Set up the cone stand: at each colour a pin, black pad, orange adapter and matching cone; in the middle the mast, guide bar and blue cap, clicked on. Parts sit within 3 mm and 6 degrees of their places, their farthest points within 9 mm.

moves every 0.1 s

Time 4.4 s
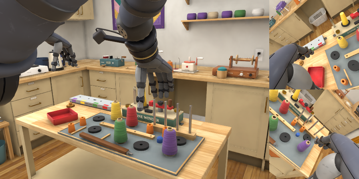C516 R509547390500600500543500590096t515488623i521606624m504606625r487607622l472604602e510467294 L430534467500600500456500410096t515512623i521394624m504394625r487393622l472396602e344516450

hold
R500497500 L500498500
R500491500e500492500 L500492500e500492500
R500484500e501483500 L500483500e500483500
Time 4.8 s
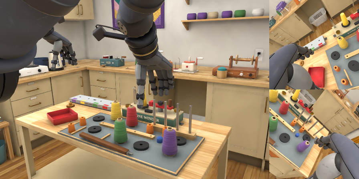C516 R509544390500600500543500590096t515488623i521606624m504606625r487607622l472604602e510465294 L430531468500600500456500410096t515512623i521394624m504394625r487393622l472396602e344515450

R500478500e500478500 L499477499e500477500
R499474499e498477498 L499473499e501476500
R500475500e498478498 L500476500e501478500
R500479500e500480500 L500480500e500480500
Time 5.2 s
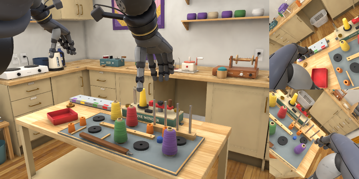C516 R509533390500600500543500590096t515488623i521606624m504606625r487607622l472604602e509455294 L429521467500600500456500410096t515512623i521394624m504394625r487393622l472396602e344505450

R500481500e500480500 L500481500e500481500
R500481500e500480500 L500480500e500480500
R500481500e500480500 L500480500e500480500
R500481500e501481500 L500481500e500481500
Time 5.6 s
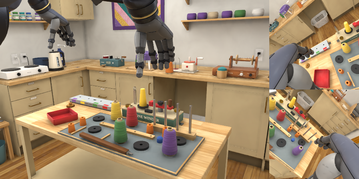C516 R509525390500600500543500590096t515488623i521606624m504606625r487607622l472604602e509447294 L430512467500600500456500410096t515512623i521394624m504394625r487393622l472396602e344496450

R500484500e502482501 L500485500e499483500
R500492500e503488502 L500492500e499489500
hold
hold
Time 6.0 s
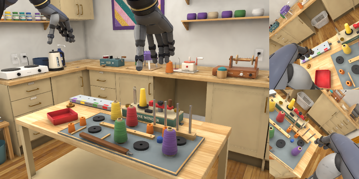C516 R509522390500600500543500590096t515488623i521606624m504606625r487607622l472604602e510442294 L430509467500600500456500410096t515512623i521394624m504394625r487393622l472396602e344491450

hold
hold
hold
B505500498
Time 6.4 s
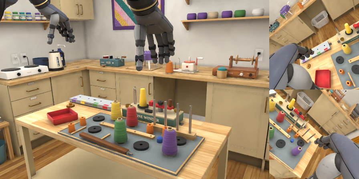C516 R509522390500600500543500590096t515488623i521606624m504606625r487607622l472604602e510442294 L430509468500600500456500410096t515512623i521394624m504394625r487393622l472396602e344491450

B518500493
B533500486
B545499480
B553499477
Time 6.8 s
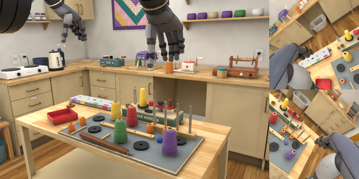C516 R518521398500600500548500588096t515488623i521606624m504606625r487607622l472604602e515442301 L443509479500600500452500412096t515512623i521394624m504394625r487393622l472396602e354491462

L504502503 B557499477
R500500499 B555499478
B547499479
B535499485
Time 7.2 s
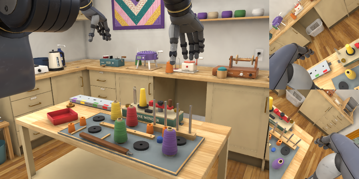C516 R534522410500600500553500585096t515488623i521606624m504606625r487607622l472604602e523442313 L464510496500600500447499415096t515512623i521394624m504394625r487393622l472396602e374491485

L497498497 B521500491
B508500495
R496497497 B500500488
L496497496 B499500474
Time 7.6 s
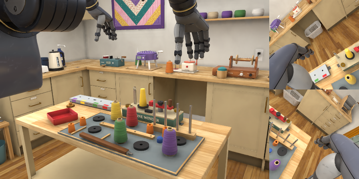C516 R536522408500600500556500583096t515488623i521606624m504606625r487607622l472604602e525442314 L469509496500600500444500417096t515512623i521394624m504394625r487393622l472396602e381491490

R500499497 L500499497 B499500457
L504501499 B500500445
B500500436
L502499499 B501500431
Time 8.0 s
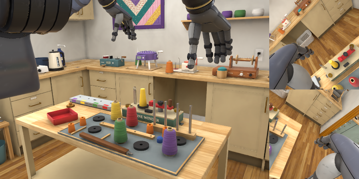C516 R543522385500600500569500572096t515488623i521606624m504606625r487607622l472604602e516442296 L492509483500600500431500428096t515512623i521394624m504394625r487393622l472396602e401492493

R499499498 B500500430
B500500434
B500500441
R499500501 B500500452
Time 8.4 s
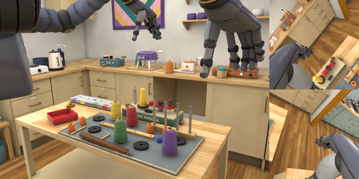C516 R544522358500600500582500557096t515488623i521606624m504606625r487607622l472604602e500442276 L513509464500600500418500443096t515512623i521394624m504394625r487393622l472396602e428491492

R500500502 L500501502 B500500465
B500500480
R499499502 L498500502
R499500503 L498500502
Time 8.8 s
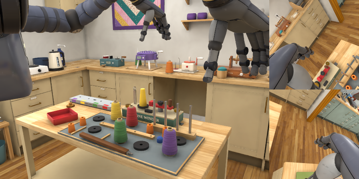C516 R544522351500600500585500553096t515488623i521606624m504606625r487607622l472604602e494442269 L519509459500600500415500447096t515512623i521394624m504394625r487393622l472396602e437491490

hold
hold
hold
R500499499
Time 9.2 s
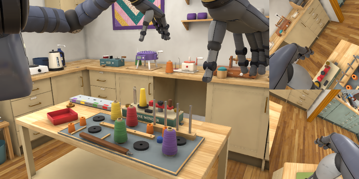C516 R544522352500600500585500553096t515488623i521606624m504606625r487607622l472604602e495442270 L518509459500600500415500447096t515512623i521394624m504394625r487393622l472396602e436491490

hold
hold
hold
hold
hold
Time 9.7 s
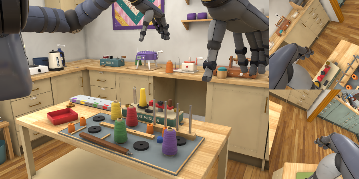C516 R544522352500600500585500553096t515488623i521606624m504606625r487607622l472604602e494442270 L518509460500600500415500447096t515512623i521394624m504394625r487393622l472396602e436491490

Li501500500r500507501l500501501
Li502500500m501500500r500533498l502518507
Lm502500500r502561474l505549500
Li502500500r502554453l507562474
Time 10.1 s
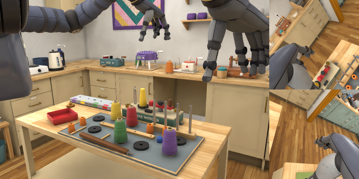C516 R544522352500600500585500553096t515488623i521606624m504606625r487607622l472604602e494442270 L518509460500600500415500447096t515512623i523394624m505394625r487446607l474434608e436491490

Lr504529453l505542454
Ll504515462
Ll500499482
Ll500499494
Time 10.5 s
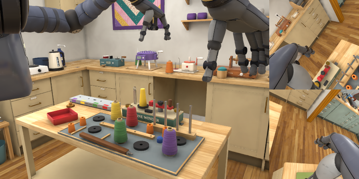C516 R544522352500600500585500553096t515488623i521606624m504606625r487607622l472604602e494442270 L518509459500600500415500447096t515512623i524395624m506394625r490461570l478461563e436491490

L500502500t500493501i500510501m500508500r500499496l500499496
L500506501500499500500t500488501i500515501m500512500
L499510502t500488501i500513500m500512500
L499511502500499500500t500488500i500511500m500512500
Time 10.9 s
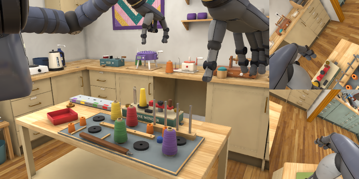C516 R544522352500600500585500553096t515488623i521606624m504606625r487607622l472604602e494442270 L518512460500600500416500446076t515500624i524410625m506406625r490460567l478460559e436493490

L500513502500498500500t500487500i500512500m500512500
L500518502500498500500t500487500i500512500m500512500
L500522503500497500500t500488500i500512500m500512500
L500522503500497500500t500489500i500512500m500512500
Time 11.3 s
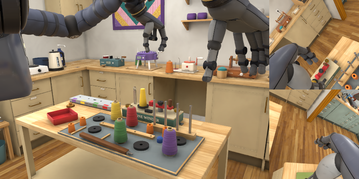C516 R544522352500600500585500553096t515488623i521606624m504606625r487607622l472604602e494442270 L518520461500600500418500443046t515484624i524425625m506422625r490460567l478460559e434497491

L499523503500497500500t500490500i500512500m500512500
L499525503500497500500t500491500i500506500m500511500
L500527504500497500500t500492500i500504500m500505500
L500526504500497500500t500497500m500504500
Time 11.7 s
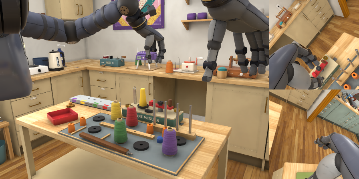C516 R544522352500600500585500553096t515488623i521606624m504606625r487607622l472604602e494442270 L518531463500600500421500439024t515474625i524434626m506433625r490460567l478460559e433503491

L499526504500497500500i500501500m500501500e494510501
L499527504500497499500t500494499i499504499m500505499r500500499e495510500
L499526504501497499500t500498500i499500500m501501500e496511499
L500527503500497500500i500499500e497512498
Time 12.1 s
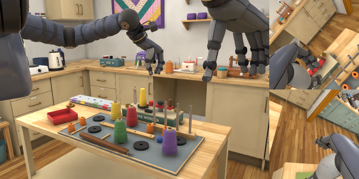C516 R544522352500600500585500553096t515488623i521606624m504606625r487607622l472604602e494442270 L518543464500600500423501436019t515471624i523436625m506437625r490460566l478460559e430508491

L500526503500496500500m500498500
L500527503500496500500
L500526504500497500500
L499524504500498500500
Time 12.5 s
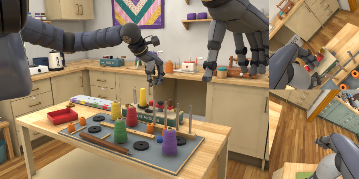C516 R544522352500600500585500553096t515488623i521606624m504606625r487607622l472604602e494442270 L518555466500600500427500432021t515471624i524435625m506435625r490460566l478461559e429513489

L499522503500497500500
L499521503500497500500
L500519502500498499500
L500514502
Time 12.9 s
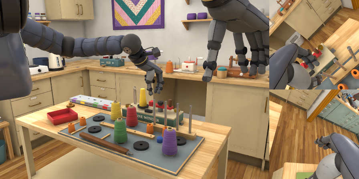C516 R544522352500600500585500553096t515488623i521606624m504606625r487607622l472604602e494442270 L518563467500600500429500429021t515471624i524435625m506435625r490460566l478461559e428518488

L500511502501498500500
L500509502e500501500
L499507501500499500500
L500503500
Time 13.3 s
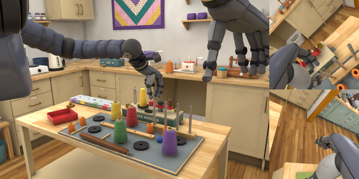C516 R544522352500600500585500553096t515488623i521606624m504606625r487607622l472604602e494442270 L518567468500600501431501428021t515471624i524435625m506435625r490460566l478461559e428519488

L500501500
hold
hold
L500507500
L499516501
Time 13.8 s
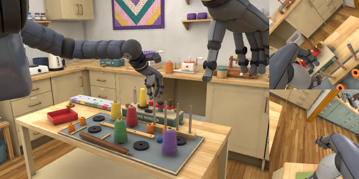C516 R544522352500600500585500553096t515488623i521606624m504606625r487607622l472604602e494442270 L518568468500600501431501428021t515471624i524435625m506435625r490460566l478461559e428519487

L499527500
L500533500
L500536500e499512494
L500534500500500500500
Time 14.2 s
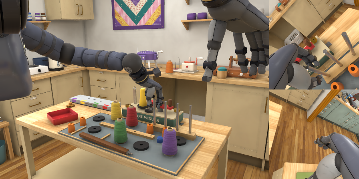C516 R544522352500600500585500553096t515488623i521606624m504606625r487607622l472604602e494442270 L518582468500600500431500428021t515471624i524435625m506435625r490460566l478461559e427525485

L500527500
L500519500t500495500i500504500m500504500
L500510500t500494500i500505500
Li500505500m500505500
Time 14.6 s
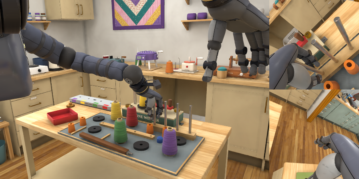C516 R544522352500600500585500553096t515488623i521606624m504606625r487607622l472604602e494442270 L518591468500600500431500428015t515468625i524438625m506438625r490460566l478461559e427528483

Lt500495500i500505500m500505500
Lt500495500i500505500m500505500
Lt500495500i500505500m500505500
Lt500495500i500506500m500505500
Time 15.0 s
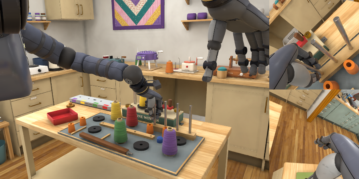C516 R544522352500600500585500553096t515488623i521606624m504606625r487607622l472604602e494442270 L518591468500600500431500428004t515463625i524444626m506444625r490460566l478461559e427528483

Lt500500499i500506500m500505500
Lt500495498i499502499m500501499
L500499500t501490497i499502498m500502498r500500497l501500498
L500491500m500501498
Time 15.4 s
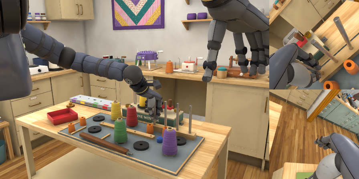C516 R544522352500600500585500553096t515488623i521606624m504606625r487607622l472604602e494442270 L518590468500600500431500428001t515462624i524446626m506445625r490460565l479460559e427528483

L500480500i499503499m500503499r500500497l501500497
L499466501i499504499r500500497
L497457505m500504498l500500498e498480512
L487464518t500493498i499505498r500500497l500500498e486479518
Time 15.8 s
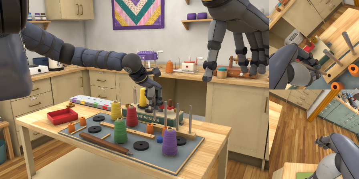C516 R544522352500600500585500553096t515488623i521606624m504606625r487607622l472604602e494442270 L517577469500600501431501428001t515461625i524445626m506445625r490460561l479460556e427523486

L477475532
L471488541r500499498l500499498
L468497544
L467502545
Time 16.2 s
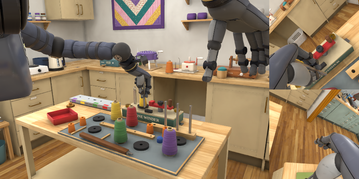C516 R544522352500600500585500553096t515488623i521606624m504606625r487607622l472604602e494442270 L506571485500600500431501428001t515461625i524446625m506445625r490459559l478459553e412517495

L468503545i499503499r500499499l500499499e460486512
L469502545
L468502545
L467502545
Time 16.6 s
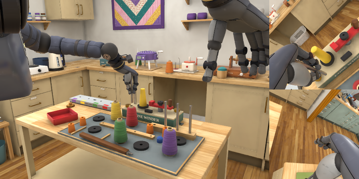C516 R544522352500600500585500553096t515488623i521606624m504606625r487607622l472604602e494442270 L492572504500600500430500428001t515461625i524446625m506445625r490459558l478459553e395512499

L468501546
L468501546
L468502545
L468502544e477486500
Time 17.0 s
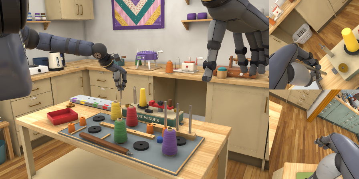C516 R544522352500600500585500553096t515488623i521606624m504606625r487607622l472604602e494442270 L478573525500600500431500428001t515461625i524446626m506445625r490459558l478458552e381507499

L469502544
L470503542
L474506536
L484511523
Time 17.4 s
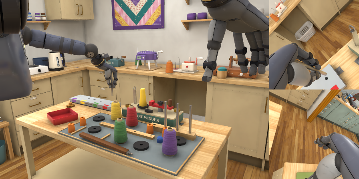C516 R544522352500600500585500553096t515488623i521606624m504606625r487607622l472604602e494442270 L465574543500600500430500428001t515461625i524446626m506445625r490459558l478458552e375503499

L493514510
L498510502
L500504500
Lt501492498r500499499
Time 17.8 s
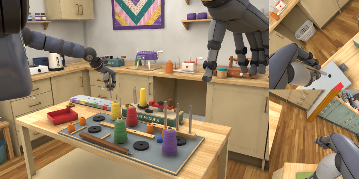C516 R544522352500600500585500553096t515488623i521606624m504606625r487607622l472604602e494442270 L463579545500600500431500428001t515461625i524446626m506445625r490459558l478458552e375504499

hold
hold
Le500506499
Le498511497
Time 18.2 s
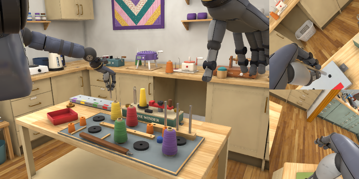C516 R544522352500600500585500553096t515488623i521606624m504606625r487607622l472604602e494442270 L463578545500600500431500428001t515461625i524445626m506445625r490458557l478458552e375505499

Le497514496
Le497515495
Le497517494
Le499518494
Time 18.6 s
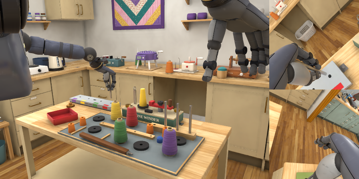C516 R544521352500600500585500553096t515488623i521606624m504606625r487607622l472604602e494442270 L463578545500600500431500428001t515461625i524445626m506445625r490458557l478458552e374512496

Le499519493
Le500520492
Le501522491
Le503524490
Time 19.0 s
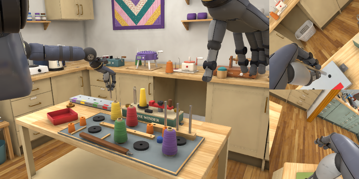C516 R544522352500600500585500553096t515488623i521606624m504606625r487607622l472604602e494442270 L463579545500600500431500428001t515461625i524445626m506445625r490458557l478458552e374521493

Le504525489
Le506526487
Le509527486
Le511527485
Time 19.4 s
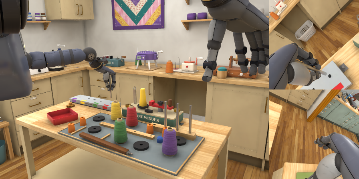C516 R544521352500600500585500553096t515488623i521606624m504606625r487607622l472604602e494442270 L463579545500600500431500428001t515461625i524445626m506445625r490458557l478458552e376532487

Le514527484
Le517526482
L500499500e520525482
Le522524481
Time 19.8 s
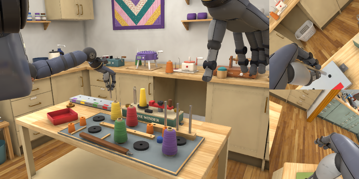C516 R544522352500600500585500553096t515488623i521606624m504606625r487607622l472604602e494442270 L463578545500600500431500428001t515461625i524445626m506445625r490458557l478458552e383543480

Le521519484
hold
L500500500
hold
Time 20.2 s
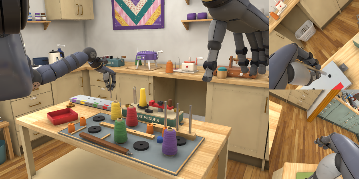C516 R544522352500600500585500553096t515488623i521606624m504606625r487607622l472604602e494442270 L463578545500600500431500428001t515461625i524445626m506445625r490458557l478458552e388548476

hold
L500508499
L500516499499500501500
L500517499
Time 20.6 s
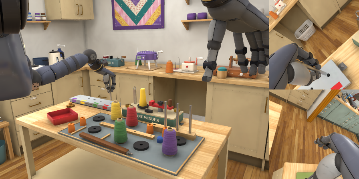C516 R544522352500600500585500553096t515488623i521606624m504606625r487607622l472604602e494442270 L463582545499600500431499428001t515461625i524445626m506445625r490458557l478458552e389549475

L500513500
L499513500
L500513500
L500516499
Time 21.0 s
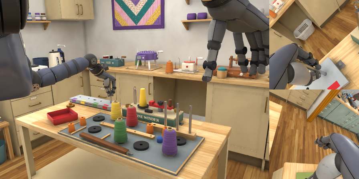C516 R544521352500600500585500553096t515488623i521606624m504606625r487607622l472604602e494442270 L463587545500600500431499428000t515461625i524446626m506445625r490458557l478458552e389550474

L500522499499500501500
L500524500
L500524500
L500519499
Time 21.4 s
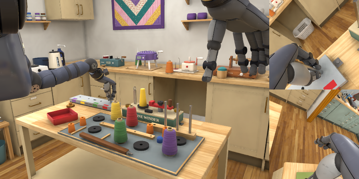C516 R544522351500600500585500553096t515488623i521606624m504606625r487607622l472604602e494442270 L463593545499600500431499428000t515462625i524446625m506447624r490458557l478458552e390551473

hold
hold
hold
L500511499t500492497m500501500
L500507499t500496498i499499500m500498501r500501502l501501501
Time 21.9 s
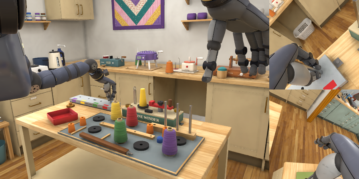C516 R544522351500600500585500553096t515488623i521606624m504606625r487607622l472604602e494442270 L463593545499600500431500428000t515462625i524446625m506447624r490458557l478458552e390551473

L500504499t500504499i500493500m500492501r500503503l501502505
L500501499t500509499i500489500m500489501r500502506l500501503
L500494499t500510500i500490500m500489501r500500505l501502503
L499486500i500494500m500494500r500500504l500501503
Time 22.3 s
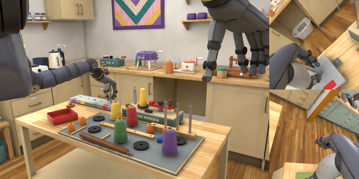C516 R544522352500600500585500553096t515488623i521606624m504606625r487607622l472604602e494442270 L463592545499600499431498428017t515469624i524436625m506436625r490460563l479460556e389551473

L500475501t500503500i500498500m500498500
L500466500r500500502
L500459500l500500501
L499456498t500505500i500496500m500496500
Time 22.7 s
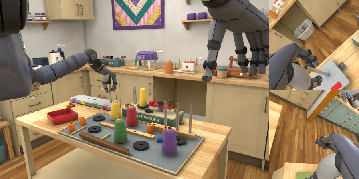C516 R544521352500600500585500553096t515488623i521606624m504606625r487607622l472604602e494442270 L463578545499600499431498428022t515472624i524434625m506434625r491460566l478461559e389548476

L498459492500501500500t500513500i500487500m500488500
L497466485500502500500t500520500i500480500m500480500e496498502
L495481476500503499500t500518500i500482500m500482500
L494497468499504499500
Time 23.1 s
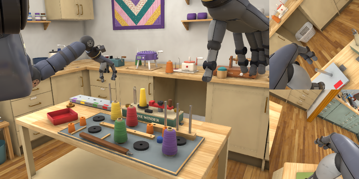C516 R544522352500600500585500553096t515488623i521606624m504606625r487607622l472604602e494442270 L461564539500600500429499430059t515490624i524415625m506416625r491460566l478461559e386547477

L493514464499504500500
L492525463500504500500
L492530463500504499500
L492531463500504499500
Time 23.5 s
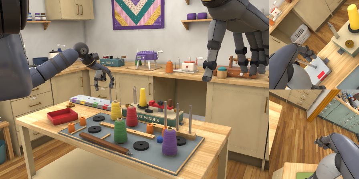C516 R544522352500600500585500553096t515488623i521606624m504606625r487607622l472604602e494442270 L458573523500600499425500434068t515495624i524412625m506412625r491460566l478461559e377554467

L492531463499504500500
L493530464499504500500
L494527467500504499500
L494524471500504499500
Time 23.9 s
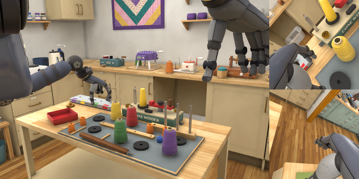C516 R544522352500600500585500553096t515488623i521606624m504606625r487607622l472604602e494442270 L455586507501600499421500439068t515495624i524412625m506412625r491460566l478461559e368558455

L495518477
L497513485500502500500
L499507492
hold
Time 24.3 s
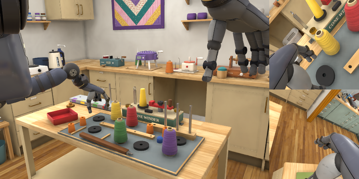C516 R544522352500600500585500553096t515488623i521606624m504606625r487607622l472604602e494442270 L453592500502600499419501441068t515495624i524412625m506412625r491460566l478461559e364560449

hold
hold
L500506500
L500512500
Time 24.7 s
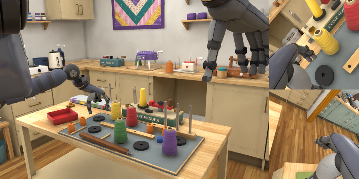C516 R544522352500600500585500553096t515488623i521606624m504606625r487607622l472604602e494442270 L454594500502600499419501442068t515495624i524412625m506412625r491460566l478461559e364560449

L500517500
L500518501
L500516501
L499512500t500494500i500504500m500504500
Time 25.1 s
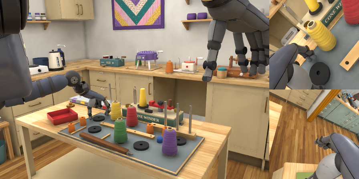C516 R544522352500600500585500553096t515488623i521606624m504606625r487607622l472604602e494442270 L454601500502600499419501441068t515495624i524412625m506412625r491460566l478461559e365561447

L500507500t500493500i500505500m500505500
L500503500i500505500m500505500
Lt500495500i500505500m500505500
L500500500t500496500i500505500m500505500
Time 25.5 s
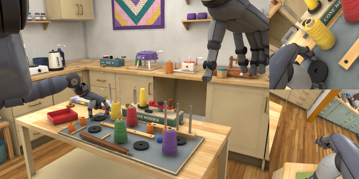C516 R544522352500600500585500553096t515488623i521606624m504606625r487607622l472604602e494442270 L453602500502600499419501441054t515488624i524418625m506418625r491460566l478461559e365561446

L500501500t500496500i500505500m500505500
L500503500t500501500i500501500m501500500
Lt500495500i500501500m500501500
Lt500490500i500503500m500503500r499500497l501499498
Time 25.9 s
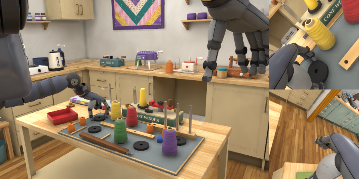C516 R544522352500600500585500553096t515488623i521606624m504606625r487607622l472604602e494442270 L454602500502600499419501441053t515488624i524420625m506419625r491460566l478461559e365561446

Lt501487499i499505499m500505499
Lt501488499r500500497l501499497
Lt501487499i499506500m500506499r500500497
Ll500500498
L500502500i500506500r500500497l500500498
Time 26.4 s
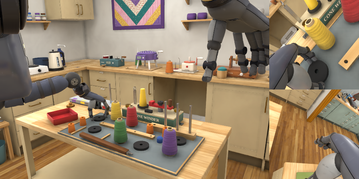C516 R544522352500600500585500553096t515488623i521606624m504606625r487607622l472604602e494442270 L453602500501600499419500441051t515487624i523420626m506421625r490460561l479460556e365561446

L500495501l500500498
L500485503500499499500r500499497l500499498
L502474510
L504468518500498500500r500499498l500499498
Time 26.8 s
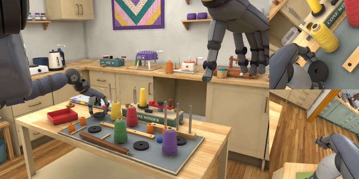C516 R544522352500600500585500553096t515488623i521606624m504606625r487607622l472604602e494442270 L454596502502600499419501441051t515487625i524420626m506421625r490459558l478459553e365560449

L506466529500497500500
L508467536500496500500r500499498l500499498
L509468539500496500500e523491529
L508468539500496501500
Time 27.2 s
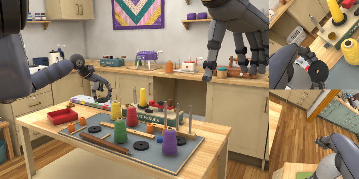C516 R544522352500600500585500553096t515488623i521606624m504606625r487607622l472604602e494442270 L457581516502600499423501437051t515487625i524420626m506421625r490458556l478458551e373557461

L508468538500496500500r499499499
L508468538500495500500
L508468538500496500500
L508470538501496500500
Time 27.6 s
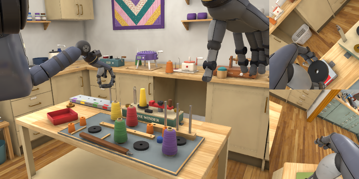C516 R544522352500600500585500553096t515488623i521606624m504606625r487607622l472604602e494442270 L461567533502600498427500432051t515486625i524420626m506421625r490457556l478458551e383549474

L507479535501496500500
L507490529500497500500
L504502518500498500500
L501511506501499500500
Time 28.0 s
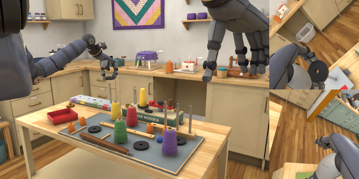C516 R544522352500600500585500553096t515488623i521606624m504606625r487607622l472604602e494442270 L463562546501600498430500428051t515486625i524420626m506421625r489457556l478458551e390544481

L500510500
hold
hold
L500500500
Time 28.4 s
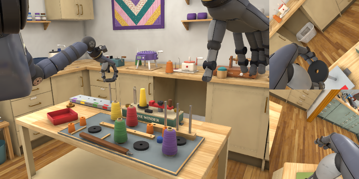C516 R544522352500600500585500553096t515488623i521606624m504606625r487607622l472604602e494442270 L463565546501600499430501428051t515486625i524420626m506421625r489457556l478458551e390545480

L500501500
L498506500499500499500
L496511500
L497513500499500499500
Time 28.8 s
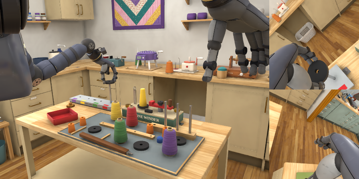C516 R544522352500600500585500553096t515488623i521606624m504606625r487607622l472604602e494442270 L462568546502600498430500428051t515486625i524420626m506421625r489457556l478458551e389545479

L499514500499500498500
L500518500497500496500t502487498i499506499
L500524501494500494500
L499530502492500492500
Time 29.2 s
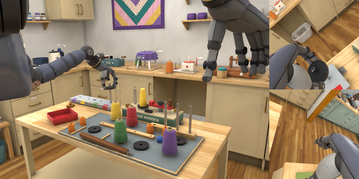C516 R544522352500600500585500553096t515488623i521606624m504606625r487607622l472604602e494442270 L463577546509599492430501428051t516486624i524420625m506421625r489457556l478458551e388548476

L498535502491500491500
L498536501492500492500
L499534501495500494500
L500527500497500497500
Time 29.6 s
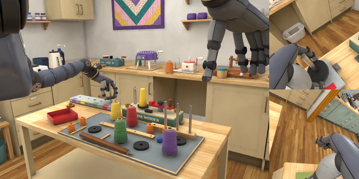C516 R544522352500600500585500553096t515488623i521606624m504606625r487607622l472604602e494442270 L462592546520596482430501428051t516486624i524420625m506421625r489457556l478458551e390550474

L500520500499500499500
L500512500
Lt500491500i500505500m500504500
L500502500t500497500i500502500m500501500
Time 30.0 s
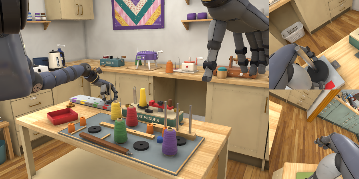C516 R544522352500600500585500553096t515488623i521606624m504606625r487607622l472604602e494442270 L462596546520596481430501428051t516487624i524420626m506421625r489457556l478458551e391551473

L500502500t500501500i500499500m500499500
Lt500502500i500498500m500498500
Lt500503500i500496500m500496500
Lt500504500i500495500m500495501
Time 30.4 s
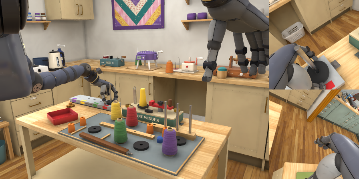C516 R544522352500600500585500553096t515488623i521606624m504606625r487607622l472604602e494442270 L462596546520596481430501428057t516490624i524417626m506419624r489457556l478458551e391551473

Lt500504500m500492501r500500503l501502504
Lt499503500i500497500m500492501r500501503l500501503
L500500500m500492501r500502507l501502506
L500490500m500499500r500501503l500501503
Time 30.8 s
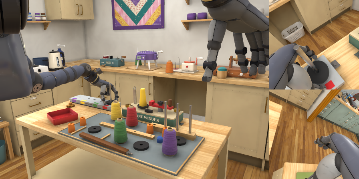C516 R544522352500600500585500553096t515488623i521606624m504606625r487607622l472604602e494442270 L463596546520596481430500428066t515493624i524413626m506411626r490459561l478460556e391551473

L500479500m500502500r500500502l500500503
L500466500r500500502l500500502
L500456500
L500450500r500500502
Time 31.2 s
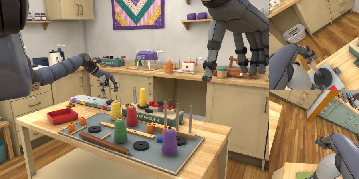C516 R544522352500600500585500553096t515488623i521606624m504606625r487607622l472604602e494442270 L462580546520596482430501428065t515493624i524413626m506413626r490459563l478461558e389549475

L498448497500501500500t500496500i500504500m500504500r500501503l501500502
L494456485500504500500t500488500i500511500m500512500
L488469471499507500500i500511500m500512500e484502496
L483491460499510500500t500499500i500502500m500503500
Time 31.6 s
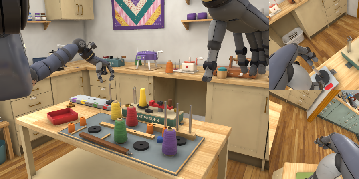C516 R544522352500600500585500553096t515488623i521606624m504606625r487607622l472604602e494442270 L459564537519596480425501433045t515483625i524423626m506424626r490460566l479461560e384547477

L482511455500512500500t500496499i499502499m500502499r500499499l500500499
L481522453500512500500t500499500i500504500m500503500r500499500l500501500
L481523453499512500500t500496500i500505500m500504500
L481523454499512501500t500499500i500500501m500501500
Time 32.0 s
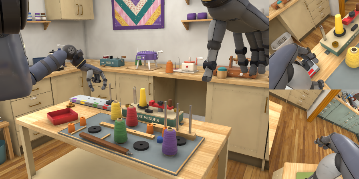C516 R544522352500600500585500553096t515488623i521606624m504606625r487607622l472604602e494442270 L450572517515596478415501448040t515482624i524426625m506426626r490459566l478461560e371553465

L481524454500512501500t500494499i500502499m500503499r500500499l501500499
L481524454500511501500t500498500i500501500m500501500r500501500l501500500
L482523454499511500500t500498500i500503500m500502500l500499500e477507466
L483521457500511500500t500502500i500499500m500499500e480505468
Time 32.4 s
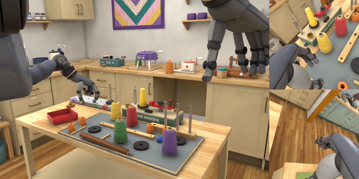C516 R544522352500600500585500553096t515488623i521606624m504606625r487607622l472604602e494442270 L442582497510597476407500463036t515479624i524428626m506428625r490460566l479461560e360557451

L484519462500510500500t500501500i500499500e481501472
L488514471500508501500i500499500e486499480
L492509481499505501500
L496505490t500499500
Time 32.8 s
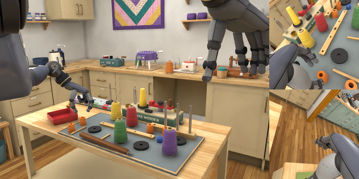C516 R544522352500600500585500553096t515488623i521606624m504606625r487607622l472604602e494442270 L437588485507597475404500472038t515480624i524427625m506427625r490460566l478461560e353557441

L499502497
hold
hold
L500507501
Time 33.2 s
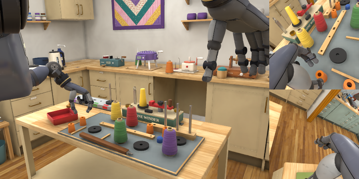C516 R544522352500600500585500553096t515488623i521606624m504606625r487607622l472604602e494442270 L437588485507597475404500472037t515479624i524427625m506427625r490460566l478461560e353557441

L500514501
L500516500501501499500
L500516500
L500514500500500500500
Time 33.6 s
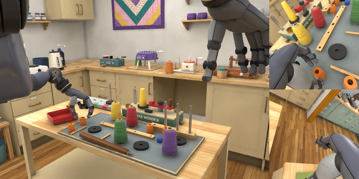C516 R544522352500600500585500553096t515488623i521606624m504606625r487607622l472604602e494442270 L437595485507597475404500473037t515479624i524427625m506427625r490460566l478461560e353558439

L500512500t500497500i500504500m500504500
L501508500t500496500i500505500
Li500505500m500504500
Lt499497500i500505500m500504500
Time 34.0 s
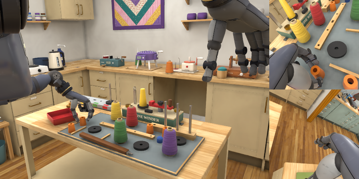C516 R544522352500600500585500553096t515488623i521606624m504606625r487607622l472604602e494442270 L437598485507597475404500473029t516475624i524432625m506431625r490460566l478461560e354558438

Lt499497500i500505500m500504500
L499500500t500497500i500505500m500504500
Lt500497500i500505500m500505500
Lt500497500i500506500
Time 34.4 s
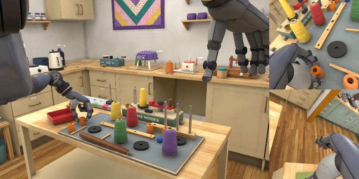C516 R544522352500600500585500553096t515488623i521606624m504606625r487607622l472604602e494442270 L437598485507597475404500473021t515473624i524437626m506436625r490460566l478461560e354558438

Lt500501500i500501500m500505500
Lt501496499i499502499m500501499
Lt501491498i499503499m500501499r500499498l501500498
Lt501488497i499504498m500502498r500500497
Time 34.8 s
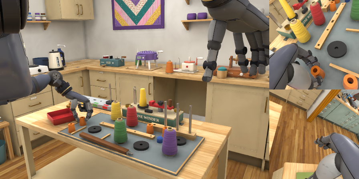C516 R544522352500600500585500553096t515488623i521606624m504606625r487607622l472604602e494442270 L437598485507597475404500473020t515472624i524438626m506437625r490460565l479460559e354558438

Lr500500497l501500497
Li499506498m500505498r500500497
Lr500500497l501500498
Lr500500497l500500498
L500498500t500490498r500500497l500500498
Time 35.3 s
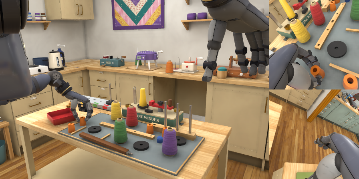C516 R544522352500600500585500553096t515488623i521606624m504606625r487607622l472604602e494442270 L437598485507597475404500473019t515472624i524438625m507437625r490460561l479460555e354558438

L500491501l500500498
L501483503500499500500r500499497l500499498
L505476511500497500500t501489497i499506498l500499498
L510472522500494500500
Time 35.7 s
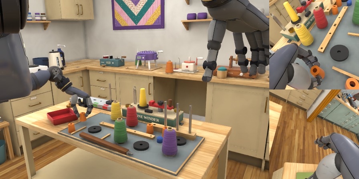C516 R544522352500600500585500553096t515488623i521606624m504606625r487607622l472604602e494442270 L438591487508597475404500471019t515472624i524438625m507437625r490460558l478459553e354557441

L513473533500492500500
L516475539500490500500r500499499l500499499
L517476541500490500500e525498530
L517476541500490500500
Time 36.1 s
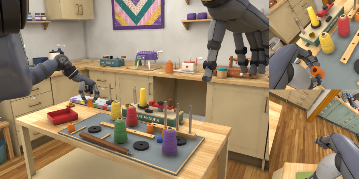C516 R544522352500600500585500553096t515488623i521606624m504606625r487607622l472604602e494442270 L445580503511597476409500458019t515472624i524438625m507437625r490459557l478459551e363556454

L517476542500489500500r500498499
L517476542500489500500
L518477542501489500500
L518477541501489500500
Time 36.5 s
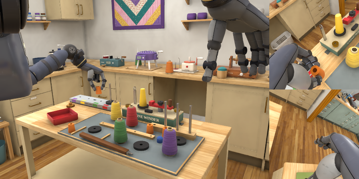C516 R544522352500600500585500553096t515488623i521606624m504606625r487607622l472604602e494442270 L453570522514597478417500444019t515472624i524438625m507437625r490457556l478458551e373552468

L517476541500490500500
L516476541500490500500
L516480538501490500500
L514486533501491500500
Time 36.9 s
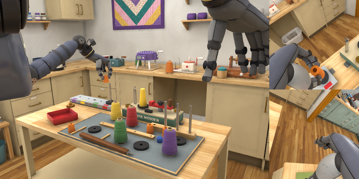C516 R544522352500600500585500553096t515488623i521606624m504606625r487607622l472604602e494442270 L460560540517597480427499432019t515472624i524438625m507437625r490457556l478458551e385544479

L509498521
L504509509501498499500
L501509502
L499503500500499500500
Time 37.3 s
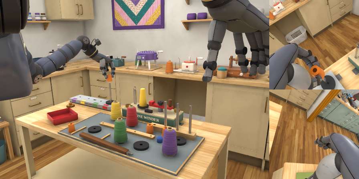C516 R544522352500600500585500553096t515488623i521606624m504606625r487607622l472604602e494442270 L463561546519597482430500429019t515472624i524438625m507437625r490457556l478458551e389543481

hold
hold
L501506500
L501513500
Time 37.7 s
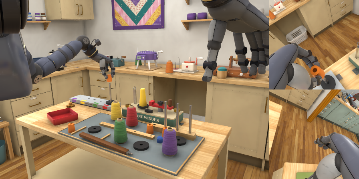C516 R544522352500600500585500553096t515488623i521606624m504606625r487607622l472604602e494442270 L463562546519597482431500428019t515472624i524438625m507437625r490457556l478458551e389543481

L501516500
L500517500
L500524499
L500533499
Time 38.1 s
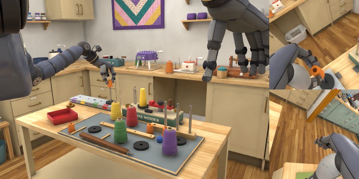C516 R544522352500600500585500553096t515488623i521606624m504606625r487607622l472604602e494442270 L463571546519597482431500428019t515472624i524438625m507437625r490457556l478458551e389546479

L500540500
L500542500
L500534500
L500523500
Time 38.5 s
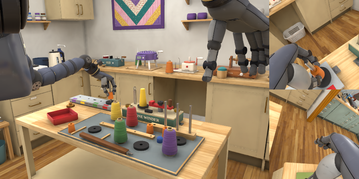C516 R544522352500600500585500553096t515488623i521606624m504606625r487607622l472604602e494442270 L463587546518596481430499428019t515472624i524438625m507437625r490457556l478458551e390549475

L500512500
L500505499t502492498i499504499m499504499
Lt501497500i500501500m500501500
L500501500t500501500i500499500m500499500
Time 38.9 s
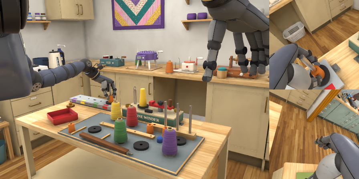C516 R544522352500600500585500553096t515488623i521606624m504606625r487607622l472604602e494442270 L463591546519597482431500428020t515472624i524438625m506437625r490457556l478458551e390550474

Lt500502500i500498500m501498500
Lt500503500i500497500m500496500
Lt500504500i500496500m500495500
Lt500504500i500493500m500494500r500502504l501502502
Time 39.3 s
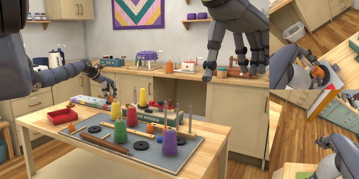C516 R544522352500600500585500553096t515488623i521606624m504606625r487607622l472604602e494442270 L463591546519597482430500428027t515475624i524434625m507433625r490457556l478458551e390550474

Lt500502500m500496500l500501503
Lt500501500r500502507l501502506
L500498500
L500491500r500500504l500500503
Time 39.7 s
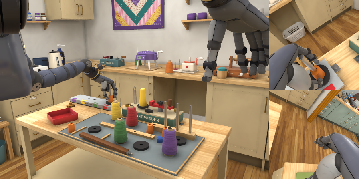C516 R544522352500600500585500553096t515488623i521606624m504606625r487607622l472604602e494442270 L463591546519597482431500428033t515478624i524429625m507429625r490460563l479461557e390550474

L499482500r500500502l500500502
L499470500r500500502l500500502
L500461498t500504500i500496500m500496500
L505457491501502501500t500508500i500491500m500491500e500494506
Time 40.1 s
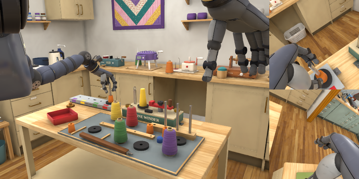C516 R544522352500600500585500553096t515488623i521606624m504606625r487607622l472604602e494442270 L463579545519597482431500428035t515478624i524428625m507428625r490460565l479461559e388548476

L510460481502505502500e501497503
L515473468503508502500
L519488458503509502500
L522499453504510502500
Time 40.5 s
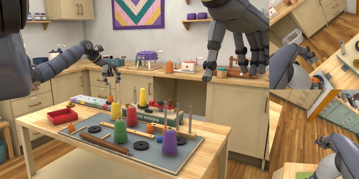C516 R544522352500600500585500553096t515488623i521606624m504606625r487607622l472604602e494442270 L469567533514598485424501435050t515485624i524420625m507420625r490460565l478461559e388549475

L522505453504511503500
L522507453504511503500
L522507453504510502500r500500501
L522507453504510502500
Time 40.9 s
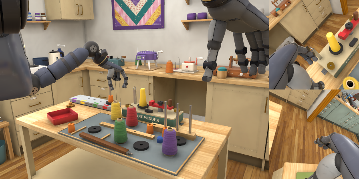C516 R544522352500600500585500553096t515488623i521606624m504606625r487607622l472604602e494442270 L478569512508599490414502448050t515486624i524420625m507420625r490460566l478461559e389553470

L522506453504511503500
L521506454504511503500
L521506455504510502500
L520505458504509502500
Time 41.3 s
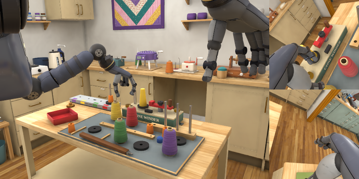C516 R544522352500600500585500553096t515488623i521606624m504606625r487607622l472604602e494442270 L488572492503600496407501463051t515486624i524420625m507420625r490460566l479461559e393556466

L518504462503508502500
L513504471502507501500
L508503481501505501500
L504501491
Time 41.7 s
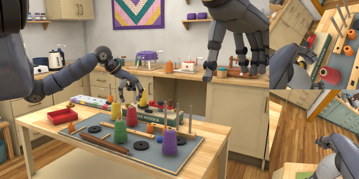C516 R544522352500600500585500553096t515488623i521606624m504606625r487607622l472604602e494442270 L493574479500600500404500472051t515486624i524420625m507420625r490460566l479461559e398558463

hold
L500500500500500500500
hold
L500501500e500502496
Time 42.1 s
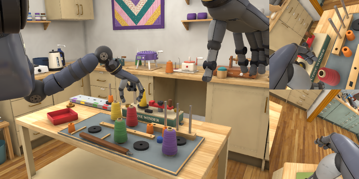C516 R544522352500600500585500553096t515488623i521606624m504606625r487607622l472604602e494442270 L494574478500600500404500473051t515486624i524420625m507420625r490460566l479461559e398558463

L500508500e498504494
L499515500
L499518500
L500518500
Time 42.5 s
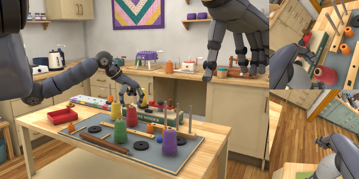C516 R544522352500600500585500553096t515488623i521606624m504606625r487607622l472604602e494442270 L494580478500600500404500473051t515486624i524420625m507420625r490460566l479461559e397559460

L500516500
L500514500t500496500i500504500m500504500
L500509500t500495500i500505500m500505500
L500504500t500495500i500505500m500505500
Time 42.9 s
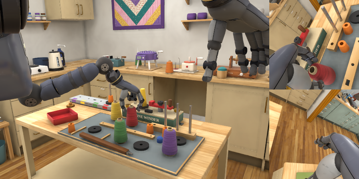C516 R544522352500600500585500553096t515488623i521606624m504606625r487607622l472604602e494442270 L494585478500600500404500473043t515482624i524424626m507424625r490460566l479461559e396560459

Lt500496500i500505500m500505500
Lt500496500i500505500m500505500
Li500505500m500505500
Lt500501500i500506500m499500500
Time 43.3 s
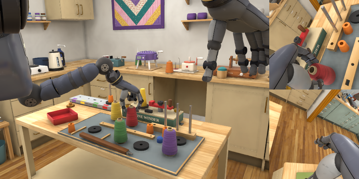C516 R544522352500600500585500553096t515488623i521606624m504606625r487607622l472604602e494442270 L494585478500600500404500473036t515480624i524429626m507428625r490460566l479461559e396560459

Lt500497500i500501500m500501500
Lt501492499i499502499m500503499r500500498l500500499
L500498500t501490498i499502499r500500497l501500497
L500491500t501493499
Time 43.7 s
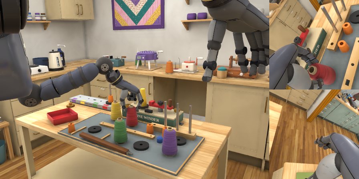C516 R544522352500600500585500553096t515488623i521606624m504606625r487607622l472604602e494442270 L494585478500600500404500473035t515479624i524429625m506428625r491460564l479461558e396560459

L500482501t501493499i500504499r500500497l501499497
L499470503500499500500m500504499r499500497
L496461507500498500500l500500498
L492459518500496500500r500500497l500500498
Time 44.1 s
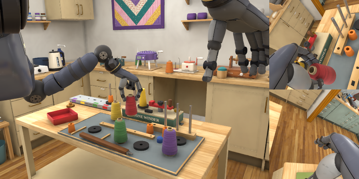C516 R544522352500600500585500553096t515488623i521606624m504606625r487607622l472604602e494442270 L493571481500600500404500470035t515479624i524429625m506429625r490460561l479460555e398558462

L487463528500494500500t500492499l500500498
L483472536500492500500t500491498i499504499r500499497l500499498
L480479542500491500500t501490498i499505499m500505498l500499498
L479484545500490500500t501489498r500499498
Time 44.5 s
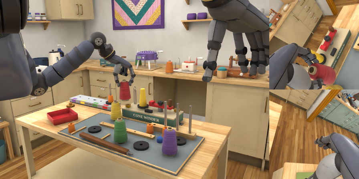C516 R544522352500600500585500553096t515488623i521606624m504606625r487607622l472604602e494442270 L485559497500600500409500459034t515479624i524429625m507429625r490459558l478459552e397553470

L479485546500490500500r500499498l500499498
L479485545500490501500
L479485545500490501500
L479485545500489500500r499499499
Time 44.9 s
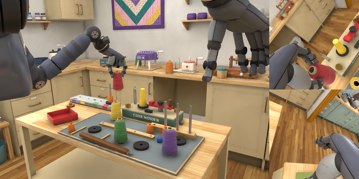C516 R544522352500600500585500553096t515488623i521606624m504606625r487607622l472604602e494442270 L476553517500600499416500445034t515479624i524429625m507429625r490458556l478458551e394547477

L479485545500489500500
L479485545501490500500
L480485544501490500500
L481488541500491500500
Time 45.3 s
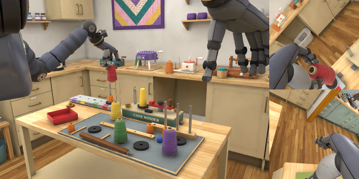C516 R544522352500600500585500553096t515488623i521606624m504606625r487607622l472604602e494442270 L467547537500600499426500433034t515479624i524429625m507429625r490458556l478458551e393541483

L483493536500492500500
L489502523501495500500
L496511509501498500500e500504497
L499509502
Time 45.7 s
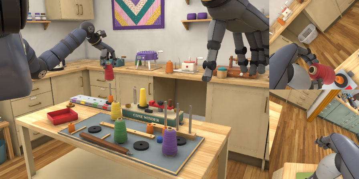C516 R544522352500600500585500553096t515488623i521606624m504606625r487607622l472604602e494442270 L463548545500600499430500429034t515479624i524429625m507429625r490458556l478458551e392539485

hold
L500500499
hold
L500501500
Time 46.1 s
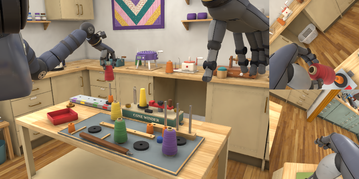C516 R544522352500600500585500553096t515488623i521606624m504606625r487607622l472604602e494442270 L463549545500600500430500428034t515479624i524429625m507429625r490458556l478458551e392539484

L501507500500499501500
L501514500
L500520500500500501500
L499525499
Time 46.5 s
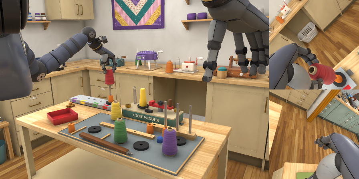C516 R544522352500600500585500553096t515488623i521606624m504606625r487607622l472604602e494442270 L463556545499600500431499428034t515479624i524429625m507429625r490458556l478458551e392541483

L500532499
L500537500
L500537500
L500534500
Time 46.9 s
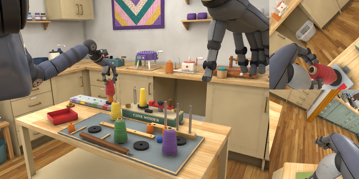C516 R544522352500600500585500553096t515488623i521606624m504606625r487607622l472604602e494442270 L463571545499600500431499428034t515479624i524429625m507429625r490458556l478458551e390546478

L500526500
L500518500
L500509499
L500504499t501492498i500504499m499503499
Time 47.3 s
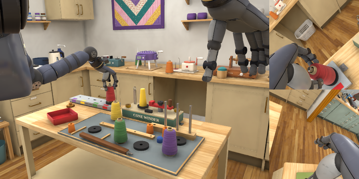C516 R544522352500600500585500553096t515488623i521606624m504606625r487607622l472604602e494442270 L463578545499600500430499428034t515479624i524429625m507429625r490458556l478458551e390548476

L500501500t500497500i500501500m500501500
L500501500t500501500i500499500m500499500
Lt500502500i500498500m500498500
Lt500503500i500496500m500497500
Lt500504500i500495500m500496500
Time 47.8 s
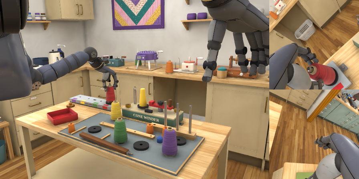C516 R544522352500600500585500553096t515488623i521606624m504606625r487607622l472604602e494442270 L463579545499600500431499428041t515482624i524426625m506426625r490458556l478458551e390548476

Li500495500m500496500r500500503l500502504
Lm500497500r500501503l500501503
L500498500m500498500r500502507l501502505
L500491500r500501504l501501503
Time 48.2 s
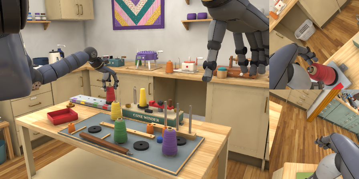C516 R544522352500600500585500553096t515488623i521606624m504606625r487607622l472604602e494442270 L463578545499600500431499428047t515484624i524422625m506422625r490459561l478460555e390548476

L500482499t500495500i499504500m500504500r500501506l501501505
L505475492500502500500t500488500i499512500m500512500
L513472483500503500500t500488500i500512500
L522480472500505500500t501497500i500501500m500501500
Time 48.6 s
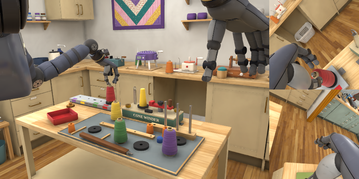C516 R544521352500600500585500553096t515488623i521606624m504606625r487607622l472604602e494442270 L467567540499600500428499430025t515473624i524433625m506433625r490460565l479461559e391547478

L529491463500507500500t501493498i500502499m500502499r500500499l500500499
L532497458500507500500t500501500i500501500m500501500r500500501l500500501
L532498458500507500500t500497500i500504500m500504500r501500500l501500500
L532498459499508500500t500495499i499505499m500504499r500499498l501499498
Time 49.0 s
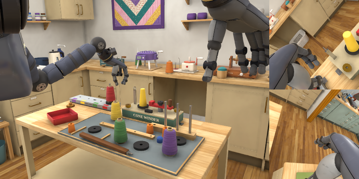C516 R544522352500600500585500553096t515488623i521606624m504606625r487607622l472604602e494442270 L481566522499600501421499439022t515472624i524434625m506434625r490460566l479461559e396550474

L532497459499508500500t500499500i500502500m500502500r500500501l501500500
L532497459500507500500t500499500r500500501l500500501
L532497459500507499500t500504501i500497501m500498501
L532498458499507499500t500498500i500501500m500501500
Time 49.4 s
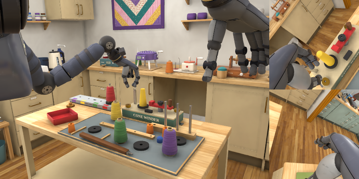C516 R544522352500600500585500553096t515488623i521606624m504606625r487607622l472604602e494442270 L495565504499600500415500448021t515471624i523435625m506435625r490460566l479461559e405552470

L532498458500508500500t500501500i500500501m500500501
L532497459500508500500i500501500
L532497459500507500500
L531497459499507499500t500501501
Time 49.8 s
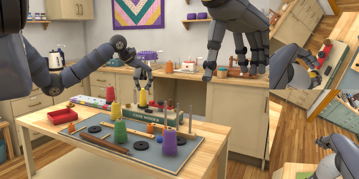C516 R544522352500600500585500553096t515488623i521606624m504606625r487607622l472604602e494442270 L509564486499600500409499458020t515471624i523436625m506435626r490460566l479461559e416552465

L532497459499507499500
L532498459500508500500i500499500m500500499
L531498459500508500500e524493493
L529499462500507499500e519490499
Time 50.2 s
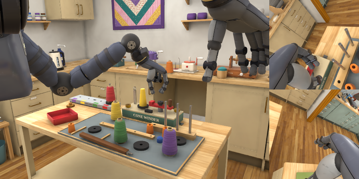C516 R544522352500600500585500553096t515488623i521606624m504606625r487607622l472604602e494442270 L523563468499600500405499468021t515472625i523435625m506435625r490460566l479461559e427551460

L524502468500505499500e515489502
L514509480499503500500e507495501
L506514492
L501510498
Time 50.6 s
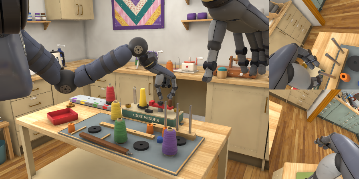C516 R544522352500600500585500553096t515488623i521606624m504606625r487607622l472604602e494442270 L528567460499600500404499472021t515472625i523435625m506435625r490460566l479461559e431548460

hold
L500500501
hold
L500501500
L500508500501501499500
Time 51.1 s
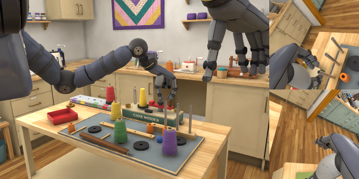C516 R544522352500600500585500553096t515488623i521606624m504606625r487607622l472604602e494442270 L529567460500600500404500472021t515472625i523435625m506435625r490460566l479461559e431549460

L500516500
L499526501
L500533501
L500537500
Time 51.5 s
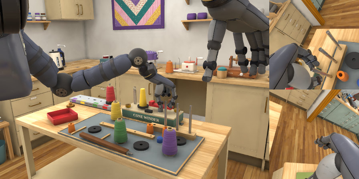C516 R544522352500600500585500553096t515488623i521606624m504606625r487607622l472604602e494442270 L529578461500600500404500473021t515472625i523435625m506435625r490460566l479461559e428552458

L500534500e492504500
L499527500e494500506
L499518501t500494499i500504500m500503500e496499505
L500510500i500505500m500504500
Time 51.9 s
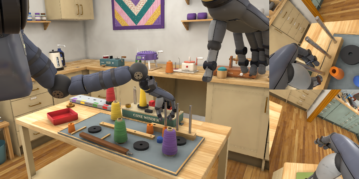C516 R544522352500600500585500553096t515488623i521606624m504606625r487607622l472604602e494442270 L528590461500600501404500473020t515470625i524436625m506436625r490460566l479461559e425553459

Lt500494500i500505500m500504500
Li500505500m500504500
Lt500497500i500505500m500504500
L500500500t500495500i500505500m500504500
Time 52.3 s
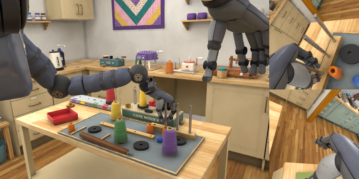C516 R544522352500600500585500553096t515488623i521606624m504606625r487607622l472604602e494442270 L529591461500600500404501473008t515464625i524442626m506441625r490460566l479461559e425553459

Li500506500m500505500
Lt500499500i500506500m500505500
Lt500501499i500500499m500505500
L500498500t500494498i499502499m500501499
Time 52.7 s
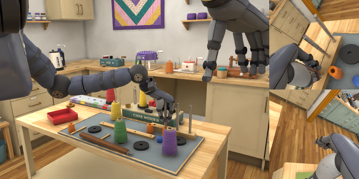C516 R544522352500600500585500553096t515488623i521606624m504606625r487607622l472604602e494442270 L529591461501600500404501473003t515464625i524447626m506446626r490460566l479461559e425553459

L500491500t501490497i499502498r500500497l500500498
L500480500t500491498i499503499
L499467501t500494499m500502499r500500497l501500497
L496459505500499500500r500500497
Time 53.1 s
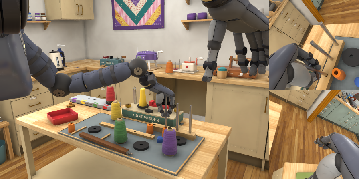C516 R544522352500600500585500553096t515488623i521606624m504606625r487607622l472604602e494442270 L528583461501600500404501473002t515462624i524446626m507444625r490460563l479461557e426551460

L485465518500497500500l500500498
L473476531500495500500
L466486538500494501500t501494498m499503498r500499498l500499498
L465489541500494501500t501493498i499504499m499504498
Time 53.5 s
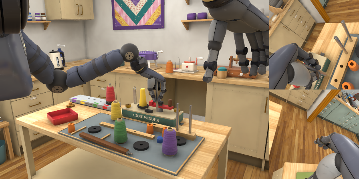C516 R544522352500600500585500553096t515488623i521606624m504606625r487607622l472604602e494442270 L519571472500600501406501467001t515462625i524446626m506444625r490459561l479460555e419549468

L465491541500494500500r499499498l500499498
L465491541500493500500
L465491541500493500500r500499498
L465491541500494500500
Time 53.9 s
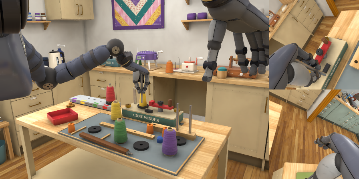C516 R544522352500600500585500553096t515488623i521606624m504606625r487607622l472604602e494442270 L503567490501600501410501457001t515461625i524446626m506444625r490458558l478459553e406547475

L465492541499494501500
L465491541499493500500
L465491541500493500500
L465491540501494501500e471486513
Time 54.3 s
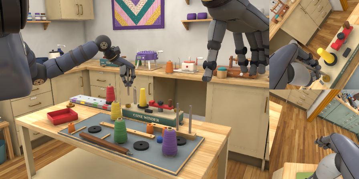C516 R544522352500600500585500553096t515488623i521606624m504606625r487607622l472604602e494442270 L488563508501600500414501449001t515461625i524446626m506444625r490458558l478459553e393543481

L465491541500494501500
L465492541500493500500
L465491541500493500500
L465491541500493500500
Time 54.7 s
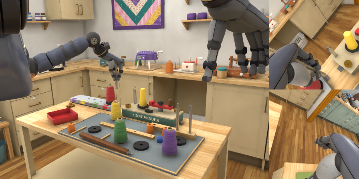C516 R544522352500600500585500553096t515488623i521606624m504606625r487607622l472604602e494442270 L472559526500600500420500440001t515461625i524446626m506444625r490458558l478459553e382537485

L465491541500494500500
L465492540500494500500
L465494541500493501500
L466499540501493500500
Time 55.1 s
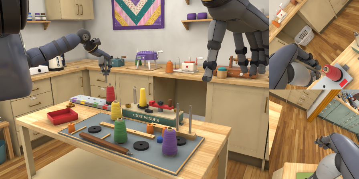C516 R544522352500600500585500553096t515488623i521606624m504606625r487607622l472604602e494442270 L457556544500600500426500433001t515461625i524446626m506444625r490458558l478459553e374531488

L472516533501495500500
L479534524500496500500
L489543514
L496543505
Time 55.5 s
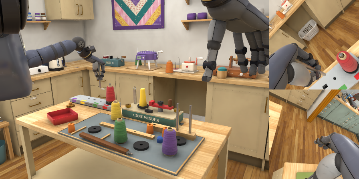C516 R544522352500600500585500553096t515488623i521606624m504606625r487607622l472604602e494442270 L448568556501600500430500428001t515461625i524446626m506444625r490458558l478459553e372533486

L500535500
L500524499
L500511499
hold
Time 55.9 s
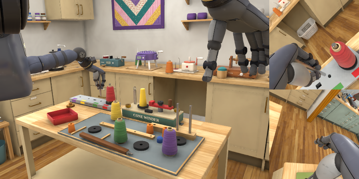C516 R544522352500600500585500553096t515488623i521606624m504606625r487607622l472604602e494442270 L447579556500600500430500428001t515461625i524446626m506444625r490458558l478459553e373536484

hold
L500507500499500500500
L500515500498500499500
L500516499498500498500
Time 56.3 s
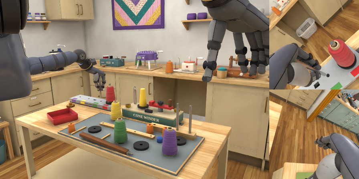C516 R544522352500600500585500553096t515488623i521606624m504606625r487607622l472604602e494442270 L447582556501600499430500428001t515461625i524446626m506444625r490458558l478459553e374537483

L500513499
L500512499
L499512500
L499516500
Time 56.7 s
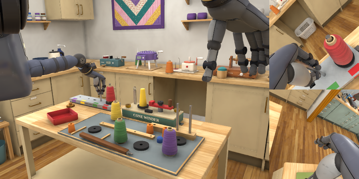C516 R544522352500600500585500553096t515488623i521606624m504606625r487607622l472604602e494442270 L447587556502600498430500428001t515461625i523447626m506445625r490458558l478459553e374539482

L500521499
L500523499
L500523500
L500518500
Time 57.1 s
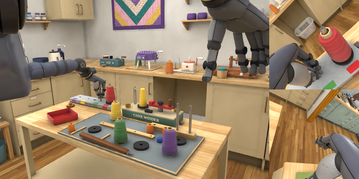C516 R544522351500600500585500553096t515488623i521606624m504606625r487607622l472604602e494442270 L447593556503600499430501428000t515462625i523448625m506446624r490458558l478459553e376541481

hold
hold
hold
L500507499t500496499m500501500
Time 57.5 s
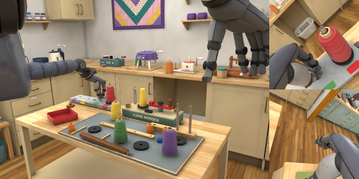C516 R544522351500600500585500553096t515488623i521606624m504606625r487607622l472604602e494442270 L447593556503600499430501428001t515462625i523448625m506446624r490458558l478459553e376541481

L500500499t500499500i500499500m500499500
L500492500t500502500i500498500m500499500
L500482500t500503500i500497500m500498500
L500467499t500504500i500496500m500497500
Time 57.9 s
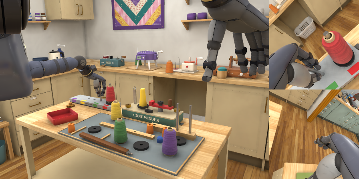C516 R544522352500600500585500553096t515488623i521606624m504606625r487607622l472604602e494442270 L447588556502600498430500428006t515465625i523445625m506444625r490458558l478459553e375540482

L500457498t500507499i500491500m500492500r500500502l500500502
L500451498t500507499i500490500m500491500r500500503l501502503
L500451496499501500500t500501499i500496500m501497500r500501504l501502503
L501460482499506500500t500507500i500492500m501492501r499500503l501501503
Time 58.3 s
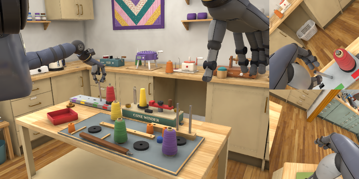C516 R544522352500600500585500553096t515488623i521606624m504606625r487607622l472604602e494442270 L448567554502600498429500429019t515471624i523437625m506436625r490459561l479461556e371533485

L503474467500510500500t500514500i500485500m500485501r500500502l500500502
L503493456500513500500t500522500i500477500m500477500r500500502l500500502
L503509451500514500500t500518500i500481500r500500502l500500502
L504518450500514500500
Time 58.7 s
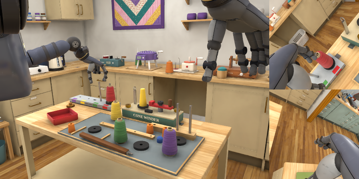C516 R544522352500600500585500553096t515488623i521606624m504606625r487607622l472604602e494442270 L449566534502600498417500444064t515492624i523413626m506413625r490458564l479461559e362533482

L504521451499514500500m500497500r500500502
L504520452499514500500r500501501
L504520452500515500500r500501501
L504519451500515500500r500501501
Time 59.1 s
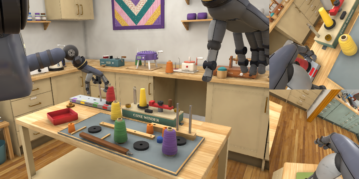C516 R544522352500600500585500553096t515488623i521606624m504606625r487607622l472604602e494442270 L451575513501600498407500464068t515495624i523411625m506412625r490459565l479461559e356537475

L504519451500514500500
L504519451500514500500
L504520452500514500500
L504520452499514499500e495509486
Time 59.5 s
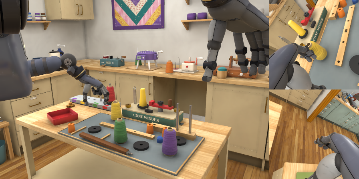C516 R544522352500600500585500553096t515488623i521606624m504606625r487607622l472604602e494442270 L452583491501600498401501484068t515495624i523411625m506412625r490460566l479461559e352540469

L503519452499514500500e497510486
L503517455500513500500
L503515460500512500500
L503512470500509500500
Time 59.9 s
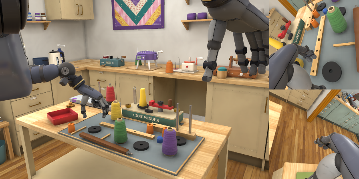C516 R544522352500600500585500553096t515488623i521606624m504606625r487607622l472604602e494442270 L454590473500600498400501503068t515495624i523411625m506412625r490460566l479461559e351544464

L502508480500506500500
L501504490
hold
hold
hold
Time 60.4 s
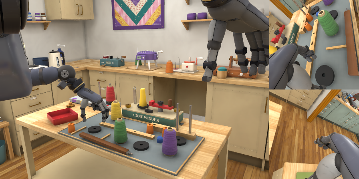C516 R544522352500600500585500553096t515488623i521606624m504606625r487607622l472604602e494442270 L454592469500600498400501507068t515495624i523411625m506412625r490460566l479461559e351545463

L500506501
L500512501
L500516500
L500518500
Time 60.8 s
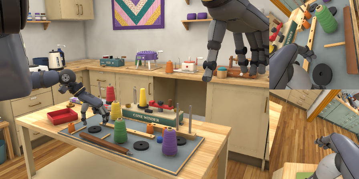C516 R544522352500600500585500553096t515488623i521606624m504606625r487607622l472604602e494442270 L454597469500600498400501507068t515495624i523411625m506412625r490460566l479461559e352546462

L499516500
L500512500t500496500i500504500m500504500
L500507500t500495500i500505500m500505500
Lt500495500i500505500m500505500
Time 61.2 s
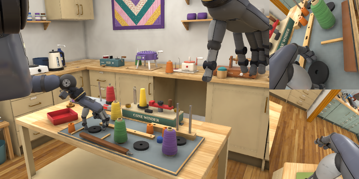C516 R544522352500600500585500553096t515488623i521606624m504606625r487607622l472604602e494442270 L454602469500600498400501507060t515491624i523415625m506416625r490460566l479461559e352547460

Lt500496500i500505500m500505500
L500500500t500496500i500505500m500505500
L500502500t500496500i500505500m500505500
L500503500t500501500i500505500m500505500
L499503500499500500500t500497500i500501500m500501500
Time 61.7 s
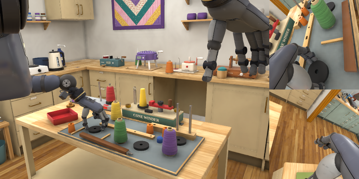C516 R544522352500600500585500553096t515488623i521606624m504606625r487607622l472604602e494442270 L454602469501600498400501507053t515489624i523421625m506421625r490460566l479461559e352547460

L499503500t500491499i500502499m500502499r500500498l500499499
Lt501486499i500503500m500504499r500500497l501500497
Lt501487499i500504500r500500497l501500497
Lt501487499i500506500m500506499r500500497l501499497
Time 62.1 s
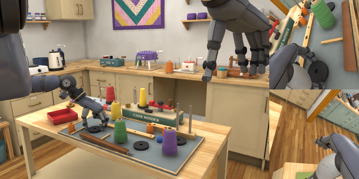C516 R544522352500600500585500553096t515488623i521606624m504606625r487607622l472604602e494442270 L454602469500600498400501507051t515487624i524421625m506421625r490460563l479461557e352547460

Lr500500497l501500498
L500501500r500500497l500500498
L500493501t501487499r500500497l500500498
L500483504500499499500
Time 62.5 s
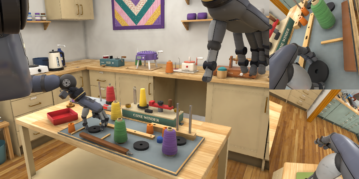C516 R544522352500600500585500553096t515488623i521606624m504606625r487607622l472604602e494442270 L454601470500600497400501507051t515487624i524421626m506421625r490460560l479460554e352547461

L499475517500494500500i499506499r500499497l500499498
L497473531500489500500e499494507
L497475542500485500500
L496478548500483500500r499499499l500499499
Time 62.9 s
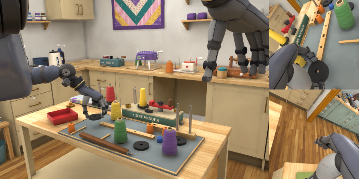C516 R544522352500600500585500553096t515488623i521606624m504606625r487607622l472604602e494442270 L453590481501600497400501492051t515487624i524421625m506421625r490459557l479459552e351544464

L496479552500483500500
L496480552500483500500
L496480551500482500500r500498499
L496479550501482500500
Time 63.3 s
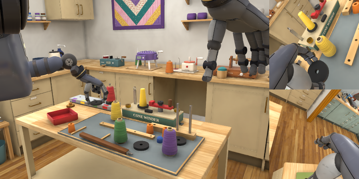C516 R544522352500600500585500553096t515488623i521606624m504606625r487607622l472604602e494442270 L451581504502600497406501466051t515487624i524421625m506421625r490458556l478459551e354541469

L496479550501482500500
L496480551500482501500
L497480552500483501500
L497480551501483500500
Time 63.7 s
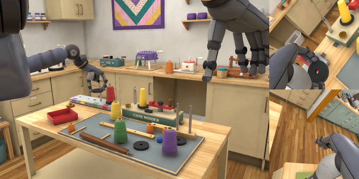C516 R544522352500600500585500553096t515488623i521606624m504606625r487607622l472604602e494442270 L450572526502600498418500442051t515487624i524421625m506421625r490457556l478459551e360539476

L496479551501482500500
L496480550501482500500
L496482547501483500500
L497486541500486500500
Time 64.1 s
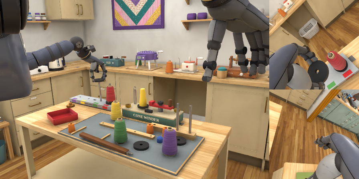C516 R544522352500600500585500553096t515488623i521606624m504606625r487607622l472604602e494442270 L448564548503600499436501423051t515487624i524421625m506421625r490457556l478459551e369535484

L498498528500491500500
L499510513501495500500
L500510503
L499504500
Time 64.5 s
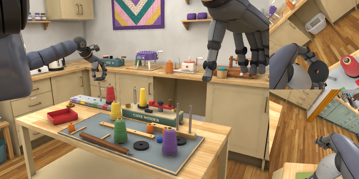C516 R544522352500600500585500553096t515488623i521606624m504606625r487607622l472604602e494442270 L448565556503600499444501417051t515487624i524421625m506421625r490457556l478459551e373534485

hold
hold
L499505500
L497511500
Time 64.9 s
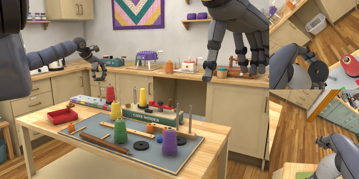C516 R544522352500600500585500553096t515488623i521606624m504606625r487607622l472604602e494442270 L447566556503600499444501417051t515487624i524421625m506421625r490457556l478459551e373535485

L498514500
L499514500500500499500
L500518500498500496500
L499524501495500493500
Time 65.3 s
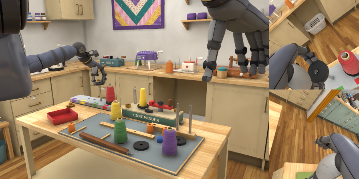C516 R544522352500600500585500553096t515488623i521606624m504606625r487607622l472604602e494442270 L447573556505600498444501417051t515487624i524421625m506421625r490457556l478459551e373537483

L499531501493500490500
L499534501493500488500
L499535501494500490500t502487499
L499533501495500493500
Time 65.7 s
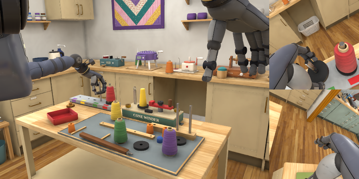C516 R544522352500600500585500553096t515488623i521606624m504606625r487607622l472604602e494442270 L447587556520597488444502417051t515487624i524421625m506421625r490457556l478459551e374542479

L500527500
L501520500
L501512500500500500500
Lt501490499i499505500m500504500
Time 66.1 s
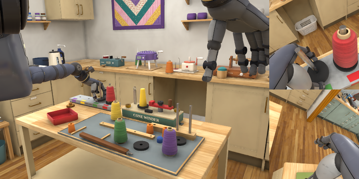C516 R544522352500600500585500553096t515488623i521606624m504606625r487607622l472604602e494442270 L447596557523596485444501417051t516487625i524421625m506422625r490457556l478459551e377544478

L500501499t500497500i500502500m500501500
Lt500501500i500499500m500499500
L500501500t500502500i500498500m500498500
Lt500503500i500497500m500497500
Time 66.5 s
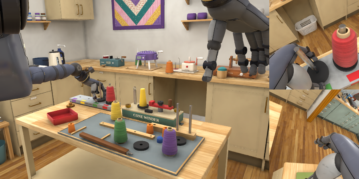C516 R544522352500600500585500553096t515488623i521606624m504606625r487607622l472604602e494442270 L447596556523596486444501417054t516489625i524419626m506420625r490457556l478459551e377544478

L500501500t500504500i500496500m500495500
Lt500504500i500495500m500492500r500502503l500501502
Lm500492501r500501503l501502505
L500499500t499501500m500494501r500502506l500501504
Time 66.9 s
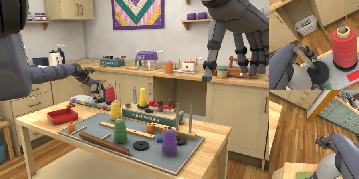C516 R544522352500600500585500553096t515488623i521606624m504606625r487607622l472604602e494442270 L447597556523596486444501417064t516493625i524414626m506413625r490458558l478460553e377544478

L500491500i500499500m500499500r500501504
L500481500m500502500l500500502
L500469500r500500502
L500460500r500500502
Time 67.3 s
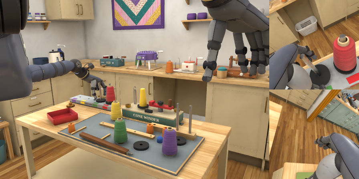C516 R544522352500600500585500553096t515488623i521606624m504606625r487607622l472604602e494442270 L447589556523596486444501417065t515493625i524414626m506413625r490459563l478460557e375543479

L500454499r500500502l500500502
L499451496500502500500t500497500i500503500m500504500r500501503l501501503
L497457485500507500500t500489500i500511500m500512500
L494468472500512500500t500489500i500511500m500512500
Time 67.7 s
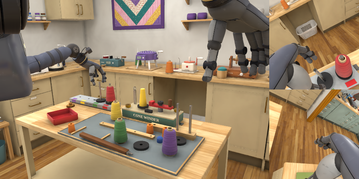C516 R544522352500600500585500553096t515488623i521606624m504606625r487607622l472604602e494442270 L447569553523596485440502420057t515490625i524418626m506418626r490460566l479461560e369537482

L492487462499515500500t500490500i500510500m500505500
L491502457499517500500t500497500m500504500e479507484
L492511455499518500500t500497500
L492514455500518500500t500498499i500502499m500503499r500500499l500500499
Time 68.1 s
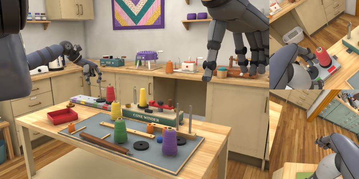C516 R544522352500600500585500553096t515488623i521606624m504606625r487607622l472604602e494442270 L443567535518596480423501436039t515481625i524427626m506426625r490460566l479461560e360539476

L492515455500519500500t500493499i500504499m500505499r500499498l500499498
L491514455500519500500t500499500i500499500m500501500r500499500l500499500
L491514456499518500500m500499500r500500501l500500501
L492514455499518501500
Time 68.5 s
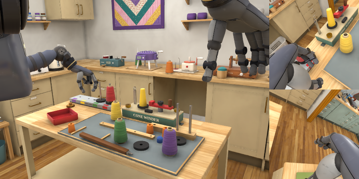C516 R544522352500600500585500553096t515488623i521606624m504606625r487607622l472604602e494442270 L439574516512596476408501460035t515478624i524428625m506428625r490459566l479461559e352542468

L492514456500518501500m500499500
L492514456500518500500
L491513455499518500500
L491513455499518501500
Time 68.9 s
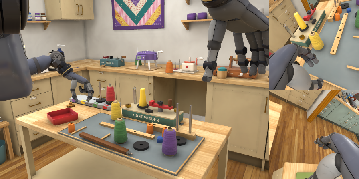C516 R544522352500600500585500553096t515488623i521606624m504606625r487607622l472604602e494442270 L435580496504597474401501486036t515479624i524427625m506427625r490460566l478461560e346543460

L492514455500518501500
L492514456500517500500
L493512459500516500500
L493510464499514500500
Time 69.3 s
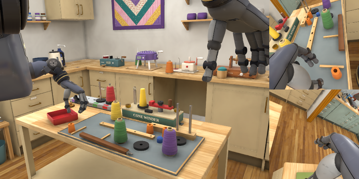C516 R544522352500600500585500553096t515488623i521606624m504606625r487607622l472604602e494442270 L431585477497597475401500512036t515479624i524427625m506427625r490460566l478461560e342543454

L495508472499511500500
L497506481500508500500
L498503491
hold
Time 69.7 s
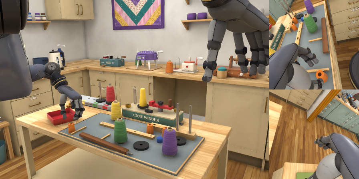C516 R544522352500600500585500553096t515488623i521606624m504606625r487607622l472604602e494442270 L429588468494597475403500525036t515479624i524427625m506427625r490460566l478461560e340542452

hold
hold
L501507501
L501514501499500501500
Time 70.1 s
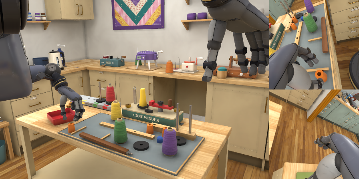C516 R544522352500600500585500553096t515488623i521606624m504606625r487607622l472604602e494442270 L429590468494597475403500524036t515479624i524427625m506427625r490460566l478461560e340543452

L501516500
L500515500
L500515500
L500513500t500496500i500504500m500504500
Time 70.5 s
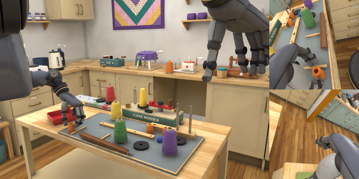C516 R544522352500600500585500553096t515488623i521606624m504606625r487607622l472604602e494442270 L429597468493596474403499524036t515479624i524427625m506427625r490460566l478461560e342544451

L500508500t500495500i500505500
Lt500495500i500505500m500504500
Lt500496500i500505500m500504500
Lt500496500i500505500m500504500
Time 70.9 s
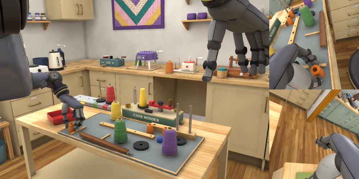C516 R544522352500600500585500553096t515488623i521606624m504606625r487607622l472604602e494442270 L430598468493596474403499524024t515473624i524434625m506433625r490460566l478461560e342545451

Lt500496500i500505500m500504500
Lt500501500i500505500m500504500
Lt500498500i500501500m500501500
Lt501493498i500502499m500501499r500500499l500500499
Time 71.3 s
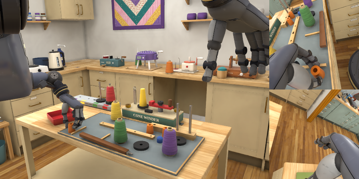C516 R544522352500600500585500553096t515488623i521606624m504606625r487607622l472604602e494442270 L430598468493596474403499524022t515473625i524437626m506435625r490460566l478461560e342545451

L500499500t501487497i499503499m500502499r500500497l501500497
L500492501t501487496i499505498m500504498
L500483504500499500500i499507498m500506498r500500497l501499497
L502477513500495500500t501489497r500500497l501499497
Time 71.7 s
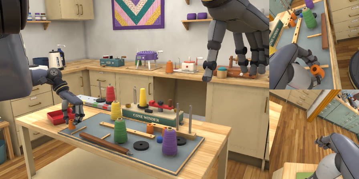C516 R544522352500600500585500553096t515488623i521606624m504606625r487607622l472604602e494442270 L430593469493596474403500523019t515470624i524436625m507435625r490460563l479460556e341544452

L504475525500491500500r500500497
L507476537500488500500r500500497l500500498e508499512
L509480544500485500500
L509482547500484500500r500499497l500500498
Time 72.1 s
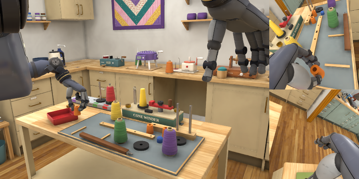C516 R544522352500600500585500553096t515488623i521606624m504606625r487607622l472604602e494442270 L433583486499596473400500503019t515470624i524436625m507435625r490460559l479460554e344543457

L509482548500484500500
L509482547500484500500
L509482547500484500500t502489497r499499498l500499499
L509482546501484500500
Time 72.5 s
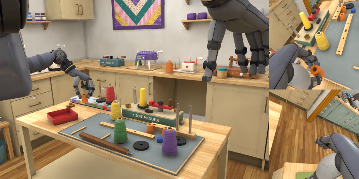C516 R544522352500600500585500553096t515488623i521606624m504606625r487607622l472604602e494442270 L437575507505596473402499479019t515470624i524436625m507435625r490459557l479460552e350541466

L509482546501484500500
L508482546500484500500r500498499l500499499
L508482547500484500500
L509482546501484500500
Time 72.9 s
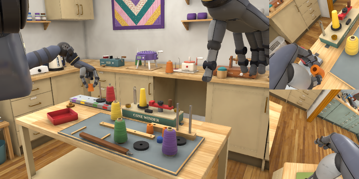C516 R544522352500600500585500553096t515488623i521606624m504606625r487607622l472604602e494442270 L441568527511596475410499456019t515470624i524436625m507435625r490457556l478458551e357537475

L509481546501484500500
L509481546501484500500
L509482546501484500500
L508486542500485500500
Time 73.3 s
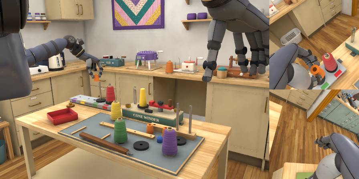C516 R544522352500600500585500553096t515488623i521606624m504606625r487607622l472604602e494442270 L445560548517596479423499436019t515470624i524436625m507435625r490457556l478458551e366532484

L507490536500487500500
L505501523501492500500
L502510510
L501510502501499500500
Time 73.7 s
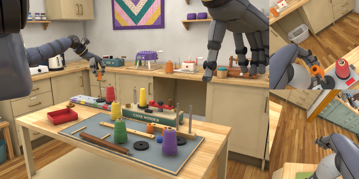C516 R544522352500600500585500553096t515488623i521606624m504606625r487607622l472604602e494442270 L447561556519596481430499429019t515470624i524436625m507435625r490457556l478458551e372530488

hold
hold
hold
L498506499501500500500
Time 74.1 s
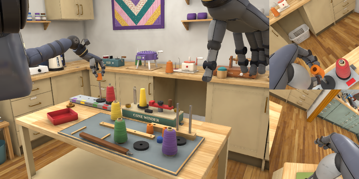C516 R544522352500600500585500553096t515488623i521606624m504606625r487607622l472604602e494442270 L447561556519596482430500428019t515470624i524436625m507435625r490457556l478458551e372530488

L497513498502500499500
L498516498
L499516499
L501524500
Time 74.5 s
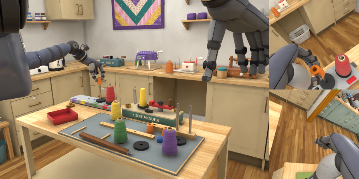C516 R544522352500600500585500553096t515488623i521606624m504606625r487607622l472604602e494442270 L447569556520597483430502428019t515470624i524436625m507435625r490457556l478458551e371533485

L502534500
L501540501
L500542500
L500534500
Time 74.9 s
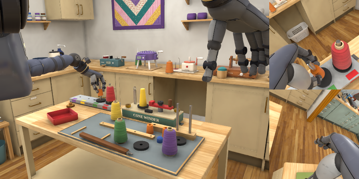C516 R544522352500600500585500553096t515488623i521606624m504606625r487607622l472604602e494442270 L447586556520596483430501428019t515470624i524437625m507435625r490457556l478458551e375538483

L500524500
L500512500t503489498m499506498
L500505500t502492498i499505498m499505498
Lt500497500i500502500m500501500
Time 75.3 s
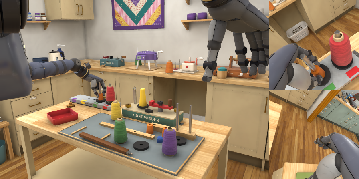C516 R544522352500600500585500553096t515488623i521606624m504606625r487607622l472604602e494442270 L447591556520597483430502428019t516471624i524436625m506436625r490457556l478458551e377540481

L500501499t499500500i500499500m501499500
Lt499502499i500498500m501497500
Lt500503500i500497500m500496500
Lt500504500i500496500m500495500
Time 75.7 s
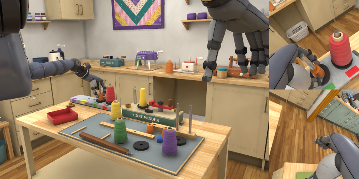C516 R544522352500600500585500553096t515488623i521606624m504606625r487607622l472604602e494442270 L447591556520597483430502428025t515473624i524434626m507432625r490457556l478458551e377540481

Lt500504500i500494500r500502504l500502504
Lt500503500l500501503
Lt500502500r500502507l501502506
L500498500i499500500r500500504
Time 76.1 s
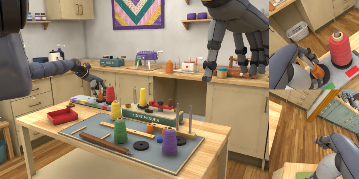C516 R544522352500600500585500553096t515488623i521606624m504606625r487607622l472604602e494442270 L447591556520597483430502428033t515477624i524428626m507429625r490459562l478461556e377540481

L500491500r500500504l500500503
L500481500l500500502
L500468500r500500502
L500458500
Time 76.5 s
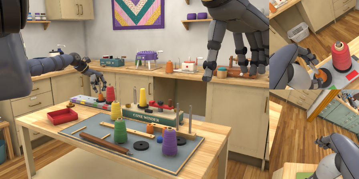C516 R544522352500600500585500553096t515488623i521606624m504606625r487607622l472604602e494442270 L447581556520597483430502428033t515477624i523429626m507429625r490459565l478461559e375538483

L501451496500501500500r500501501l501500501
L503451490500503500500t500504500i500496500m500496500r500501501
L508461476501508501500t500509500i500491500m500491500
L512475462502512501500
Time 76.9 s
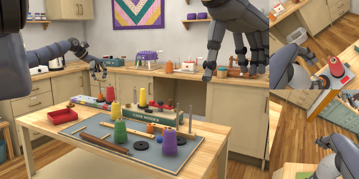C516 R544522352500600500585500553096t515488623i521606624m504606625r487607622l472604602e494442270 L449562548517597483425502434045t515483624i523423626m507423625r490460566l479461559e370533485

L515491453503514501500
L516502450503515500500
L517506450503516500500
L517507450503516501500
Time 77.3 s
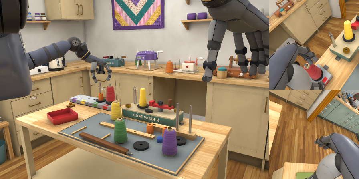C516 R544522352500600500585500553096t515488623i521606624m504606625r487607622l472604602e494442270 L456562527513598485412505453051t515486624i523420625m507420625r490460566l479461559e365535481

L517507449503516501500
L517507449503516501500
L517507449503516501500
L516507449503515501500
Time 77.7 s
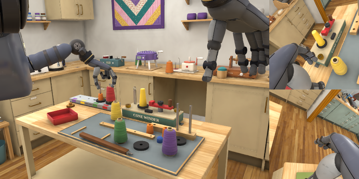C516 R544522352500600500585500553096t515488623i521606624m504606625r487607622l472604602e494442270 L464566504508599488403505476051t515486624i523420625m507420625r490460566l479461559e364538478

L516506450502515500500
L517506450502516500500
L517507449503516501500
L517507450504515501500
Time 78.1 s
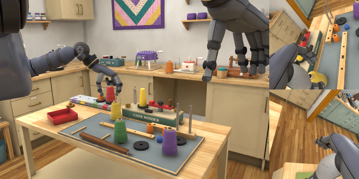C516 R544522352500600500585500553096t515488623i521606624m504606625r487607622l472604602e494442270 L471569482504600492400504499051t515486624i523420625m507420625r490460566l479461559e368542477

L517506449503515501500e519514494
L516506449503516501500e522515493
L516506449503516501500
L516506450503515500500
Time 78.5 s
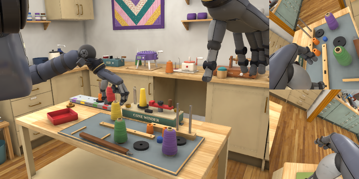C516 R544522352500600500585500553096t515488623i521606624m504606625r487607622l472604602e494442270 L478572460501600496403502523051t515486624i523420625m507420625r490460566l479461559e378548474

L516506454503514500500
L514506459502513501500
L510504468501510501500
L506503479501506500500
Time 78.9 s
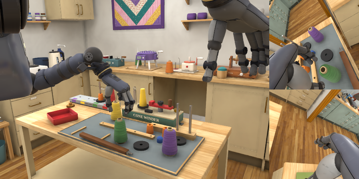C516 R544522352500600500585500553096t515488623i521606624m504606625r487607622l472604602e494442270 L483574444500600500408500539051t515486624i523420625m507420625r490460566l479461559e388552471

L503501490501503500500
L500500497
hold
L500500500
L500501500
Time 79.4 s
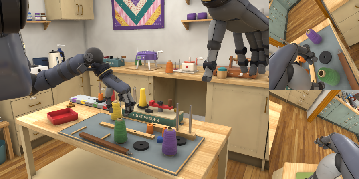C516 R544522352500600500585500553096t515488623i521606624m504606625r487607622l472604602e494442270 L483574442500600500409499541051t515486624i523420625m507420625r490460566l479461559e390553471

L501508500499500499500
L501515501
L500518501
L499517500
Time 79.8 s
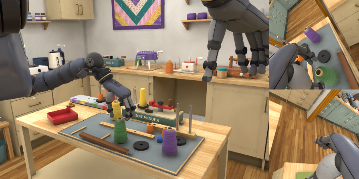C516 R544522352500600500585500553096t515488623i521606624m504606625r487607622l472604602e494442270 L484579443500600499409500541051t515486624i523420625m507420625r490460566l479461559e388554469

L500516500
L500514500t500494500i500504500m500504500
L500509500i500505500m500505500
Lt500494500i500505500m500505500
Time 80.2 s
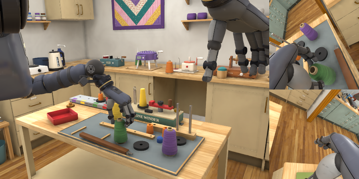C516 R544522352500600500585500553096t515488623i521606624m504606625r487607622l472604602e494442270 L484585443500600499409500541043t515482624i523423626m507423625r490460566l479461559e386554468

Lt500496500i500505500m500505500
L500500500t500496500i500505500m500505500
Li500505500m500505500
Lt500499500i500501500m499500500
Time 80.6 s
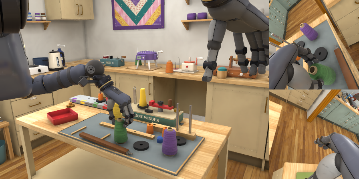C516 R544522352500600500585500553096t515488623i521606624m504606625r487607622l472604602e494442270 L484585443500600499409501541036t515480625i524428626m506428625r490460566l479461559e386555468

Lt500494499i500502499m500501499r500500499l500500499
Lt501490498i500504499m500503499r500500497l500500497
L500499500t501488498i499505499m500505499
L499491500i499506499r500500497l501500497
L499480502500499500500t501489498i499507499m500506499r500500497
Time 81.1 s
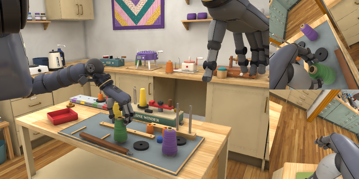C516 R544522352500600500585500553096t515488623i521606624m504606625r487607622l472604602e494442270 L483583443500600500409501541034t515477624i524428625m506428625r490460562l479461556e387554468

L497469510500497500500m500506498l501499498e503495508
L494464520500496500500r500500497l500500498
L489469533500493500500
L486476544500490500500r500499497l500500498
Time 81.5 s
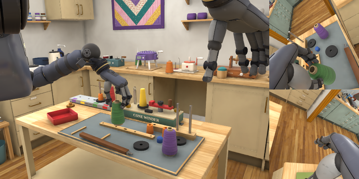C516 R544522352500600500585500553096t515488623i521606624m504606625r487607622l472604602e494442270 L480569454501600500405501533034t515478624i524429626m506429625r490460559l479461554e386550474

L484482549500489500500
L484485551500489500500
L484487551500489501500r499499499l500499499
L484486550500489500500e482485508
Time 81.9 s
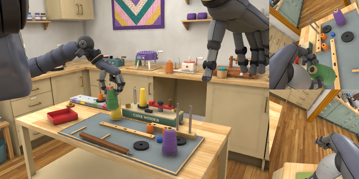C516 R544522352500600500585500553096t515488623i521606624m504606625r487607622l472604602e494442270 L473562476500600499401501516034t515478624i524429626m506429625r490459557l479460552e376542480

L484486550500489500500
L484487551500489500500r500499499l500499499
L484486551500489500500
L484486550500489501500
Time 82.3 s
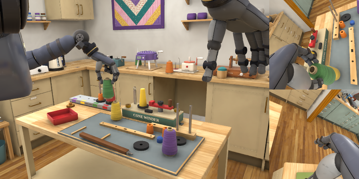C516 R544522352500600500585500553096t515488623i521606624m504606625r487607622l472604602e494442270 L466556498501600499400501499034t515478624i524429626m506429625r490458556l478458551e369535483

L484486550501489501500
L484486550501489500500
L484486550500488500500
L484486551500488500500
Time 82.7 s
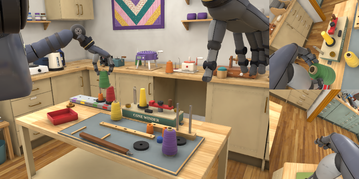C516 R544522352500600500585500553096t515488623i521606624m504606625r487607622l472604602e494442270 L459550520501600499402501482034t515478624i524429626m506429625r490458556l478458551e367529487

L484486551501489500500
L484485550501489500500
L484486550500489500500
L484488549501489500500
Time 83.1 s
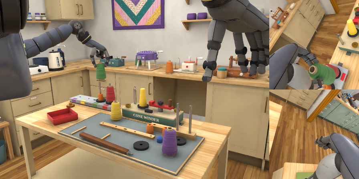C516 R544522352500600500585500553096t515488623i521606624m504606625r487607622l472604602e494442270 L452544543501600499406501466034t515478624i524429626m506429625r490458556l478458551e369523491

L486494545501490501500
L488503538500492501500
L493511523500495500500
L498516508501498500500
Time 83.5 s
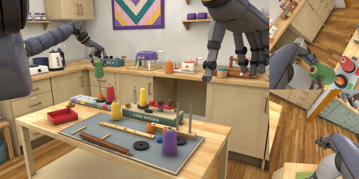C516 R544522352500600500585500553096t515488623i521606624m504606625r487607622l472604602e494442270 L448547556501600499410500457034t515478624i524429626m506429625r490458556l478458551e373521493

L500511500
L500503499
hold
hold
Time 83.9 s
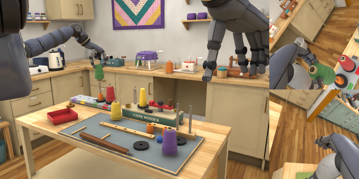C516 R544522352500600500585500553096t515488623i521606624m504606625r487607622l472604602e494442270 L448548556501600500410500457034t515478624i524429626m506429625r490458556l478458551e373522492

L499507499
L497514499
L498521499
L500526500
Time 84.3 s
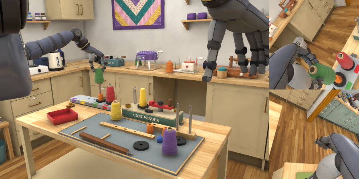C516 R544522352500600500585500553096t515488623i521606624m504606625r487607622l472604602e494442270 L447555556501600500410500457034t515478624i524429626m506429625r490458556l478458551e372524491

L501532500
L501537500
L501537500
L500534500
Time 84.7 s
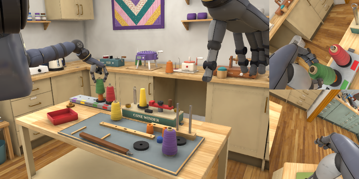C516 R544522352500600500585500553096t515488623i521606624m504606625r487607622l472604602e494442270 L448571556500600500410500457034t515478624i524429626m506429625r490458556l478458551e373530488

L500525500
L500518500
L500510500
Lt500491498i499505499m500504499r500499500
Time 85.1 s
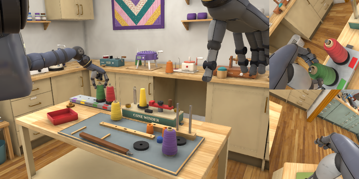C516 R544522352500600500585500553096t515488623i521606624m504606625r487607622l472604602e494442270 L448578556501600500410500457034t515478624i524429626m506429625r490458556l478458551e375533487

L499500500t500497500i500502500m500501500
L499501500t500501500i500499500m500499500r500501500
Lt500502500i500498500m500498500r500501500
Lt500503500i500496500m500497500
Lt500504500i500496500m500496500
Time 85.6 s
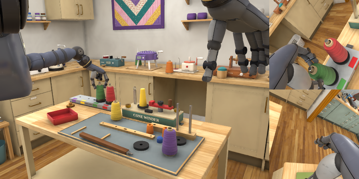C516 R544522352500600500585500553096t515488623i521606624m504606625r487607622l472604602e494442270 L447578556501600500410500457039t515480625i524426626m506427625r490458556l478458551e375533487

Lt500505500i500495500m500495500r500500503l500501504
Li500497500r500501504l500501503
Lt500502500r500501507l501502506
L500498500l500500503
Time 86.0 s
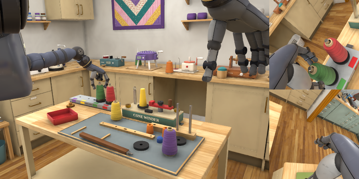C516 R544522352500600500585500553096t515488623i521606624m504606625r487607622l472604602e494442270 L447578556500600500410500457048t515485625i524422626m506422625r490459561l478460555e375533487

L500490500r500500504l500500503
L501480499t500495500i500505500m500504500r500500503l501501503
L507470493t500487500i500513500m500512500
L514466484500501499500m500512500
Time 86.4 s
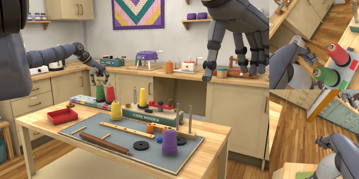C516 R544522352500600500585500553096t515488623i521606624m504606625r487607622l472604602e494442270 L449570555501600500410501457038t515480625i524427626m506427625r490460566l479461559e374530488

L524475473500502500500t500497499i500502499m500501499
L533489464499503500500t501493499i499504499m500503499r500500498l500499499
L538497460499504500500t500500499i500502500m500501500r499500500l500499500
L539499459500504500500t500496500i500505500m500504500r500500499l500500499
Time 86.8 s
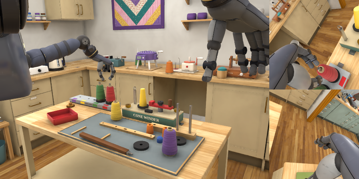C516 R544522352500600500585500553096t515488623i521606624m504606625r487607622l472604602e494442270 L462564541501600500408501460023t515472624i523435625m506433625r490460565l479461559e376532488

L539500459500504500500t500494498i500504499m500504499r500500497l500500498
L538499459500504500500t501491498i499505499m500505499
L537499459500504500500t500502500i500499500m500499500r500500502l500500501
L538499460500504500500t500501500i500499500m500500501r500500502l500500501e528514493
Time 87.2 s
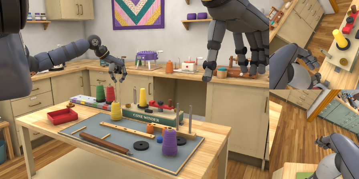C516 R544522352500600500585500553096t515488623i521606624m504606625r487607622l472604602e494442270 L478563523500600500406500466013t516466622i523439624m506437624r490460563l479461557e385536486

L538500460500504500500t499505502i501496501m500498501r500500502l500500502
L538499459500504500500r500500501
L538499459500504500500
L538499459500504500500
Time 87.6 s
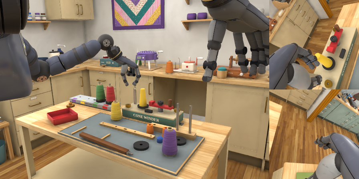C516 R544522352500600500585500553096t515488623i521606624m504606625r487607622l472604602e494442270 L495563505500600500404500472021t515471624i524435625m506435625r490460566l478461559e399541482

L538499460500503500500
L537499460500503500500
L538499459499504499500
L538500459499504499500
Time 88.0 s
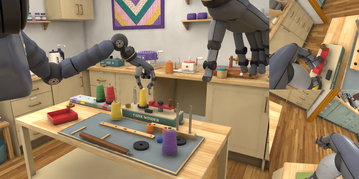C516 R544522352500600500585500553096t515488623i521606624m504606625r487607622l472604602e494442270 L512563487500600500403500477021t515471624i524435625m506435625r490460566l478461559e414544477

L537500460500504500500
L537499460501504500500
L538498460500503500500
L538499459500503500500
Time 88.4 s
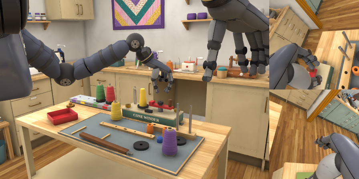C516 R544522352500600500585500553096t515488623i521606624m504606625r487607622l472604602e494442270 L528562469500600500402499482021t515471624i524435625m506435625r490460566l478461559e430543469

L538499459500504500500e534488483
L537499460500504499500e532484486
L534500463500503499500e530486483
L530504467500503500500
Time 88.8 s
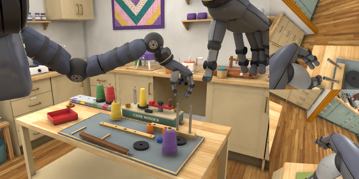C516 R544522352500600500585500553096t515488623i521606624m504606625r487607622l472604602e494442270 L544562452499600500401499488021t515471624i524435625m506435625r490460566l478461559e445537461

L519510479
L508514491500501499500
L501511498
hold
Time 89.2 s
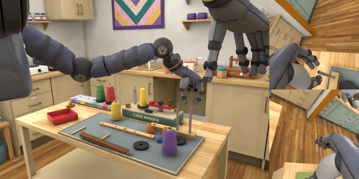C516 R544522352500600500585500553096t515488623i521606624m504606625r487607622l472604602e494442270 L550567446500600500401500490021t515471624i524435625m506435625r490460566l478461559e449537456

hold
hold
L501508500
L501517501
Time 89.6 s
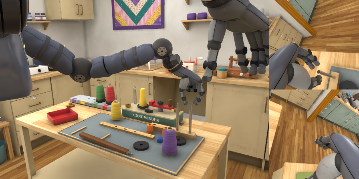C516 R544522352500600500585500553096t515488623i521606624m504606625r487607622l472604602e494442270 L550568446500600500401500490021t515471624i524435625m506435625r490460566l478461559e448537456

L501526501
L500533500
L499536500
L499535500
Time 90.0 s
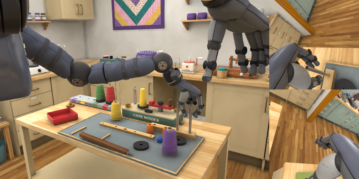C516 R544522352500600500585500553096t515488623i521606624m504606625r487607622l472604602e494442270 L550582446500600500401500490021t515471624i524435625m506435625r490460566l478461559e447541453

L500527500
L500519499t500496500i500504500m500504500
L500509500t500495500i500505500
L500503500t500495500i500505500m500505500
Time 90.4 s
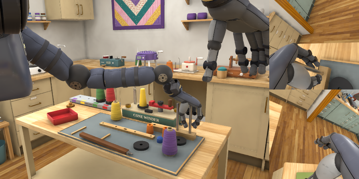C516 R544522352500600500585500553096t515488623i521606624m504606625r487607622l472604602e494442270 L550591446500600500401500490015t515468624i524438626m506438625r490460566l478461559e446542451

Lt500496500i500506500m500505500
Lt500496500i500505500m500505500
Lt500496500i500506500m500505500
Lt500496500i500506500m500505500
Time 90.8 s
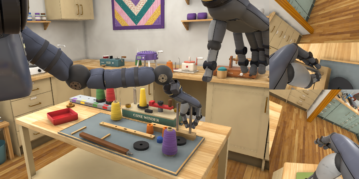C516 R544522352500600500585500553096t515488623i521606624m504606625r487607622l472604602e494442270 L550591446500600500401500490004t515464624i524444626m507444625r490460566l478461559e446542451

Lt500499500i500503500m500501500
Lt500495498i499502499m500502499r500500499l501500499
L500499501t501493497m499502498r500500497l501500497
L500491501t501493498i499502499m499504499
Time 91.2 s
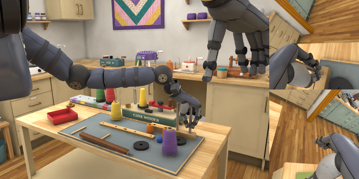C516 R544522352500600500585500553096t515488623i521606624m504606625r487607622l472604602e494442270 L550591446500600500401500490002t515462624i524446626m506445625r490460565l479461558e446542451

L500479500t500494499i499503499m500504499r500500497l500500497
L500466500r500500497
L500455500l500499498
L499449500
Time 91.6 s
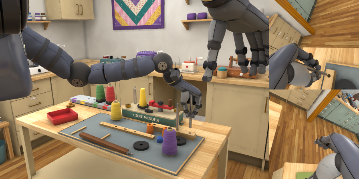C516 R544522352500600500585500553096t515488623i521606624m504606625r487607622l472604602e494442270 L550577446500600500401500490001t515462625i524447626m507445626r490460561l479460555e447540454

L497446502r500499499e507483513
L490450510500498500500
L481458520500496500500t500493498m499504498r500499499l500500499
L470474529499494501500r499499498
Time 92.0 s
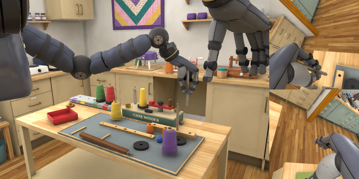C516 R544522352500600500585500553096t515488623i521606624m504606625r487607622l472604602e494442270 L546556450501600500401501487001t515462625i524447626m506445626r490459560l479460554e447535461

L463488536500493501500i499504499l500499499
L461498540500492500500l500499499
L461501540500492500500r500499499
L461501539500492501500
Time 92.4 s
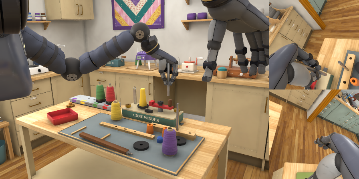C516 R544522352500600500585500553096t515488623i521606624m504606625r487607622l472604602e494442270 L529553467501600500403501475001t515462625i524447626m506445626r490458558l478459553e433539471

L461501539500492501500t499494498i500502499
L461501539500492500500
L461501539500492500500t499495498r500501501
L461501539500492501500l501501501
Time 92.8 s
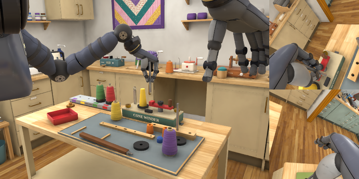C516 R544522352500600500585500553096t515488623i521606624m504606625r487607622l472604602e494442270 L512553484501600500407501464001t515462624i524447626m506445626r490458558l478459553e417541478

L461502539500492501500
L461502539499492500500e461495514
L461501539500492500500
L461500540500492501500
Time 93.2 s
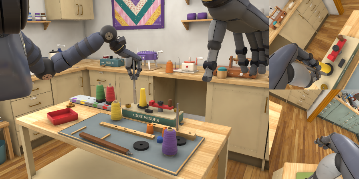C516 R544522352500600500585500553096t515488623i521606624m504606625r487607622l472604602e494442270 L495554501500600500412500452001t515462624i524447625m506445626r490459559l479460554e401539484

L461501539500492501500t499494498
L461501539500492500500
L461501539500492500500
L461501539500492500500
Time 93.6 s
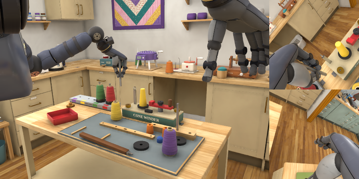C516 R544522352500600500585500553096t515488623i521606624m504606625r487607622l472604602e494442270 L478554519500600500418500442001t515462624i524447625m506445626r490459559l479460554e385535487

L460501539501492500500
L460501539501492501500t499493498l500500499
L461501539500492501500m500504498r500499499
L462501539500492500500
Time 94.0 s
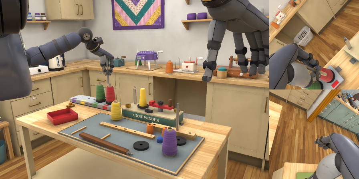C516 R544522352500600500585500553096t515488623i521606624m504606625r487607622l472604602e494442270 L461555536500600500426500433000t515462624i524447625m506445626r490458559l478460553e373530488

L461501539500492500500l500499500
L461501539500492500500i499502499m500505497
L461501538501492500500r500500499l500499500
L461502538501492500500
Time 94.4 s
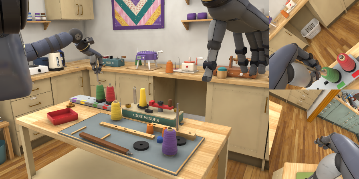C516 R544522352500600500585500553096t515488623i521606624m504606625r487607622l472604602e494442270 L444555553500600500435500424000t515462624i524447625m506445625r490458558l478459553e365526488

L462505538500492501500
L466517534500493501500
L472530528501495500500
L483541517501497500500
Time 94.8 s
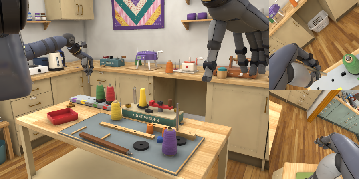C516 R544522352500600500585500553096t515488623i521606624m504606625r487607622l472604602e494442270 L429563568500600500443500418001t515462624i524447625m506445625r490458558l478458553e364525488

L493544507
L499536501
L501524499
L501511499500499500500
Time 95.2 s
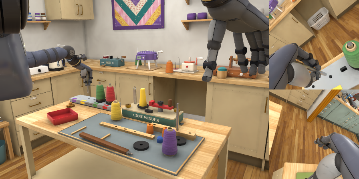C516 R544522352500600500585500553096t515488623i521606624m504606625r487607622l472604602e494442270 L427578570500600500444500417001t515462624i524447625m506445625r490458558l478458553e366531485

L500503499
hold
L500500500
L500501500
L500508500
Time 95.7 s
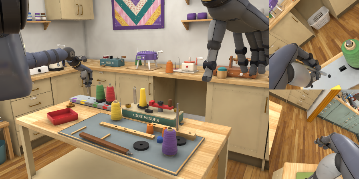C516 R544522352500600500585500553096t515488623i521606624m504606625r487607622l472604602e494442270 L427579570500600500444500417001t515462624i524447625m506445625r490458558l478458553e367531485

L500514499
L500515499
L500514500
L500512500
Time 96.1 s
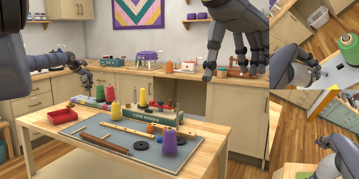C516 R544522352500600500585500553096t515488623i521606624m504606625r487607622l472604602e494442270 L427584569500600500444500417001t515462624i524447625m506445625r490458558l478458553e368533484

L500512500
L500515500
L500521499
L500523499
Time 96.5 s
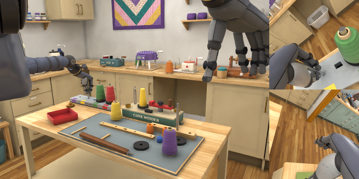C516 R544522351500600500585500553096t515488623i521606624m504606625r487607622l472604602e494442270 L427590570500600501444501417000t514462624i524448625m506446624r490458558l478458553e370535483

L500524499
L500518499
Lt502491497i499503499m500502500l501500499
hold
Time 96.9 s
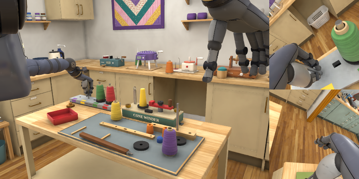C516 R544522351500600500585500553096t515488623i521606624m504606625r487607622l472604602e494442270 L427593570501600501444502417000t514463624i523448625m506447624r490458557l478458552e371536483

hold
L499507499t501496499i500501500m500501500
L499500499t499500500i500499500m500500499l500500501
L500492500t500502500i500499500m500499499
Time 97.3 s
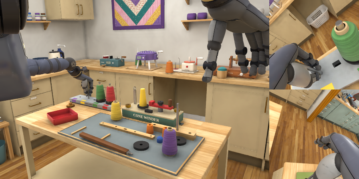C516 R544522352500600500585500553096t515488623i521606624m504606625r487607622l472604602e494442270 L427592570500600500444500417002t514464625i524447625m506445625r490458557l478459552e371536483

L500481500t500503500i500498499m500498499
L500466499t500504500i500496500m500497500
L500455498t500507500i500490500m500492501r500500502l500501501
L501450497500501500500i500490501m500491501
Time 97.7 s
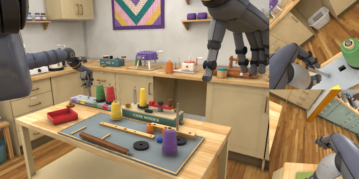C516 R544521352500600500585500553096t515488623i521606624m504606625r487607622l472604602e494442270 L427577569500600501444500417015t514470625i524440625m506439625r490458558l478459553e367532485

L502450495t501501500i500495501m500496501r500503504l501502503
L509457484500503500500t501507500i500491500m500491500r500503504l501501503
L517468471500506500500t501515500i500484500m500484500r500502504
L522486460499507500500t500523500i500477500m500476500l500500502
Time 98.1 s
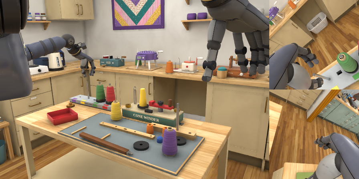C516 R544522352500600500585500553096t515488623i521606624m504606625r487607622l472604602e494442270 L432560560500600501439501421041t515481625i524425626m506425625r490461563l479460556e361526486

L525499455499508500500i500483500m500483500r500500502
L526508453499509500500l500500502
L526509454499509499500r500499501
L525510454499509499500r500499501l500500502
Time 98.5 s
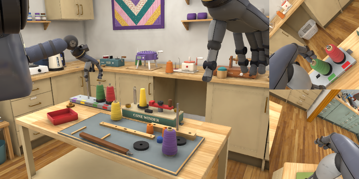C516 R544522352500600500585500553096t515488623i521606624m504606625r487607622l472604602e494442270 L443563540501600500429501429067t515495625i524412626m506412625r490460565l478461558e359530482

L525509454499508500500r500499501
L526509454500508500500
L527508454500509500500
L526509453499509500500
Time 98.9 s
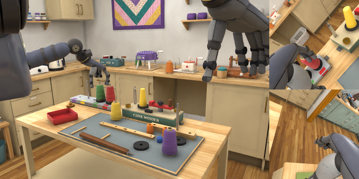C516 R544522352500600500585500553096t515488623i521606624m504606625r487607622l472604602e494442270 L455567519500600500421500439068t515495625i524412626m506412625r490460566l478461560e360535479

L525509454499508499500
L526509454499508499500
L526509454500509500500
L526509454500509500500
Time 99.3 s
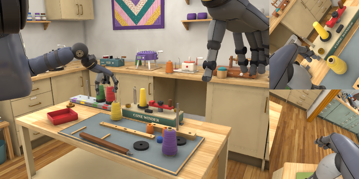C516 R544522352500600500585500553096t515488623i521606624m504606625r487607622l472604602e494442270 L466571499500600500414500450068t515495625i524412626m506412625r490460566l478461560e366541477

L526509454499509500500
L525508454499508500500
L525508454500508499500
L526509454500509499500
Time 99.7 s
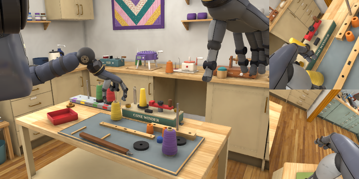C516 R544522352500600500585500553096t515488623i521606624m504606625r487607622l472604602e494442270 L477575479501600499408500461068t515495625i524412626m506412625r490460566l478461560e376549473

L526509454499509500500
L526508454499508500500
L525509454500508500500
L525509454500509499500
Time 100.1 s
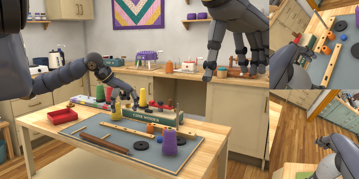C516 R544522352500600500585500553096t515488623i521606624m504606625r487607622l472604602e494442270 L488579458500600499404500473068t515495625i524412626m506412625r490460566l478461560e388556467

L525509454500509499500
L526508454500508500500
L525510455499508500500
L522515461499507499500
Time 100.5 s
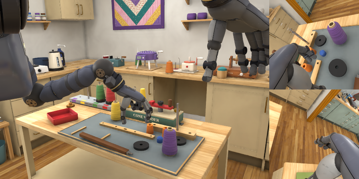C516 R544522352500600500585500553096t515488623i521606624m504606625r487607622l472604602e494442270 L500583439501600498401500486068t515495625i524412626m506412625r490460566l478461560e401560458

L517520469500506499500
L509520482
L503518494500501500500
L500511499
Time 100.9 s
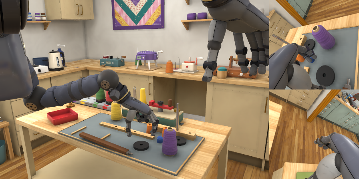C516 R544522352500600500585500553096t515488623i521606624m504606625r487607622l472604602e494442270 L503591432501600499401501490068t515495625i524412626m506412625r490460566l478461560e404563453

hold
hold
hold
L499506501
L499512501499500500500
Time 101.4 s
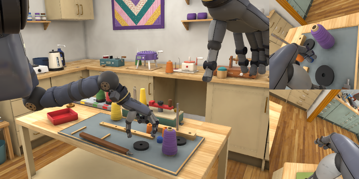C516 R544522352500600500585500553096t515488623i521606624m504606625r487607622l472604602e494442270 L503593432501600499401501490068t515495625i524412626m506412625r490460566l478461560e403563452

L500517501
L501519501
L500516501
L500512500t500497500i500503500m500504500
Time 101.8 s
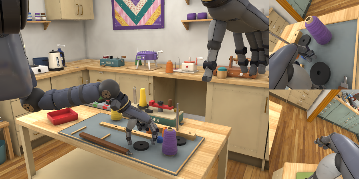C516 R544522352500600500585500553096t515488623i521606624m504606625r487607622l472604602e494442270 L503599432501600498401500490068t515495625i524412626m506412625r490460566l478461560e402564451

L500507500t500496500i500504500m500505500
Li500504500m500505500
Lt500496500i500504500m500505500
L499501500i500504500m500505500
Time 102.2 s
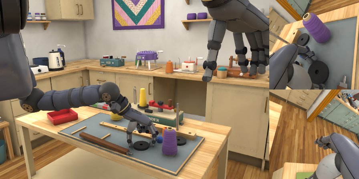C516 R544522352500600500585500553096t515488623i521606624m504606625r487607622l472604602e494442270 L503602432501600498401501490059t515491625i524417626m506418625r490460566l478461560e401564451

L500502500t500496500i500505500m500505500
L500503500t500496500i500505500m500505500
Li500505500m500505500
Lt501500500i500501500m501500500
Lt501495500i500501500m500501500
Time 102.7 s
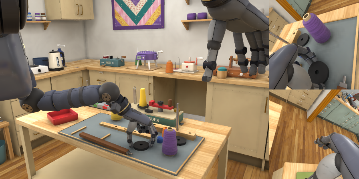C516 R544522352500600500585500553096t515488623i521606624m504606625r487607622l472604602e494442270 L503602432501600498401501490054t515491625i524422626m506422625r490460566l478461560e401564451

Lt501490499i500503499m500503499r500500497l501500498
Lt501487499i499505499m500504499
Lm500505499r500500497l501500497
L500502500t501487499i499506499m500506499r500500497
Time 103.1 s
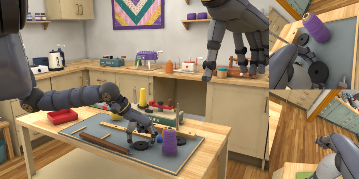C516 R544522352500600500585500553096t515488623i521606624m504606625r487607622l472604602e494442270 L503602432501600498401501490052t515489624i524423625m506423625r490460563l479461557e401564451

L500494501r500500497l501500498
L499484502500499499500r500500497l500500498
L496470507500498499500
L492462513500497500500r500499497l500500498
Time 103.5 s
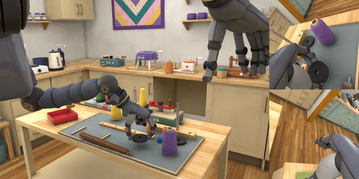C516 R544522352500600500585500553096t515488623i521606624m504606625r487607622l472604602e494442270 L502593434502600498401501488051t515489624i524423625m506423625r490460559l479460555e401563452

L486464525500494500500
L481472535500491500500l500499498
L477481542500489500500r499499498l500499498
L475487545500489501500
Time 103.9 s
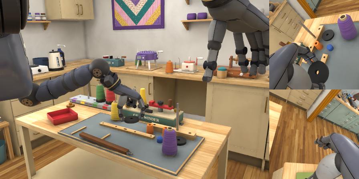C516 R544522352500600500585500553096t515488623i521606624m504606625r487607622l472604602e494442270 L493582450502600498403501474051t515489624i524423625m506423625r490459557l478459552e396560459

L474489546500489501500
L475490546500488500500r500498499l500499499
L475490545500488500500
L475490545500489500500
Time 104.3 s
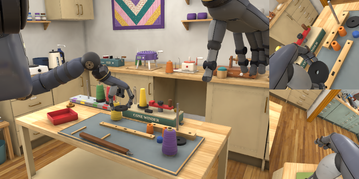C516 R544522352500600500585500553096t515488623i521606624m504606625r487607622l472604602e494442270 L482577470502600498409501458051t515489624i524423625m506423625r490457556l478458551e384556466

L474489545500489500500
L474489545500488501500
L475490546500488501500
L475490546500488500500e480484512
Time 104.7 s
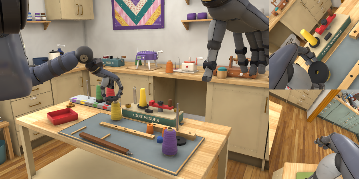C516 R544522352500600500585500553096t515488623i521606624m504606625r487607622l472604602e494442270 L471573490502600498418501442051t515489624i524423625m506423625r490457556l478458551e375550471

L475489545500489500500
L475490545501489501500
L475490546501488500500
L475489546500488500500
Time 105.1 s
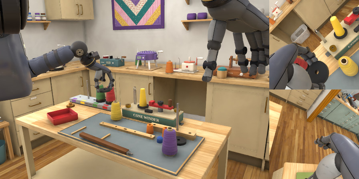C516 R544522352500600500585500553096t515488623i521606624m504606625r487607622l472604602e494442270 L462569508503600499428501430051t515489624i524423625m506423625r490457556l478458551e367543475

L474489545500488500500
L474490545500488501500
L475490545500489501500
L475489545501489500500
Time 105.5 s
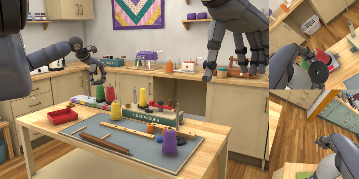C516 R544522352500600500585500553096t515488623i521606624m504606625r487607622l472604602e494442270 L449563530502600499443500418051t515489624i524423625m506423625r490457556l478458551e364538478

L475489545501488500500
L475489545500488500500
L475489546500488500500
L475489545501489501500
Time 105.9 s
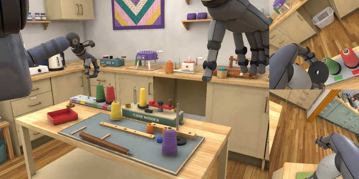C516 R544522352500600500585500553096t515488623i521606624m504606625r487607622l472604602e494442270 L438559550503600499459500409051t515489624i524423625m506423625r490457556l478458551e364534482

L475490545501489501500
L475492544501489500500
L479504537500490500500t500487499i500506500m500506499
L484517528500492500500
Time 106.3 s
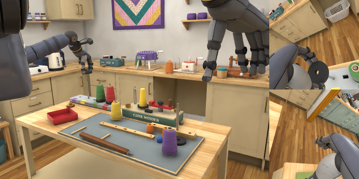C516 R544522352500600500585500553096t515488623i521606624m504606625r487607622l472604602e494442270 L428558568503600499473500404051t515489624i524423625m506423625r490457556l478458551e367529487

L492523515
L498520505
L500511499
hold
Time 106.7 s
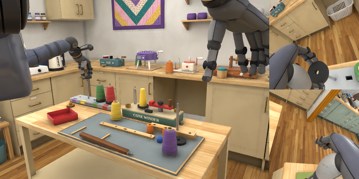C516 R544522352500600500585500553096t515488623i521606624m504606625r487607622l472604602e494442270 L427565570503600499475500403051t514489624i524423626m506423625r490457556l478458551e369531486

hold
L500500500
L500501500
L500506500
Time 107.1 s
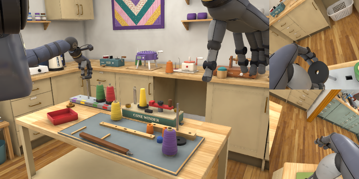C516 R544522352500600500585500553096t515488623i521606624m504606625r487607622l472604602e494442270 L427565570503600500475500403051t514489624i524423626m506423625r490457556l478458551e369531486

L500511500501500500500
L500514500
L500514500500500498500
L499518500499500495500
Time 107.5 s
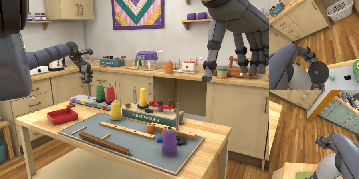C516 R544522352500600500585500553096t515488623i521606624m504606625r487607622l472604602e494442270 L427572570505600500475501403051t514489624i524423626m506423625r490457556l478458551e369533484

L498524500498500492500
L497530501497500488500
L497534501497500487500
L498535501497500489500
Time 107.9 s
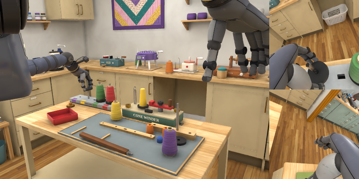C516 R544522352500600500585500553096t515488623i521606624m504606625r487607622l472604602e494442270 L426585571521598495475501403051t514489624i524423626m506423625r490457556l478458551e369539480

L499533500498500492500t502487499
L499527500499500495500
L500520500
L500511500
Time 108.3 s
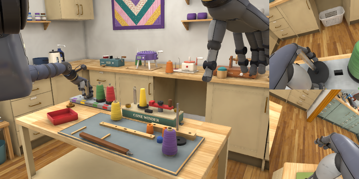C516 R544522352500600500585500553096t515488623i521606624m504606625r487607622l472604602e494442270 L426596571527596494475501403051t515489624i524423626m506423625r490457556l478458551e372542478

L500505500t501490499i499504499m500505499
L500502500t500497500i500502500m500502500
L500502500t500501500i500499500m500499500
Lt500502500i500498500m500498500
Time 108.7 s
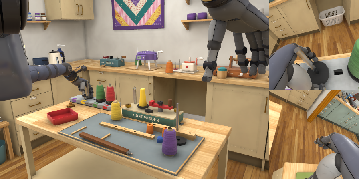C516 R544522352500600500585500553096t515488623i521606624m504606625r487607622l472604602e494442270 L426596571527596494475501403054t515491624i524422626m506423625r490457556l478458551e372542478

Lt500503500i500497500m500496500
Lt500504500i500495500m500495500
Lt500505500i500492500m500490501r500502504l500501504
Lt500501500m500490501l500501503
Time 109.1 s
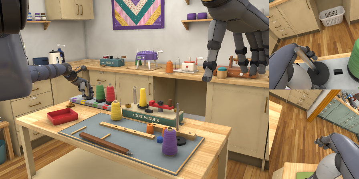C516 R544522352500600500585500553096t515488623i521606624m504606625r487607622l472604602e494442270 L426596571527596494475501403065t515495624i524415626m506416625r490458558l478459553e372542478

L500499500t500499500m500491501r500502507l501502506
L500492500t500498500m500494500r500500504l501501503
L500481501m500499500r500500502l500500503
L500467500m500503500r500500502l500500502
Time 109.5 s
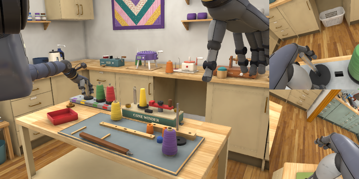C516 R544522352500600500585500553096t515488623i521606624m504606625r487607622l472604602e494442270 L426591571527596494475501403067t515494624i524413626m506410625r490459563l478460557e371542479

L500457499
L500450499r500500502
L502448498500501500500t500495500i499503500m500504500r500501502l501500501
L509452490500505500500t500488500i499511500m500512500
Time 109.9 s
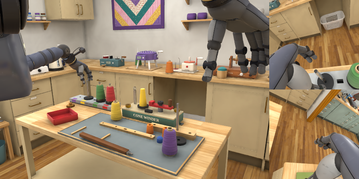C516 R544522352500600500585500553096t515488623i521606624m504606625r487607622l472604602e494442270 L427569570527596494474502403061t515491624i524415626m506415626r490460565l479461559e366536481

L516461480500510500500t500488500i500511500m500512500r500500501
L523477472500515500500t500491500i500510500m500507500e493493502
L528493466500518500500t500497499i500501499m500502499
L529504464499518500500t499500500i500503500m500503500
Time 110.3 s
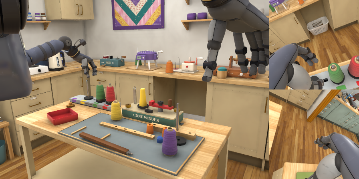C516 R544522352500600500585500553096t515488623i521606624m504606625r487607622l472604602e494442270 L437561556525596489453502412041t515481624i524425625m506424625r490460566l479461559e363533482

L529508464499518500500t500501500m500502500
L530509464500519500500t500496500i500505500m500503500r500500499l500500499
L530509463500519500500t500499500i500501500m500501500r499500500l500501500
L529508463500519500500t501494499i500503499m500504499r500500499l500500499
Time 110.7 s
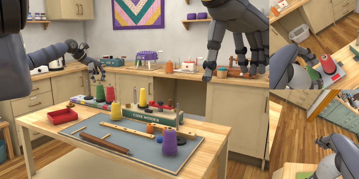C516 R544522352500600500585500553096t515488623i521606624m504606625r487607622l472604602e494442270 L450565540520596482430501429036t515479624i524428625m506427625r490460565l479461559e365536480

L529508463500519500500t500500501i500499500m500499500r500500501l500500501
L530508464500518500500t500501500m500499500
L530508464500518500500
L529508464499519500500t500501500
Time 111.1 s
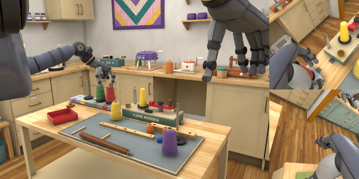C516 R544522352500600500585500553096t515488623i521606624m504606625r487607622l472604602e494442270 L463569524513597478413501451037t515479624i524428625m506427625r490460566l479461560e370539480

L529508464499519500500
L529508464500518500500
L530508463500518500500
L530508463500518500500
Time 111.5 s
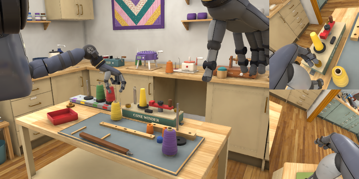C516 R544522352500600500585500553096t515488623i521606624m504606625r487607622l472604602e494442270 L476572508506597475403500477037t515479624i524428625m506427625r490460566l479461560e379542481

L530508463500518500500
L529508463500519500500
L529508463500519500500
L530508463500518500500
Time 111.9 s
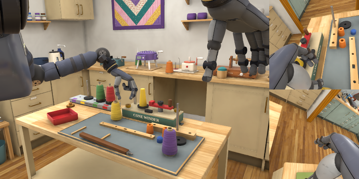C516 R544522352500600500585500553096t515488623i521606624m504606625r487607622l472604602e494442270 L488576491498597474400500506037t515479624i524428625m506427625r490460566l479461560e391545480

L530508463500518499500
L530508463500518500500
L529508463500518500500
L529508463500519500500
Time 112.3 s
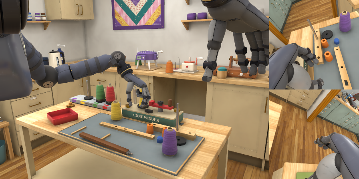C516 R544522352500600500585500553096t515488623i521606624m504606625r487607622l472604602e494442270 L501580475491597476406500533037t515479624i524428625m506427625r490460566l479461560e407546477

L529508463500518500500
L527509466500517500500
L523511470500514500500
L515514481500509500500
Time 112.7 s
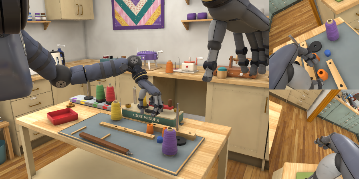C516 R544522352500600500585500553096t515488623i521606624m504606625r487607622l472604602e494442270 L512584461485597478416499555037t515479624i524428625m506427625r490460566l479461560e423545471

L506516492
L501511499500501499500
hold
hold
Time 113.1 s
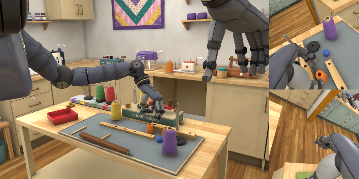C516 R544522352500600500585500553096t515488623i521606624m504606625r487607622l472604602e494442270 L513588460486597479417500556037t515479624i524428625m506427625r490460566l479461560e425546469

hold
L500506500
L500513500500499500500
L500516500
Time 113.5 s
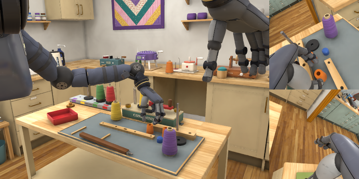C516 R544522352500600500585500553096t515488623i521606624m504606625r487607622l472604602e494442270 L513592460486597479417500556037t515479624i524428625m506427625r490460566l479461560e425546469

L500515501
L500514500
L499512499t500496500i500504500m500504500
L500508500t500495500i500505500m500505500
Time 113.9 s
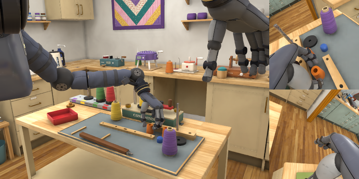C516 R544522352500600500585500553096t515488623i521606624m504606625r487607622l472604602e494442270 L513597460486597479417500556033t515477624i524430625m506429625r490460566l479461560e425547467

Lt500495500i500505500m500505500
L500500500t500496500i500505500m500505500
Lt500496500i500505500m500505500
Lt500496500i500505500m500505500
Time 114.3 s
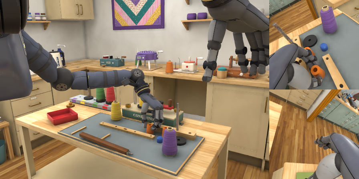C516 R544522352500600500585500553096t515488623i521606624m504606625r487607622l472604602e494442270 L513598460486597479417500556022t515473624i524436626m506435625r490460566l479461560e425547467

Lt500498500i500506500m500505500
Lt500497499i500502499m500501499
Lt501492498i499502499m500502499r500500498l500500498
L500499500t501487496i499503498m500503498r500500497l501500497
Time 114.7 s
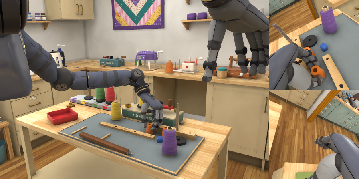C516 R544522352500600500585500553096t515488623i521606624m504606625r487607622l472604602e494442270 L513598460486597479417500556020t515472624i524437625m506436625r490460565l478461559e425547467

L500491500t501488497i499505498m500504498r500500497
L499480501i499507498m500506498r500500497l501499497
L497467504499498500500r500500497
L493459509499496501500r500500497l500500498
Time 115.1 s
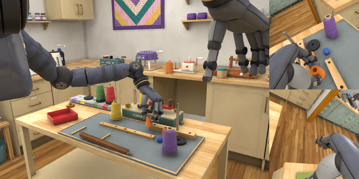C516 R544522352500600500585500553096t515488623i521606624m504606625r487607622l472604602e494442270 L512587461486597478416500554019t515471624i524437625m507436625r490460561l479460555e424546469

L484461521500491501500r500500497l500500498
L475468531500486500500
L469479538500483500500r500499497l500499498
L467487541500482500500
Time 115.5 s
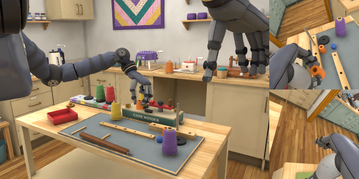C516 R544522352500600500585500553096t515488623i521606624m504606625r487607622l472604602e494442270 L501575475491597476406500535019t515471624i524437625m507437625r490459558l479459553e412545476

L466491542499481500500
L466492541499481500500i499505499r500499499l500499498
L467492541500481500500
L467492542500481500500
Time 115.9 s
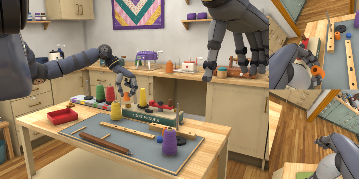C516 R544522352500600500585500553096t515488623i521606624m504606625r487607622l472604602e494442270 L487571493499597474400500506019t515471624i524437626m507437625r490458557l478458551e394543481

L466492542500481501500i499506498r499499499
L466492542500481501500
L467492541500482500500e472493501
L467492541500482500500
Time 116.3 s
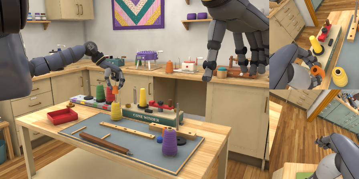C516 R544522352500600500585500553096t515488623i521606624m504606625r487607622l472604602e494442270 L472568512506596474403500478019t515471624i524437625m507437625r490458556l478458551e380540482

L467492541501481501500
L467491541501481501500
L466492541500481500500
L466492541500481500500
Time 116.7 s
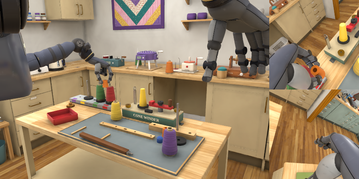C516 R544522352500600500585500553096t515488623i521606624m504606625r487607622l472604602e494442270 L458564530513596477413500450019t515471624i524437625m507437625r490458556l478458551e370536483

L467492541500481500500
L467492541500481500500
L467492541500481500500
L467491541501481501500
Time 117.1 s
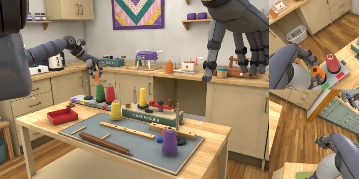C516 R544522352500600500585500553096t515488623i521606624m504606625r487607622l472604602e494442270 L443560549519596482431500428019t515471624i524437625m507437625r490458556l478458551e364532484

L467491540501481501500
L467492540500482501500
L470494538500483500500
L474497534501484500500
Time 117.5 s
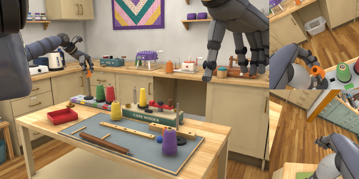C516 R544522352500600500585500553096t515488623i521606624m504606625r487607622l472604602e494442270 L430557566523596487453500412019t515471624i524437625m507437625r490458556l478458551e363527486

L483506521501490500500
L492513509500496501500
L498510502500498501500
L500503500
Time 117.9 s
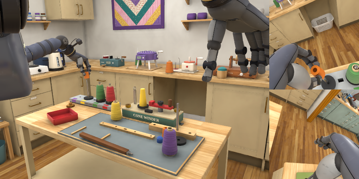C516 R544522352500600500585500553096t515488623i521606624m504606625r487607622l472604602e494442270 L426561570524597489459500409019t515471624i524437625m507437625r490458556l478458551e364527486

hold
Lt502489498r500499500
L500501500
L498505500501500499500
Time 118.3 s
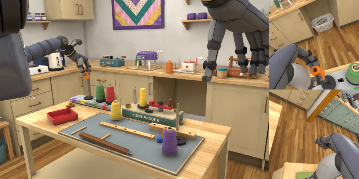C516 R544522352500600500585500553096t515488623i521606624m504606625r487607622l472604602e494442270 L426561570524597490459500409019t515471625i524438625m507437625r490457556l478458551e364528486

L496509499
L496511499501500500500
L498512500
L501516500
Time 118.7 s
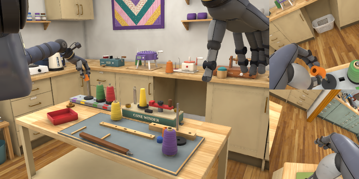C516 R544521352500600500585500553096t515488623i521606624m504606625r487607622l472604602e494442270 L425566570525597491460502409019t515472625i524438625m507437625r490457556l478458551e363530484

L504523499
L504530501
L502535501
L501536500
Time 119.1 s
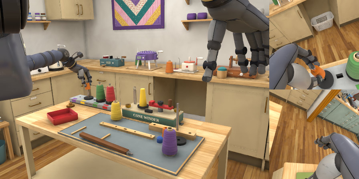C516 R544522352500600500585500553096t515488623i521606624m504606625r487607622l472604602e494442270 L426580570524597491459501409019t516471625i524437625m507437625r490457556l478458551e366534483

L500533500
L500527500
L500519500
L500509500
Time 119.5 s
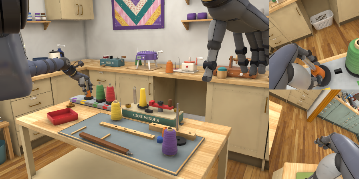C516 R544522352500600500585500553096t515488623i521606624m504606625r487607622l472604602e494442270 L426590570524597491459501409019t516471625i524437625m507437625r490457556l478458551e370538481

L500504499t501491498i500504499m499504499
Lt500497500i500501500m500501500
L500501500t500501500i500499500m500499500
L500501500t500502500i499498500m501498500
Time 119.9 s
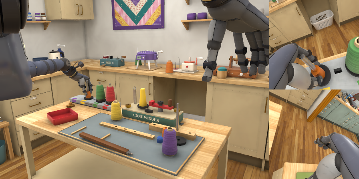C516 R544522352500600500585500553096t515488623i521606624m504606625r487607622l472604602e494442270 L426590570524597491459502409022t516473625i524436626m506436625r490457556l478458551e370538481

Lt500503500i500497500m500497500
Lt500504500i500496500m500496500
Lt500505500i500494500m500494500r500502503l500502504
Lr500501503l500501503
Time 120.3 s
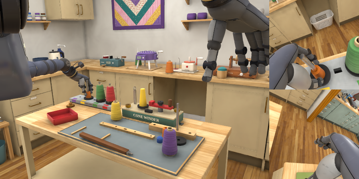C516 R544522352500600500585500553096t515488623i521606624m504606625r487607622l472604602e494442270 L426591570524597491459501409032t515477625i524430626m507430625r490458558l478460553e370538481

Lt500501500r500502506l501502506
L500498500r500500504l501500503
L500490500r500500504l500500503
L500481500r500500502l500500502
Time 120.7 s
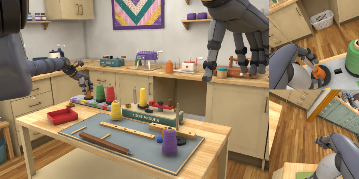C516 R544522352500600500585500553096t515488623i521606624m504606625r487607622l472604602e494442270 L426588570524597491460501409034t515478625i524429626m507429625r490459563l478460557e369538481

L500468500r500500502
L501458499500501500500t500503500i500497500m500497500r500500502
L504452493501502500500t500508500i500491500m500491500l501500501
L510455485501504501500i500492500r500501501
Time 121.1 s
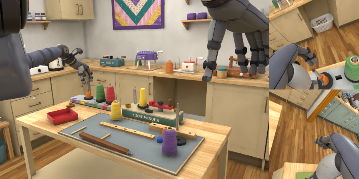C516 R544522352500600500585500553096t515488623i521606624m504606625r487607622l472604602e494442270 L428570568524597492458503409044t515482625i524423626m507423625r490459565l479461559e364533483

L518469472501508502500r500501501
L526485462502511503500
L530499456502512503500
L530506455502512503500
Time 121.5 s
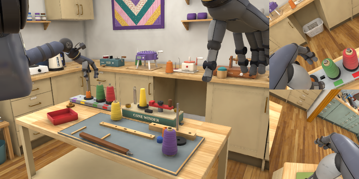C516 R544522352500600500585500553096t515488623i521606624m504606625r487607622l472604602e494442270 L439565551518598491444503417050t515485625i524420626m507420625r490460566l479460559e360533481

L530508455503512503500
L530507456503512504500
L530508455502512504500
L530507455502512503500
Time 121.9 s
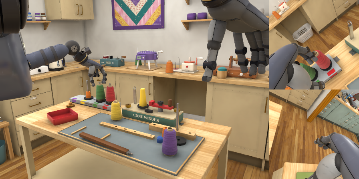C516 R544522352500600500585500553096t515488623i521606624m504606625r487607622l472604602e494442270 L451568532511599493430503429050t515485625i524420626m507420625r490460566l479460559e361536478

L530507456503513503500
L530507456503513503500
L530508455503512503500
L529508456503512503500
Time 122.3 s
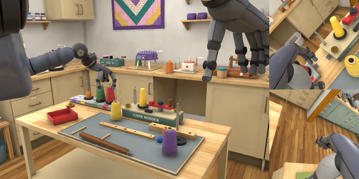C516 R544522352500600500585500553096t515488623i521606624m504606625r487607622l472604602e494442270 L464571512505600497417502444050t515485625i524420626m507420625r490460566l479460559e366540478

L528507458502511503500
L525506463502510503500
L518504472501508502500
L512503481501505501500
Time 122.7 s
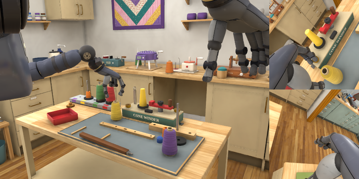C516 R544522352500600500585500553096t515488623i521606624m504606625r487607622l472604602e494442270 L474574498501600500411500455050t515485625i524420626m507420625r490460566l479460559e374544477

L506501491
L502501497500501500500
L500500500
hold
L500501501
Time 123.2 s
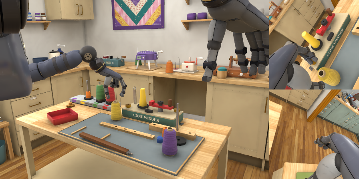C516 R544522352500600500585500553096t515488623i521606624m504606625r487607622l472604602e494442270 L475574496500600500410500457050t515485625i524420626m507420625r490460566l479460559e375545476

L500508501
L500515500
L499517500
L499517500500499500500
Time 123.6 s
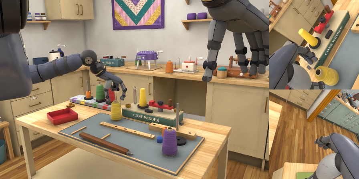C516 R544522352500600500585500553096t515488623i521606624m504606625r487607622l472604602e494442270 L475579497500600500410500457050t515485625i524420626m507420625r490460566l479460559e375546475

L500516500
L500514500t500494500i500504500m500504500
L500509500t500493500i500505500m500505500
Lt500493500i500505500m500505500
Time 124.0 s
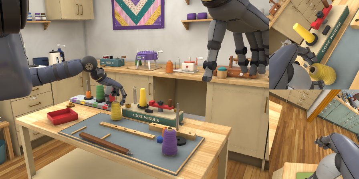C516 R544522352500600500585500553096t515488623i521606624m504606625r487607622l472604602e494442270 L475585497500600500410500456043t515481625i524423626m507423625r490460566l479460559e374548473

L500500500t500494500i500506500m500505500
Lt500495500i500506500m500505500
Lt500500499i500501500m500505500
Lt500496499i500502500m500501500
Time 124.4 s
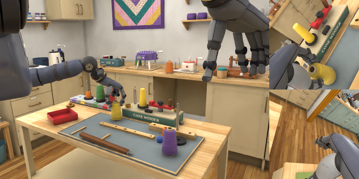C516 R544522352500600500585500553096t515488623i521606624m504606625r487607622l472604602e494442270 L475585497500600500410500456036t515479625i524428626m507428626r490460566l479460559e374548473

Lt500490498i500504499m499502499r500500498l500500499
Lt501485497i499506498m499503498r500500497l500500497
L500499500m500505498r500500497
L500491501i499507498r500500497l501500498
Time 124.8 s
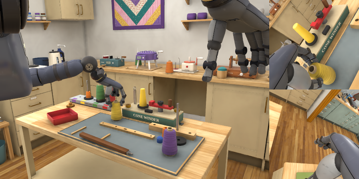C516 R544522352500600500585500553096t515488623i521606624m504606625r487607622l472604602e494442270 L475585497500600500410500456034t515477624i524427625m506427625r490460563l479460557e374548473

L499482502i499507499m500506499r500500497l501499498
L494473509500499500500r500500497l501499498
L488468517500497500500r500500497l500500498
L482470527500494500500r500499497l500500498
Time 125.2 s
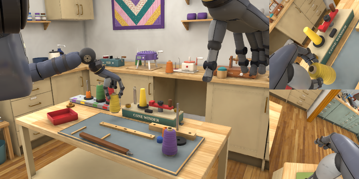C516 R544522352500600500585500553096t515488623i521606624m504606625r487607622l472604602e494442270 L472574501500600500411500454034t515477624i523428625m506427625r490460560l479460554e373544477

L477476535499492500500
L474480540499492500500r500499498l500499498
L473481541500492500500
L473481541500492501500
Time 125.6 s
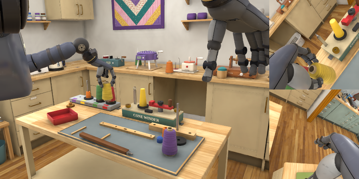C516 R544522352500600500585500553096t515488623i521606624m504606625r487607622l472604602e494442270 L461565517501600499417500444034t515477624i523428625m506427625r490459557l478459552e366536481

L473481540500492501500r499499499l500499499
L473481540501491500500
L474481540501491500500
L474481541500492500500r500499499
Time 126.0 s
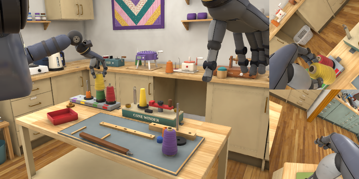C516 R544522352500600500585500553096t515488623i521606624m504606625r487607622l472604602e494442270 L450557535500600500425500433034t515477624i523428625m506427625r490458556l478458551e362529484

L474481541500492500500
L473481540500492500500
L473481540500492500500
L474481540501491501500
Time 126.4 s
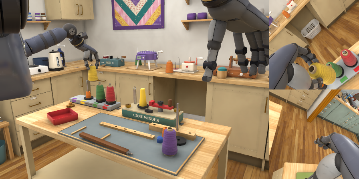C516 R544522352500600500585500553096t515488623i521606624m504606625r487607622l472604602e494442270 L438548553501600499434500425034t515477624i523428625m506428625r490457556l478458551e361522488

L475483539501491501500
L477491535500493500500
L480500529500494500500
L488509518
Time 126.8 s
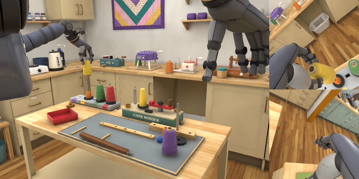C516 R544522352500600500585500553096t515488623i521606624m504606625r487607622l472604602e494442270 L428544568500600499443499418034t515477624i523428625m506428625r490457556l478458551e363517491

L496514507
L500511500
hold
hold
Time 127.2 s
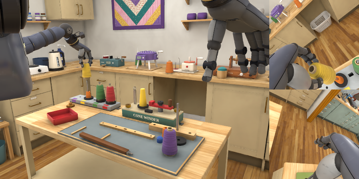C516 R544522352500600500585500553096t515488623i521606624m504606625r487607622l472604602e494442270 L427549570500600499444500417034t515477624i523428625m506428625r490457556l478458551e364519491

hold
L498505498502499500500
L497512497504499500500
L498520498
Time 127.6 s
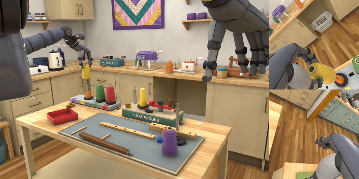C516 R544522352500600500585500553096t515488623i521606624m504606625r487607622l472604602e494442270 L426551569500600503444502417034t515477624i523428625m506428625r490457556l478458551e362520489

L501525499
L501532500
L501538500
L500538500
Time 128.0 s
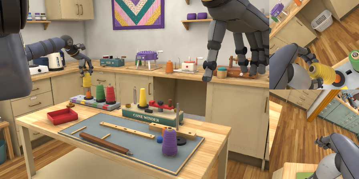C516 R544522352500600500585500553096t515488623i521606624m504606625r487607622l472604602e494442270 L426565569500600503444502417034t515477624i523428625m506428625r490457556l478458551e363526486

L500534500
L500527500
L500518500
L500509500
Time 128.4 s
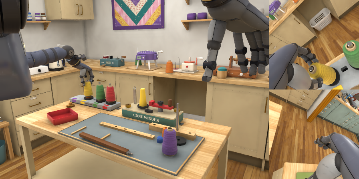C516 R544522352500600500585500553096t515488623i521606624m504606625r487607622l472604602e494442270 L426577569500600503444502417034t515477624i523428625m506428625r490457556l478458551e365531484

L500504500t500491498i500505499m500505498
Lt500497500i500502500m500502500
Lt500501500i500499500m500499500
L500500500t500502500i500498500m500497500
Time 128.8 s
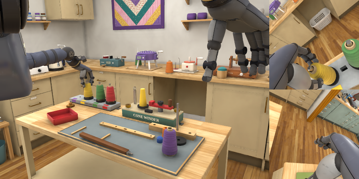C516 R544522352500600500585500553096t515488623i521606624m504606625r487607622l472604602e494442270 L426578569500600503444503417036t515478625i524427626m506427626r490457556l478458551e365531484

Lt500503500i500496500m500496500
Lt500504500i500496500m500496500
Lt500505500i500496500m500497500r500500503l500502504
Li500498500r500501504l500501503
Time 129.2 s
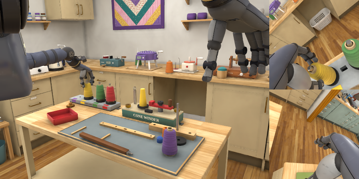C516 R544522352500600500585500553096t515488623i521606624m504606625r487607622l472604602e494442270 L427578569500600503444503417045t515482625i524422625m506422626r490457557l478459552e365531484

Lr500502507l501502505
L500498499r500501504l500500503
L500490499r500499503l500500503
L501481499500501500500t500495500i500504500m500505500r500501504l501501504
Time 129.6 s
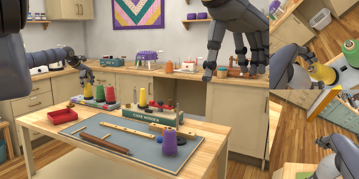C516 R544522352500600500585500553096t515488623i521606624m504606625r487607622l472604602e494442270 L427576569500600503444502417047t515484625i524422625m506422626r490459563l478460557e365531484

L506470494500502500500t500487500i500512500m500512500
L514465486500503500500i500512500m500512500r500501502
L525475474500505500500t500496499i500502499m500502499
L534490464499508500500t501492498i499504499m500504498r500499498l500500498
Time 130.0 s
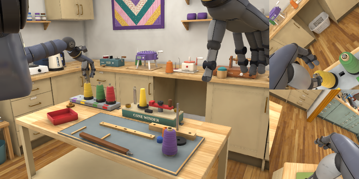C516 R544522352500600500585500553096t515488623i521606624m504606625r487607622l472604602e494442270 L433564563500600504440503420025t515473624i524433625m506433625r490460566l479461560e363528486

L538498460499509500500t500499500i500502500m500502500r500499500l500500499
L539499461500508500500t500496500i500505500m500504500r500500499
L539500461499508500500t500494498i500504499m500504499r500500497l500499498
L539500460499509500500t500502500i500499500m500499500r500501501l500500501
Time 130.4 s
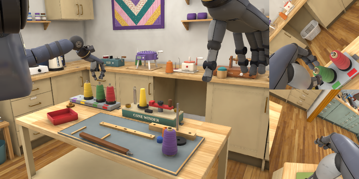C516 R544522352500600500585500553096t515488623i521606624m504606625r487607622l472604602e494442270 L449564546500600503431502428017t515468623i524436625m506436624r490459564l479461558e366531485

L539499460500509500500t500503501i500499501m500499501r500500502
L539499460499509500500r500500502
L538499461499509500500
L538500461499509500500
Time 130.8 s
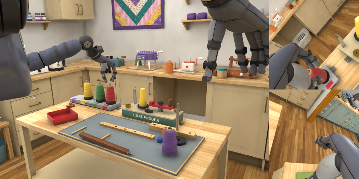C516 R544522352500600500585500553096t515488623i521606624m504606625r487607622l472604602e494442270 L466563528500600502421501438021t515471624i524435626m506435625r490460566l478461560e375536484

L539500461499508499500
L539499460500508499500
L538499460500509500500
L538499460500509500500
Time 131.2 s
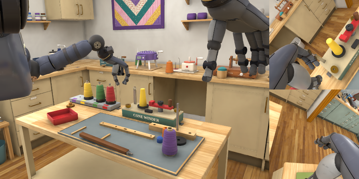C516 R544522352500600500585500553096t515488623i521606624m504606625r487607622l472604602e494442270 L483563511500600502414501449021t515471624i524435626m506435625r490460566l478461560e388541483

L538499461499509500500
L539499461499509500500
L539500461500508500500
L538500460500508500500
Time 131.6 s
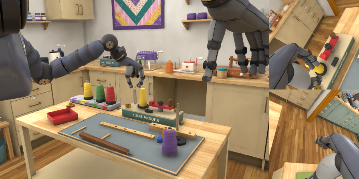C516 R544522352500600500585500553096t515488623i521606624m504606625r487607622l472604602e494442270 L500563493500600501408501461021t515471624i524435626m506435625r490460566l478461560e403544479

L538499460499509500500
L538499460499509500500
L538499461500508500500
L538499461500508499500
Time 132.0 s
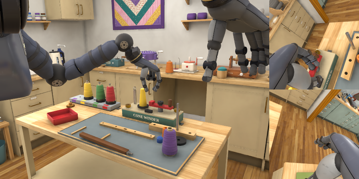C516 R544522352500600500585500553096t515488623i521606624m504606625r487607622l472604602e494442270 L517562476500600501404500473021t515471624i524435626m506435625r490460566l478461560e420544473

L539499461500509499500
L538500461500509500500
L535501463499508500500
L531504468499507500500
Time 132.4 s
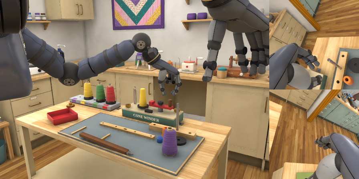C516 R544522352500600500585500553096t515488623i521606624m504606625r487607622l472604602e494442270 L534563459500600500401500486021t515471624i524435626m506435625r490460566l478461560e435542465

L519510480
L508514491500502499500
L501510498
hold
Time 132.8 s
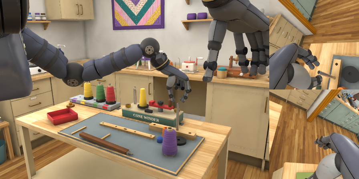C516 R544522352500600500585500553096t515488623i521606624m504606625r487607622l472604602e494442270 L539567453500600500400500490021t515471624i524435626m506435625r490460566l478461560e439542461

L499501501
hold
hold
hold
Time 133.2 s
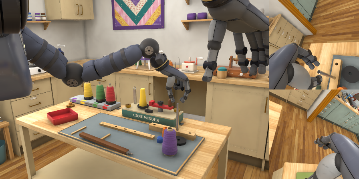C516 R544522352500600500585500553096t515488623i521606624m504606625r487607622l472604602e494442270 L539567453500600500400500490021t515471624i524435626m506435625r490460566l478461560e439542461

L500507500500499500500
L500516500
L500526500
L500533500
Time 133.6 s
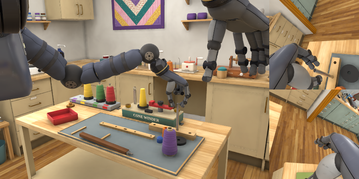C516 R544522352500600500585500553096t515488623i521606624m504606625r487607622l472604602e494442270 L539574453500600500401500489021t515471624i524435626m506435625r490460566l478461560e438544460

L500536500
L500534500
L500527500
L500519500
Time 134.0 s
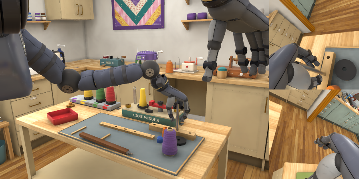C516 R544522352500600500585500553096t515488623i521606624m504606625r487607622l472604602e494442270 L539588453500600500401500489021t515471624i524435626m506435625r490460566l478461560e436548457

L500509500
hold
hold
Lt500495500i500505500m500504500
Lt500494500i500506500m500505500
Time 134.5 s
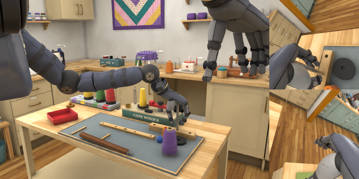C516 R544522352500600500585500553096t515488623i521606624m504606625r487607622l472604602e494442270 L539590453500600500401500489019t515470624i524436626m506436625r490460566l478461560e435548456

L500501500i500506500m500505500
Lt500495500i500507500m500505500
Lt500496500i500506500m500505500
Lt500495500i500507500m500506500
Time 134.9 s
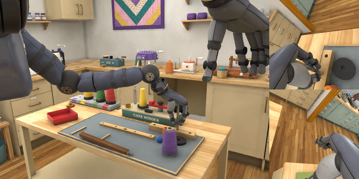C516 R544522352500600500585500553096t515488623i521606624m504606625r487607622l472604602e494442270 L539591453500600500401500489005t515464625i524445626m506443626r490460566l478461560e435548456

Lt500497500i500505499m500506500
Lt500498499m500501499
Lt501493497i499504498m500502498r500500499l501500499
Lt501490496i500500499m500502497r500500497l501500497
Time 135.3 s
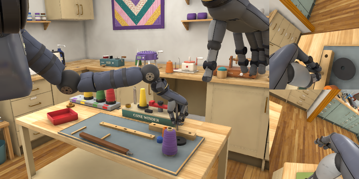C516 R544522352500600500585500553096t515488623i521606624m504606625r487607622l472604602e494442270 L539591453500600500401500489001t515464625i523451625m506445625r490460566l479461559e435548456

Lt501492498i500497500m500503498
Lt501493498r500500497l500500497
Lr500500497
Ll500499498
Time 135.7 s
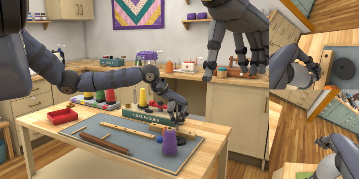C516 R544522352500600500585500553096t515488623i521606624m504606625r487607622l472604602e494442270 L539591453500600500401500489000t514463624i523451625m507445625r490460562l479461556e435548456

hold
Lr500499499l500499499
hold
L500498500
L500490500
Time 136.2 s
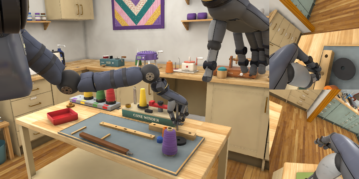C516 R544522352500600500585500553096t515488623i521606624m504606625r487607622l472604602e494442270 L539590453500600500401500489001t514463624i523451625m507445625r490459560l478460554e436548456

L499480501
L498468502
L496460504500499500500
L485465515500495500500
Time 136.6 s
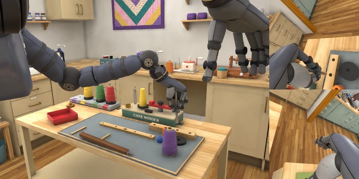C516 R544522352500600500585500553096t515488623i521606624m504606625r487607622l472604602e494442270 L538576455501600500401501488000t514463624i523451625m507445625r490459560l478460554e436546459

L471477528500492500500
L463487536500491501500
L462491538500490501500t502492498r500499499
L462493538499489500500t502491497i501498500l500499499
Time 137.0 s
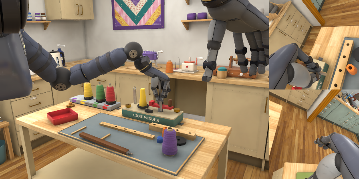C516 R544522352500600500585500553096t515488623i521606624m504606625r487607622l472604602e494442270 L522570470500600500404500473000t515463624i523451625m507444625r490458560l478460554e425547467

L462493538500489500500m499504498r499499498e465500519
L462493537500490501500l500499498
L462493538500490501500t502493498
L461494538500490500500t502494499i500497501m500503499l501500500
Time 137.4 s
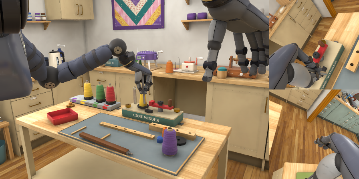C516 R544522352500600500585500553096t515488623i521606624m504606625r487607622l472604602e494442270 L506567487500600500409500458000t515462624i524451625m506444625r490458558l478459552e410547475

L461493538500490500500i500497500r500500501l501501501
L462493537500489500500t501494498
L462493537500489501500t500495498i500500499
L462493538500490501500
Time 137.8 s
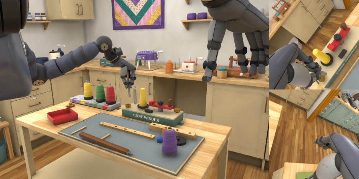C516 R544522352500600500585500553096t515488623i521606624m504606625r487607622l472604602e494442270 L489564503500600500417500444000t516462624i523450626m506444625r490458559l479459553e395544480

L462493538500490500500
L462493538500490500500
L462493537500490500500
L462493537500489500500
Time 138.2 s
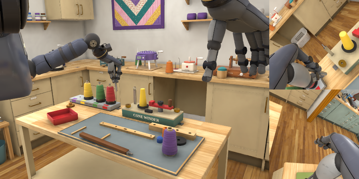C516 R544522352500600500585500553096t515488623i521606624m504606625r487607622l472604602e494442270 L472561520501600500427501432000t515463624i523450625m506444625r490458559l479459553e382540483

L462493538500489501500
L462493538500490501500
L462493538500490500500
L462493537500489500500
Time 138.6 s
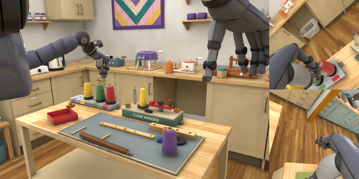C516 R544522352500600500585500553096t515488623i521606624m504606625r487607622l472604602e494442270 L455558537501600500438500421000t515462624i523450625m506444625r490458559l479459553e371534485

L462493537500489500500
L462493538500490501500
L461493538501490501500
L462493537501489500500
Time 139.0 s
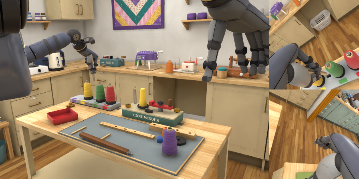C516 R544522352500600500585500553096t515488623i521606624m504606625r487607622l472604602e494442270 L438555553500600500452500413000t515462624i523450625m506444625r490458559l479459553e365529486

L462493537500489500500t500493498i501498500m500504498
L462492538500490500500t500491498m500505498
L462494538500490500500t500492498
L462500537500489501500i500499500r500500499
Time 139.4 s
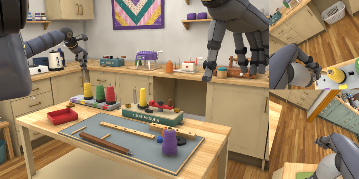C516 R544522352500600500585500553096t515488623i521606624m504606625r487607622l472604602e494442270 L422552570501600499466500406000t515462624i524450625m506444625r490458559l479459553e363524487

L465508534501490501500t500492497l500500499
L474526526501493500500
L484541516501495500500l500499499
L493548507r500499499
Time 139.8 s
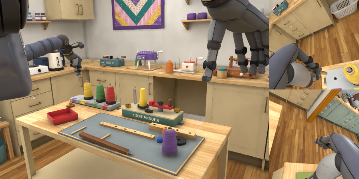C516 R544522352500600500585500553096t515488623i521606624m504606625r487607622l472604602e494442270 L411565580501600500476500403000t515462624i523451625m506444625r490458558l478459552e365525488

L498546502
L500535500
L501522499
L501511499
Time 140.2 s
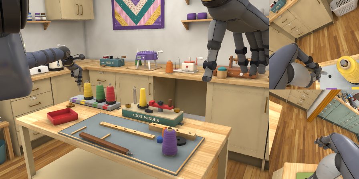C516 R544522352500600500585500553096t515488623i521606624m504606625r487607622l472604602e494442270 L411579580500600500476500403000t515462624i523451625m506444625r490457557l478458552e368531486

hold
hold
hold
L500506499500500503500
L501513499500500506500
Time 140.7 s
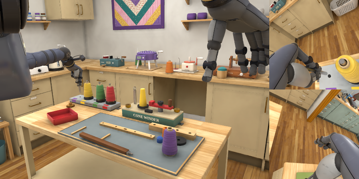C516 R544522352500600500585500553096t515488623i521606624m504606625r487607622l472604602e494442270 L411580580499600500476500403000t515462624i523451625m506444625r490457557l478458552e368531485

L502515499499500506500
L502513500500500505500
L501512500
L500513500
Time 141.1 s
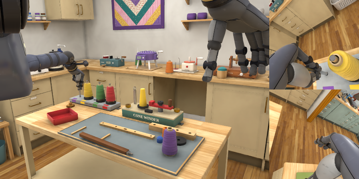C516 R544522352500600500585500553096t515488623i521606624m504606625r487607622l472604602e494442270 L412586580492600500476498403000t515462624i523451625m506444625r490457557l478458552e372533486

L499516500t499492498
L499521499
L500524499
L500525500
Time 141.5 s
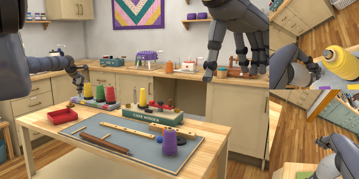C516 R544522351500600500585500553096t515488623i521606624m504606625r487607622l472604602e494442270 L412591580492600501476499403000t515462625i523453625m506445625r490457557l478458552e374534485

L500519500
hold
Lt501491497i500499500m500503499
hold
Lt501494498
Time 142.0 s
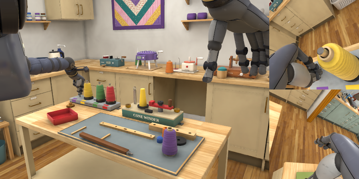C516 R544522351500600500585500553096t515488623i521606624m504606625r487607622l472604602e494442270 L412593580492600501476499403000t515463625i522454624m506445625r490457557l478458552e375535485

L499506499t500498500i500499501m500501500
L499500499t500501500m500499500
L499492500t500502500i500497501m500498500
L499481500t500503500i500496501m500497500
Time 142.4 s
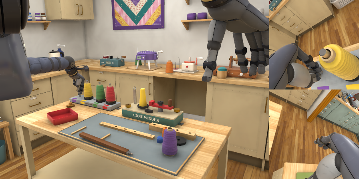C516 R544522352500600500585500553096t515488623i521606624m504606625r487607622l472604602e494442270 L412591580491600500476498403003t515465625i523451625m506443625r490457557l478458552e374535485

L500466500t500504500i500495501m500496500
L500455499t500509500i501484501m500491500r500500502l500501502
L501450498t500506500i501485500m500493500r500503504l501503503e486481507
L504449495499502500500t500499500i501494500m501500500r500503504l500501503
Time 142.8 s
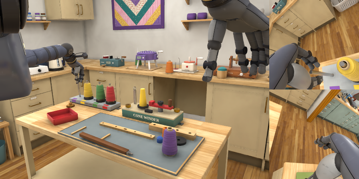C516 R544521352500600500585500553096t515488623i521606624m504606625r487607622l472604602e494441270 L412572579491600501475498403021t515472625i523437626m506435625r490459560l478461555e369529487

L513456486499505500500t500504499i500492499m500495500r500500502l500500502
L522467475499509500500t500513500i500486500m500487500r500500502l500500502
L530483466499512499500t500522500i500477500m500478500r500501503
L534496462499514499500t500519500i500481500m500481500r500501503l501500502
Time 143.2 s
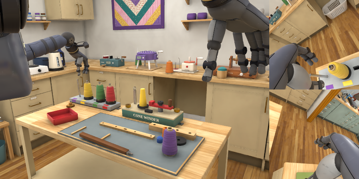C516 R544522352500600500585500553096t515488623i521606624m504606625r487607622l472604602e494441270 L423560568492600501461498408053t515487625i524419626m506419626r490460564l478461557e364525487

L536504460498514499500
L536506461499514499500r500500502l501500502
L536507460499514499500r500500501
L536506460499514499500
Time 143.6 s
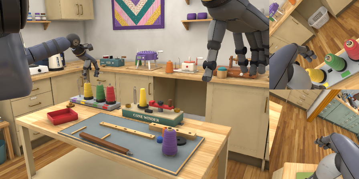C516 R544522352500600500585500553096t515488623i521606624m504606625r487607622l472604602e494441270 L438562550493600501443497418068t515495625i523412626m506412625r490460566l479461559e364530484

L536505460498514499500
L535505460499515499500
L536506461499515499500
L536506461499514499500
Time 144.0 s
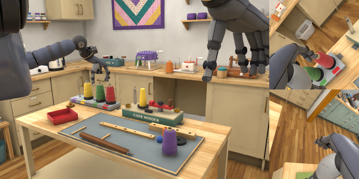C516 R544522352500600500585500553096t515488623i521606624m504606625r487607622l472604602e494441270 L454565533494600501426497433068t515495625i523412626m506412625r490460566l479461559e367534483

L536505461499514499500
L535506460499514499500
L535505460499514499500
L536505461499514499500
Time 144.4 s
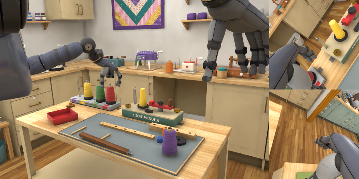C516 R544522352500600500585500553096t515488623i521606624m504606625r487607622l472604602e494441270 L470567515496600501414497450068t515495625i523412626m506412625r490460566l479461559e375539482

L536506461499514499500
L536506460499514499500
L535505460499514499500
L535505461499514499500
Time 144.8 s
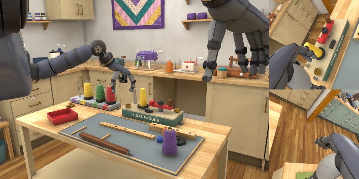C516 R544522352500600500585500553096t515488623i521606624m504606625r487607622l472604602e494441270 L485569498497600501405497470068t515495625i523412626m506412625r490460566l479461559e387543480

L536506461499514499500
L536506460499514499500
L535506460499514499500
L535505461499514499500
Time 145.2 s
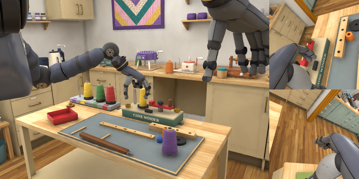C516 R544522352500600500585500553096t515488623i521606624m504606625r487607622l472604602e494441270 L501572480498600500400498491068t515495625i523412626m506412625r490460566l479461559e400547477

L536505461499514499500
L536505460499514499500
L535506460499514499500
L535505461499514499500
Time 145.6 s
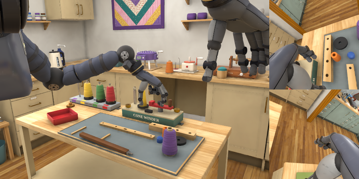C516 R544522352500600500585500553096t515488623i521606624m504606625r487607622l472604602e494441270 L517575463499600500401499512068t515495625i523412626m506412625r490460566l479461559e416548471

L536505461499514499500
L535506461499514499500
L535509461499514499500
L533513463499513499500
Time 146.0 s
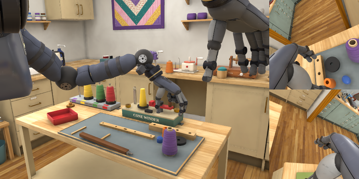C516 R544522352500600500585500553096t515488623i521606624m504606625r487607622l472604602e494441270 L533578446499600498406500533068t515495625i523412626m506412625r490460566l479461559e432546464

L525523472500510499500
L515532483500506499500
L506530493500503499500
L501522499
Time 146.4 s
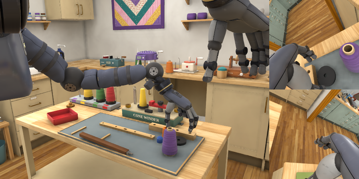C516 R544522352500600500585500553096t515488623i521606624m504606625r487607622l472604602e494441270 L539590439499600499409500541068t515495625i523412626m506412625r490460566l479461559e439545456

L500511500
L499504500
hold
hold
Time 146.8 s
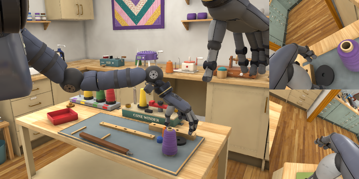C516 R544522352500600500585500553096t515488623i521606624m504606625r487607622l472604602e494441270 L539592439500600498409500541068t515495625i523412626m506412625r490460566l479461559e439546455

L500505501
L500511501
L500516500499499499500
L500518500
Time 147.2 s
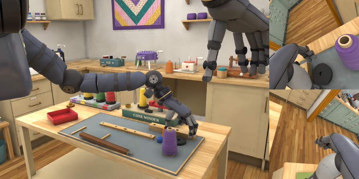C516 R544522352500600500585500553096t515488623i521606624m504606625r487607622l472604602e494442270 L539597439500600498408501540068t515495625i523412626m506412625r490460566l479461559e438547454

L500516500
L500511500t500497500i500503500m500504500
L500506500t500496500i500504500m500505500
L500502500t500496500i500504500m500505500
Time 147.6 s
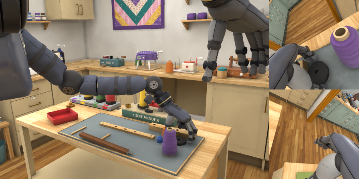C516 R544522352500600500585500553096t515488623i521606624m504606625r487607622l472604602e494442270 L539602439501600498408502540062t515492625i523415626m506416625r490460566l479461559e438548453

Lt500496500i500504500m500505500
L499500500t500496500i500504500m500505500
L499502500t500496500i500505500m500505500
L500503500t500496500i500505500m500505500
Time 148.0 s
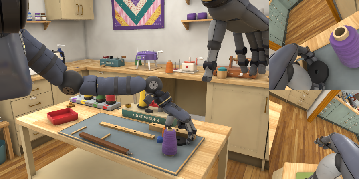C516 R544522352500600500585500553096t515488623i521606624m504606625r487607622l472604602e494442270 L539602439501600498408502540054t515489625i523420626m506421626r490460566l479461559e438548453

Lt500501500i500505500m500500499
Lt500499500i500501500m500501500
Lt501493499i500501499m500503499r500499499
Lt501488499i500503499m500505499r500500497l500500497
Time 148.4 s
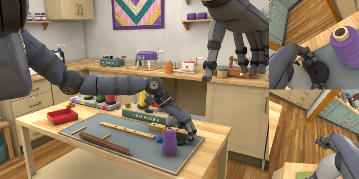C516 R544522352500600500585500553096t515488623i521606624m504606625r487607622l472604602e494442270 L539602439501600498408502540053t515489624i524421625m506422625r490460565l479461559e439548453

Lt501487499i500505500m500505499
Lt501487499i499506500m500506499r500500497
L500500500m500507499r500500497l501499498
L500492500l501499498
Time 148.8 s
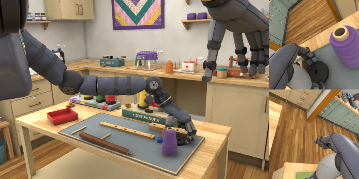C516 R544522352500600500585500553096t515488623i521606624m504606625r487607622l472604602e494442270 L539602439500600498408501540051t515488624i523422626m506422625r490460561l479460555e439548453

L499481501r500500497l501499498
L498466502500499500500t500487499l500500498
L495457505500498500500r500499497l500500498
L486457516500494500500
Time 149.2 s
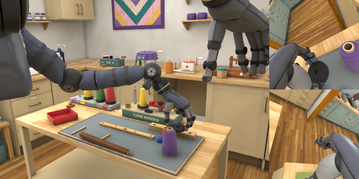C516 R544522352500600500585500553096t515488623i521606624m504606625r487607622l472604602e494442270 L537586441501600498407502538051t515488624i523422626m506422625r490460558l479460553e437547457

L477464526500489500500i500506499l500499498
L469477534500486501500
L465487539499484501500r500499499
L463493541499483500500
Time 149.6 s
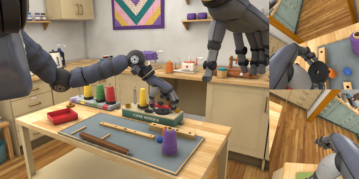C516 R544522352500600500585500553096t515488623i521606624m504606625r487607622l472604602e494442270 L523577456501600498401502516051t515488624i524422625m506422625r490459557l478459551e425548466

L463494541500483500500
L463495541500483501500t501487499r499499499
L463495540500483501500
L463495540500483500500
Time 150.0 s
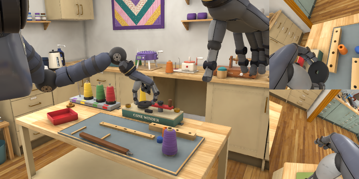C516 R544522352500600500585500553096t515488623i521606624m504606625r487607622l472604602e494442270 L507575474502600498400502490051t515488624i524422625m506422625r490458556l478459551e408550472

L463494541500483500500
L463494541500482501500
L463495541500482501500
L464495541500483500500
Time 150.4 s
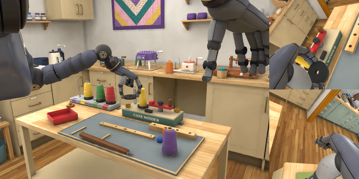C516 R544522352500600500585500553096t515488623i521606624m504606625r487607622l472604602e494442270 L491572492502600498407501464051t515488624i524422625m506422625r490458556l478459551e393548476

L464494541501483500500
L463494540500483501500
L463495540500483501500
L463495541500483500500
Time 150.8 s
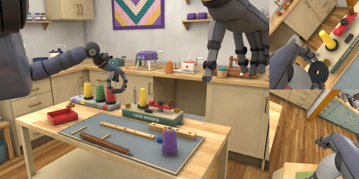C516 R544522352500600500585500553096t515488623i521606624m504606625r487607622l472604602e494442270 L475570510502600499419501441051t515488624i524422625m506422625r490458556l478459551e380544478

L463494541500483500500
L463494541501483501500
L463495541501482501500
L464495540500482500500
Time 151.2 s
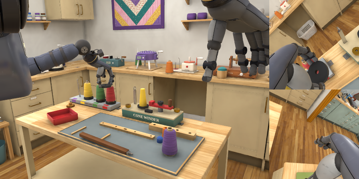C516 R544522352500600500585500553096t515488623i521606624m504606625r487607622l472604602e494442270 L458567528503600500438501422051t515488624i524422625m506422625r490458556l478459551e371540479

L464494540500483500500
L463494541500483501500
L463494541500483501500
L463495540500483500500
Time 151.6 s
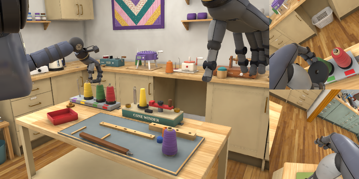C516 R544522352500600500585500553096t515488623i521606624m504606625r487607622l472604602e494442270 L442565546503600500460501408051t515488624i524422625m506422625r490458556l478459551e366537480

L463494541501482500500
L463494541501482501500
L464494541500483501500
L464494540500483500500
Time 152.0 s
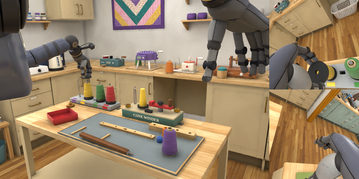C516 R544522352500600500585500553096t515488623i521606624m504606625r487607622l472604602e494442270 L426563564502600500485500401051t515488624i524422625m506422625r490458556l478459551e366533483

L464494540501483500500
L466496538501484501500
L470499533500486501500
L481507521501491500500
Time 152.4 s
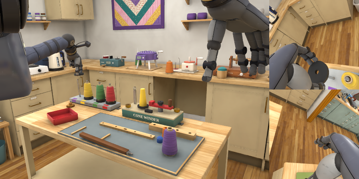C516 R544522352500600500585500553096t515488623i521606624m504606625r487607622l472604602e494442270 L412562580502600501508500400051t515488624i524422625m506422625r490458556l478459551e370529488

L492513509501496500500
L498511502
hold
hold
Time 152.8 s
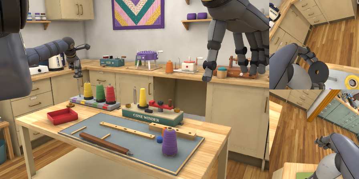C516 R544522352500600500585500553096t515488623i521606624m504606625r487607622l472604602e494442270 L411565581502600501510501400051t515488624i524422625m506422625r490458556l478459551e371529488

hold
L498506498500500501500
L497512497501499502500
L497514497
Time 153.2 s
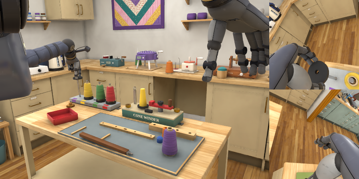C516 R544522352500600500585500553096t515488623i521606624m504606625r487607622l472604602e494442270 L410568580500600502510502401051t515488624i524422625m506422625r490458556l478459551e370530487

L499514499500500499500
L500518500500501495500
L499524500501501491500
L498529500502500487500
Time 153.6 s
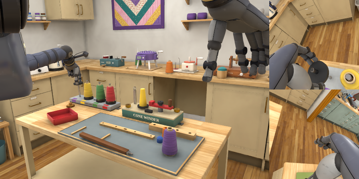C516 R544522352500600500585500553096t515488623i521606624m504606625r487607622l472604602e494442270 L410577580510599503509502400051t515488624i524422625m506422625r490458556l478459551e370534484

L498532501502500485500
L499534500501500487500
L500533500501500491500
L501528500501500495500
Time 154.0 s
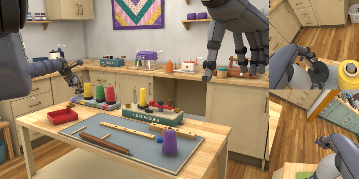C516 R544522352500600500585500553096t515488623i521606624m504606625r487607622l472604602e494441270 L410592580527596504510502400051t515488624i524422625m506422625r490458556l478459551e370540479

L501521500
L501512500
L500505500t502490500i499504500m500505499r500499500
L500502500t501497500i500501500m500502500
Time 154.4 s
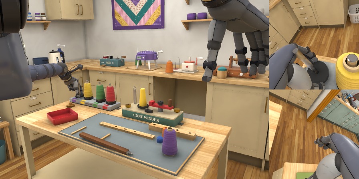C516 R544522352500600500585500553096t515488623i521606624m504606625r487607622l472604602e494442270 L411596581527596505510502401051t516488625i524422625m506422625r490458556l478459551e372541479

L500502500t500501500i500499500m500499500r500501500
Lt499502500i500498500m500498500r500501500
Lt499503500i500496500m500496500
Lt499504500i500495500m500495500
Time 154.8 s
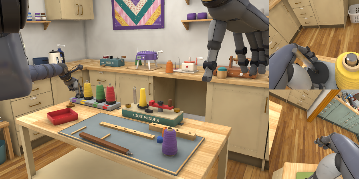C516 R544522352500600500585500553096t515488623i521606624m504606625r487607622l472604602e494442270 L411596581527596505510502401057t515491625i524419625m506420625r490458556l478459551e372542479

Lt500504500i500493500m500491500r500500503l500500503
Lt500501500m500491500r500501504l500501503
L500499500m500492500r500501507l501502506
L500491500
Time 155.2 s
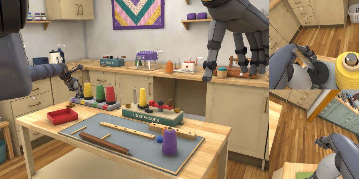C516 R544522352500600500585500553096t515488623i521606624m504606625r487607622l472604602e494442270 L411596580527596505510502401067t515493625i524413625m506410625r490460562l479460556e372542479

L500480500m500499500r500500504l500500503
L500466500m500503500r500500502l500500502
L500456499r500500502
L501449498500501500500m500503500
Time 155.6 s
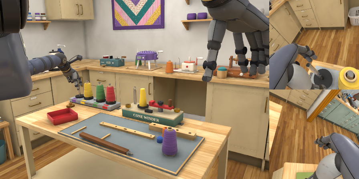C516 R544522352500600500585500553096t515488623i521606624m504606625r487607622l472604602e494441270 L411580580527596505510502401065t515493625i524413625m506412625r490460565l478461559e368539480

L504448495500503500500t500497500i500504500m500504500l500500501
L514456486500508500500t500489500i500512500m500512500
L524468475499513500500t500489500i500512500m500512500e488493500
L530485467499517500500t500490500i500505500m500510500
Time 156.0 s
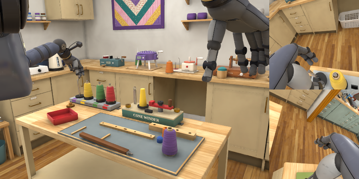C516 R544522352500600500585500553096t515488623i521606624m504606625r487607622l472604602e494442270 L418563572527596501496502400044t515484625i524424626m506424625r490460566l478461559e363535481

L533497464500519500500t500497500i500504500
L535504463500519500500t500497500
L535506464499519500500m500501500
L535506464499519500500t500493498i499505499m500504499r500500498l501500498
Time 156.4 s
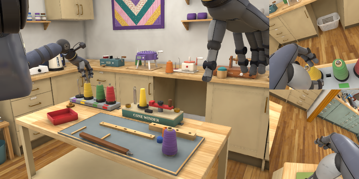C516 R544522352500600500585500553096t515488623i521606624m504606625r487607622l472604602e494442270 L433565556526596493467502405037t515480625i524427625m506427625r490460566l478461559e361537478

L534506464500519500500t500499500i500501500m500500501r500501500l501500500
L534506463500519500500i500499500m500499500r500500501
L534505463500519500500r500500501
L534505463500519500500t500501500
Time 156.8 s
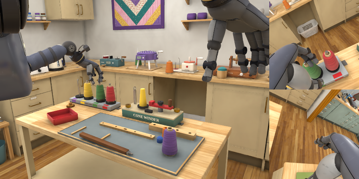C516 R544522352500600500585500553096t515488623i521606624m504606625r487607622l472604602e494442270 L448567539522597487442502419037t515479625i524427625m506427625r490460566l479461559e362540476

L535505464499519500500
L535505464499519500500
L534505464500519500500
L534506463500519500500
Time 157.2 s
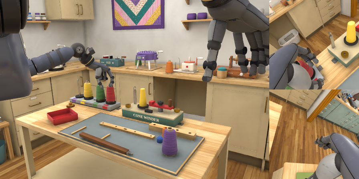C516 R544522352500600500585500553096t515488623i521606624m504606625r487607622l472604602e494442270 L463570523517597481421501439037t515479624i524427625m506427625r490460566l479461559e368541478

L535505463499519499500
L535505463500519500500
L535505463500519500500
L534505463500519500500
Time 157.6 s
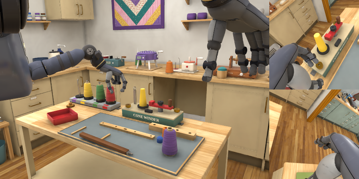C516 R544522352500600500585500553096t515488623i521606624m504606625r487607622l472604602e494442270 L478572507510597477407501464037t515479624i524427625m506427625r490460566l479461559e378543479

L534505463499519500500
L535505464500519500500
L535505463500518500500
L535505463500518500500
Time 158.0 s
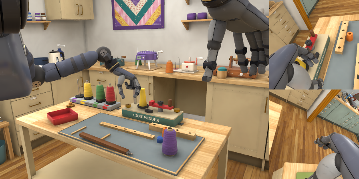C516 R544522352500600500585500553096t515488623i521606624m504606625r487607622l472604602e494442270 L493574490502597475400500492037t515479624i524427625m506427625r490460566l479461559e392546479

L534506463500519500500
L534505463500519500500
L535505463500519500500
L535505463500518500500
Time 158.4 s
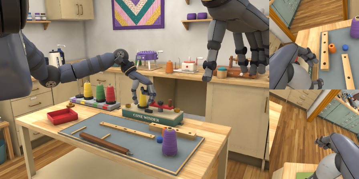C516 R544522352500600500585500553096t515488623i521606624m504606625r487607622l472604602e494442270 L508577474495597475402500521037t515479624i524427625m506427625r490460566l479461559e410546476

L534505462500518500500
L535505462500519500500
L534506463500519500500
L530512467500516500500
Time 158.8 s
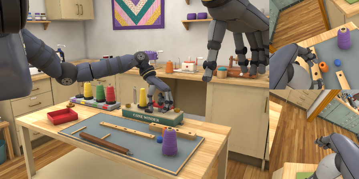C516 R544522352500600500585500553096t515488623i521606624m504606625r487607622l472604602e494442270 L523580458487597478412499548037t515479624i524427625m506427625r490460566l479461559e430542469

L525517473500513499500
L515519484500508499500
L505518495
L499512500500500500500
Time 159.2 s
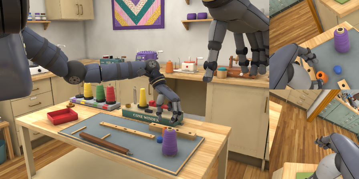C516 R544522352500600500585500553096t515488623i521606624m504606625r487607622l472604602e494442270 L528588452485597479417500556037t515479624i524427625m506427625r490460566l479461559e440540463

hold
hold
hold
L501506500
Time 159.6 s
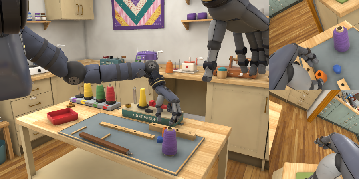C516 R544522352500600500585500553096t515488623i521606624m504606625r487607622l472604602e494442270 L528588452485597479417500556037t515479624i524427625m506427625r490460566l479461559e439540463

L501513501
L500516501
L500515500500499500500
L500514499
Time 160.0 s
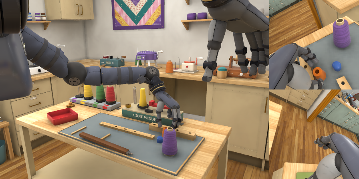C516 R544522352500600500585500553096t515488623i521606624m504606625r487607622l472604602e494442270 L528595452485597479417500556037t515479624i524427625m506427625r490460566l479461559e440541461

L500512500t500495500i500504500m500503500
L500507500i500505500m500504500
Lt500495500i500505500m500504500
L500501500t500496500i500505500m500504500
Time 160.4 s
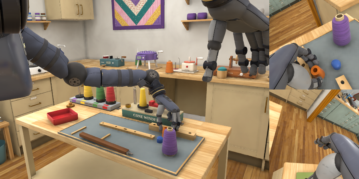C516 R544522352500600500585500553096t515488623i521606624m504606625r487607622l472604602e494442270 L528598452485597479417500555027t515474624i524432625m506431625r490460566l479461559e441541460

Lt500496500i500505500m500504500
Lt500496500i500505500m500504500
L500499500t500496500i500505500m500504500
Lt500501500i499500500m500504500
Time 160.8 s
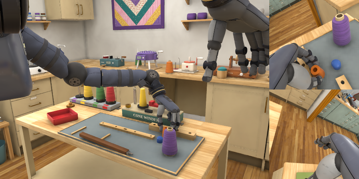C516 R544522352500600500585500553096t515488623i521606624m504606625r487607622l472604602e494442270 L528598452485597479417500555021t515472625i524437626m506435625r490460566l479461559e441541460

Lt500498499i500502499m500501500
Lt501493498i499504499m500501499r500500499l500500499
Lt501489498i500505499m500502499r500500497l500500497
hold
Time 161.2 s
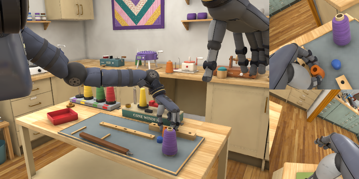C516 R544522352500600500585500553096t515488623i521606624m504606625r487607622l472604602e494442270 L528598452485597479417500555019t515471624i524437626m506435625r490460564l479461558e441541460

Lt501491498m500503499r500500497l501500497
Li499506499r500500497
Li499506498m500504498l501499498
Lr500500497l500500498
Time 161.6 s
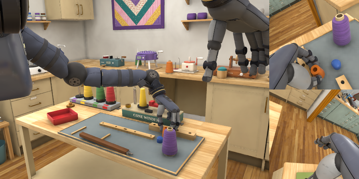C516 R544522352500600500585500553096t515488623i521606624m504606625r487607622l472604602e494442270 L528598452485597479417500555019t515471624i524437626m506436625r490460561l479460555e441541460

L500499500t501491498l500500498
L500491500r500499497l500500498
L499481502t501490497l500499498
L495470506500497500500r500499498
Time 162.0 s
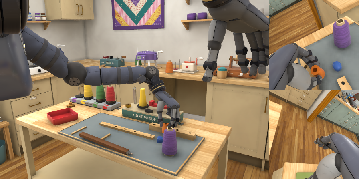C516 R544522352500600500585500553096t515488623i521606624m504606625r487607622l472604602e494442270 L528592453486597479416500555019t515471624i524437625m507436625r490459558l479460552e440541461

L489464512499494500500t502489497r500499498l500499499
L479467522499490500500i498506498l500499499
L470474531500486500500t502489497m499505498r499499499
L466483536500484500500r499498499
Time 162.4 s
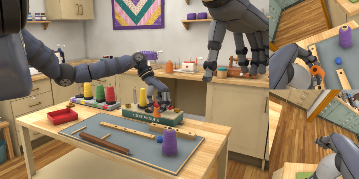C516 R544522352500600500585500553096t515488623i521606624m504606625r487607622l472604602e494442270 L518579463490597477408500540019t515470624i524437625m506436624r490458556l478458551e428543470

L464490538499483500500
L464493539499482500500
L464493539500482501500
L464493539500482501500
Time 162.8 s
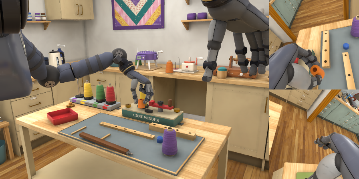C516 R544522352500600500585500553096t515488623i521606624m504606625r487607622l472604602e494442270 L503575480497597475401500513019t515470624i523437625m506436624r490457556l478458551e408546476

L464493539500482500500
L464493538500482500500
L464492538500482500500
L464492538500482500500
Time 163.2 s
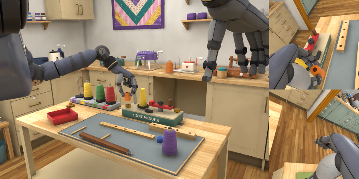C516 R544522352500600500585500553096t515488623i521606624m504606625r487607622l472604602e494442270 L487572497504597475401501486019t515470624i523437625m506436624r490457556l478458551e391544480

L464493539500482501500
L464493539500482501500
L464493538500482500500
L464493538500482500500
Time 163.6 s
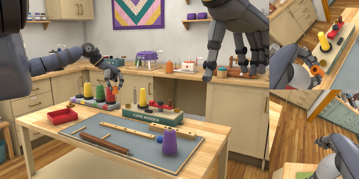C516 R544522352500600500585500553096t515488623i521606624m504606625r487607622l472604602e494442270 L471569514511597476409500459019t515470624i523437625m506436624r490457556l478458551e376540481

L464493538500483500500
L464493538500483501500
L464493538500482501500
L464492538500482500500
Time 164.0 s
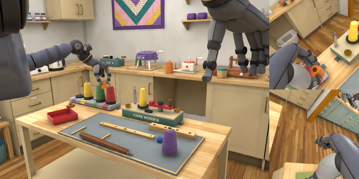C516 R544522352500600500585500553096t515488623i521606624m504606625r487607622l472604602e494442270 L456566531517596480423500436019t515470624i523437625m506436624r490457556l478458551e366536481

L465492538500482500500e487495498
L465493538500482501500
L464493538500482501500
L464492538500482500500
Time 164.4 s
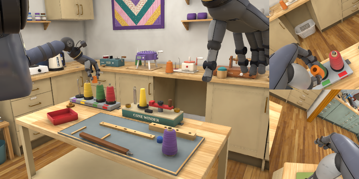C516 R544522352500600500585500553096t515488623i521606624m504606625r487607622l472604602e494442270 L440562548522596485443500418019t515470624i523437625m506436624r490457556l478458551e361533481

L464493538501482500500
L465493538501482501500t501489497m500504499
L465492538500482501500
L465492538500482500500
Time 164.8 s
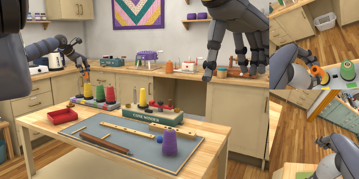C516 R544522352500600500585500553096t515488623i521606624m504606625r487607622l472604602e494442270 L425559565525596491468499405019t514470624i523437625m506436625r490457556l478458551e359530482

L465493537500482500500
L468495534501483501500
L472498530501485501500
L482507519500491500500
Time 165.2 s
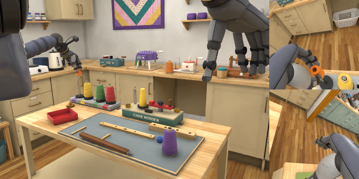C516 R544522352500600500585500553096t515488623i521606624m504606625r487607622l472604602e494442270 L412558580526596497491499400019t514470624i523437625m506436625r490457556l478458551e361526486

L493512508500496500500
L499510502
hold
L500500499
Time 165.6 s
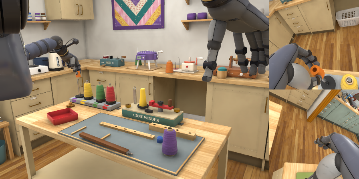C516 R544522352500600500585500553096t515488623i521606624m504606625r487607622l472604602e494442270 L411561581526596497493499400019t514470624i523437625m506436625r490457556l478458551e362526486

hold
L500501499
L501506499501500501500
L501512498
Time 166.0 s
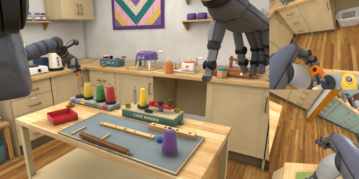C516 R544522352500600500585500553096t515488623i521606624m504606625r487607622l472604602e494442270 L411563580525597498493500400019t514470624i523437625m506436625r490457556l478458551e362527485

L501515498501500500500
L500517499
L499527499
L499540500
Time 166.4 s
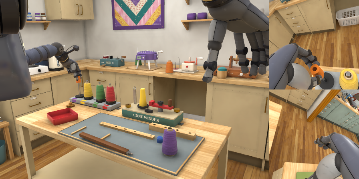C516 R544522351500600500585500553096t515488623i521606624m504606625r487607622l472604602e494442270 L411572580526597499493501400019t515470624i524437625m506436625r490457556l478458551e362530484

L500543502
L500543501
L500534499
L500523499
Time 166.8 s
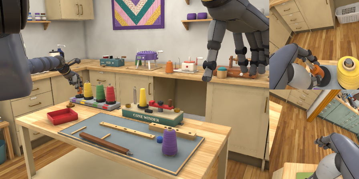C516 R544522352500600500585500553096t515488623i521606624m504606625r487607622l472604602e494442270 L411587580526597499493501400019t515470624i524437625m506436625r490457556l478458551e367536482

L500512499
L500505500t500492498i499506499m500504499
L499502500t500497500i500502500m500501500
Lt500501500i500499500m500499500
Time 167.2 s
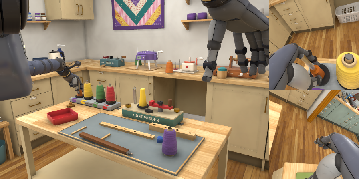C516 R544522352500600500585500553096t515488623i521606624m504606625r487607622l472604602e494442270 L411591580526597499493501400020t514471624i524436626m506435625r490457556l478458551e368537482

Lt501502500i500498500m500498500
L500500500t501503500i500496500m500497500
Lt500504500i500496500m500496500
Lt500505500i500495500m500496500r500502504l500502504
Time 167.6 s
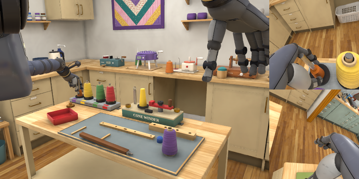C516 R544522352500600500585500553096t515488623i521606624m504606625r487607622l472604602e494442270 L411591580526597499493501400028t515475624i524432626m506431625r490457556l478458551e368537482

Ll500501503
Lr500502507l501502506
L500498500m501499500r500500504l501501504
L500490500r500500504l501501504
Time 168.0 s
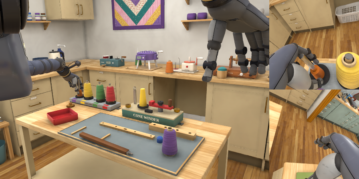C516 R544522352500600500585500553096t515488623i521606624m504606625r487607622l472604602e494442270 L411590580526597499493501400033t515477624i524429626m506429625r490459563l479461557e368537482

L500480500
L500466500r500500502l500500502
L501456498
L503449495500501500500r500501501
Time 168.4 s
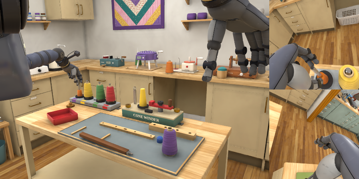C516 R544522352500600500585500553096t515488623i521606624m504606625r487607622l472604602e494442270 L411574580525597499493501400033t515478624i524429626m507429625r490459565l478461560e364533483

L507451489500502500500t500504500i500496500m500496500r500501501
L517462477500504501500t500509500i500491500m500491500e485491499
L526477465500507502500
L530491459501508502500
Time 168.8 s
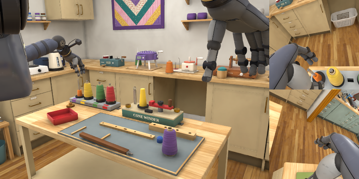C516 R544522352500600500585500553096t515488623i521606624m504606625r487607622l472604602e494442270 L419560568523597499485502401049t514485624i524421626m507420625r490460566l478461560e358530482

L532500456501508501500
L533505455500509501500
L533505455500509502500
L533505456501509502500
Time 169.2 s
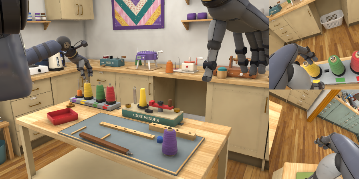C516 R544522352500600500585500553096t515488623i521606624m504606625r487607622l472604602e494442270 L434562548520598497473503404051t514486624i524420626m507420625r490460566l478461560e356535477

L533504456501509502500
L533504455501508502500
L533504455500508501500e506506498
L533504455500509501500
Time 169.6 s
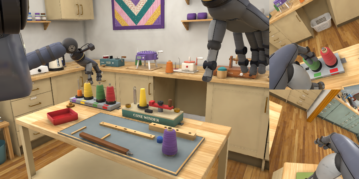C516 R544521352500600500585500553096t515488623i521606624m504606625r487607622l472604602e494442270 L448563529517598497461504408051t514486624i524420626m507420625r490460566l478461560e358538475

L532504456501509502500
L532505456501509502500
L533504456501508501500
L533504456501508501500
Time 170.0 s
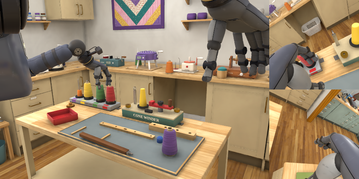C516 R544522352500600500585500553096t515488623i521606624m504606625r487607622l472604602e494442270 L462565509514599497449504414051t514486624i524420626m507420625r490460566l478461560e365543475

L533504455500509502500
L533504455500509502500
L533504456501508502500
L532504455501508502500
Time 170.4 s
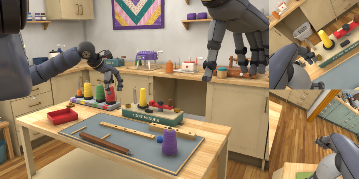C516 R544522352500600500585500553096t515488623i521606624m504606625r487607622l472604602e494442270 L476567490510599496439504421051t514486624i524420626m507420625r490460566l478461560e379549473

L532504455501509501500
L532504455501509501500
L533504456501508502500
L533505456501508502500
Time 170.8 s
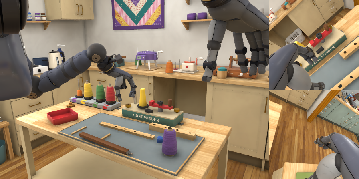C516 R544522352500600500585500553096t515488623i521606624m504606625r487607622l472604602e494442270 L491569470507600497429503430051t514486624i524420626m507420625r490460566l478461560e395555468

L533505455501509502500e537506486
L532504455501509502500e536504486
L532503456501508501500e536503483
L532504456500508501500e536502480
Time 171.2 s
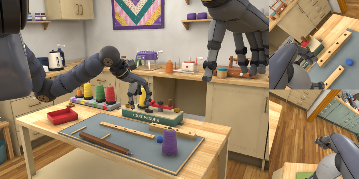C516 R544522352500600500585500553096t515488623i521606624m504606625r487607622l472604602e494442270 L505571450504600498421502439051t514486624i524420626m507420625r490460566l478461560e411557461

L532504455500508502500e536500479
L533504455501508502500
L532504456501509501500
L530504458501508501500
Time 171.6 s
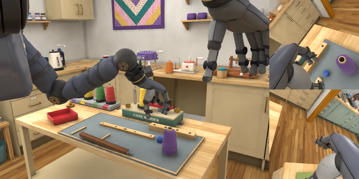C516 R544522352500600500585500553096t515488623i521606624m504606625r487607622l472604602e494442270 L519573431501600499413500450051t514486624i524420626m507420625r490460566l478461560e427556451

L527503462501507501500
L520502472501505501500
L513502481500504500500
L507501491
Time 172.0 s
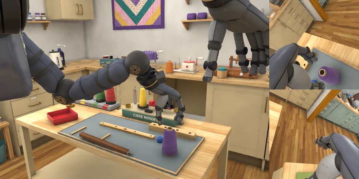C516 R544522352500600500585500553096t515488623i521606624m504606625r487607622l472604602e494442270 L527574419500600500410500457051t515486624i524420626m507420625r490460566l478461560e436554443

L502500498
hold
hold
L499507500
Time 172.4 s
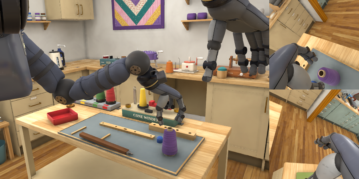C516 R544522352500600500585500553096t515488623i521606624m504606625r487607622l472604602e494442270 L527574419500600500410500456051t514486624i524420626m507420625r490460566l478461560e437554443

L499515500
L499518501
L500517501
L500516500e496502501
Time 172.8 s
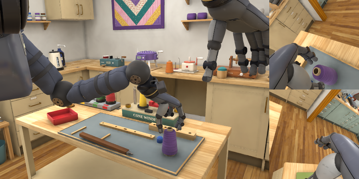C516 R544522352500600500585500553096t515488623i521606624m504606625r487607622l472604602e494442270 L527582420500600500410500456051t515486624i524420626m507420625r490460566l478461560e434556442

L500514500t500494500i500505500m500504500e497501502
L500508501500499500500m500505500
L499504501t500494500i500506500m500505500
Lt500496500i500506500m500505500
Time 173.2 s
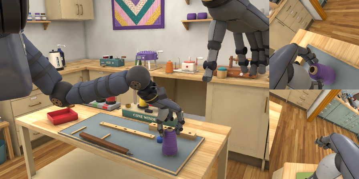C516 R544522352500600500585500553096t515488623i521606624m504606625r487607622l472604602e494442270 L527585420500600500410500456039t515480624i524426626m507425625r490460566l478461560e433556442

L500500500t500496500i500506500m500505500
Lt500496500i500506500m500505500
Lt501501500i500501500m500505500
Lt501499500i500503500m500501500
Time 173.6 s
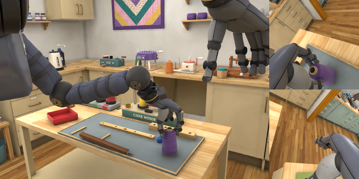C516 R544522352500600500585500553096t515488623i521606624m504606625r487607622l472604602e494442270 L527585420500600500410500456036t515481625i524429626m507430626r490460566l478461560e433556442

Lt501494499i499505499m500501499l501500499
L499498500t500489498i499506499m500502499r500500497l501500497
L499490501
L497482504t501489498m500504499r500500497l501500497
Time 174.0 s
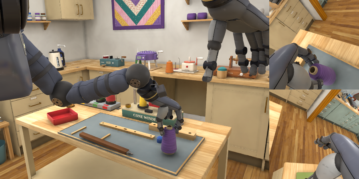C516 R544522352500600500585500553096t515488623i521606624m504606625r487607622l472604602e494442270 L526582420500600500410500456034t514479624i524430626m507430625r490460563l479461557e433556443

L490479515500498500500i499506499r500500497l501500497
L480480527500496500500t501490499
L473484537500496500500i499507498r500500497l500500498
L469488543500495500500t501489498r500499497l500500498
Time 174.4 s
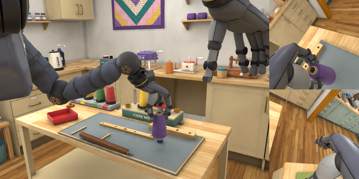C516 R544522352500600500585500553096t515488623i521606624m504606625r487607622l472604602e494442270 L517574433500600500413500451034t514479625i524430626m507430625r490460560l479461554e428556449

L468490544500495500500t502488498m499505499e471500528
L468491543500495501500t502487497i499508498r500499498l500499498e470498528
L469491544500494501500r500499498e470497525
L469491543500494500500e469496523
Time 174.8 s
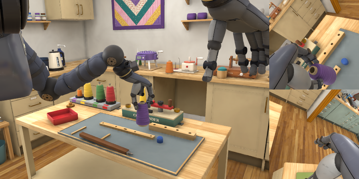C516 R544522352500600500585500553096t515488623i521606624m504606625r487607622l472604602e494442270 L504571452500600500417500444033t515479624i524430626m506431625r490459557l479460552e415556461

L469490544500495500500
L468491544500495501500r499499499l500499499
L468491544500494501500
L468491543500494500500
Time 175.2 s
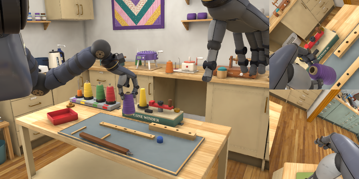C516 R544522352500600500585500553096t515488623i521606624m504606625r487607622l472604602e494442270 L490566471500600500422500437033t515479624i524430626m506431625r490458556l478459551e401553470

L469490543500495500500
L469490544500495500500
L469491544500494500500
L468491544501494500500e466481514
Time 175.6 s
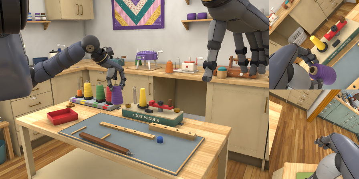C516 R544522352500600500585500553096t515488623i521606624m504606625r487607622l472604602e494442270 L476562490500600499428500431033t515479624i524430626m506431625r490458556l478459551e386547477

L468491544501494501500
L469491543500495501500
L469491543500495500500t500487497r500499499l500499500
L468490544500494500500
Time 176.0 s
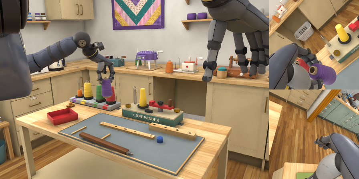C516 R544522352500600500585500553096t515488623i521606624m504606625r487607622l472604602e494442270 L462558510500600500433500425033t514479624i524430626m506431625r490458556l478458551e372539481

L468490544500494500500
L468491543501495500500
L469491543501495500500
L469491544500494500500
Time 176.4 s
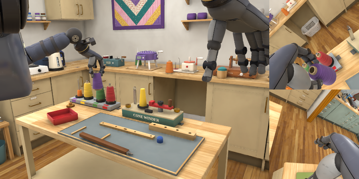C516 R544522352500600500585500553096t515488623i521606624m504606625r487607622l472604602e494442270 L448554529500600500440500420033t513479624i524430626m506430626r490457556l478458551e362531483

L468491544500494501500
L468491543500494501500
L469490543501494500500
L469490543501495500500
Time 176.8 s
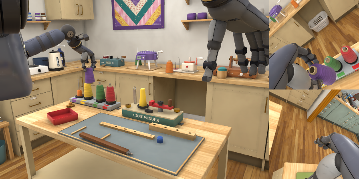C516 R544522352500600500585500553096t515488623i521606624m504606625r487607622l472604602e494442270 L434550548500600500447500415033t513479624i524430626m506430626r490457556l478458551e358526484

L468490544500495500500t502487498m500505498
L469490544500494500500
L469491543501494500500
L469491543501495500500
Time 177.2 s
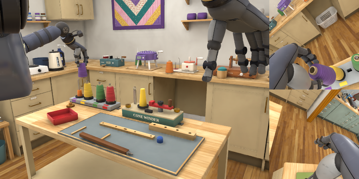C516 R544522352500600500585500553096t515488623i521606624m504606625r487607622l472604602e494442270 L421546567501600500454500411033t514479624i524430626m506431625r490457556l478458551e358521487

L470493540501495501500
L474496535501495501500
L484505522
L494512510500499500500
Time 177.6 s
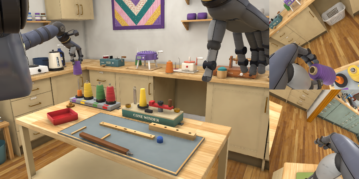C516 R544522352500600500585500553096t515488623i521606624m504606625r487607622l472604602e494442270 L412546580500600500459500409033t514479624i524430626m506431625r490457556l478458551e362515491

L499511502t502489498i499507499m500504499
Lt502491499i499506499m500503499
hold
Lr500500501
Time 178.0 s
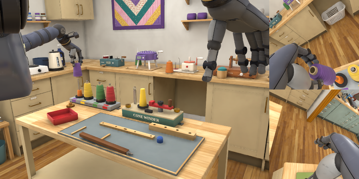C516 R544522352500600500585500553096t515488623i521606624m504606625r487607622l472604602e494442270 L411549580500600500459500409034t514480625i524430626m506431625r490457556l478458551e362516491

L500501500t501490498
L500507501
L500513501500500499500
L500520500
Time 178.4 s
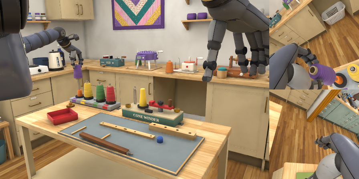C516 R544522352500600500585500553096t515488623i521606624m504606625r487607622l472604602e494442270 L411553581501600500459500409034t514479624i524430626m506431625r490457556l478458551e362518490

L500526500
L500532500
L500536500
L500536500
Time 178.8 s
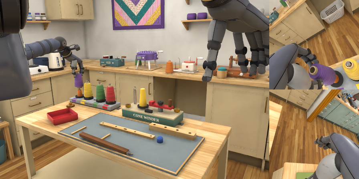C516 R544522352500600500585500553096t515488623i521606624m504606625r487607622l472604602e494442270 L411567581501600499459500409034t514479624i524430626m506431625r490457556l478458551e364523488

L500533500
L500525500
L500517500
L500509500t500490499
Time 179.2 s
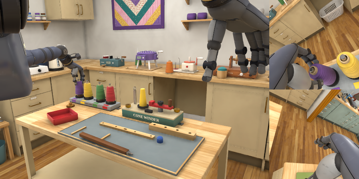C516 R544522352500600500585500553096t515488623i521606624m504606625r487607622l472604602e494442270 L411577581501600499459500409034t514479624i524430626m506431625r490457556l478458551e367528487

L500503500t500493499i500505499m500502499
L500501500t500498500i500502500m500501500
Lt501501500i500499500m500499500
Lt501502500i500498500m500498500
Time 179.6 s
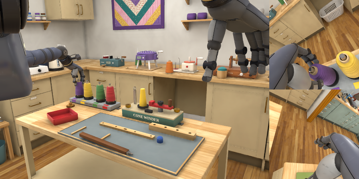C516 R544522352500600500585500553096t515488623i521606624m504606625r487607622l472604602e494442270 L411578581501600500459500409036t514481625i524429626m506430625r490457556l478458551e367528487

Lt501503500i500496500m500497500
Lt500504500i500496500m500496500
Lt500504500i500493500m500494500r500500502l501502502
Lt500502500m500495500r500502507l500501503
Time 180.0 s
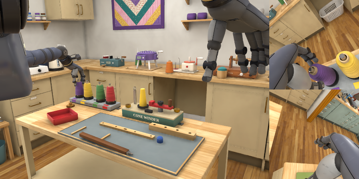C516 R544522352500600500585500553096t515488623i521606624m504606625r487607622l472604602e494442270 L411578581501600500459500409046t514485625i524423626m506424625r490458558l478459552e367528487

Li500497499r500502506l500501504
L500498500r500500502l500501503
L500491500r500500502l501502504
L501481498t501494500i500504500m500504500r500501504l501501504
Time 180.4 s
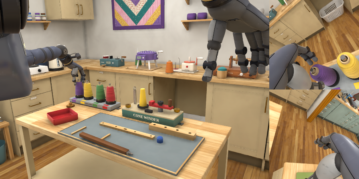C516 R544522352500600500585500553096t515488623i521606624m504606625r487607622l472604602e494442270 L411575581501600500459500409048t515485625i524421625m506422625r490459563l478461557e367528487

L504472490i500505500m500505500r500501504
L508469480500500501500t500495500i500505500m500505500
L514482466501501501500t500495500i500505500m500505500
L519498455501502501500t500499500i500502500m500501500
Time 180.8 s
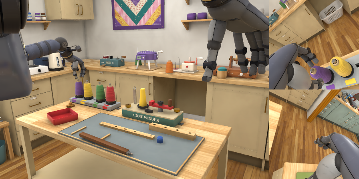C516 R544522352500600500585500553096t515488623i521606624m504606625r487607622l472604602e494442270 L416566570500600501458501409035t515478625i524428625m506429625r490460566l478461559e359526485

L521508450500502502500t500495499i500502500m500502499r500500499
L522509450501502502500t500498500i500502500m500501500r501500500
L522511450t500496499m500502500r500500499e489513483
L521511450500501501500t500493498i499503499m500504499r500500498l500500498e492513485
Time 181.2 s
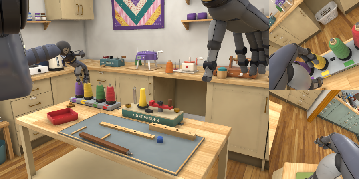C516 R544522352500600500585500553096t515488623i521606624m504606625r487607622l472604602e494442270 L425570548497600503456502410029t515474624i524430625m506430625r490460565l479461559e353532477

L521510450500502502500t500501500i500501500m501500500r499500500l500500501
L522509450501502502500m500499501r500500501
L522509450501502501500i500499501m500498501
L521510450500502501500
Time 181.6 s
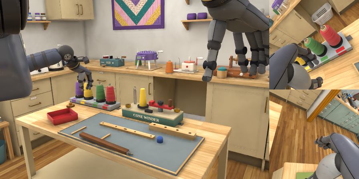C516 R544522352500600500585500553096t515488623i521606624m504606625r487607622l472604602e494442270 L434574526495600505454502411030t515476624i524430625m506430625r490460566l478461560e352539471

L521510450500502502500
L522509450501502502500
L522509451501502501500
L521509451501502501500
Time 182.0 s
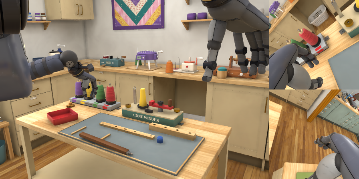C516 R544522352500600500585500553096t515488623i521606624m504606625r487607622l472604602e494442270 L444578504493600507451503413031t515476624i523430626m506430625r490460566l478461560e356546466

L521510450
L522510450501501502500e521519487
L521509450501502502500
L521509451501502502500
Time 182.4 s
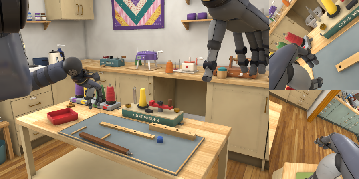C516 R544522352500600500585500553096t515488623i521606624m504606625r487607622l472604602e494441270 L453582482491599509449503414031t515476624i523430626m506430625r490460566l478461560e365554459

L521510450500502502500
L522509450500502501500
L521509450501502501500
L521510450501502502500e528515477
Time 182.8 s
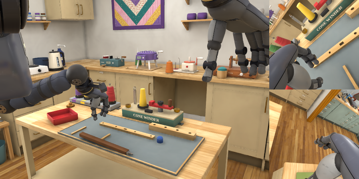C516 R544522352500600500585500553096t515488623i521606624m504606625r487607622l472604602e494441270 L462586460489599511447503415031t515476624i523430626m506430625r490460566l478461560e377563449

L521510451e529513477
L521510451501501502500
L520509454501502502500
L518507458
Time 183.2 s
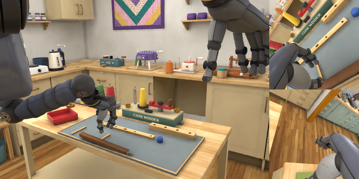C516 R544522352500600500585500553096t515488623i521606624m504606625r487607622l472604602e494442270 L471590440487598513445503417031t515476624i523430626m506430625r490460566l478461560e389568437

L513506468500501500500
L508504479
L504502490500500501500
hold
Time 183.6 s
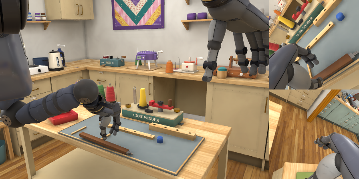C516 R544522352500600500585500553096t515488623i521606624m504606625r487607622l472604602e494442270 L474591431486598513445503417031t515476624i523430626m506430625r490460566l478461560e395570431

hold
hold
L500509502500501499500
L500518503e493499506
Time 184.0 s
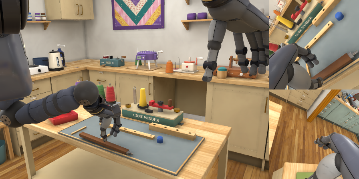C516 R544522352500600500585500553096t515488623i521606624m504606625r487607622l472604602e494442270 L474594432486598514444504417031t515476624i523430626m506430625r490460566l478461560e394570431

L500521503
L501519503
L502513504
L504505506
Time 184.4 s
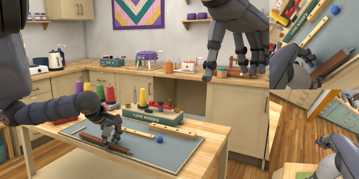C516 R544522352500600500585500553096t515488623i521606624m504606625r487607622l472604602e494442270 L475601434486598513444503417031t515476624i523430626m506430625r490460566l478461560e392569432

L504501506
L504501506i500505500m500505500
L502502504i500506500
L501503503t501496500i500506500m500505500
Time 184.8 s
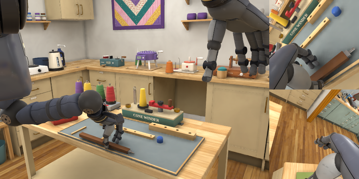C516 R544522352500600500585500553096t515488623i521606624m504606625r487607622l472604602e494442270 L476601435486598513444503417033t514483625i523435626m506434625r490460566l478461560e393569433

Li500506500m500505500
Li500506500m500505500
Lt501495500i500506500m500505500
Li500506500m500506500
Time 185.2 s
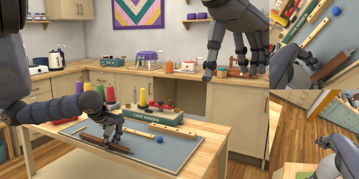C516 R544522352500600500585500553096t515488623i521606624m504606625r487607622l472604602e494442270 L476601435486598513444503417027t514484625i524442626m506440626r490460566l478461560e393569433

Lt501495499i500506499m500506499
Li500507499m500506499
Lm500505500
Lm500504500
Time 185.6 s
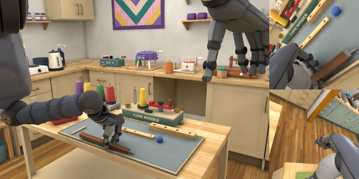C516 R544522352500600500585500553096t515488623i521606624m504606625r487607622l472604602e494442270 L476601435486598513444503417020t514484625i524449625m506448625r490460566l478461560e393569433

Lt501489499i499500499m500500499l501500499
Lt502486498i499501499m500500498r500500498l501500498
Lr500500497l500500497
Lr500500497
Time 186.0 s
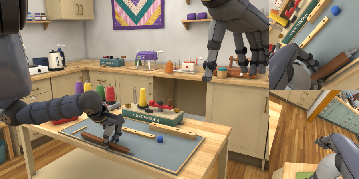C516 R544522352500600500585500553096t515488623i521606624m504606625r487607622l472604602e494442270 L476601435486598513444503417017t514480624i523448625m506448624r490460564l479461558e393569433

Lt502488498m500501500r500500497l500500498
Lt502488498i499504498m500502499l500499498
Lt502487498m500503499r500499498l501499498
Lt502486498i499505498r500499498l500499498
Lt502486497m499504498r500499498l500499498
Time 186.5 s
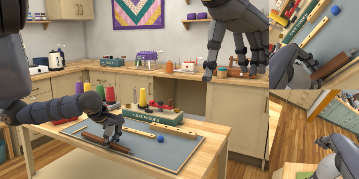C516 R544522352500600500585500553096t515488623i521606624m504606625r487607622l472604602e494442270 L476601435486598513444503417016t514479624i523448625m507447624r490459560l479459554e393569433

Lt502485497i499506498r500499498
Lt502484497i498507497m499505497r500499498l500500498
hold
L500499501t502482496i498508497m500506497r499499498l500500498
L499491501
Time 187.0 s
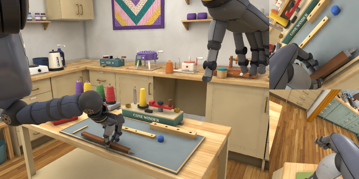C516 R544522352500600500585500553096t515488623i521606624m504606625r487607622l472604602e494442270 L476601436486598513444503417015t514478624i523448625m506447624r490458557l478459552e393569433

L499482503500499498500
L496475513501496494500t502488498i499506498m499504498r500499499l500499499
L491472524502493491500
L487476532503491488500e479496517
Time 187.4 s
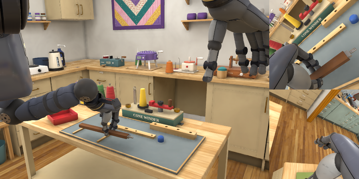C516 R544522352500600500585500553096t515488623i521606624m504606625r487607622l472604602e494442270 L474590443496599514451510414015t514478624i524448625m506447624r490457556l478458551e390569435

L485481537503490485500t502485497i498508497m500505498
L485482539503490484500t502484496i498508496m500506497
L485483538504489485500t502483496i498509496m500507497
L486483537504489485500e474491513
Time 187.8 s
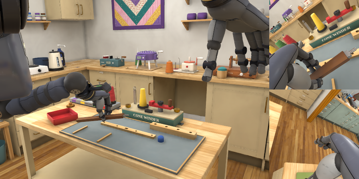C516 R544522352500600500585500553096t515488623i521606624m504606625r487607622l472604602e494442270 L468583460516597520469524408015t514478624i524448625m506447624r490457556l478458551e378566442

L486483537503489485500e474490513
L486483538503489485500e475490510
L486484538504490485500t502485497i498507497m499506497e476490508
L486484538504490485500t502488498i498506498m499504498e478490507
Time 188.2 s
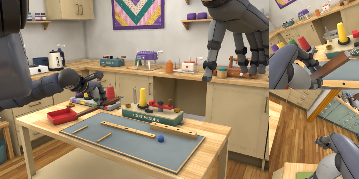C516 R544522352500600500585500553096t515488623i521606624m504606625r487607622l472604602e494442270 L463575477534590528491533406015t514478624i524448625m506447624r490457556l478458551e367561447

L486484538504489485500e481491505
L486484537504489485500e483492503
L486484537504489485500m500505497e485493502
L486484538503489485500e488494501
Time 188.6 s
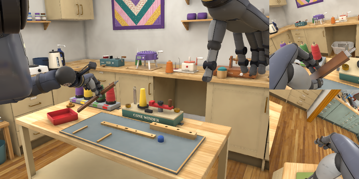C516 R544522352500600500585500553096t515488623i521606624m504606625r487607622l472604602e494442270 L458567494548578540514538408015t514478625i523448625m506448624r490457556l478458551e360558449

L486484538503489485500e491496500
L487484537504489484500e494498499
L487485537504489485500e497499499
L487484537503489485500e501501499
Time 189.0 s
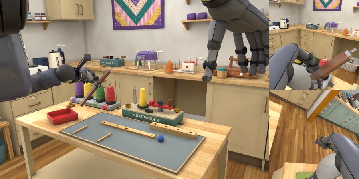C516 R544521352500600500585500553096t515488623i521606624m504606625r487607622l472604602e494442270 L452560511557564552537536414015t514478625i523448625m506448624r490457556l478458551e357556449

L487484537503489485500e504503499
L487484537504489485500m499504498e507504499
L488484538504489485500e510505500
L488485538503489485500e513505502
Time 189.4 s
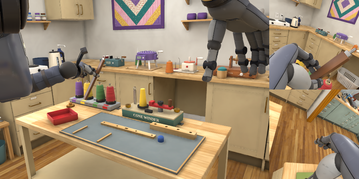C516 R544521352500600500585500553096t515488623i521606624m504606625r487607622l472604602e494442270 L447552528561547564558529424015t514478625i523448625m506448624r490457556l478458551e359557449

L488485537503490485500m500504498e515505504
L488485537504489484500e517505505
L488484537504489484500
L488485537503489485500i498507497
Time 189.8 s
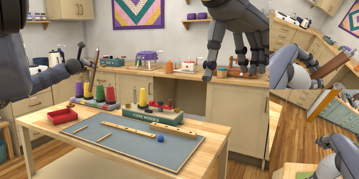C516 R544522352500600500585500553096t515488623i521606624m504606625r487607622l472604602e494442270 L442545545559529576575516436015t514478625i523448625m506448624r490457556l478458551e367560451

L488489537503489485500t501488498e523504509
L489501536503490486500t501486497m500505498e523503508
L490516533503491487500t502484496i499508496m500505497e522504503
L493531521502494491500t502482496i498508496m499506496e516505496
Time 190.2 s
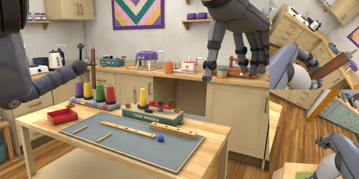C516 R544522352500600500585500553096t515488623i521606624m504606625r487607622l472604602e494442270 L437547561552514584585502447015t514478624i524449625m506447624r490457556l478458551e377561454

L497539509501497496500
L499535501t502486497i498507497m499505497e510508487
L500523499t502488498i499506498m500504499e512508486
L500511499e508505491
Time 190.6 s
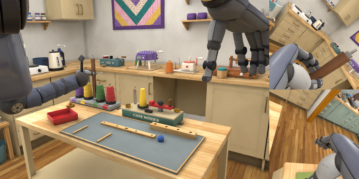C516 R544522352500600500585500553096t515488623i521606624m504606625r487607622l472604602e494442270 L436560562551513585586501449015t514478624i523448625m506447624r490457556l478458551e382564449

Lm500504498
Lm500505497
L500500500
L499501500
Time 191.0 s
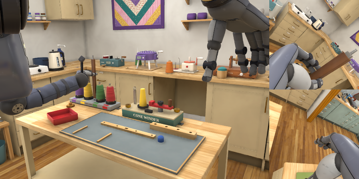C516 R544522352500600500585500553096t515488623i521606624m504606625r487607622l472604602e494442270 L436561562551513585586501449015t514478624i523448625m506448624r490457556l478458551e383565448

L497503501499500499500
L494505503498501499500
L494506504498501499500
L496507502e503502496
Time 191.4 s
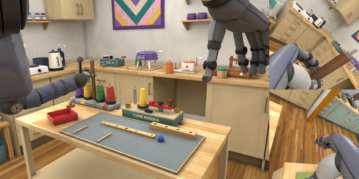C516 R544522352500600500585500553096t515488623i521606624m504606625r487607622l472604602e494442270 L434563563552514584585498448015t514478624i523448625m506448624r490457556l478458551e381564448

L498506501e508503493
L500505500e508503493
Lt501487497i499507497e505502496
L500504500499500500500t501485497i498508497
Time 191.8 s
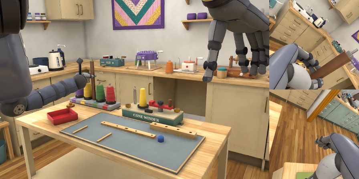C516 R544522351500600500585500553096t515488623i521606624m504606625r487607622l472604602e494442270 L434564563552514584585498448015t515478624i524448625m506447624r490457556l478458551e384565446

Lt500484496m500506497
Lt500483496i498509496
L500502500
L501499500
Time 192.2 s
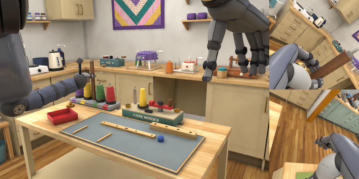C516 R544522352500600500585500553096t515488623i521606624m504606625r487607622l472604602e494442270 L434564563552515584585498448015t515478624i524448625m507447624r490457556l478458551e384566446

L501496501
L501497502
L501500502t500489498i498506498m499504498
L501503501
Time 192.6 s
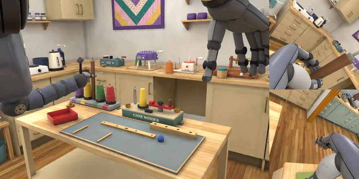C516 R544522352500600500585500553096t515488623i521606624m504606625r487607622l472604602e494442270 L435564564552515584585498448015t514478624i524449625m507447624r490457556l478458551e385565447

L500504500m499505498
L500504499t501488498
Lt501486497i498507497m499506497
Lt501485497m499507497
Lt501483496i498508496m499508496
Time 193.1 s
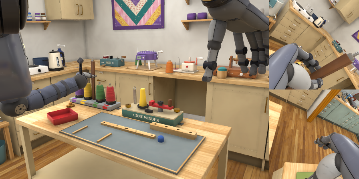C516 R544522352500600500585500553096t515488623i521606624m504606625r487607622l472604602e494442270 L435564563552514584585498448015t514478624i523449625m506447624r490457556l478458551e385565446

hold
L499500501
L499497500499500499500
L499497500499500498500
L499498500499499497500t501489498i499505498m500505497
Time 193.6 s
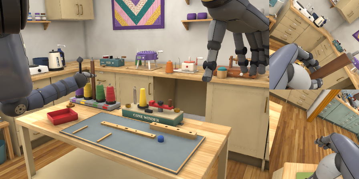C516 R544522352500600500585500553096t515488623i521606624m504606625r487607622l472604602e494442270 L435563563552515584585496448015t514478624i523449625m506447624r490457556l478458551e385566446

L499499499499499496500
L500499499499500496500
L500501500499500498500t502488498
L499503500e506502496
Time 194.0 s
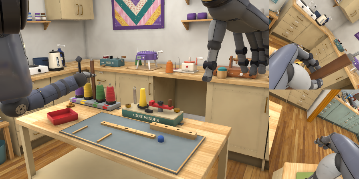C516 R544522352500600500585500553096t515488623i521606624m504606625r487607622l472604602e494442270 L434563563552513584585491449015t514479624i524449625m506447624r490457556l478458551e386566446

L499504500e509503493
L500504500500500499500e509502494
L501503500
Lt501487497i498506498
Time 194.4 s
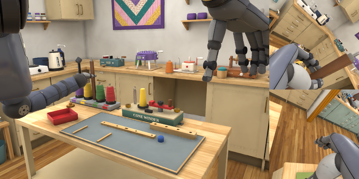C516 R544522352500600500585500553096t515488623i521606624m504606625r487607622l472604602e494441270 L434564563552513584585491449015t514479625i524449625m506447624r490457556l478458551e389567444

Lt501485497m499506498
Lt501483496i498508497m499507497
L500502500t501483496
L500499499
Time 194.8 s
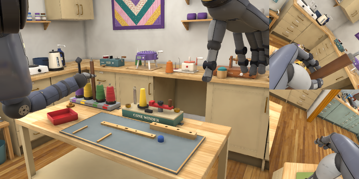C516 R544522352500600500585500553096t515488623i521606624m504606625r487607622l472604602e494442270 L434564563552513584585491449015t514478624i524449625m506447624r490457556l478458551e389567444

L500496499
L500497500t501486497i498507497
L500500500t501489498i498506497m500505497
L500503499
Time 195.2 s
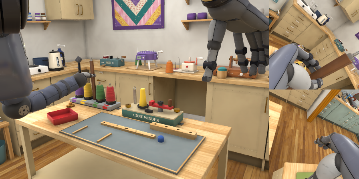C516 R544522352500600500585500553096t515488623i521606624m504606625r487607622l472604602e494442270 L434564563552513584585491449015t514478624i523449625m506447624r490457556l478458551e389567444

L500504499t501488498
L500503500i499505498
Lt501487497
Lt501485497i499506498m499506498
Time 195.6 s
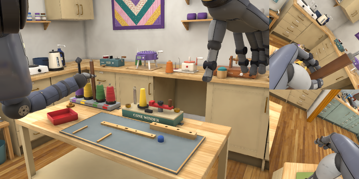C516 R544522352500600500585500553096t515488623i521606624m504606625r487607622l472604602e494442270 L434564563552513584585491449015t514479624i523449625m507447624r490457556l478458551e389567443

Lt501483496i498507497m499507497
Lt501483496i498508496
L500498500
L500496500i498508497
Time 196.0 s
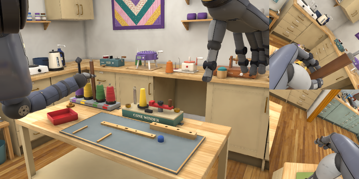C516 R544522352500600500585500553096t515488623i521606624m504606625r487607622l472604602e494442270 L434564563552513584585491449015t514478624i524449624m506447624r490457556l478458551e389567443

L499497500t501486497i498507497
L499501500t501489498i498506498m499505497
L499503499
L500504499t501488498i499505498
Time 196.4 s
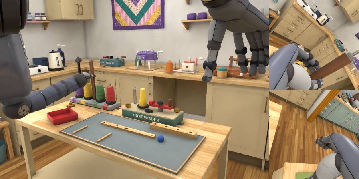C516 R544522352500600500585500553096t515488623i521606624m504606625r487607622l472604602e494442270 L434564563552513584585491449015t514479624i523449625m506447624r490457556l478458551e389567443

L500503500
Lt500487497m500506497
Lt500485497i498507497
Lt500483497i498508497m500507497
L500501500t500483496m500507496
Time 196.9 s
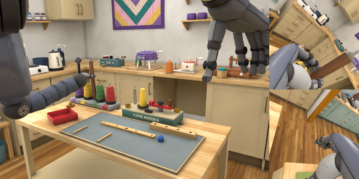C516 R544522352500600500585500553096t515488623i521606624m504606625r487607622l472604602e494442270 L434564563552513584585491449015t515478624i523448625m506447624r490457556l478458551e389567443

L500498500
L500495500500501501500
L501495501500501502500t500489498i499506498m499505498
L501498501501502502500
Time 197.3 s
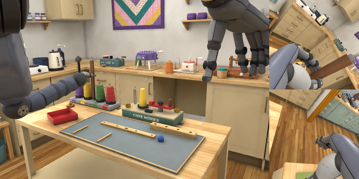C516 R544522352500600500585500553096t515488623i521606624m504606625r487607622l472604602e494442270 L434563563553514584585492448015t514478624i524449625m507447624r490457556l478458551e388567443

L501501501501502502500
L500503501t501488498m499506497
L500504500
L500504500
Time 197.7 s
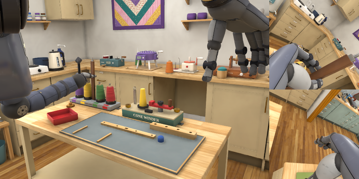C516 R544522352500600500585500553096t515488623i521606624m504606625r487607622l472604602e494442270 L434564563554514583584494446015t514479625i524449625m506447624r490457556l478458551e388567444

L500503500
Lt502486497i498505497
Lt502485497i498506497m499507497
Lt502483496i498507497m499507496
L500502500t502483496m499508496
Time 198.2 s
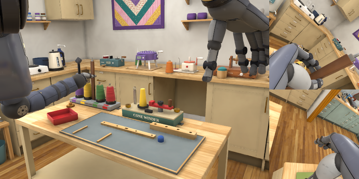C516 R544522352500600500585500553096t515488623i521606624m504606625r487607622l472604602e494442270 L434564563554514583584494446015t514478624i523449625m506447624r490457556l478458551e388567443

L500500500
L501498499
L502498499
L503499499t501486497i498507497m500507496
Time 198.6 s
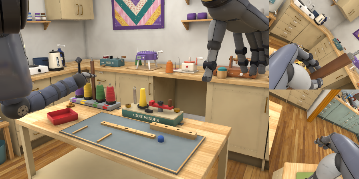C516 R544522352500600500585500553096t515488623i521606624m504606625r487607622l472604602e494442270 L435564563554514583584494446015t514478624i523449625m506447624r490457556l478458551e388567443

L502499499t501489498i498506497m500506497
hold
Lt501488498i499505498m499505498
hold
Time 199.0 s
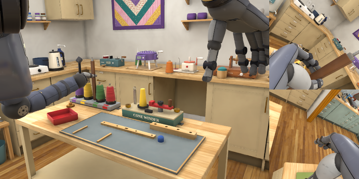C516 R544522352500600500585500553096t515488623i521606624m504606625r487607622l472604602e494442270 L435564563554514583584494446015t514479624i523449625m506448624r490457556l478458551e388567443

hold
hold
L499500500
L498500500
L498500501
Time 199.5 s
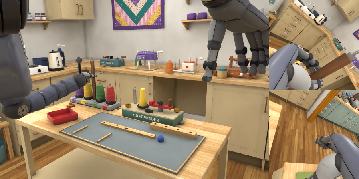C516 R544522352500600500585500553096t515488623i521606624m504606625r487607622l472604602e494442270 L435564563554514583584494446016t514479624i523449625m505447624r490457556l478458551e388567443

hold
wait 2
L499499499
hold
L499500499
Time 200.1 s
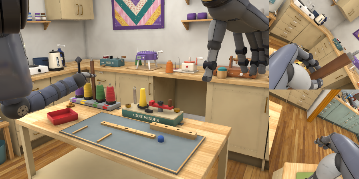C516 R544522352500600500585500553096t515488623i521606624m504606625r487607622l472604602e494442270 L434563563554514583584494446016t514479624i523449625m505447624r490457556l478458551e388567443

hold
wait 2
L500501500
L500502500e496499502
L500502500e496499502
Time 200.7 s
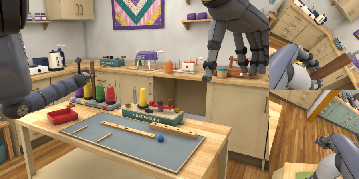C516 R544522352500600500585500553096t515488623i521606624m504606625r487607622l472604602e494442270 L434564563554514583584494446016t514479624i523449625m505447624r490457556l478458551e387567443

L499503500e499500500
L499503500
L500504500
Lt499486497i498507497m500506496
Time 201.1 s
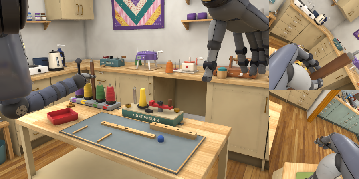C516 R544522352500600500585500553096t515488623i521606624m504606625r487607622l472604602e494442270 L434565563554514583584494446016t515479624i523449625m505447624r490457556l478458551e387567443

Lt499484497m500507496
Lt499483496i498508496m500508495
Lt500483496i498508497m500507496
Lt500478494i498510496m499509495l501500501
L499503501t502464487i496516492m498515491r500501501
L499504501t504456482i495521489m498519488
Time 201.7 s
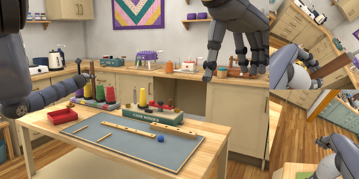C516 R544522352500600500585500553096t515488623i521606624m504606625r487607622l472604602e494442270 L434565563554514583584494446014t514478624i524449625m506448623r490457557l478458551e387567443

L500506501t504457481i494521488r500500499
L500509501t504454480i492524488m497522487
L500515501l500500499e507502495
L500520501e508503494
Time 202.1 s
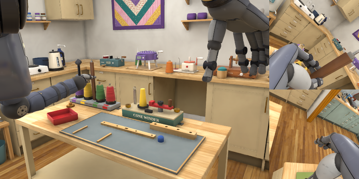C516 R544522351500600500585500553096t515488623i521606624m504606625r487607622l472604602e494442270 L434566563554513583584494446013t515478624i524450625m507449624r490457556l478458551e388567443

L500523500e505502495
L500523501
L500519501
Lt505452478i493522488m497520488
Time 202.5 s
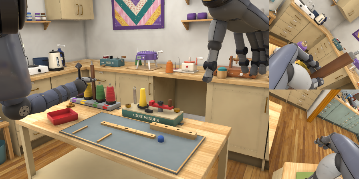C516 R544522351500600500585500553096t515488623i521606624m504606625r487607622l472604602e494442270 L434570563554512583584494446013t516478625i524450626m507449624r490457556l478458551e390567442

hold
hold
L500510501
L500506501
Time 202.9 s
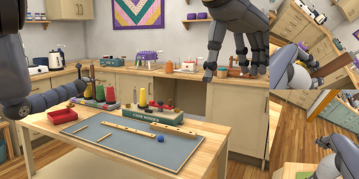C516 R544522351500600500585500553096t515488623i521606624m504606625r487607622l472604602e494442270 L434570563554513583584494446013t517477625i525449626m507448625r490457556l478458551e390567442

L500503500
L500501500t503461486i494517492m498516491
L500501500t501487497i498506497m499506497
Lt501501500i500499500m500499500
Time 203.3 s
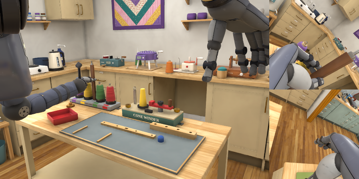C516 R544522352500600500585500553096t515488623i521606624m504606625r487607622l472604602e494442270 L434570563554514583584494446015t517478625i525449626m506448625r490457556l478458551e390567441

Lt501502500i500498500m501498500
Lt500502500i500497500m500497500
Lt500503500i500496500m500496500
Lt499501500i500487500m500490500r500502504l500502504
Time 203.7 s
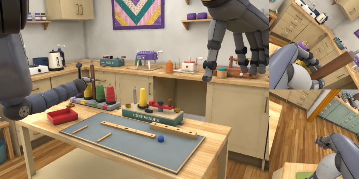C516 R544522352500600500585500553096t515488623i521606624m504606625r487607622l472604602e494442270 L434570563554514583584494446023t517482625i525445626m507443625r490457556l478458551e390567441

Lt498497500i499490500r500501504l500501503
Li499491500m500492500r500502507l501502506
L499499499t499498500i499493500m500493500l501501503
L498498498t499498500r500500504l500500503
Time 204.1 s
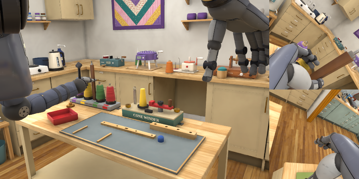C516 R544522352500600500585500553096t515488623i521606624m504606625r487607622l472604602e494442270 L434570562554514583584494446032t515480625i524432626m507432625r490460563l479460556e390567441

L495495493r500500502l500500502
L491491486500501500500t500499499i500498500m499498500r500500502
L490488475500503503500t500499499
L494487467499505506500t500499500r500500501l501500501
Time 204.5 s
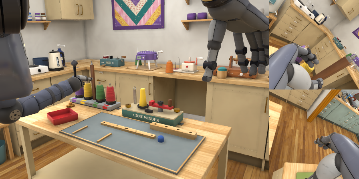C516 R544522352500600500585500553096t515488623i521606624m504606625r487607622l472604602e494442270 L431566554556516581583496444034t515478624i524429626m506430625r490460565l478461558e384568436

L503494467498508510500r500500501e471498484
L512503472498511512500e472496492
L517508475498512513500e475495496
L518508475498512514500e477495498
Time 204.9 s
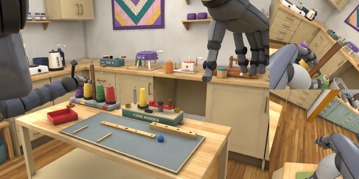C516 R544522352500600500585500553096t515488623i521606624m504606625r487607622l472604602e494442270 L436568541564530571573508432033t515477625i524429626m506429625r490460566l479460559e373567431

L518507474498512514500e478494501
L518507474498512514500
L519507475497513514500
L519507475497513514500
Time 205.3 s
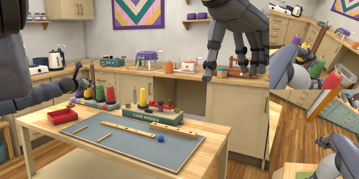C516 R544522352500600500585500553096t515488623i521606624m504606625r487607622l472604602e494442270 L444571529567546558556519419033t515477625i524429626m506429625r490460566l479460559e364564432

L518508475498512514500e485491510
L518508475498512514500e487491513
L519507475497512514500e490492515
L519507475497512514500e493494516
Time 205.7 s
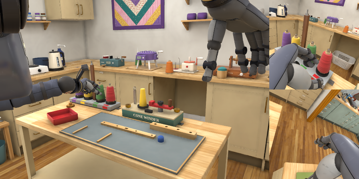C516 R544522352500600500585500553096t515488623i521606624m504606625r487607622l472604602e494442270 L452575518565562544535526410033t515477625i524429626m506429625r490460566l479460559e359561437

L519507475498512513500e496494516
L520507475498512513500
L520507475497512514500
L519508475497513514500
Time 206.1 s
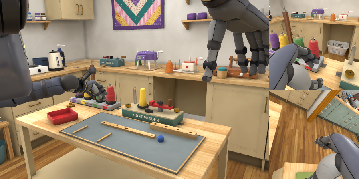C516 R544522352500600500585500553096t515488623i521606624m504606625r487607622l472604602e494442270 L461579506557577530513528405033t515477625i524429626m506429625r490460566l479460559e359559444

L519507474497513514500e508497519
L520507474497512514500e512498518
L520507475498512514500e516500516
L520508475498512514500e519501514
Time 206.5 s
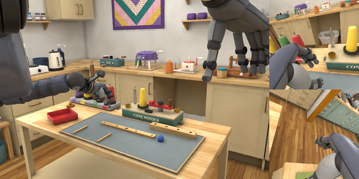C516 R544522352500600500585500553096t515488623i521606624m504606625r487607622l472604602e494441270 L469583494543588518489525404033t515477625i524429626m506429625r490460566l479460559e364558451

L520508474497512514500e521502512
L520508474497512514500e524503511
L520508474497512514500
L521508475497512513500
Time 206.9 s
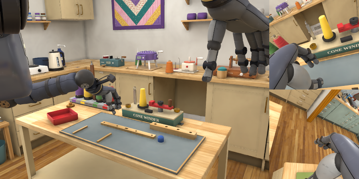C516 R544522352500600500585500553096t515488623i521606624m504606625r487607622l472604602e494442270 L477587482526596508467516407033t515477625i524429626m506429625r490460566l479460559e375560456

L521508474497512513500
L520508474498512514500
L519507475498511513500
L517507478498510511500
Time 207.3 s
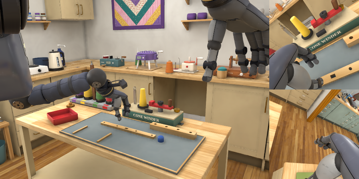C516 R544522352500600500585500553096t515488623i521606624m504606625r487607622l472604602e494442270 L485591471507600502450505414033t515477625i524429626m506429625r490460566l479460559e388562456

L513505484498508509500
L509503490498505506500e515498503
L504502495
hold
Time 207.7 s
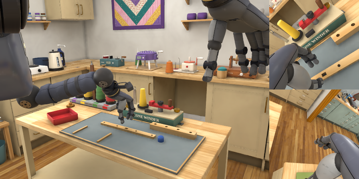C516 R544522352500600500585500553096t515488623i521606624m504606625r487607622l472604602e494441270 L488592467500600500444500417033t515477625i524429626m506429625r490460566l479460559e395561457

L499500499500500500500
hold
L500501500
L501506500
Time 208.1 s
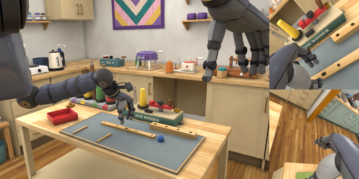C516 R544522352500600500585500553096t515488623i521606624m504606625r487607622l472604602e494442270 L488592467500600500444500417033t515477625i524429626m506429625r490460566l479460559e395561457

L500512500
L500516500
L500518500
L500515500
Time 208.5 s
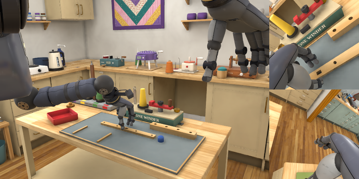C516 R544522352500600500585500553096t515488623i521606624m504606625r487607622l472604602e494442270 L488599467500600500444500417033t515477625i524429626m506429625r490460566l479460559e394562455

L500511500t500495500i500506500m500504500
L500507500t500494500m500505500
Lt500494500i500507500m500505500
Lt500495500i500507500m500505500
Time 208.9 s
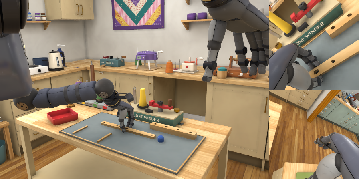C516 R544522352500600500585500553096t515488623i521606624m504606625r487607622l472604602e494442270 L488602467500600500444500417021t515472625i524436626m506435625r490460566l479460559e394563454

Lt500495500i500507500m500505500
Lt500500499i500502499m500505500
Lt500497499i499504499m500501500
Lt501489497i499506498m500502498r500500499
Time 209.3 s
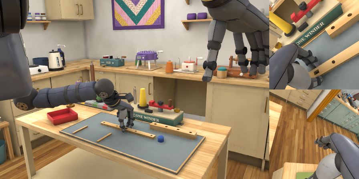C516 R544522352500600500585500553096t515488623i521606624m504606625r487607622l472604602e494442270 L488602467500600500444500417019t515472625i524438626m506438626r490460566l479460559e394563454

Lt501482495i499509497m500505497r500500497l500500497
Lt502480494i498511497m500507497
Lm500508497r500500497
L500499500r500500497l501499498
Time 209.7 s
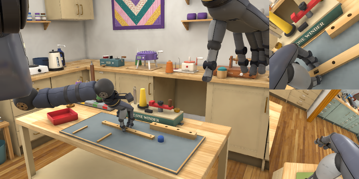C516 R544522352500600500585500553096t515488623i521606624m504606625r487607622l472604602e494442270 L488602467500600500444500417017t514470624i524439626m506438625r490460562l479460556e394563454

L499491501l501499498
L498481503r500500497l500499498
L494473512
L488468523r500499497l500500498
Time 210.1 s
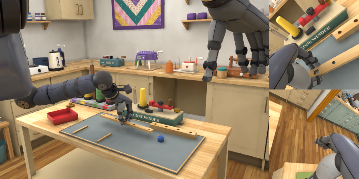C516 R544522352500600500585500553096t515488623i521606624m504606625r487607622l472604602e494442270 L486593471500600500444500417017t514470624i524439626m507438625r490460559l479459554e393562456

L483467533e487486525
L480470539t503481494r500499498l500499498e483483528
L478472542
L478472542r499499498
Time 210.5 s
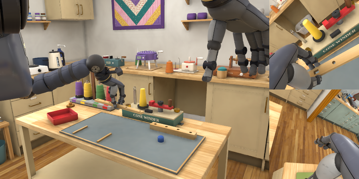C516 R544522352500600500585500553096t515488623i521606624m504606625r487607622l472604602e494442270 L477580488500600500444500417017t514470624i524439626m507438625r490459557l478458552e386555467

L478471541
L478471541
L478472541
L478472541
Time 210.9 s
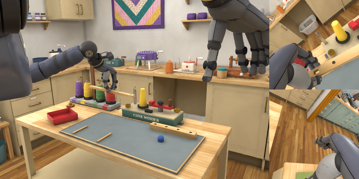C516 R544522352500600500585500553096t515488623i521606624m504606625r487607622l472604602e494442270 L468567506500600500444500417017t514470624i524439626m507438625r490458556l478458551e378546476

L478472542
L478472542t504482495i498511496r500499500
L478471541
L478471541
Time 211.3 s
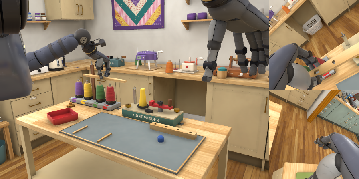C516 R544522352500600500585500553096t515488623i521606624m504606625r487607622l472604602e494442270 L458555524500600500444500417017t515470624i524439626m506438625r490457556l478458551e372537483

L478472541
L478472541
L478472541
L478472542
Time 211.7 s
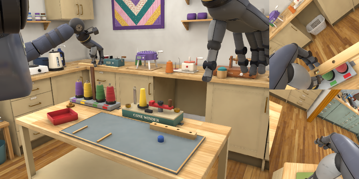C516 R544522352500600500585500553096t515488623i521606624m504606625r487607622l472604602e494442270 L448543542500600500444500417017t516470625i524439626m506438625r490457556l478458551e369528488

L478472541
L479472540
L480480538
L482491533
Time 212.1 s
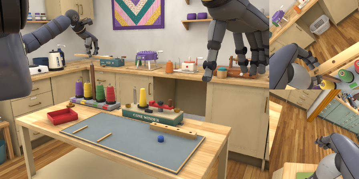C516 R544522352500600500585500553096t515488623i521606624m504606625r487607622l472604602e494442270 L439533559500600499444499417017t516470625i524439626m506438625r490457556l478458551e370519493

L489504520
L496513508
L499511501
hold
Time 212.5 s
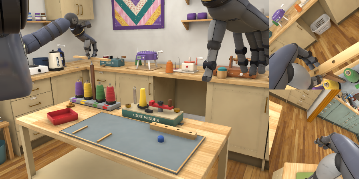C516 R544522352500600500585500553096t515488623i521606624m504606625r487607622l472604602e494442270 L437536563500600500444500417017t516470625i524439626m506438625r490457556l478458551e370519493

hold
hold
L501504500499500499500
L501508501499499497500
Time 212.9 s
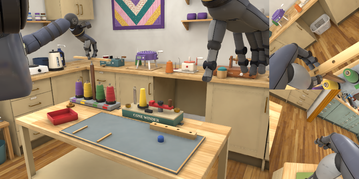C516 R544522352500600500585500553096t515488623i521606624m504606625r487607622l472604602e494442270 L438537563501600499444500417017t516470625i524439626m506438625r490457556l478458551e370519493

L500509500
L500508500
hold
L500501500
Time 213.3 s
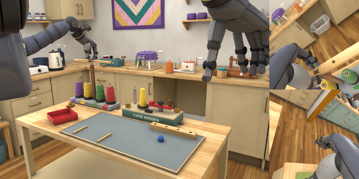C516 R544522352500600500585500553096t515488623i521606624m504606625r487607622l472604602e494442270 L438540563503600499445501417017t516470625i524439626m506438625r490457556l478458551e370521492

hold
hold
L500503500t502481494i499510496m499507497
L500507500
L500508500
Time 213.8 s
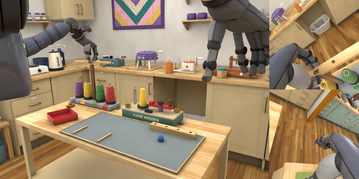C516 R544522352500600500585500553096t515488623i521606624m504606625r487607622l472604602e494442270 L438542563503600499445501417017t515470624i525439626m506438625r490457556l478458551e369522491

L500507500
L500507499
L500507499
L500504500
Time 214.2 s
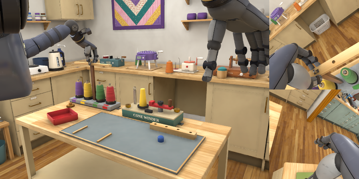C516 R544522352500600500585500553096t515488623i521606624m504606625r487607622l472604602e494442270 L438545563503600499445501417017t515470624i525439626m506438625r490457556l478458551e369523491

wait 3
L500501500t501491498i499505499m500503499
L500500500t500499500i500500501m500501500
Lt500502500i500499500m500499500
L500499500t500500499
Lt500501500i500499499m500499500
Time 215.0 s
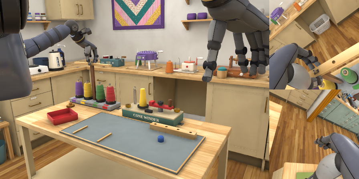C516 R544522352500600500585500553096t515488623i521606624m504606625r487607622l472604602e494442270 L438545563502600499445500417020t515473625i525437626m506437625r490457556l478458551e369523491

L500497500t500502500i500497500m500497500
L500489500t500507500i500491500m500493500r500501502l500502502
L501479499t500505500i499492500r500502506l500501503
L503468495500501500500t500502500i499495500r500500505l501502506
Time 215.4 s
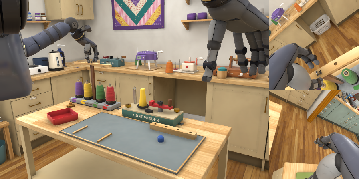C516 R544522352500600500585500553096t515488623i521606624m504606625r487607622l472604602e494442270 L438540563503600499445501417032t515478624i525430626m506431625r490459559l478460553e370521492

L507463489500502500500t500501500m500497500r500501503
L517476476500505500500r500500502l500500503
L525495464500508500500r500500502l500500502
L529511458500509500500r500500502
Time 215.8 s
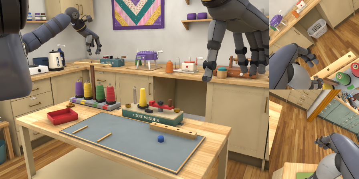C516 R544522352500600500585500553096t515488623i521606624m504606625r487607622l472604602e494442270 L444530553502600499439501421035t515478624i524429626m506428625r490459563l478460558e371519493

L529519458500509500500r500500502
L528522459500509500500l501500501
L528523460499508500500r500500502
L529523459499508500500r500501501
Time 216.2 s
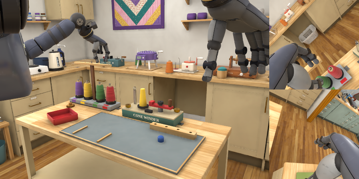C516 R544522352500600500585500553096t515488623i521606624m504606625r487607622l472604602e494442270 L457539535502600499429501429035t515478624i524429626m506428625r490459565l479461559e373527490

L529522459500509500500r500501501
L528522459500509500500
L528523459500509500500
L528523459500509500500
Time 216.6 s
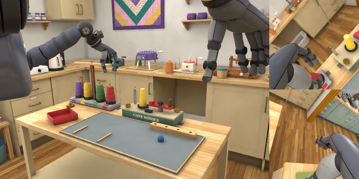C516 R544522352500600500585500553096t515488623i521606624m504606625r487607622l472604602e494442270 L469549517501600499420501439035t515478624i524429626m506428625r490460566l479461560e378534487

L529522460500508500500
L529522460500508500500
L528522459500509500500
L528522459500509500500
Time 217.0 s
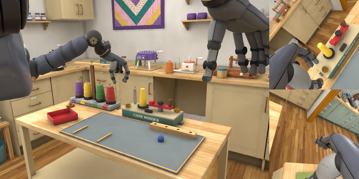C516 R544522352500600500585500553096t515488623i521606624m504606625r487607622l472604602e494442270 L482559499501600499413500450035t515478624i524429626m506428625r490460566l479461560e386541482

L528522459500509500500
L528522459500508500500
L528522459500508500500
L529522459500509500500
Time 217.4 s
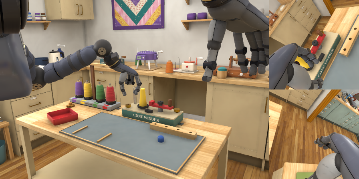C516 R544522352500600500585500553096t515488623i521606624m504606625r487607622l472604602e494442270 L494569481500600499408500462035t515478624i524429626m506428625r490460566l479461560e396548476

L529522459500509500500
L528522459500509500500
L527523460500508500500
L528522460500508500500
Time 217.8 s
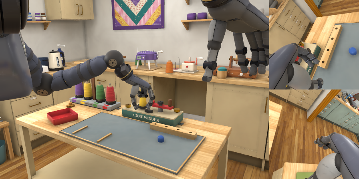C516 R544522352500600500585500553096t515488623i521606624m504606625r487607622l472604602e494442270 L507579463500600500403500474035t515478624i524429626m506428625r490460566l479461560e407553468

L528522460500509500500
L526521462500508499500
L523518466500507499500
L518513474501505500500
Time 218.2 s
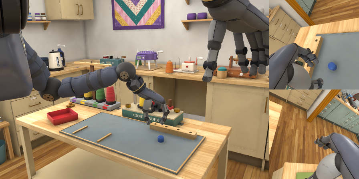C516 R544522352500600500585500553096t515488623i521606624m504606625r487607622l472604602e494442270 L518588447500600500401500486035t515478624i524429626m506428625r490460566l479461560e417556459

L512509482500504500500
L505505492
L501502498
hold
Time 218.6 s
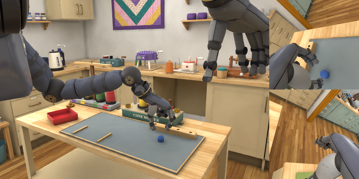C516 R544522352500600500585500553096t515488623i521606624m504606625r487607622l472604602e494442270 L522590442500600500401500490035t515478624i524429626m506428625r490460566l479461560e420556457

hold
L499506500
L499512500
L500516500
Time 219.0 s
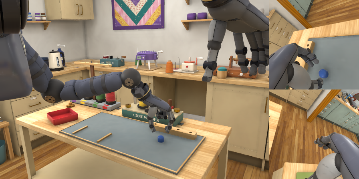C516 R544522352500600500585500553096t515488623i521606624m504606625r487607622l472604602e494442270 L521593442500600500401500490035t515478624i524429626m506428625r490460566l479461560e420557456

L500516501500500499500
L500514501
L499512500t500495500i500506500m500504500
L500507499i500507500m500505500
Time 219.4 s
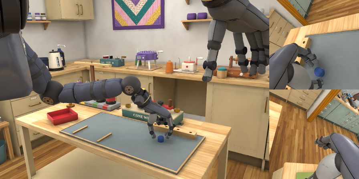C516 R544522352500600500585500553096t515488623i521606624m504606625r487607622l472604602e494442270 L521599442500600500401500490033t515478624i524430626m506429625r490460566l479461560e418558455

L500503500t500495500i500507499m500505500
Lt500495500i500507499m500505500
Lt500495500i500506500m500505500
Lt500495500m500505500
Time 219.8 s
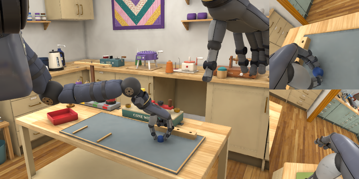C516 R544522352500600500585500553096t515488623i521606624m504606625r487607622l472604602e494442270 L522600442501600500401501490020t515472625i524438626m506436625r490460566l479461560e418558455

Lt500501500i500499500m500505500
Lt500498499i499501499m501500500
Lt501491498i499506499m500502499r500500499l500500499
Lt501485496i499508498m500504498r500500497l500500497
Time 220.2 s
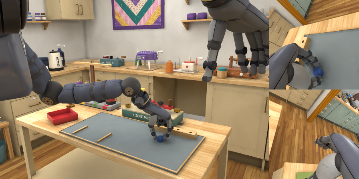C516 R544522352500600500585500553096t515488623i521606624m504606625r487607622l472604602e494442270 L522600442501600500401501490018t515471625i524439626m506437625r490460566l479461559e418558455

Li499508498m500505498
L500499500t502486496i498508497m500506497r500500497l501500497
L499491501r500500497l501499498
L498482503500499500500l501499498
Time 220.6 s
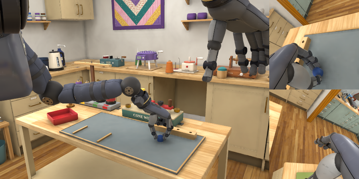C516 R544522352500600500585500553096t515488623i521606624m504606625r487607622l472604602e494442270 L521599442500600500401500490016t514470624i524440626m506438625r490460562l479460556e418558455

L491475513500497500500t502486496r500500497l500500498e495495514
L483472524500495500500
L477473533500493500500t502485496i499509497r500499497l500500498
L473476538500492500500t502483495i499510497m499506498l500499498
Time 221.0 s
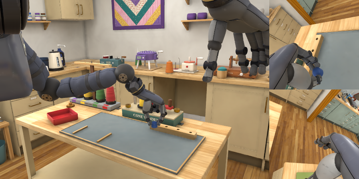C516 R544522352500600500585500553096t515488623i521606624m504606625r487607622l472604602e494442270 L515587451501600500402501483016t515470624i524440626m506438625r490460559l479460553e413556462

L471478540500492500500t502482495m499507498r500499498
L472478541500492501500m500507497r500499498l500499499
L472478541500492501500i497510497l500499499
L472478540500491500500m500508497r499499499
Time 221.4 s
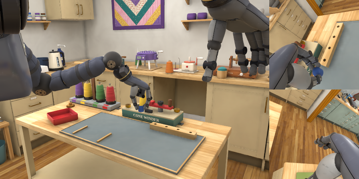C516 R544522352500600500585500553096t515488623i521606624m504606625r487607622l472604602e494442270 L502577469500600500404501471016t514470624i525440626m506438625r490459556l478459552e402552471

L471478540500491500500t503487496i498508497m500505498r499498499
L471478541500492500500
L472479541500492500500
L472478540500492501500
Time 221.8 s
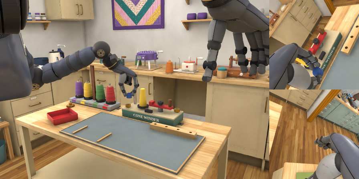C516 R544522352500600500585500553096t515488623i521606624m504606625r487607622l472604602e494442270 L490568487501600500409501458016t515470624i524439626m507438625r490457556l478458551e391546478

L472478540500491501500
L472478540500491500500
L471478541500492500500
L471478541500492500500
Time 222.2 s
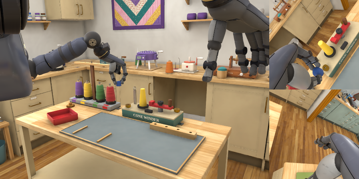C516 R544522352500600500585500553096t515488623i521606624m504606625r487607622l472604602e494442270 L479559502501600500414501448016t515470624i524439626m507438625r490457556l478458551e382539484

L472478541500491500500
L472479540500491501500
L472478540500492501500
L472478541500492500500
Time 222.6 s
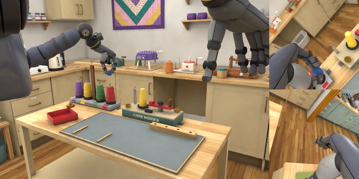C516 R544522352500600500585500553096t515488623i521606624m504606625r487607622l472604602e494442270 L465549523500600500423500437016t515470624i524439626m507438625r490457556l478458551e374531488

L472478541500492500500
L471478540500492500500
L471477540501491500500
L472478540501491500500
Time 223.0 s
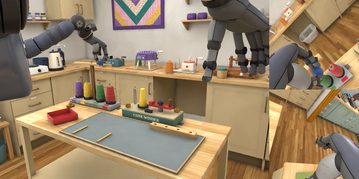C516 R544522352500600500585500553096t515488623i521606624m504606625r487607622l472604602e494442270 L453539541501600500431501427016t515470624i524439626m507438625r490457556l478458551e370523491

L472478540500492500500
L472479540500492501500i498509497
L474487537500492501500t502485496m499506498
L478497531501493500500t502484495i498510497
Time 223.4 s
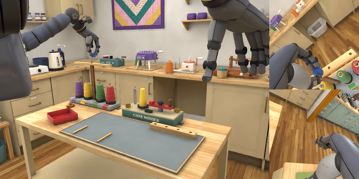C516 R544522352500600500585500553096t515488623i521606624m504606625r487607622l472604602e494442270 L441531558500600500441500419016t515470624i524439626m506438625r490457556l478458551e369516494

L487507519501496500500t502482494i498511496m499507497
L495514507m500507497
L499511501t502482495
hold
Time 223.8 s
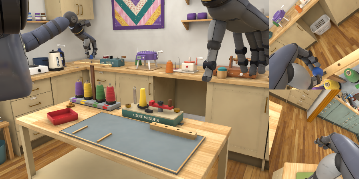C516 R544522352500600500585500553096t515488623i521606624m504606625r487607622l472604602e494442270 L437535563500600500444500417015t515470624i525440626m506438625r490457556l478458551e369517493

L501500499
hold
hold
L500500500
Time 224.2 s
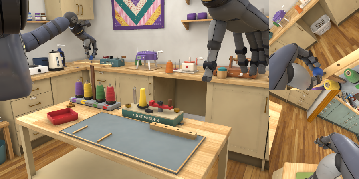C516 R544522352500600500585500553096t515488623i521606624m504606625r487607622l472604602e494442270 L437535563500600500444501417016t515470625i525440625m506438625r490457556l478458551e368517493

L500503500500500499500
L500507500500500498500
L501509500500500498500
L501510500
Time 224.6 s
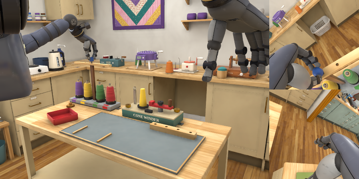C516 R544522352500600500585500553096t515488623i521606624m504606625r487607622l472604602e494442270 L437538563503600500444502417016t515470625i525440625m506438625r490457556l478458551e368519492

L500507500
hold
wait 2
L500500500
L500501500t505471489i496516494m499512495r500500501
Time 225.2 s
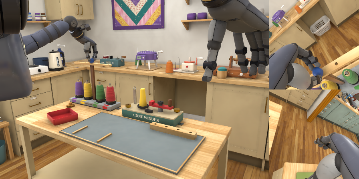C516 R544522352500600500585500553096t515488623i521606624m504606625r487607622l472604602e494442270 L437539563503600500444502417015t515470625i525440625m506438625r490457556l478458551e368520492

L500503500t507458479i495523490m499519491
L500507500t507457477i495524489m499520490
L500510500t507457476i495525488
L500514500t506461480i494522490m502518491r500500499
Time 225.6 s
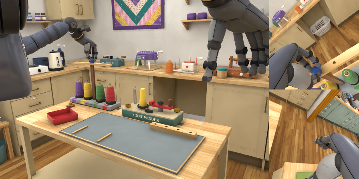C516 R544522351500600500585500553096t515488623i521606624m504606625r487607622l472604602e494442270 L438540563503600501444503417009t516465623i525441625m499440624r490457557l478458551e367521491

L500519500t505461479i493523489m506520490
L499521501t505462480i496526488m505521489
L499520501t506461478i498525489m504522488
hold
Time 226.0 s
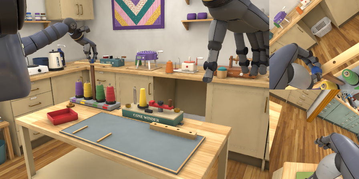C516 R544522351500600500585500553096t515488623i521606624m504606625r487607622l472604602e494442270 L437541562504600503444504417011t518465623i526441625m506436625r490457556l478458551e367521491

hold
hold
hold
L500514500
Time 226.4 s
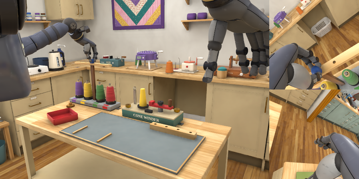C516 R544522351500600500585500553096t515488623i521606624m504606625r487607622l472604602e494442270 L437541562504600502444504417011t518465623i527441625m505436625r490457556l478458551e367521491

L499510499
L499505500
L499502499t502469485i494517493m500518492
L499501499t500489496i498506498m500506498
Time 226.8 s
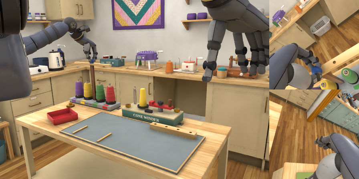C516 R544522352500600500585500553096t515488623i521606624m504606625r487607622l472604602e494442270 L437541562503600501444502417012t518465623i527441626m505436626r490457556l478458551e367521491

Lt500501500i500499500m500499500
L500502499t500502500i500498500m500498500
Lt500502500i500497500m500497500
Lt500503500i500496500m500496500
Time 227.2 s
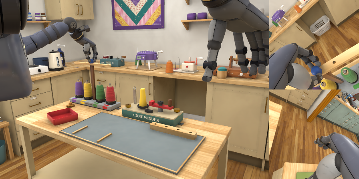C516 R544521352500600500585500553096t515488623i521606624m504606625r487607622l472604602e494442270 L437541562503600501444502417018t518468623i527438626m505432626r490457556l478458551e366521491

Lt499505500i499494499m501496499r500502503l501502502
Lt498504501i497495500m501498500r500502506l501503503
L500499500t498506501i497495500m501498500r500500505l500502505
L500498500t498511501i498490500m500492500r500500503
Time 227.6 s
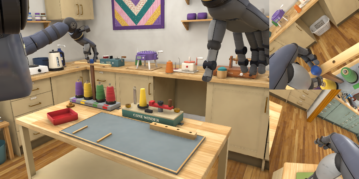C516 R544521352500600500585500553096t515488623i521606624m504606625r487607622l472604602e494442270 L437541562503600500444502417029t516474624i524431625m506429626r490459561l478461555e367521491

L500496500m500494500r500500502l500500502
L500490500r500500502l501500502
L499482498r500500502
L497475489t500510500i500491500m500491500r500500502l501500502
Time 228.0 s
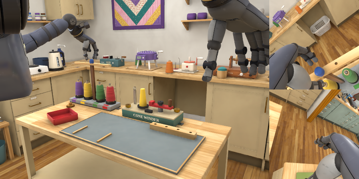C516 R544522352500600500585500553096t515488623i521606624m504606625r487607622l472604602e494442270 L437535561503600500444502417045t515483625i524423625m506423625r490459564l479461558e367519492

L493472477t500513500i500488500m500487500l500500502
L489481463r500501501
L486492454i500495500r500501501
L485499453
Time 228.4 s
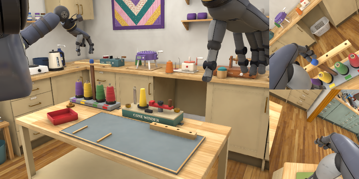C516 R544522352500600500585500553096t515488623i521606624m504606625r487607622l472604602e494442270 L432528544503600501444503417069t515495625i524411625m506411625r490460565l478461559e359520488

L486500458r500500501
L490500468
L494500478
L497500489
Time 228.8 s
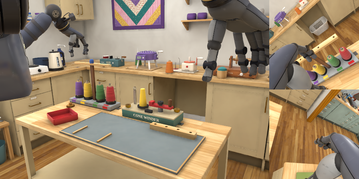C516 R544522352500600500585500553096t515488623i521606624m504606625r487607622l472604602e494442270 L428528532503600501444502417069t515495625i524411625m506411625r490459566l478461559e356528482

L499501496
hold
hold
hold
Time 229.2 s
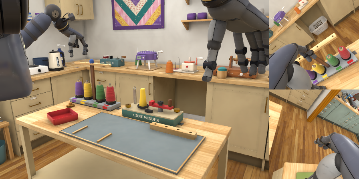C516 R544522352500600500585500553096t515488623i521606624m504606625r487607622l472604602e494442270 L428528532503600500444502417069t515495625i524411625m506411625r490459566l478461559e355528482

hold
hold
hold
hold
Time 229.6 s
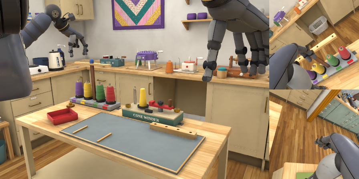C516 R544522352500600500585500553096t515488623i521606624m504606625r487607622l472604602e494442270 L428528532503600500444502417069t515495625i524411625m506411625r490459566l478461559e355528482

done
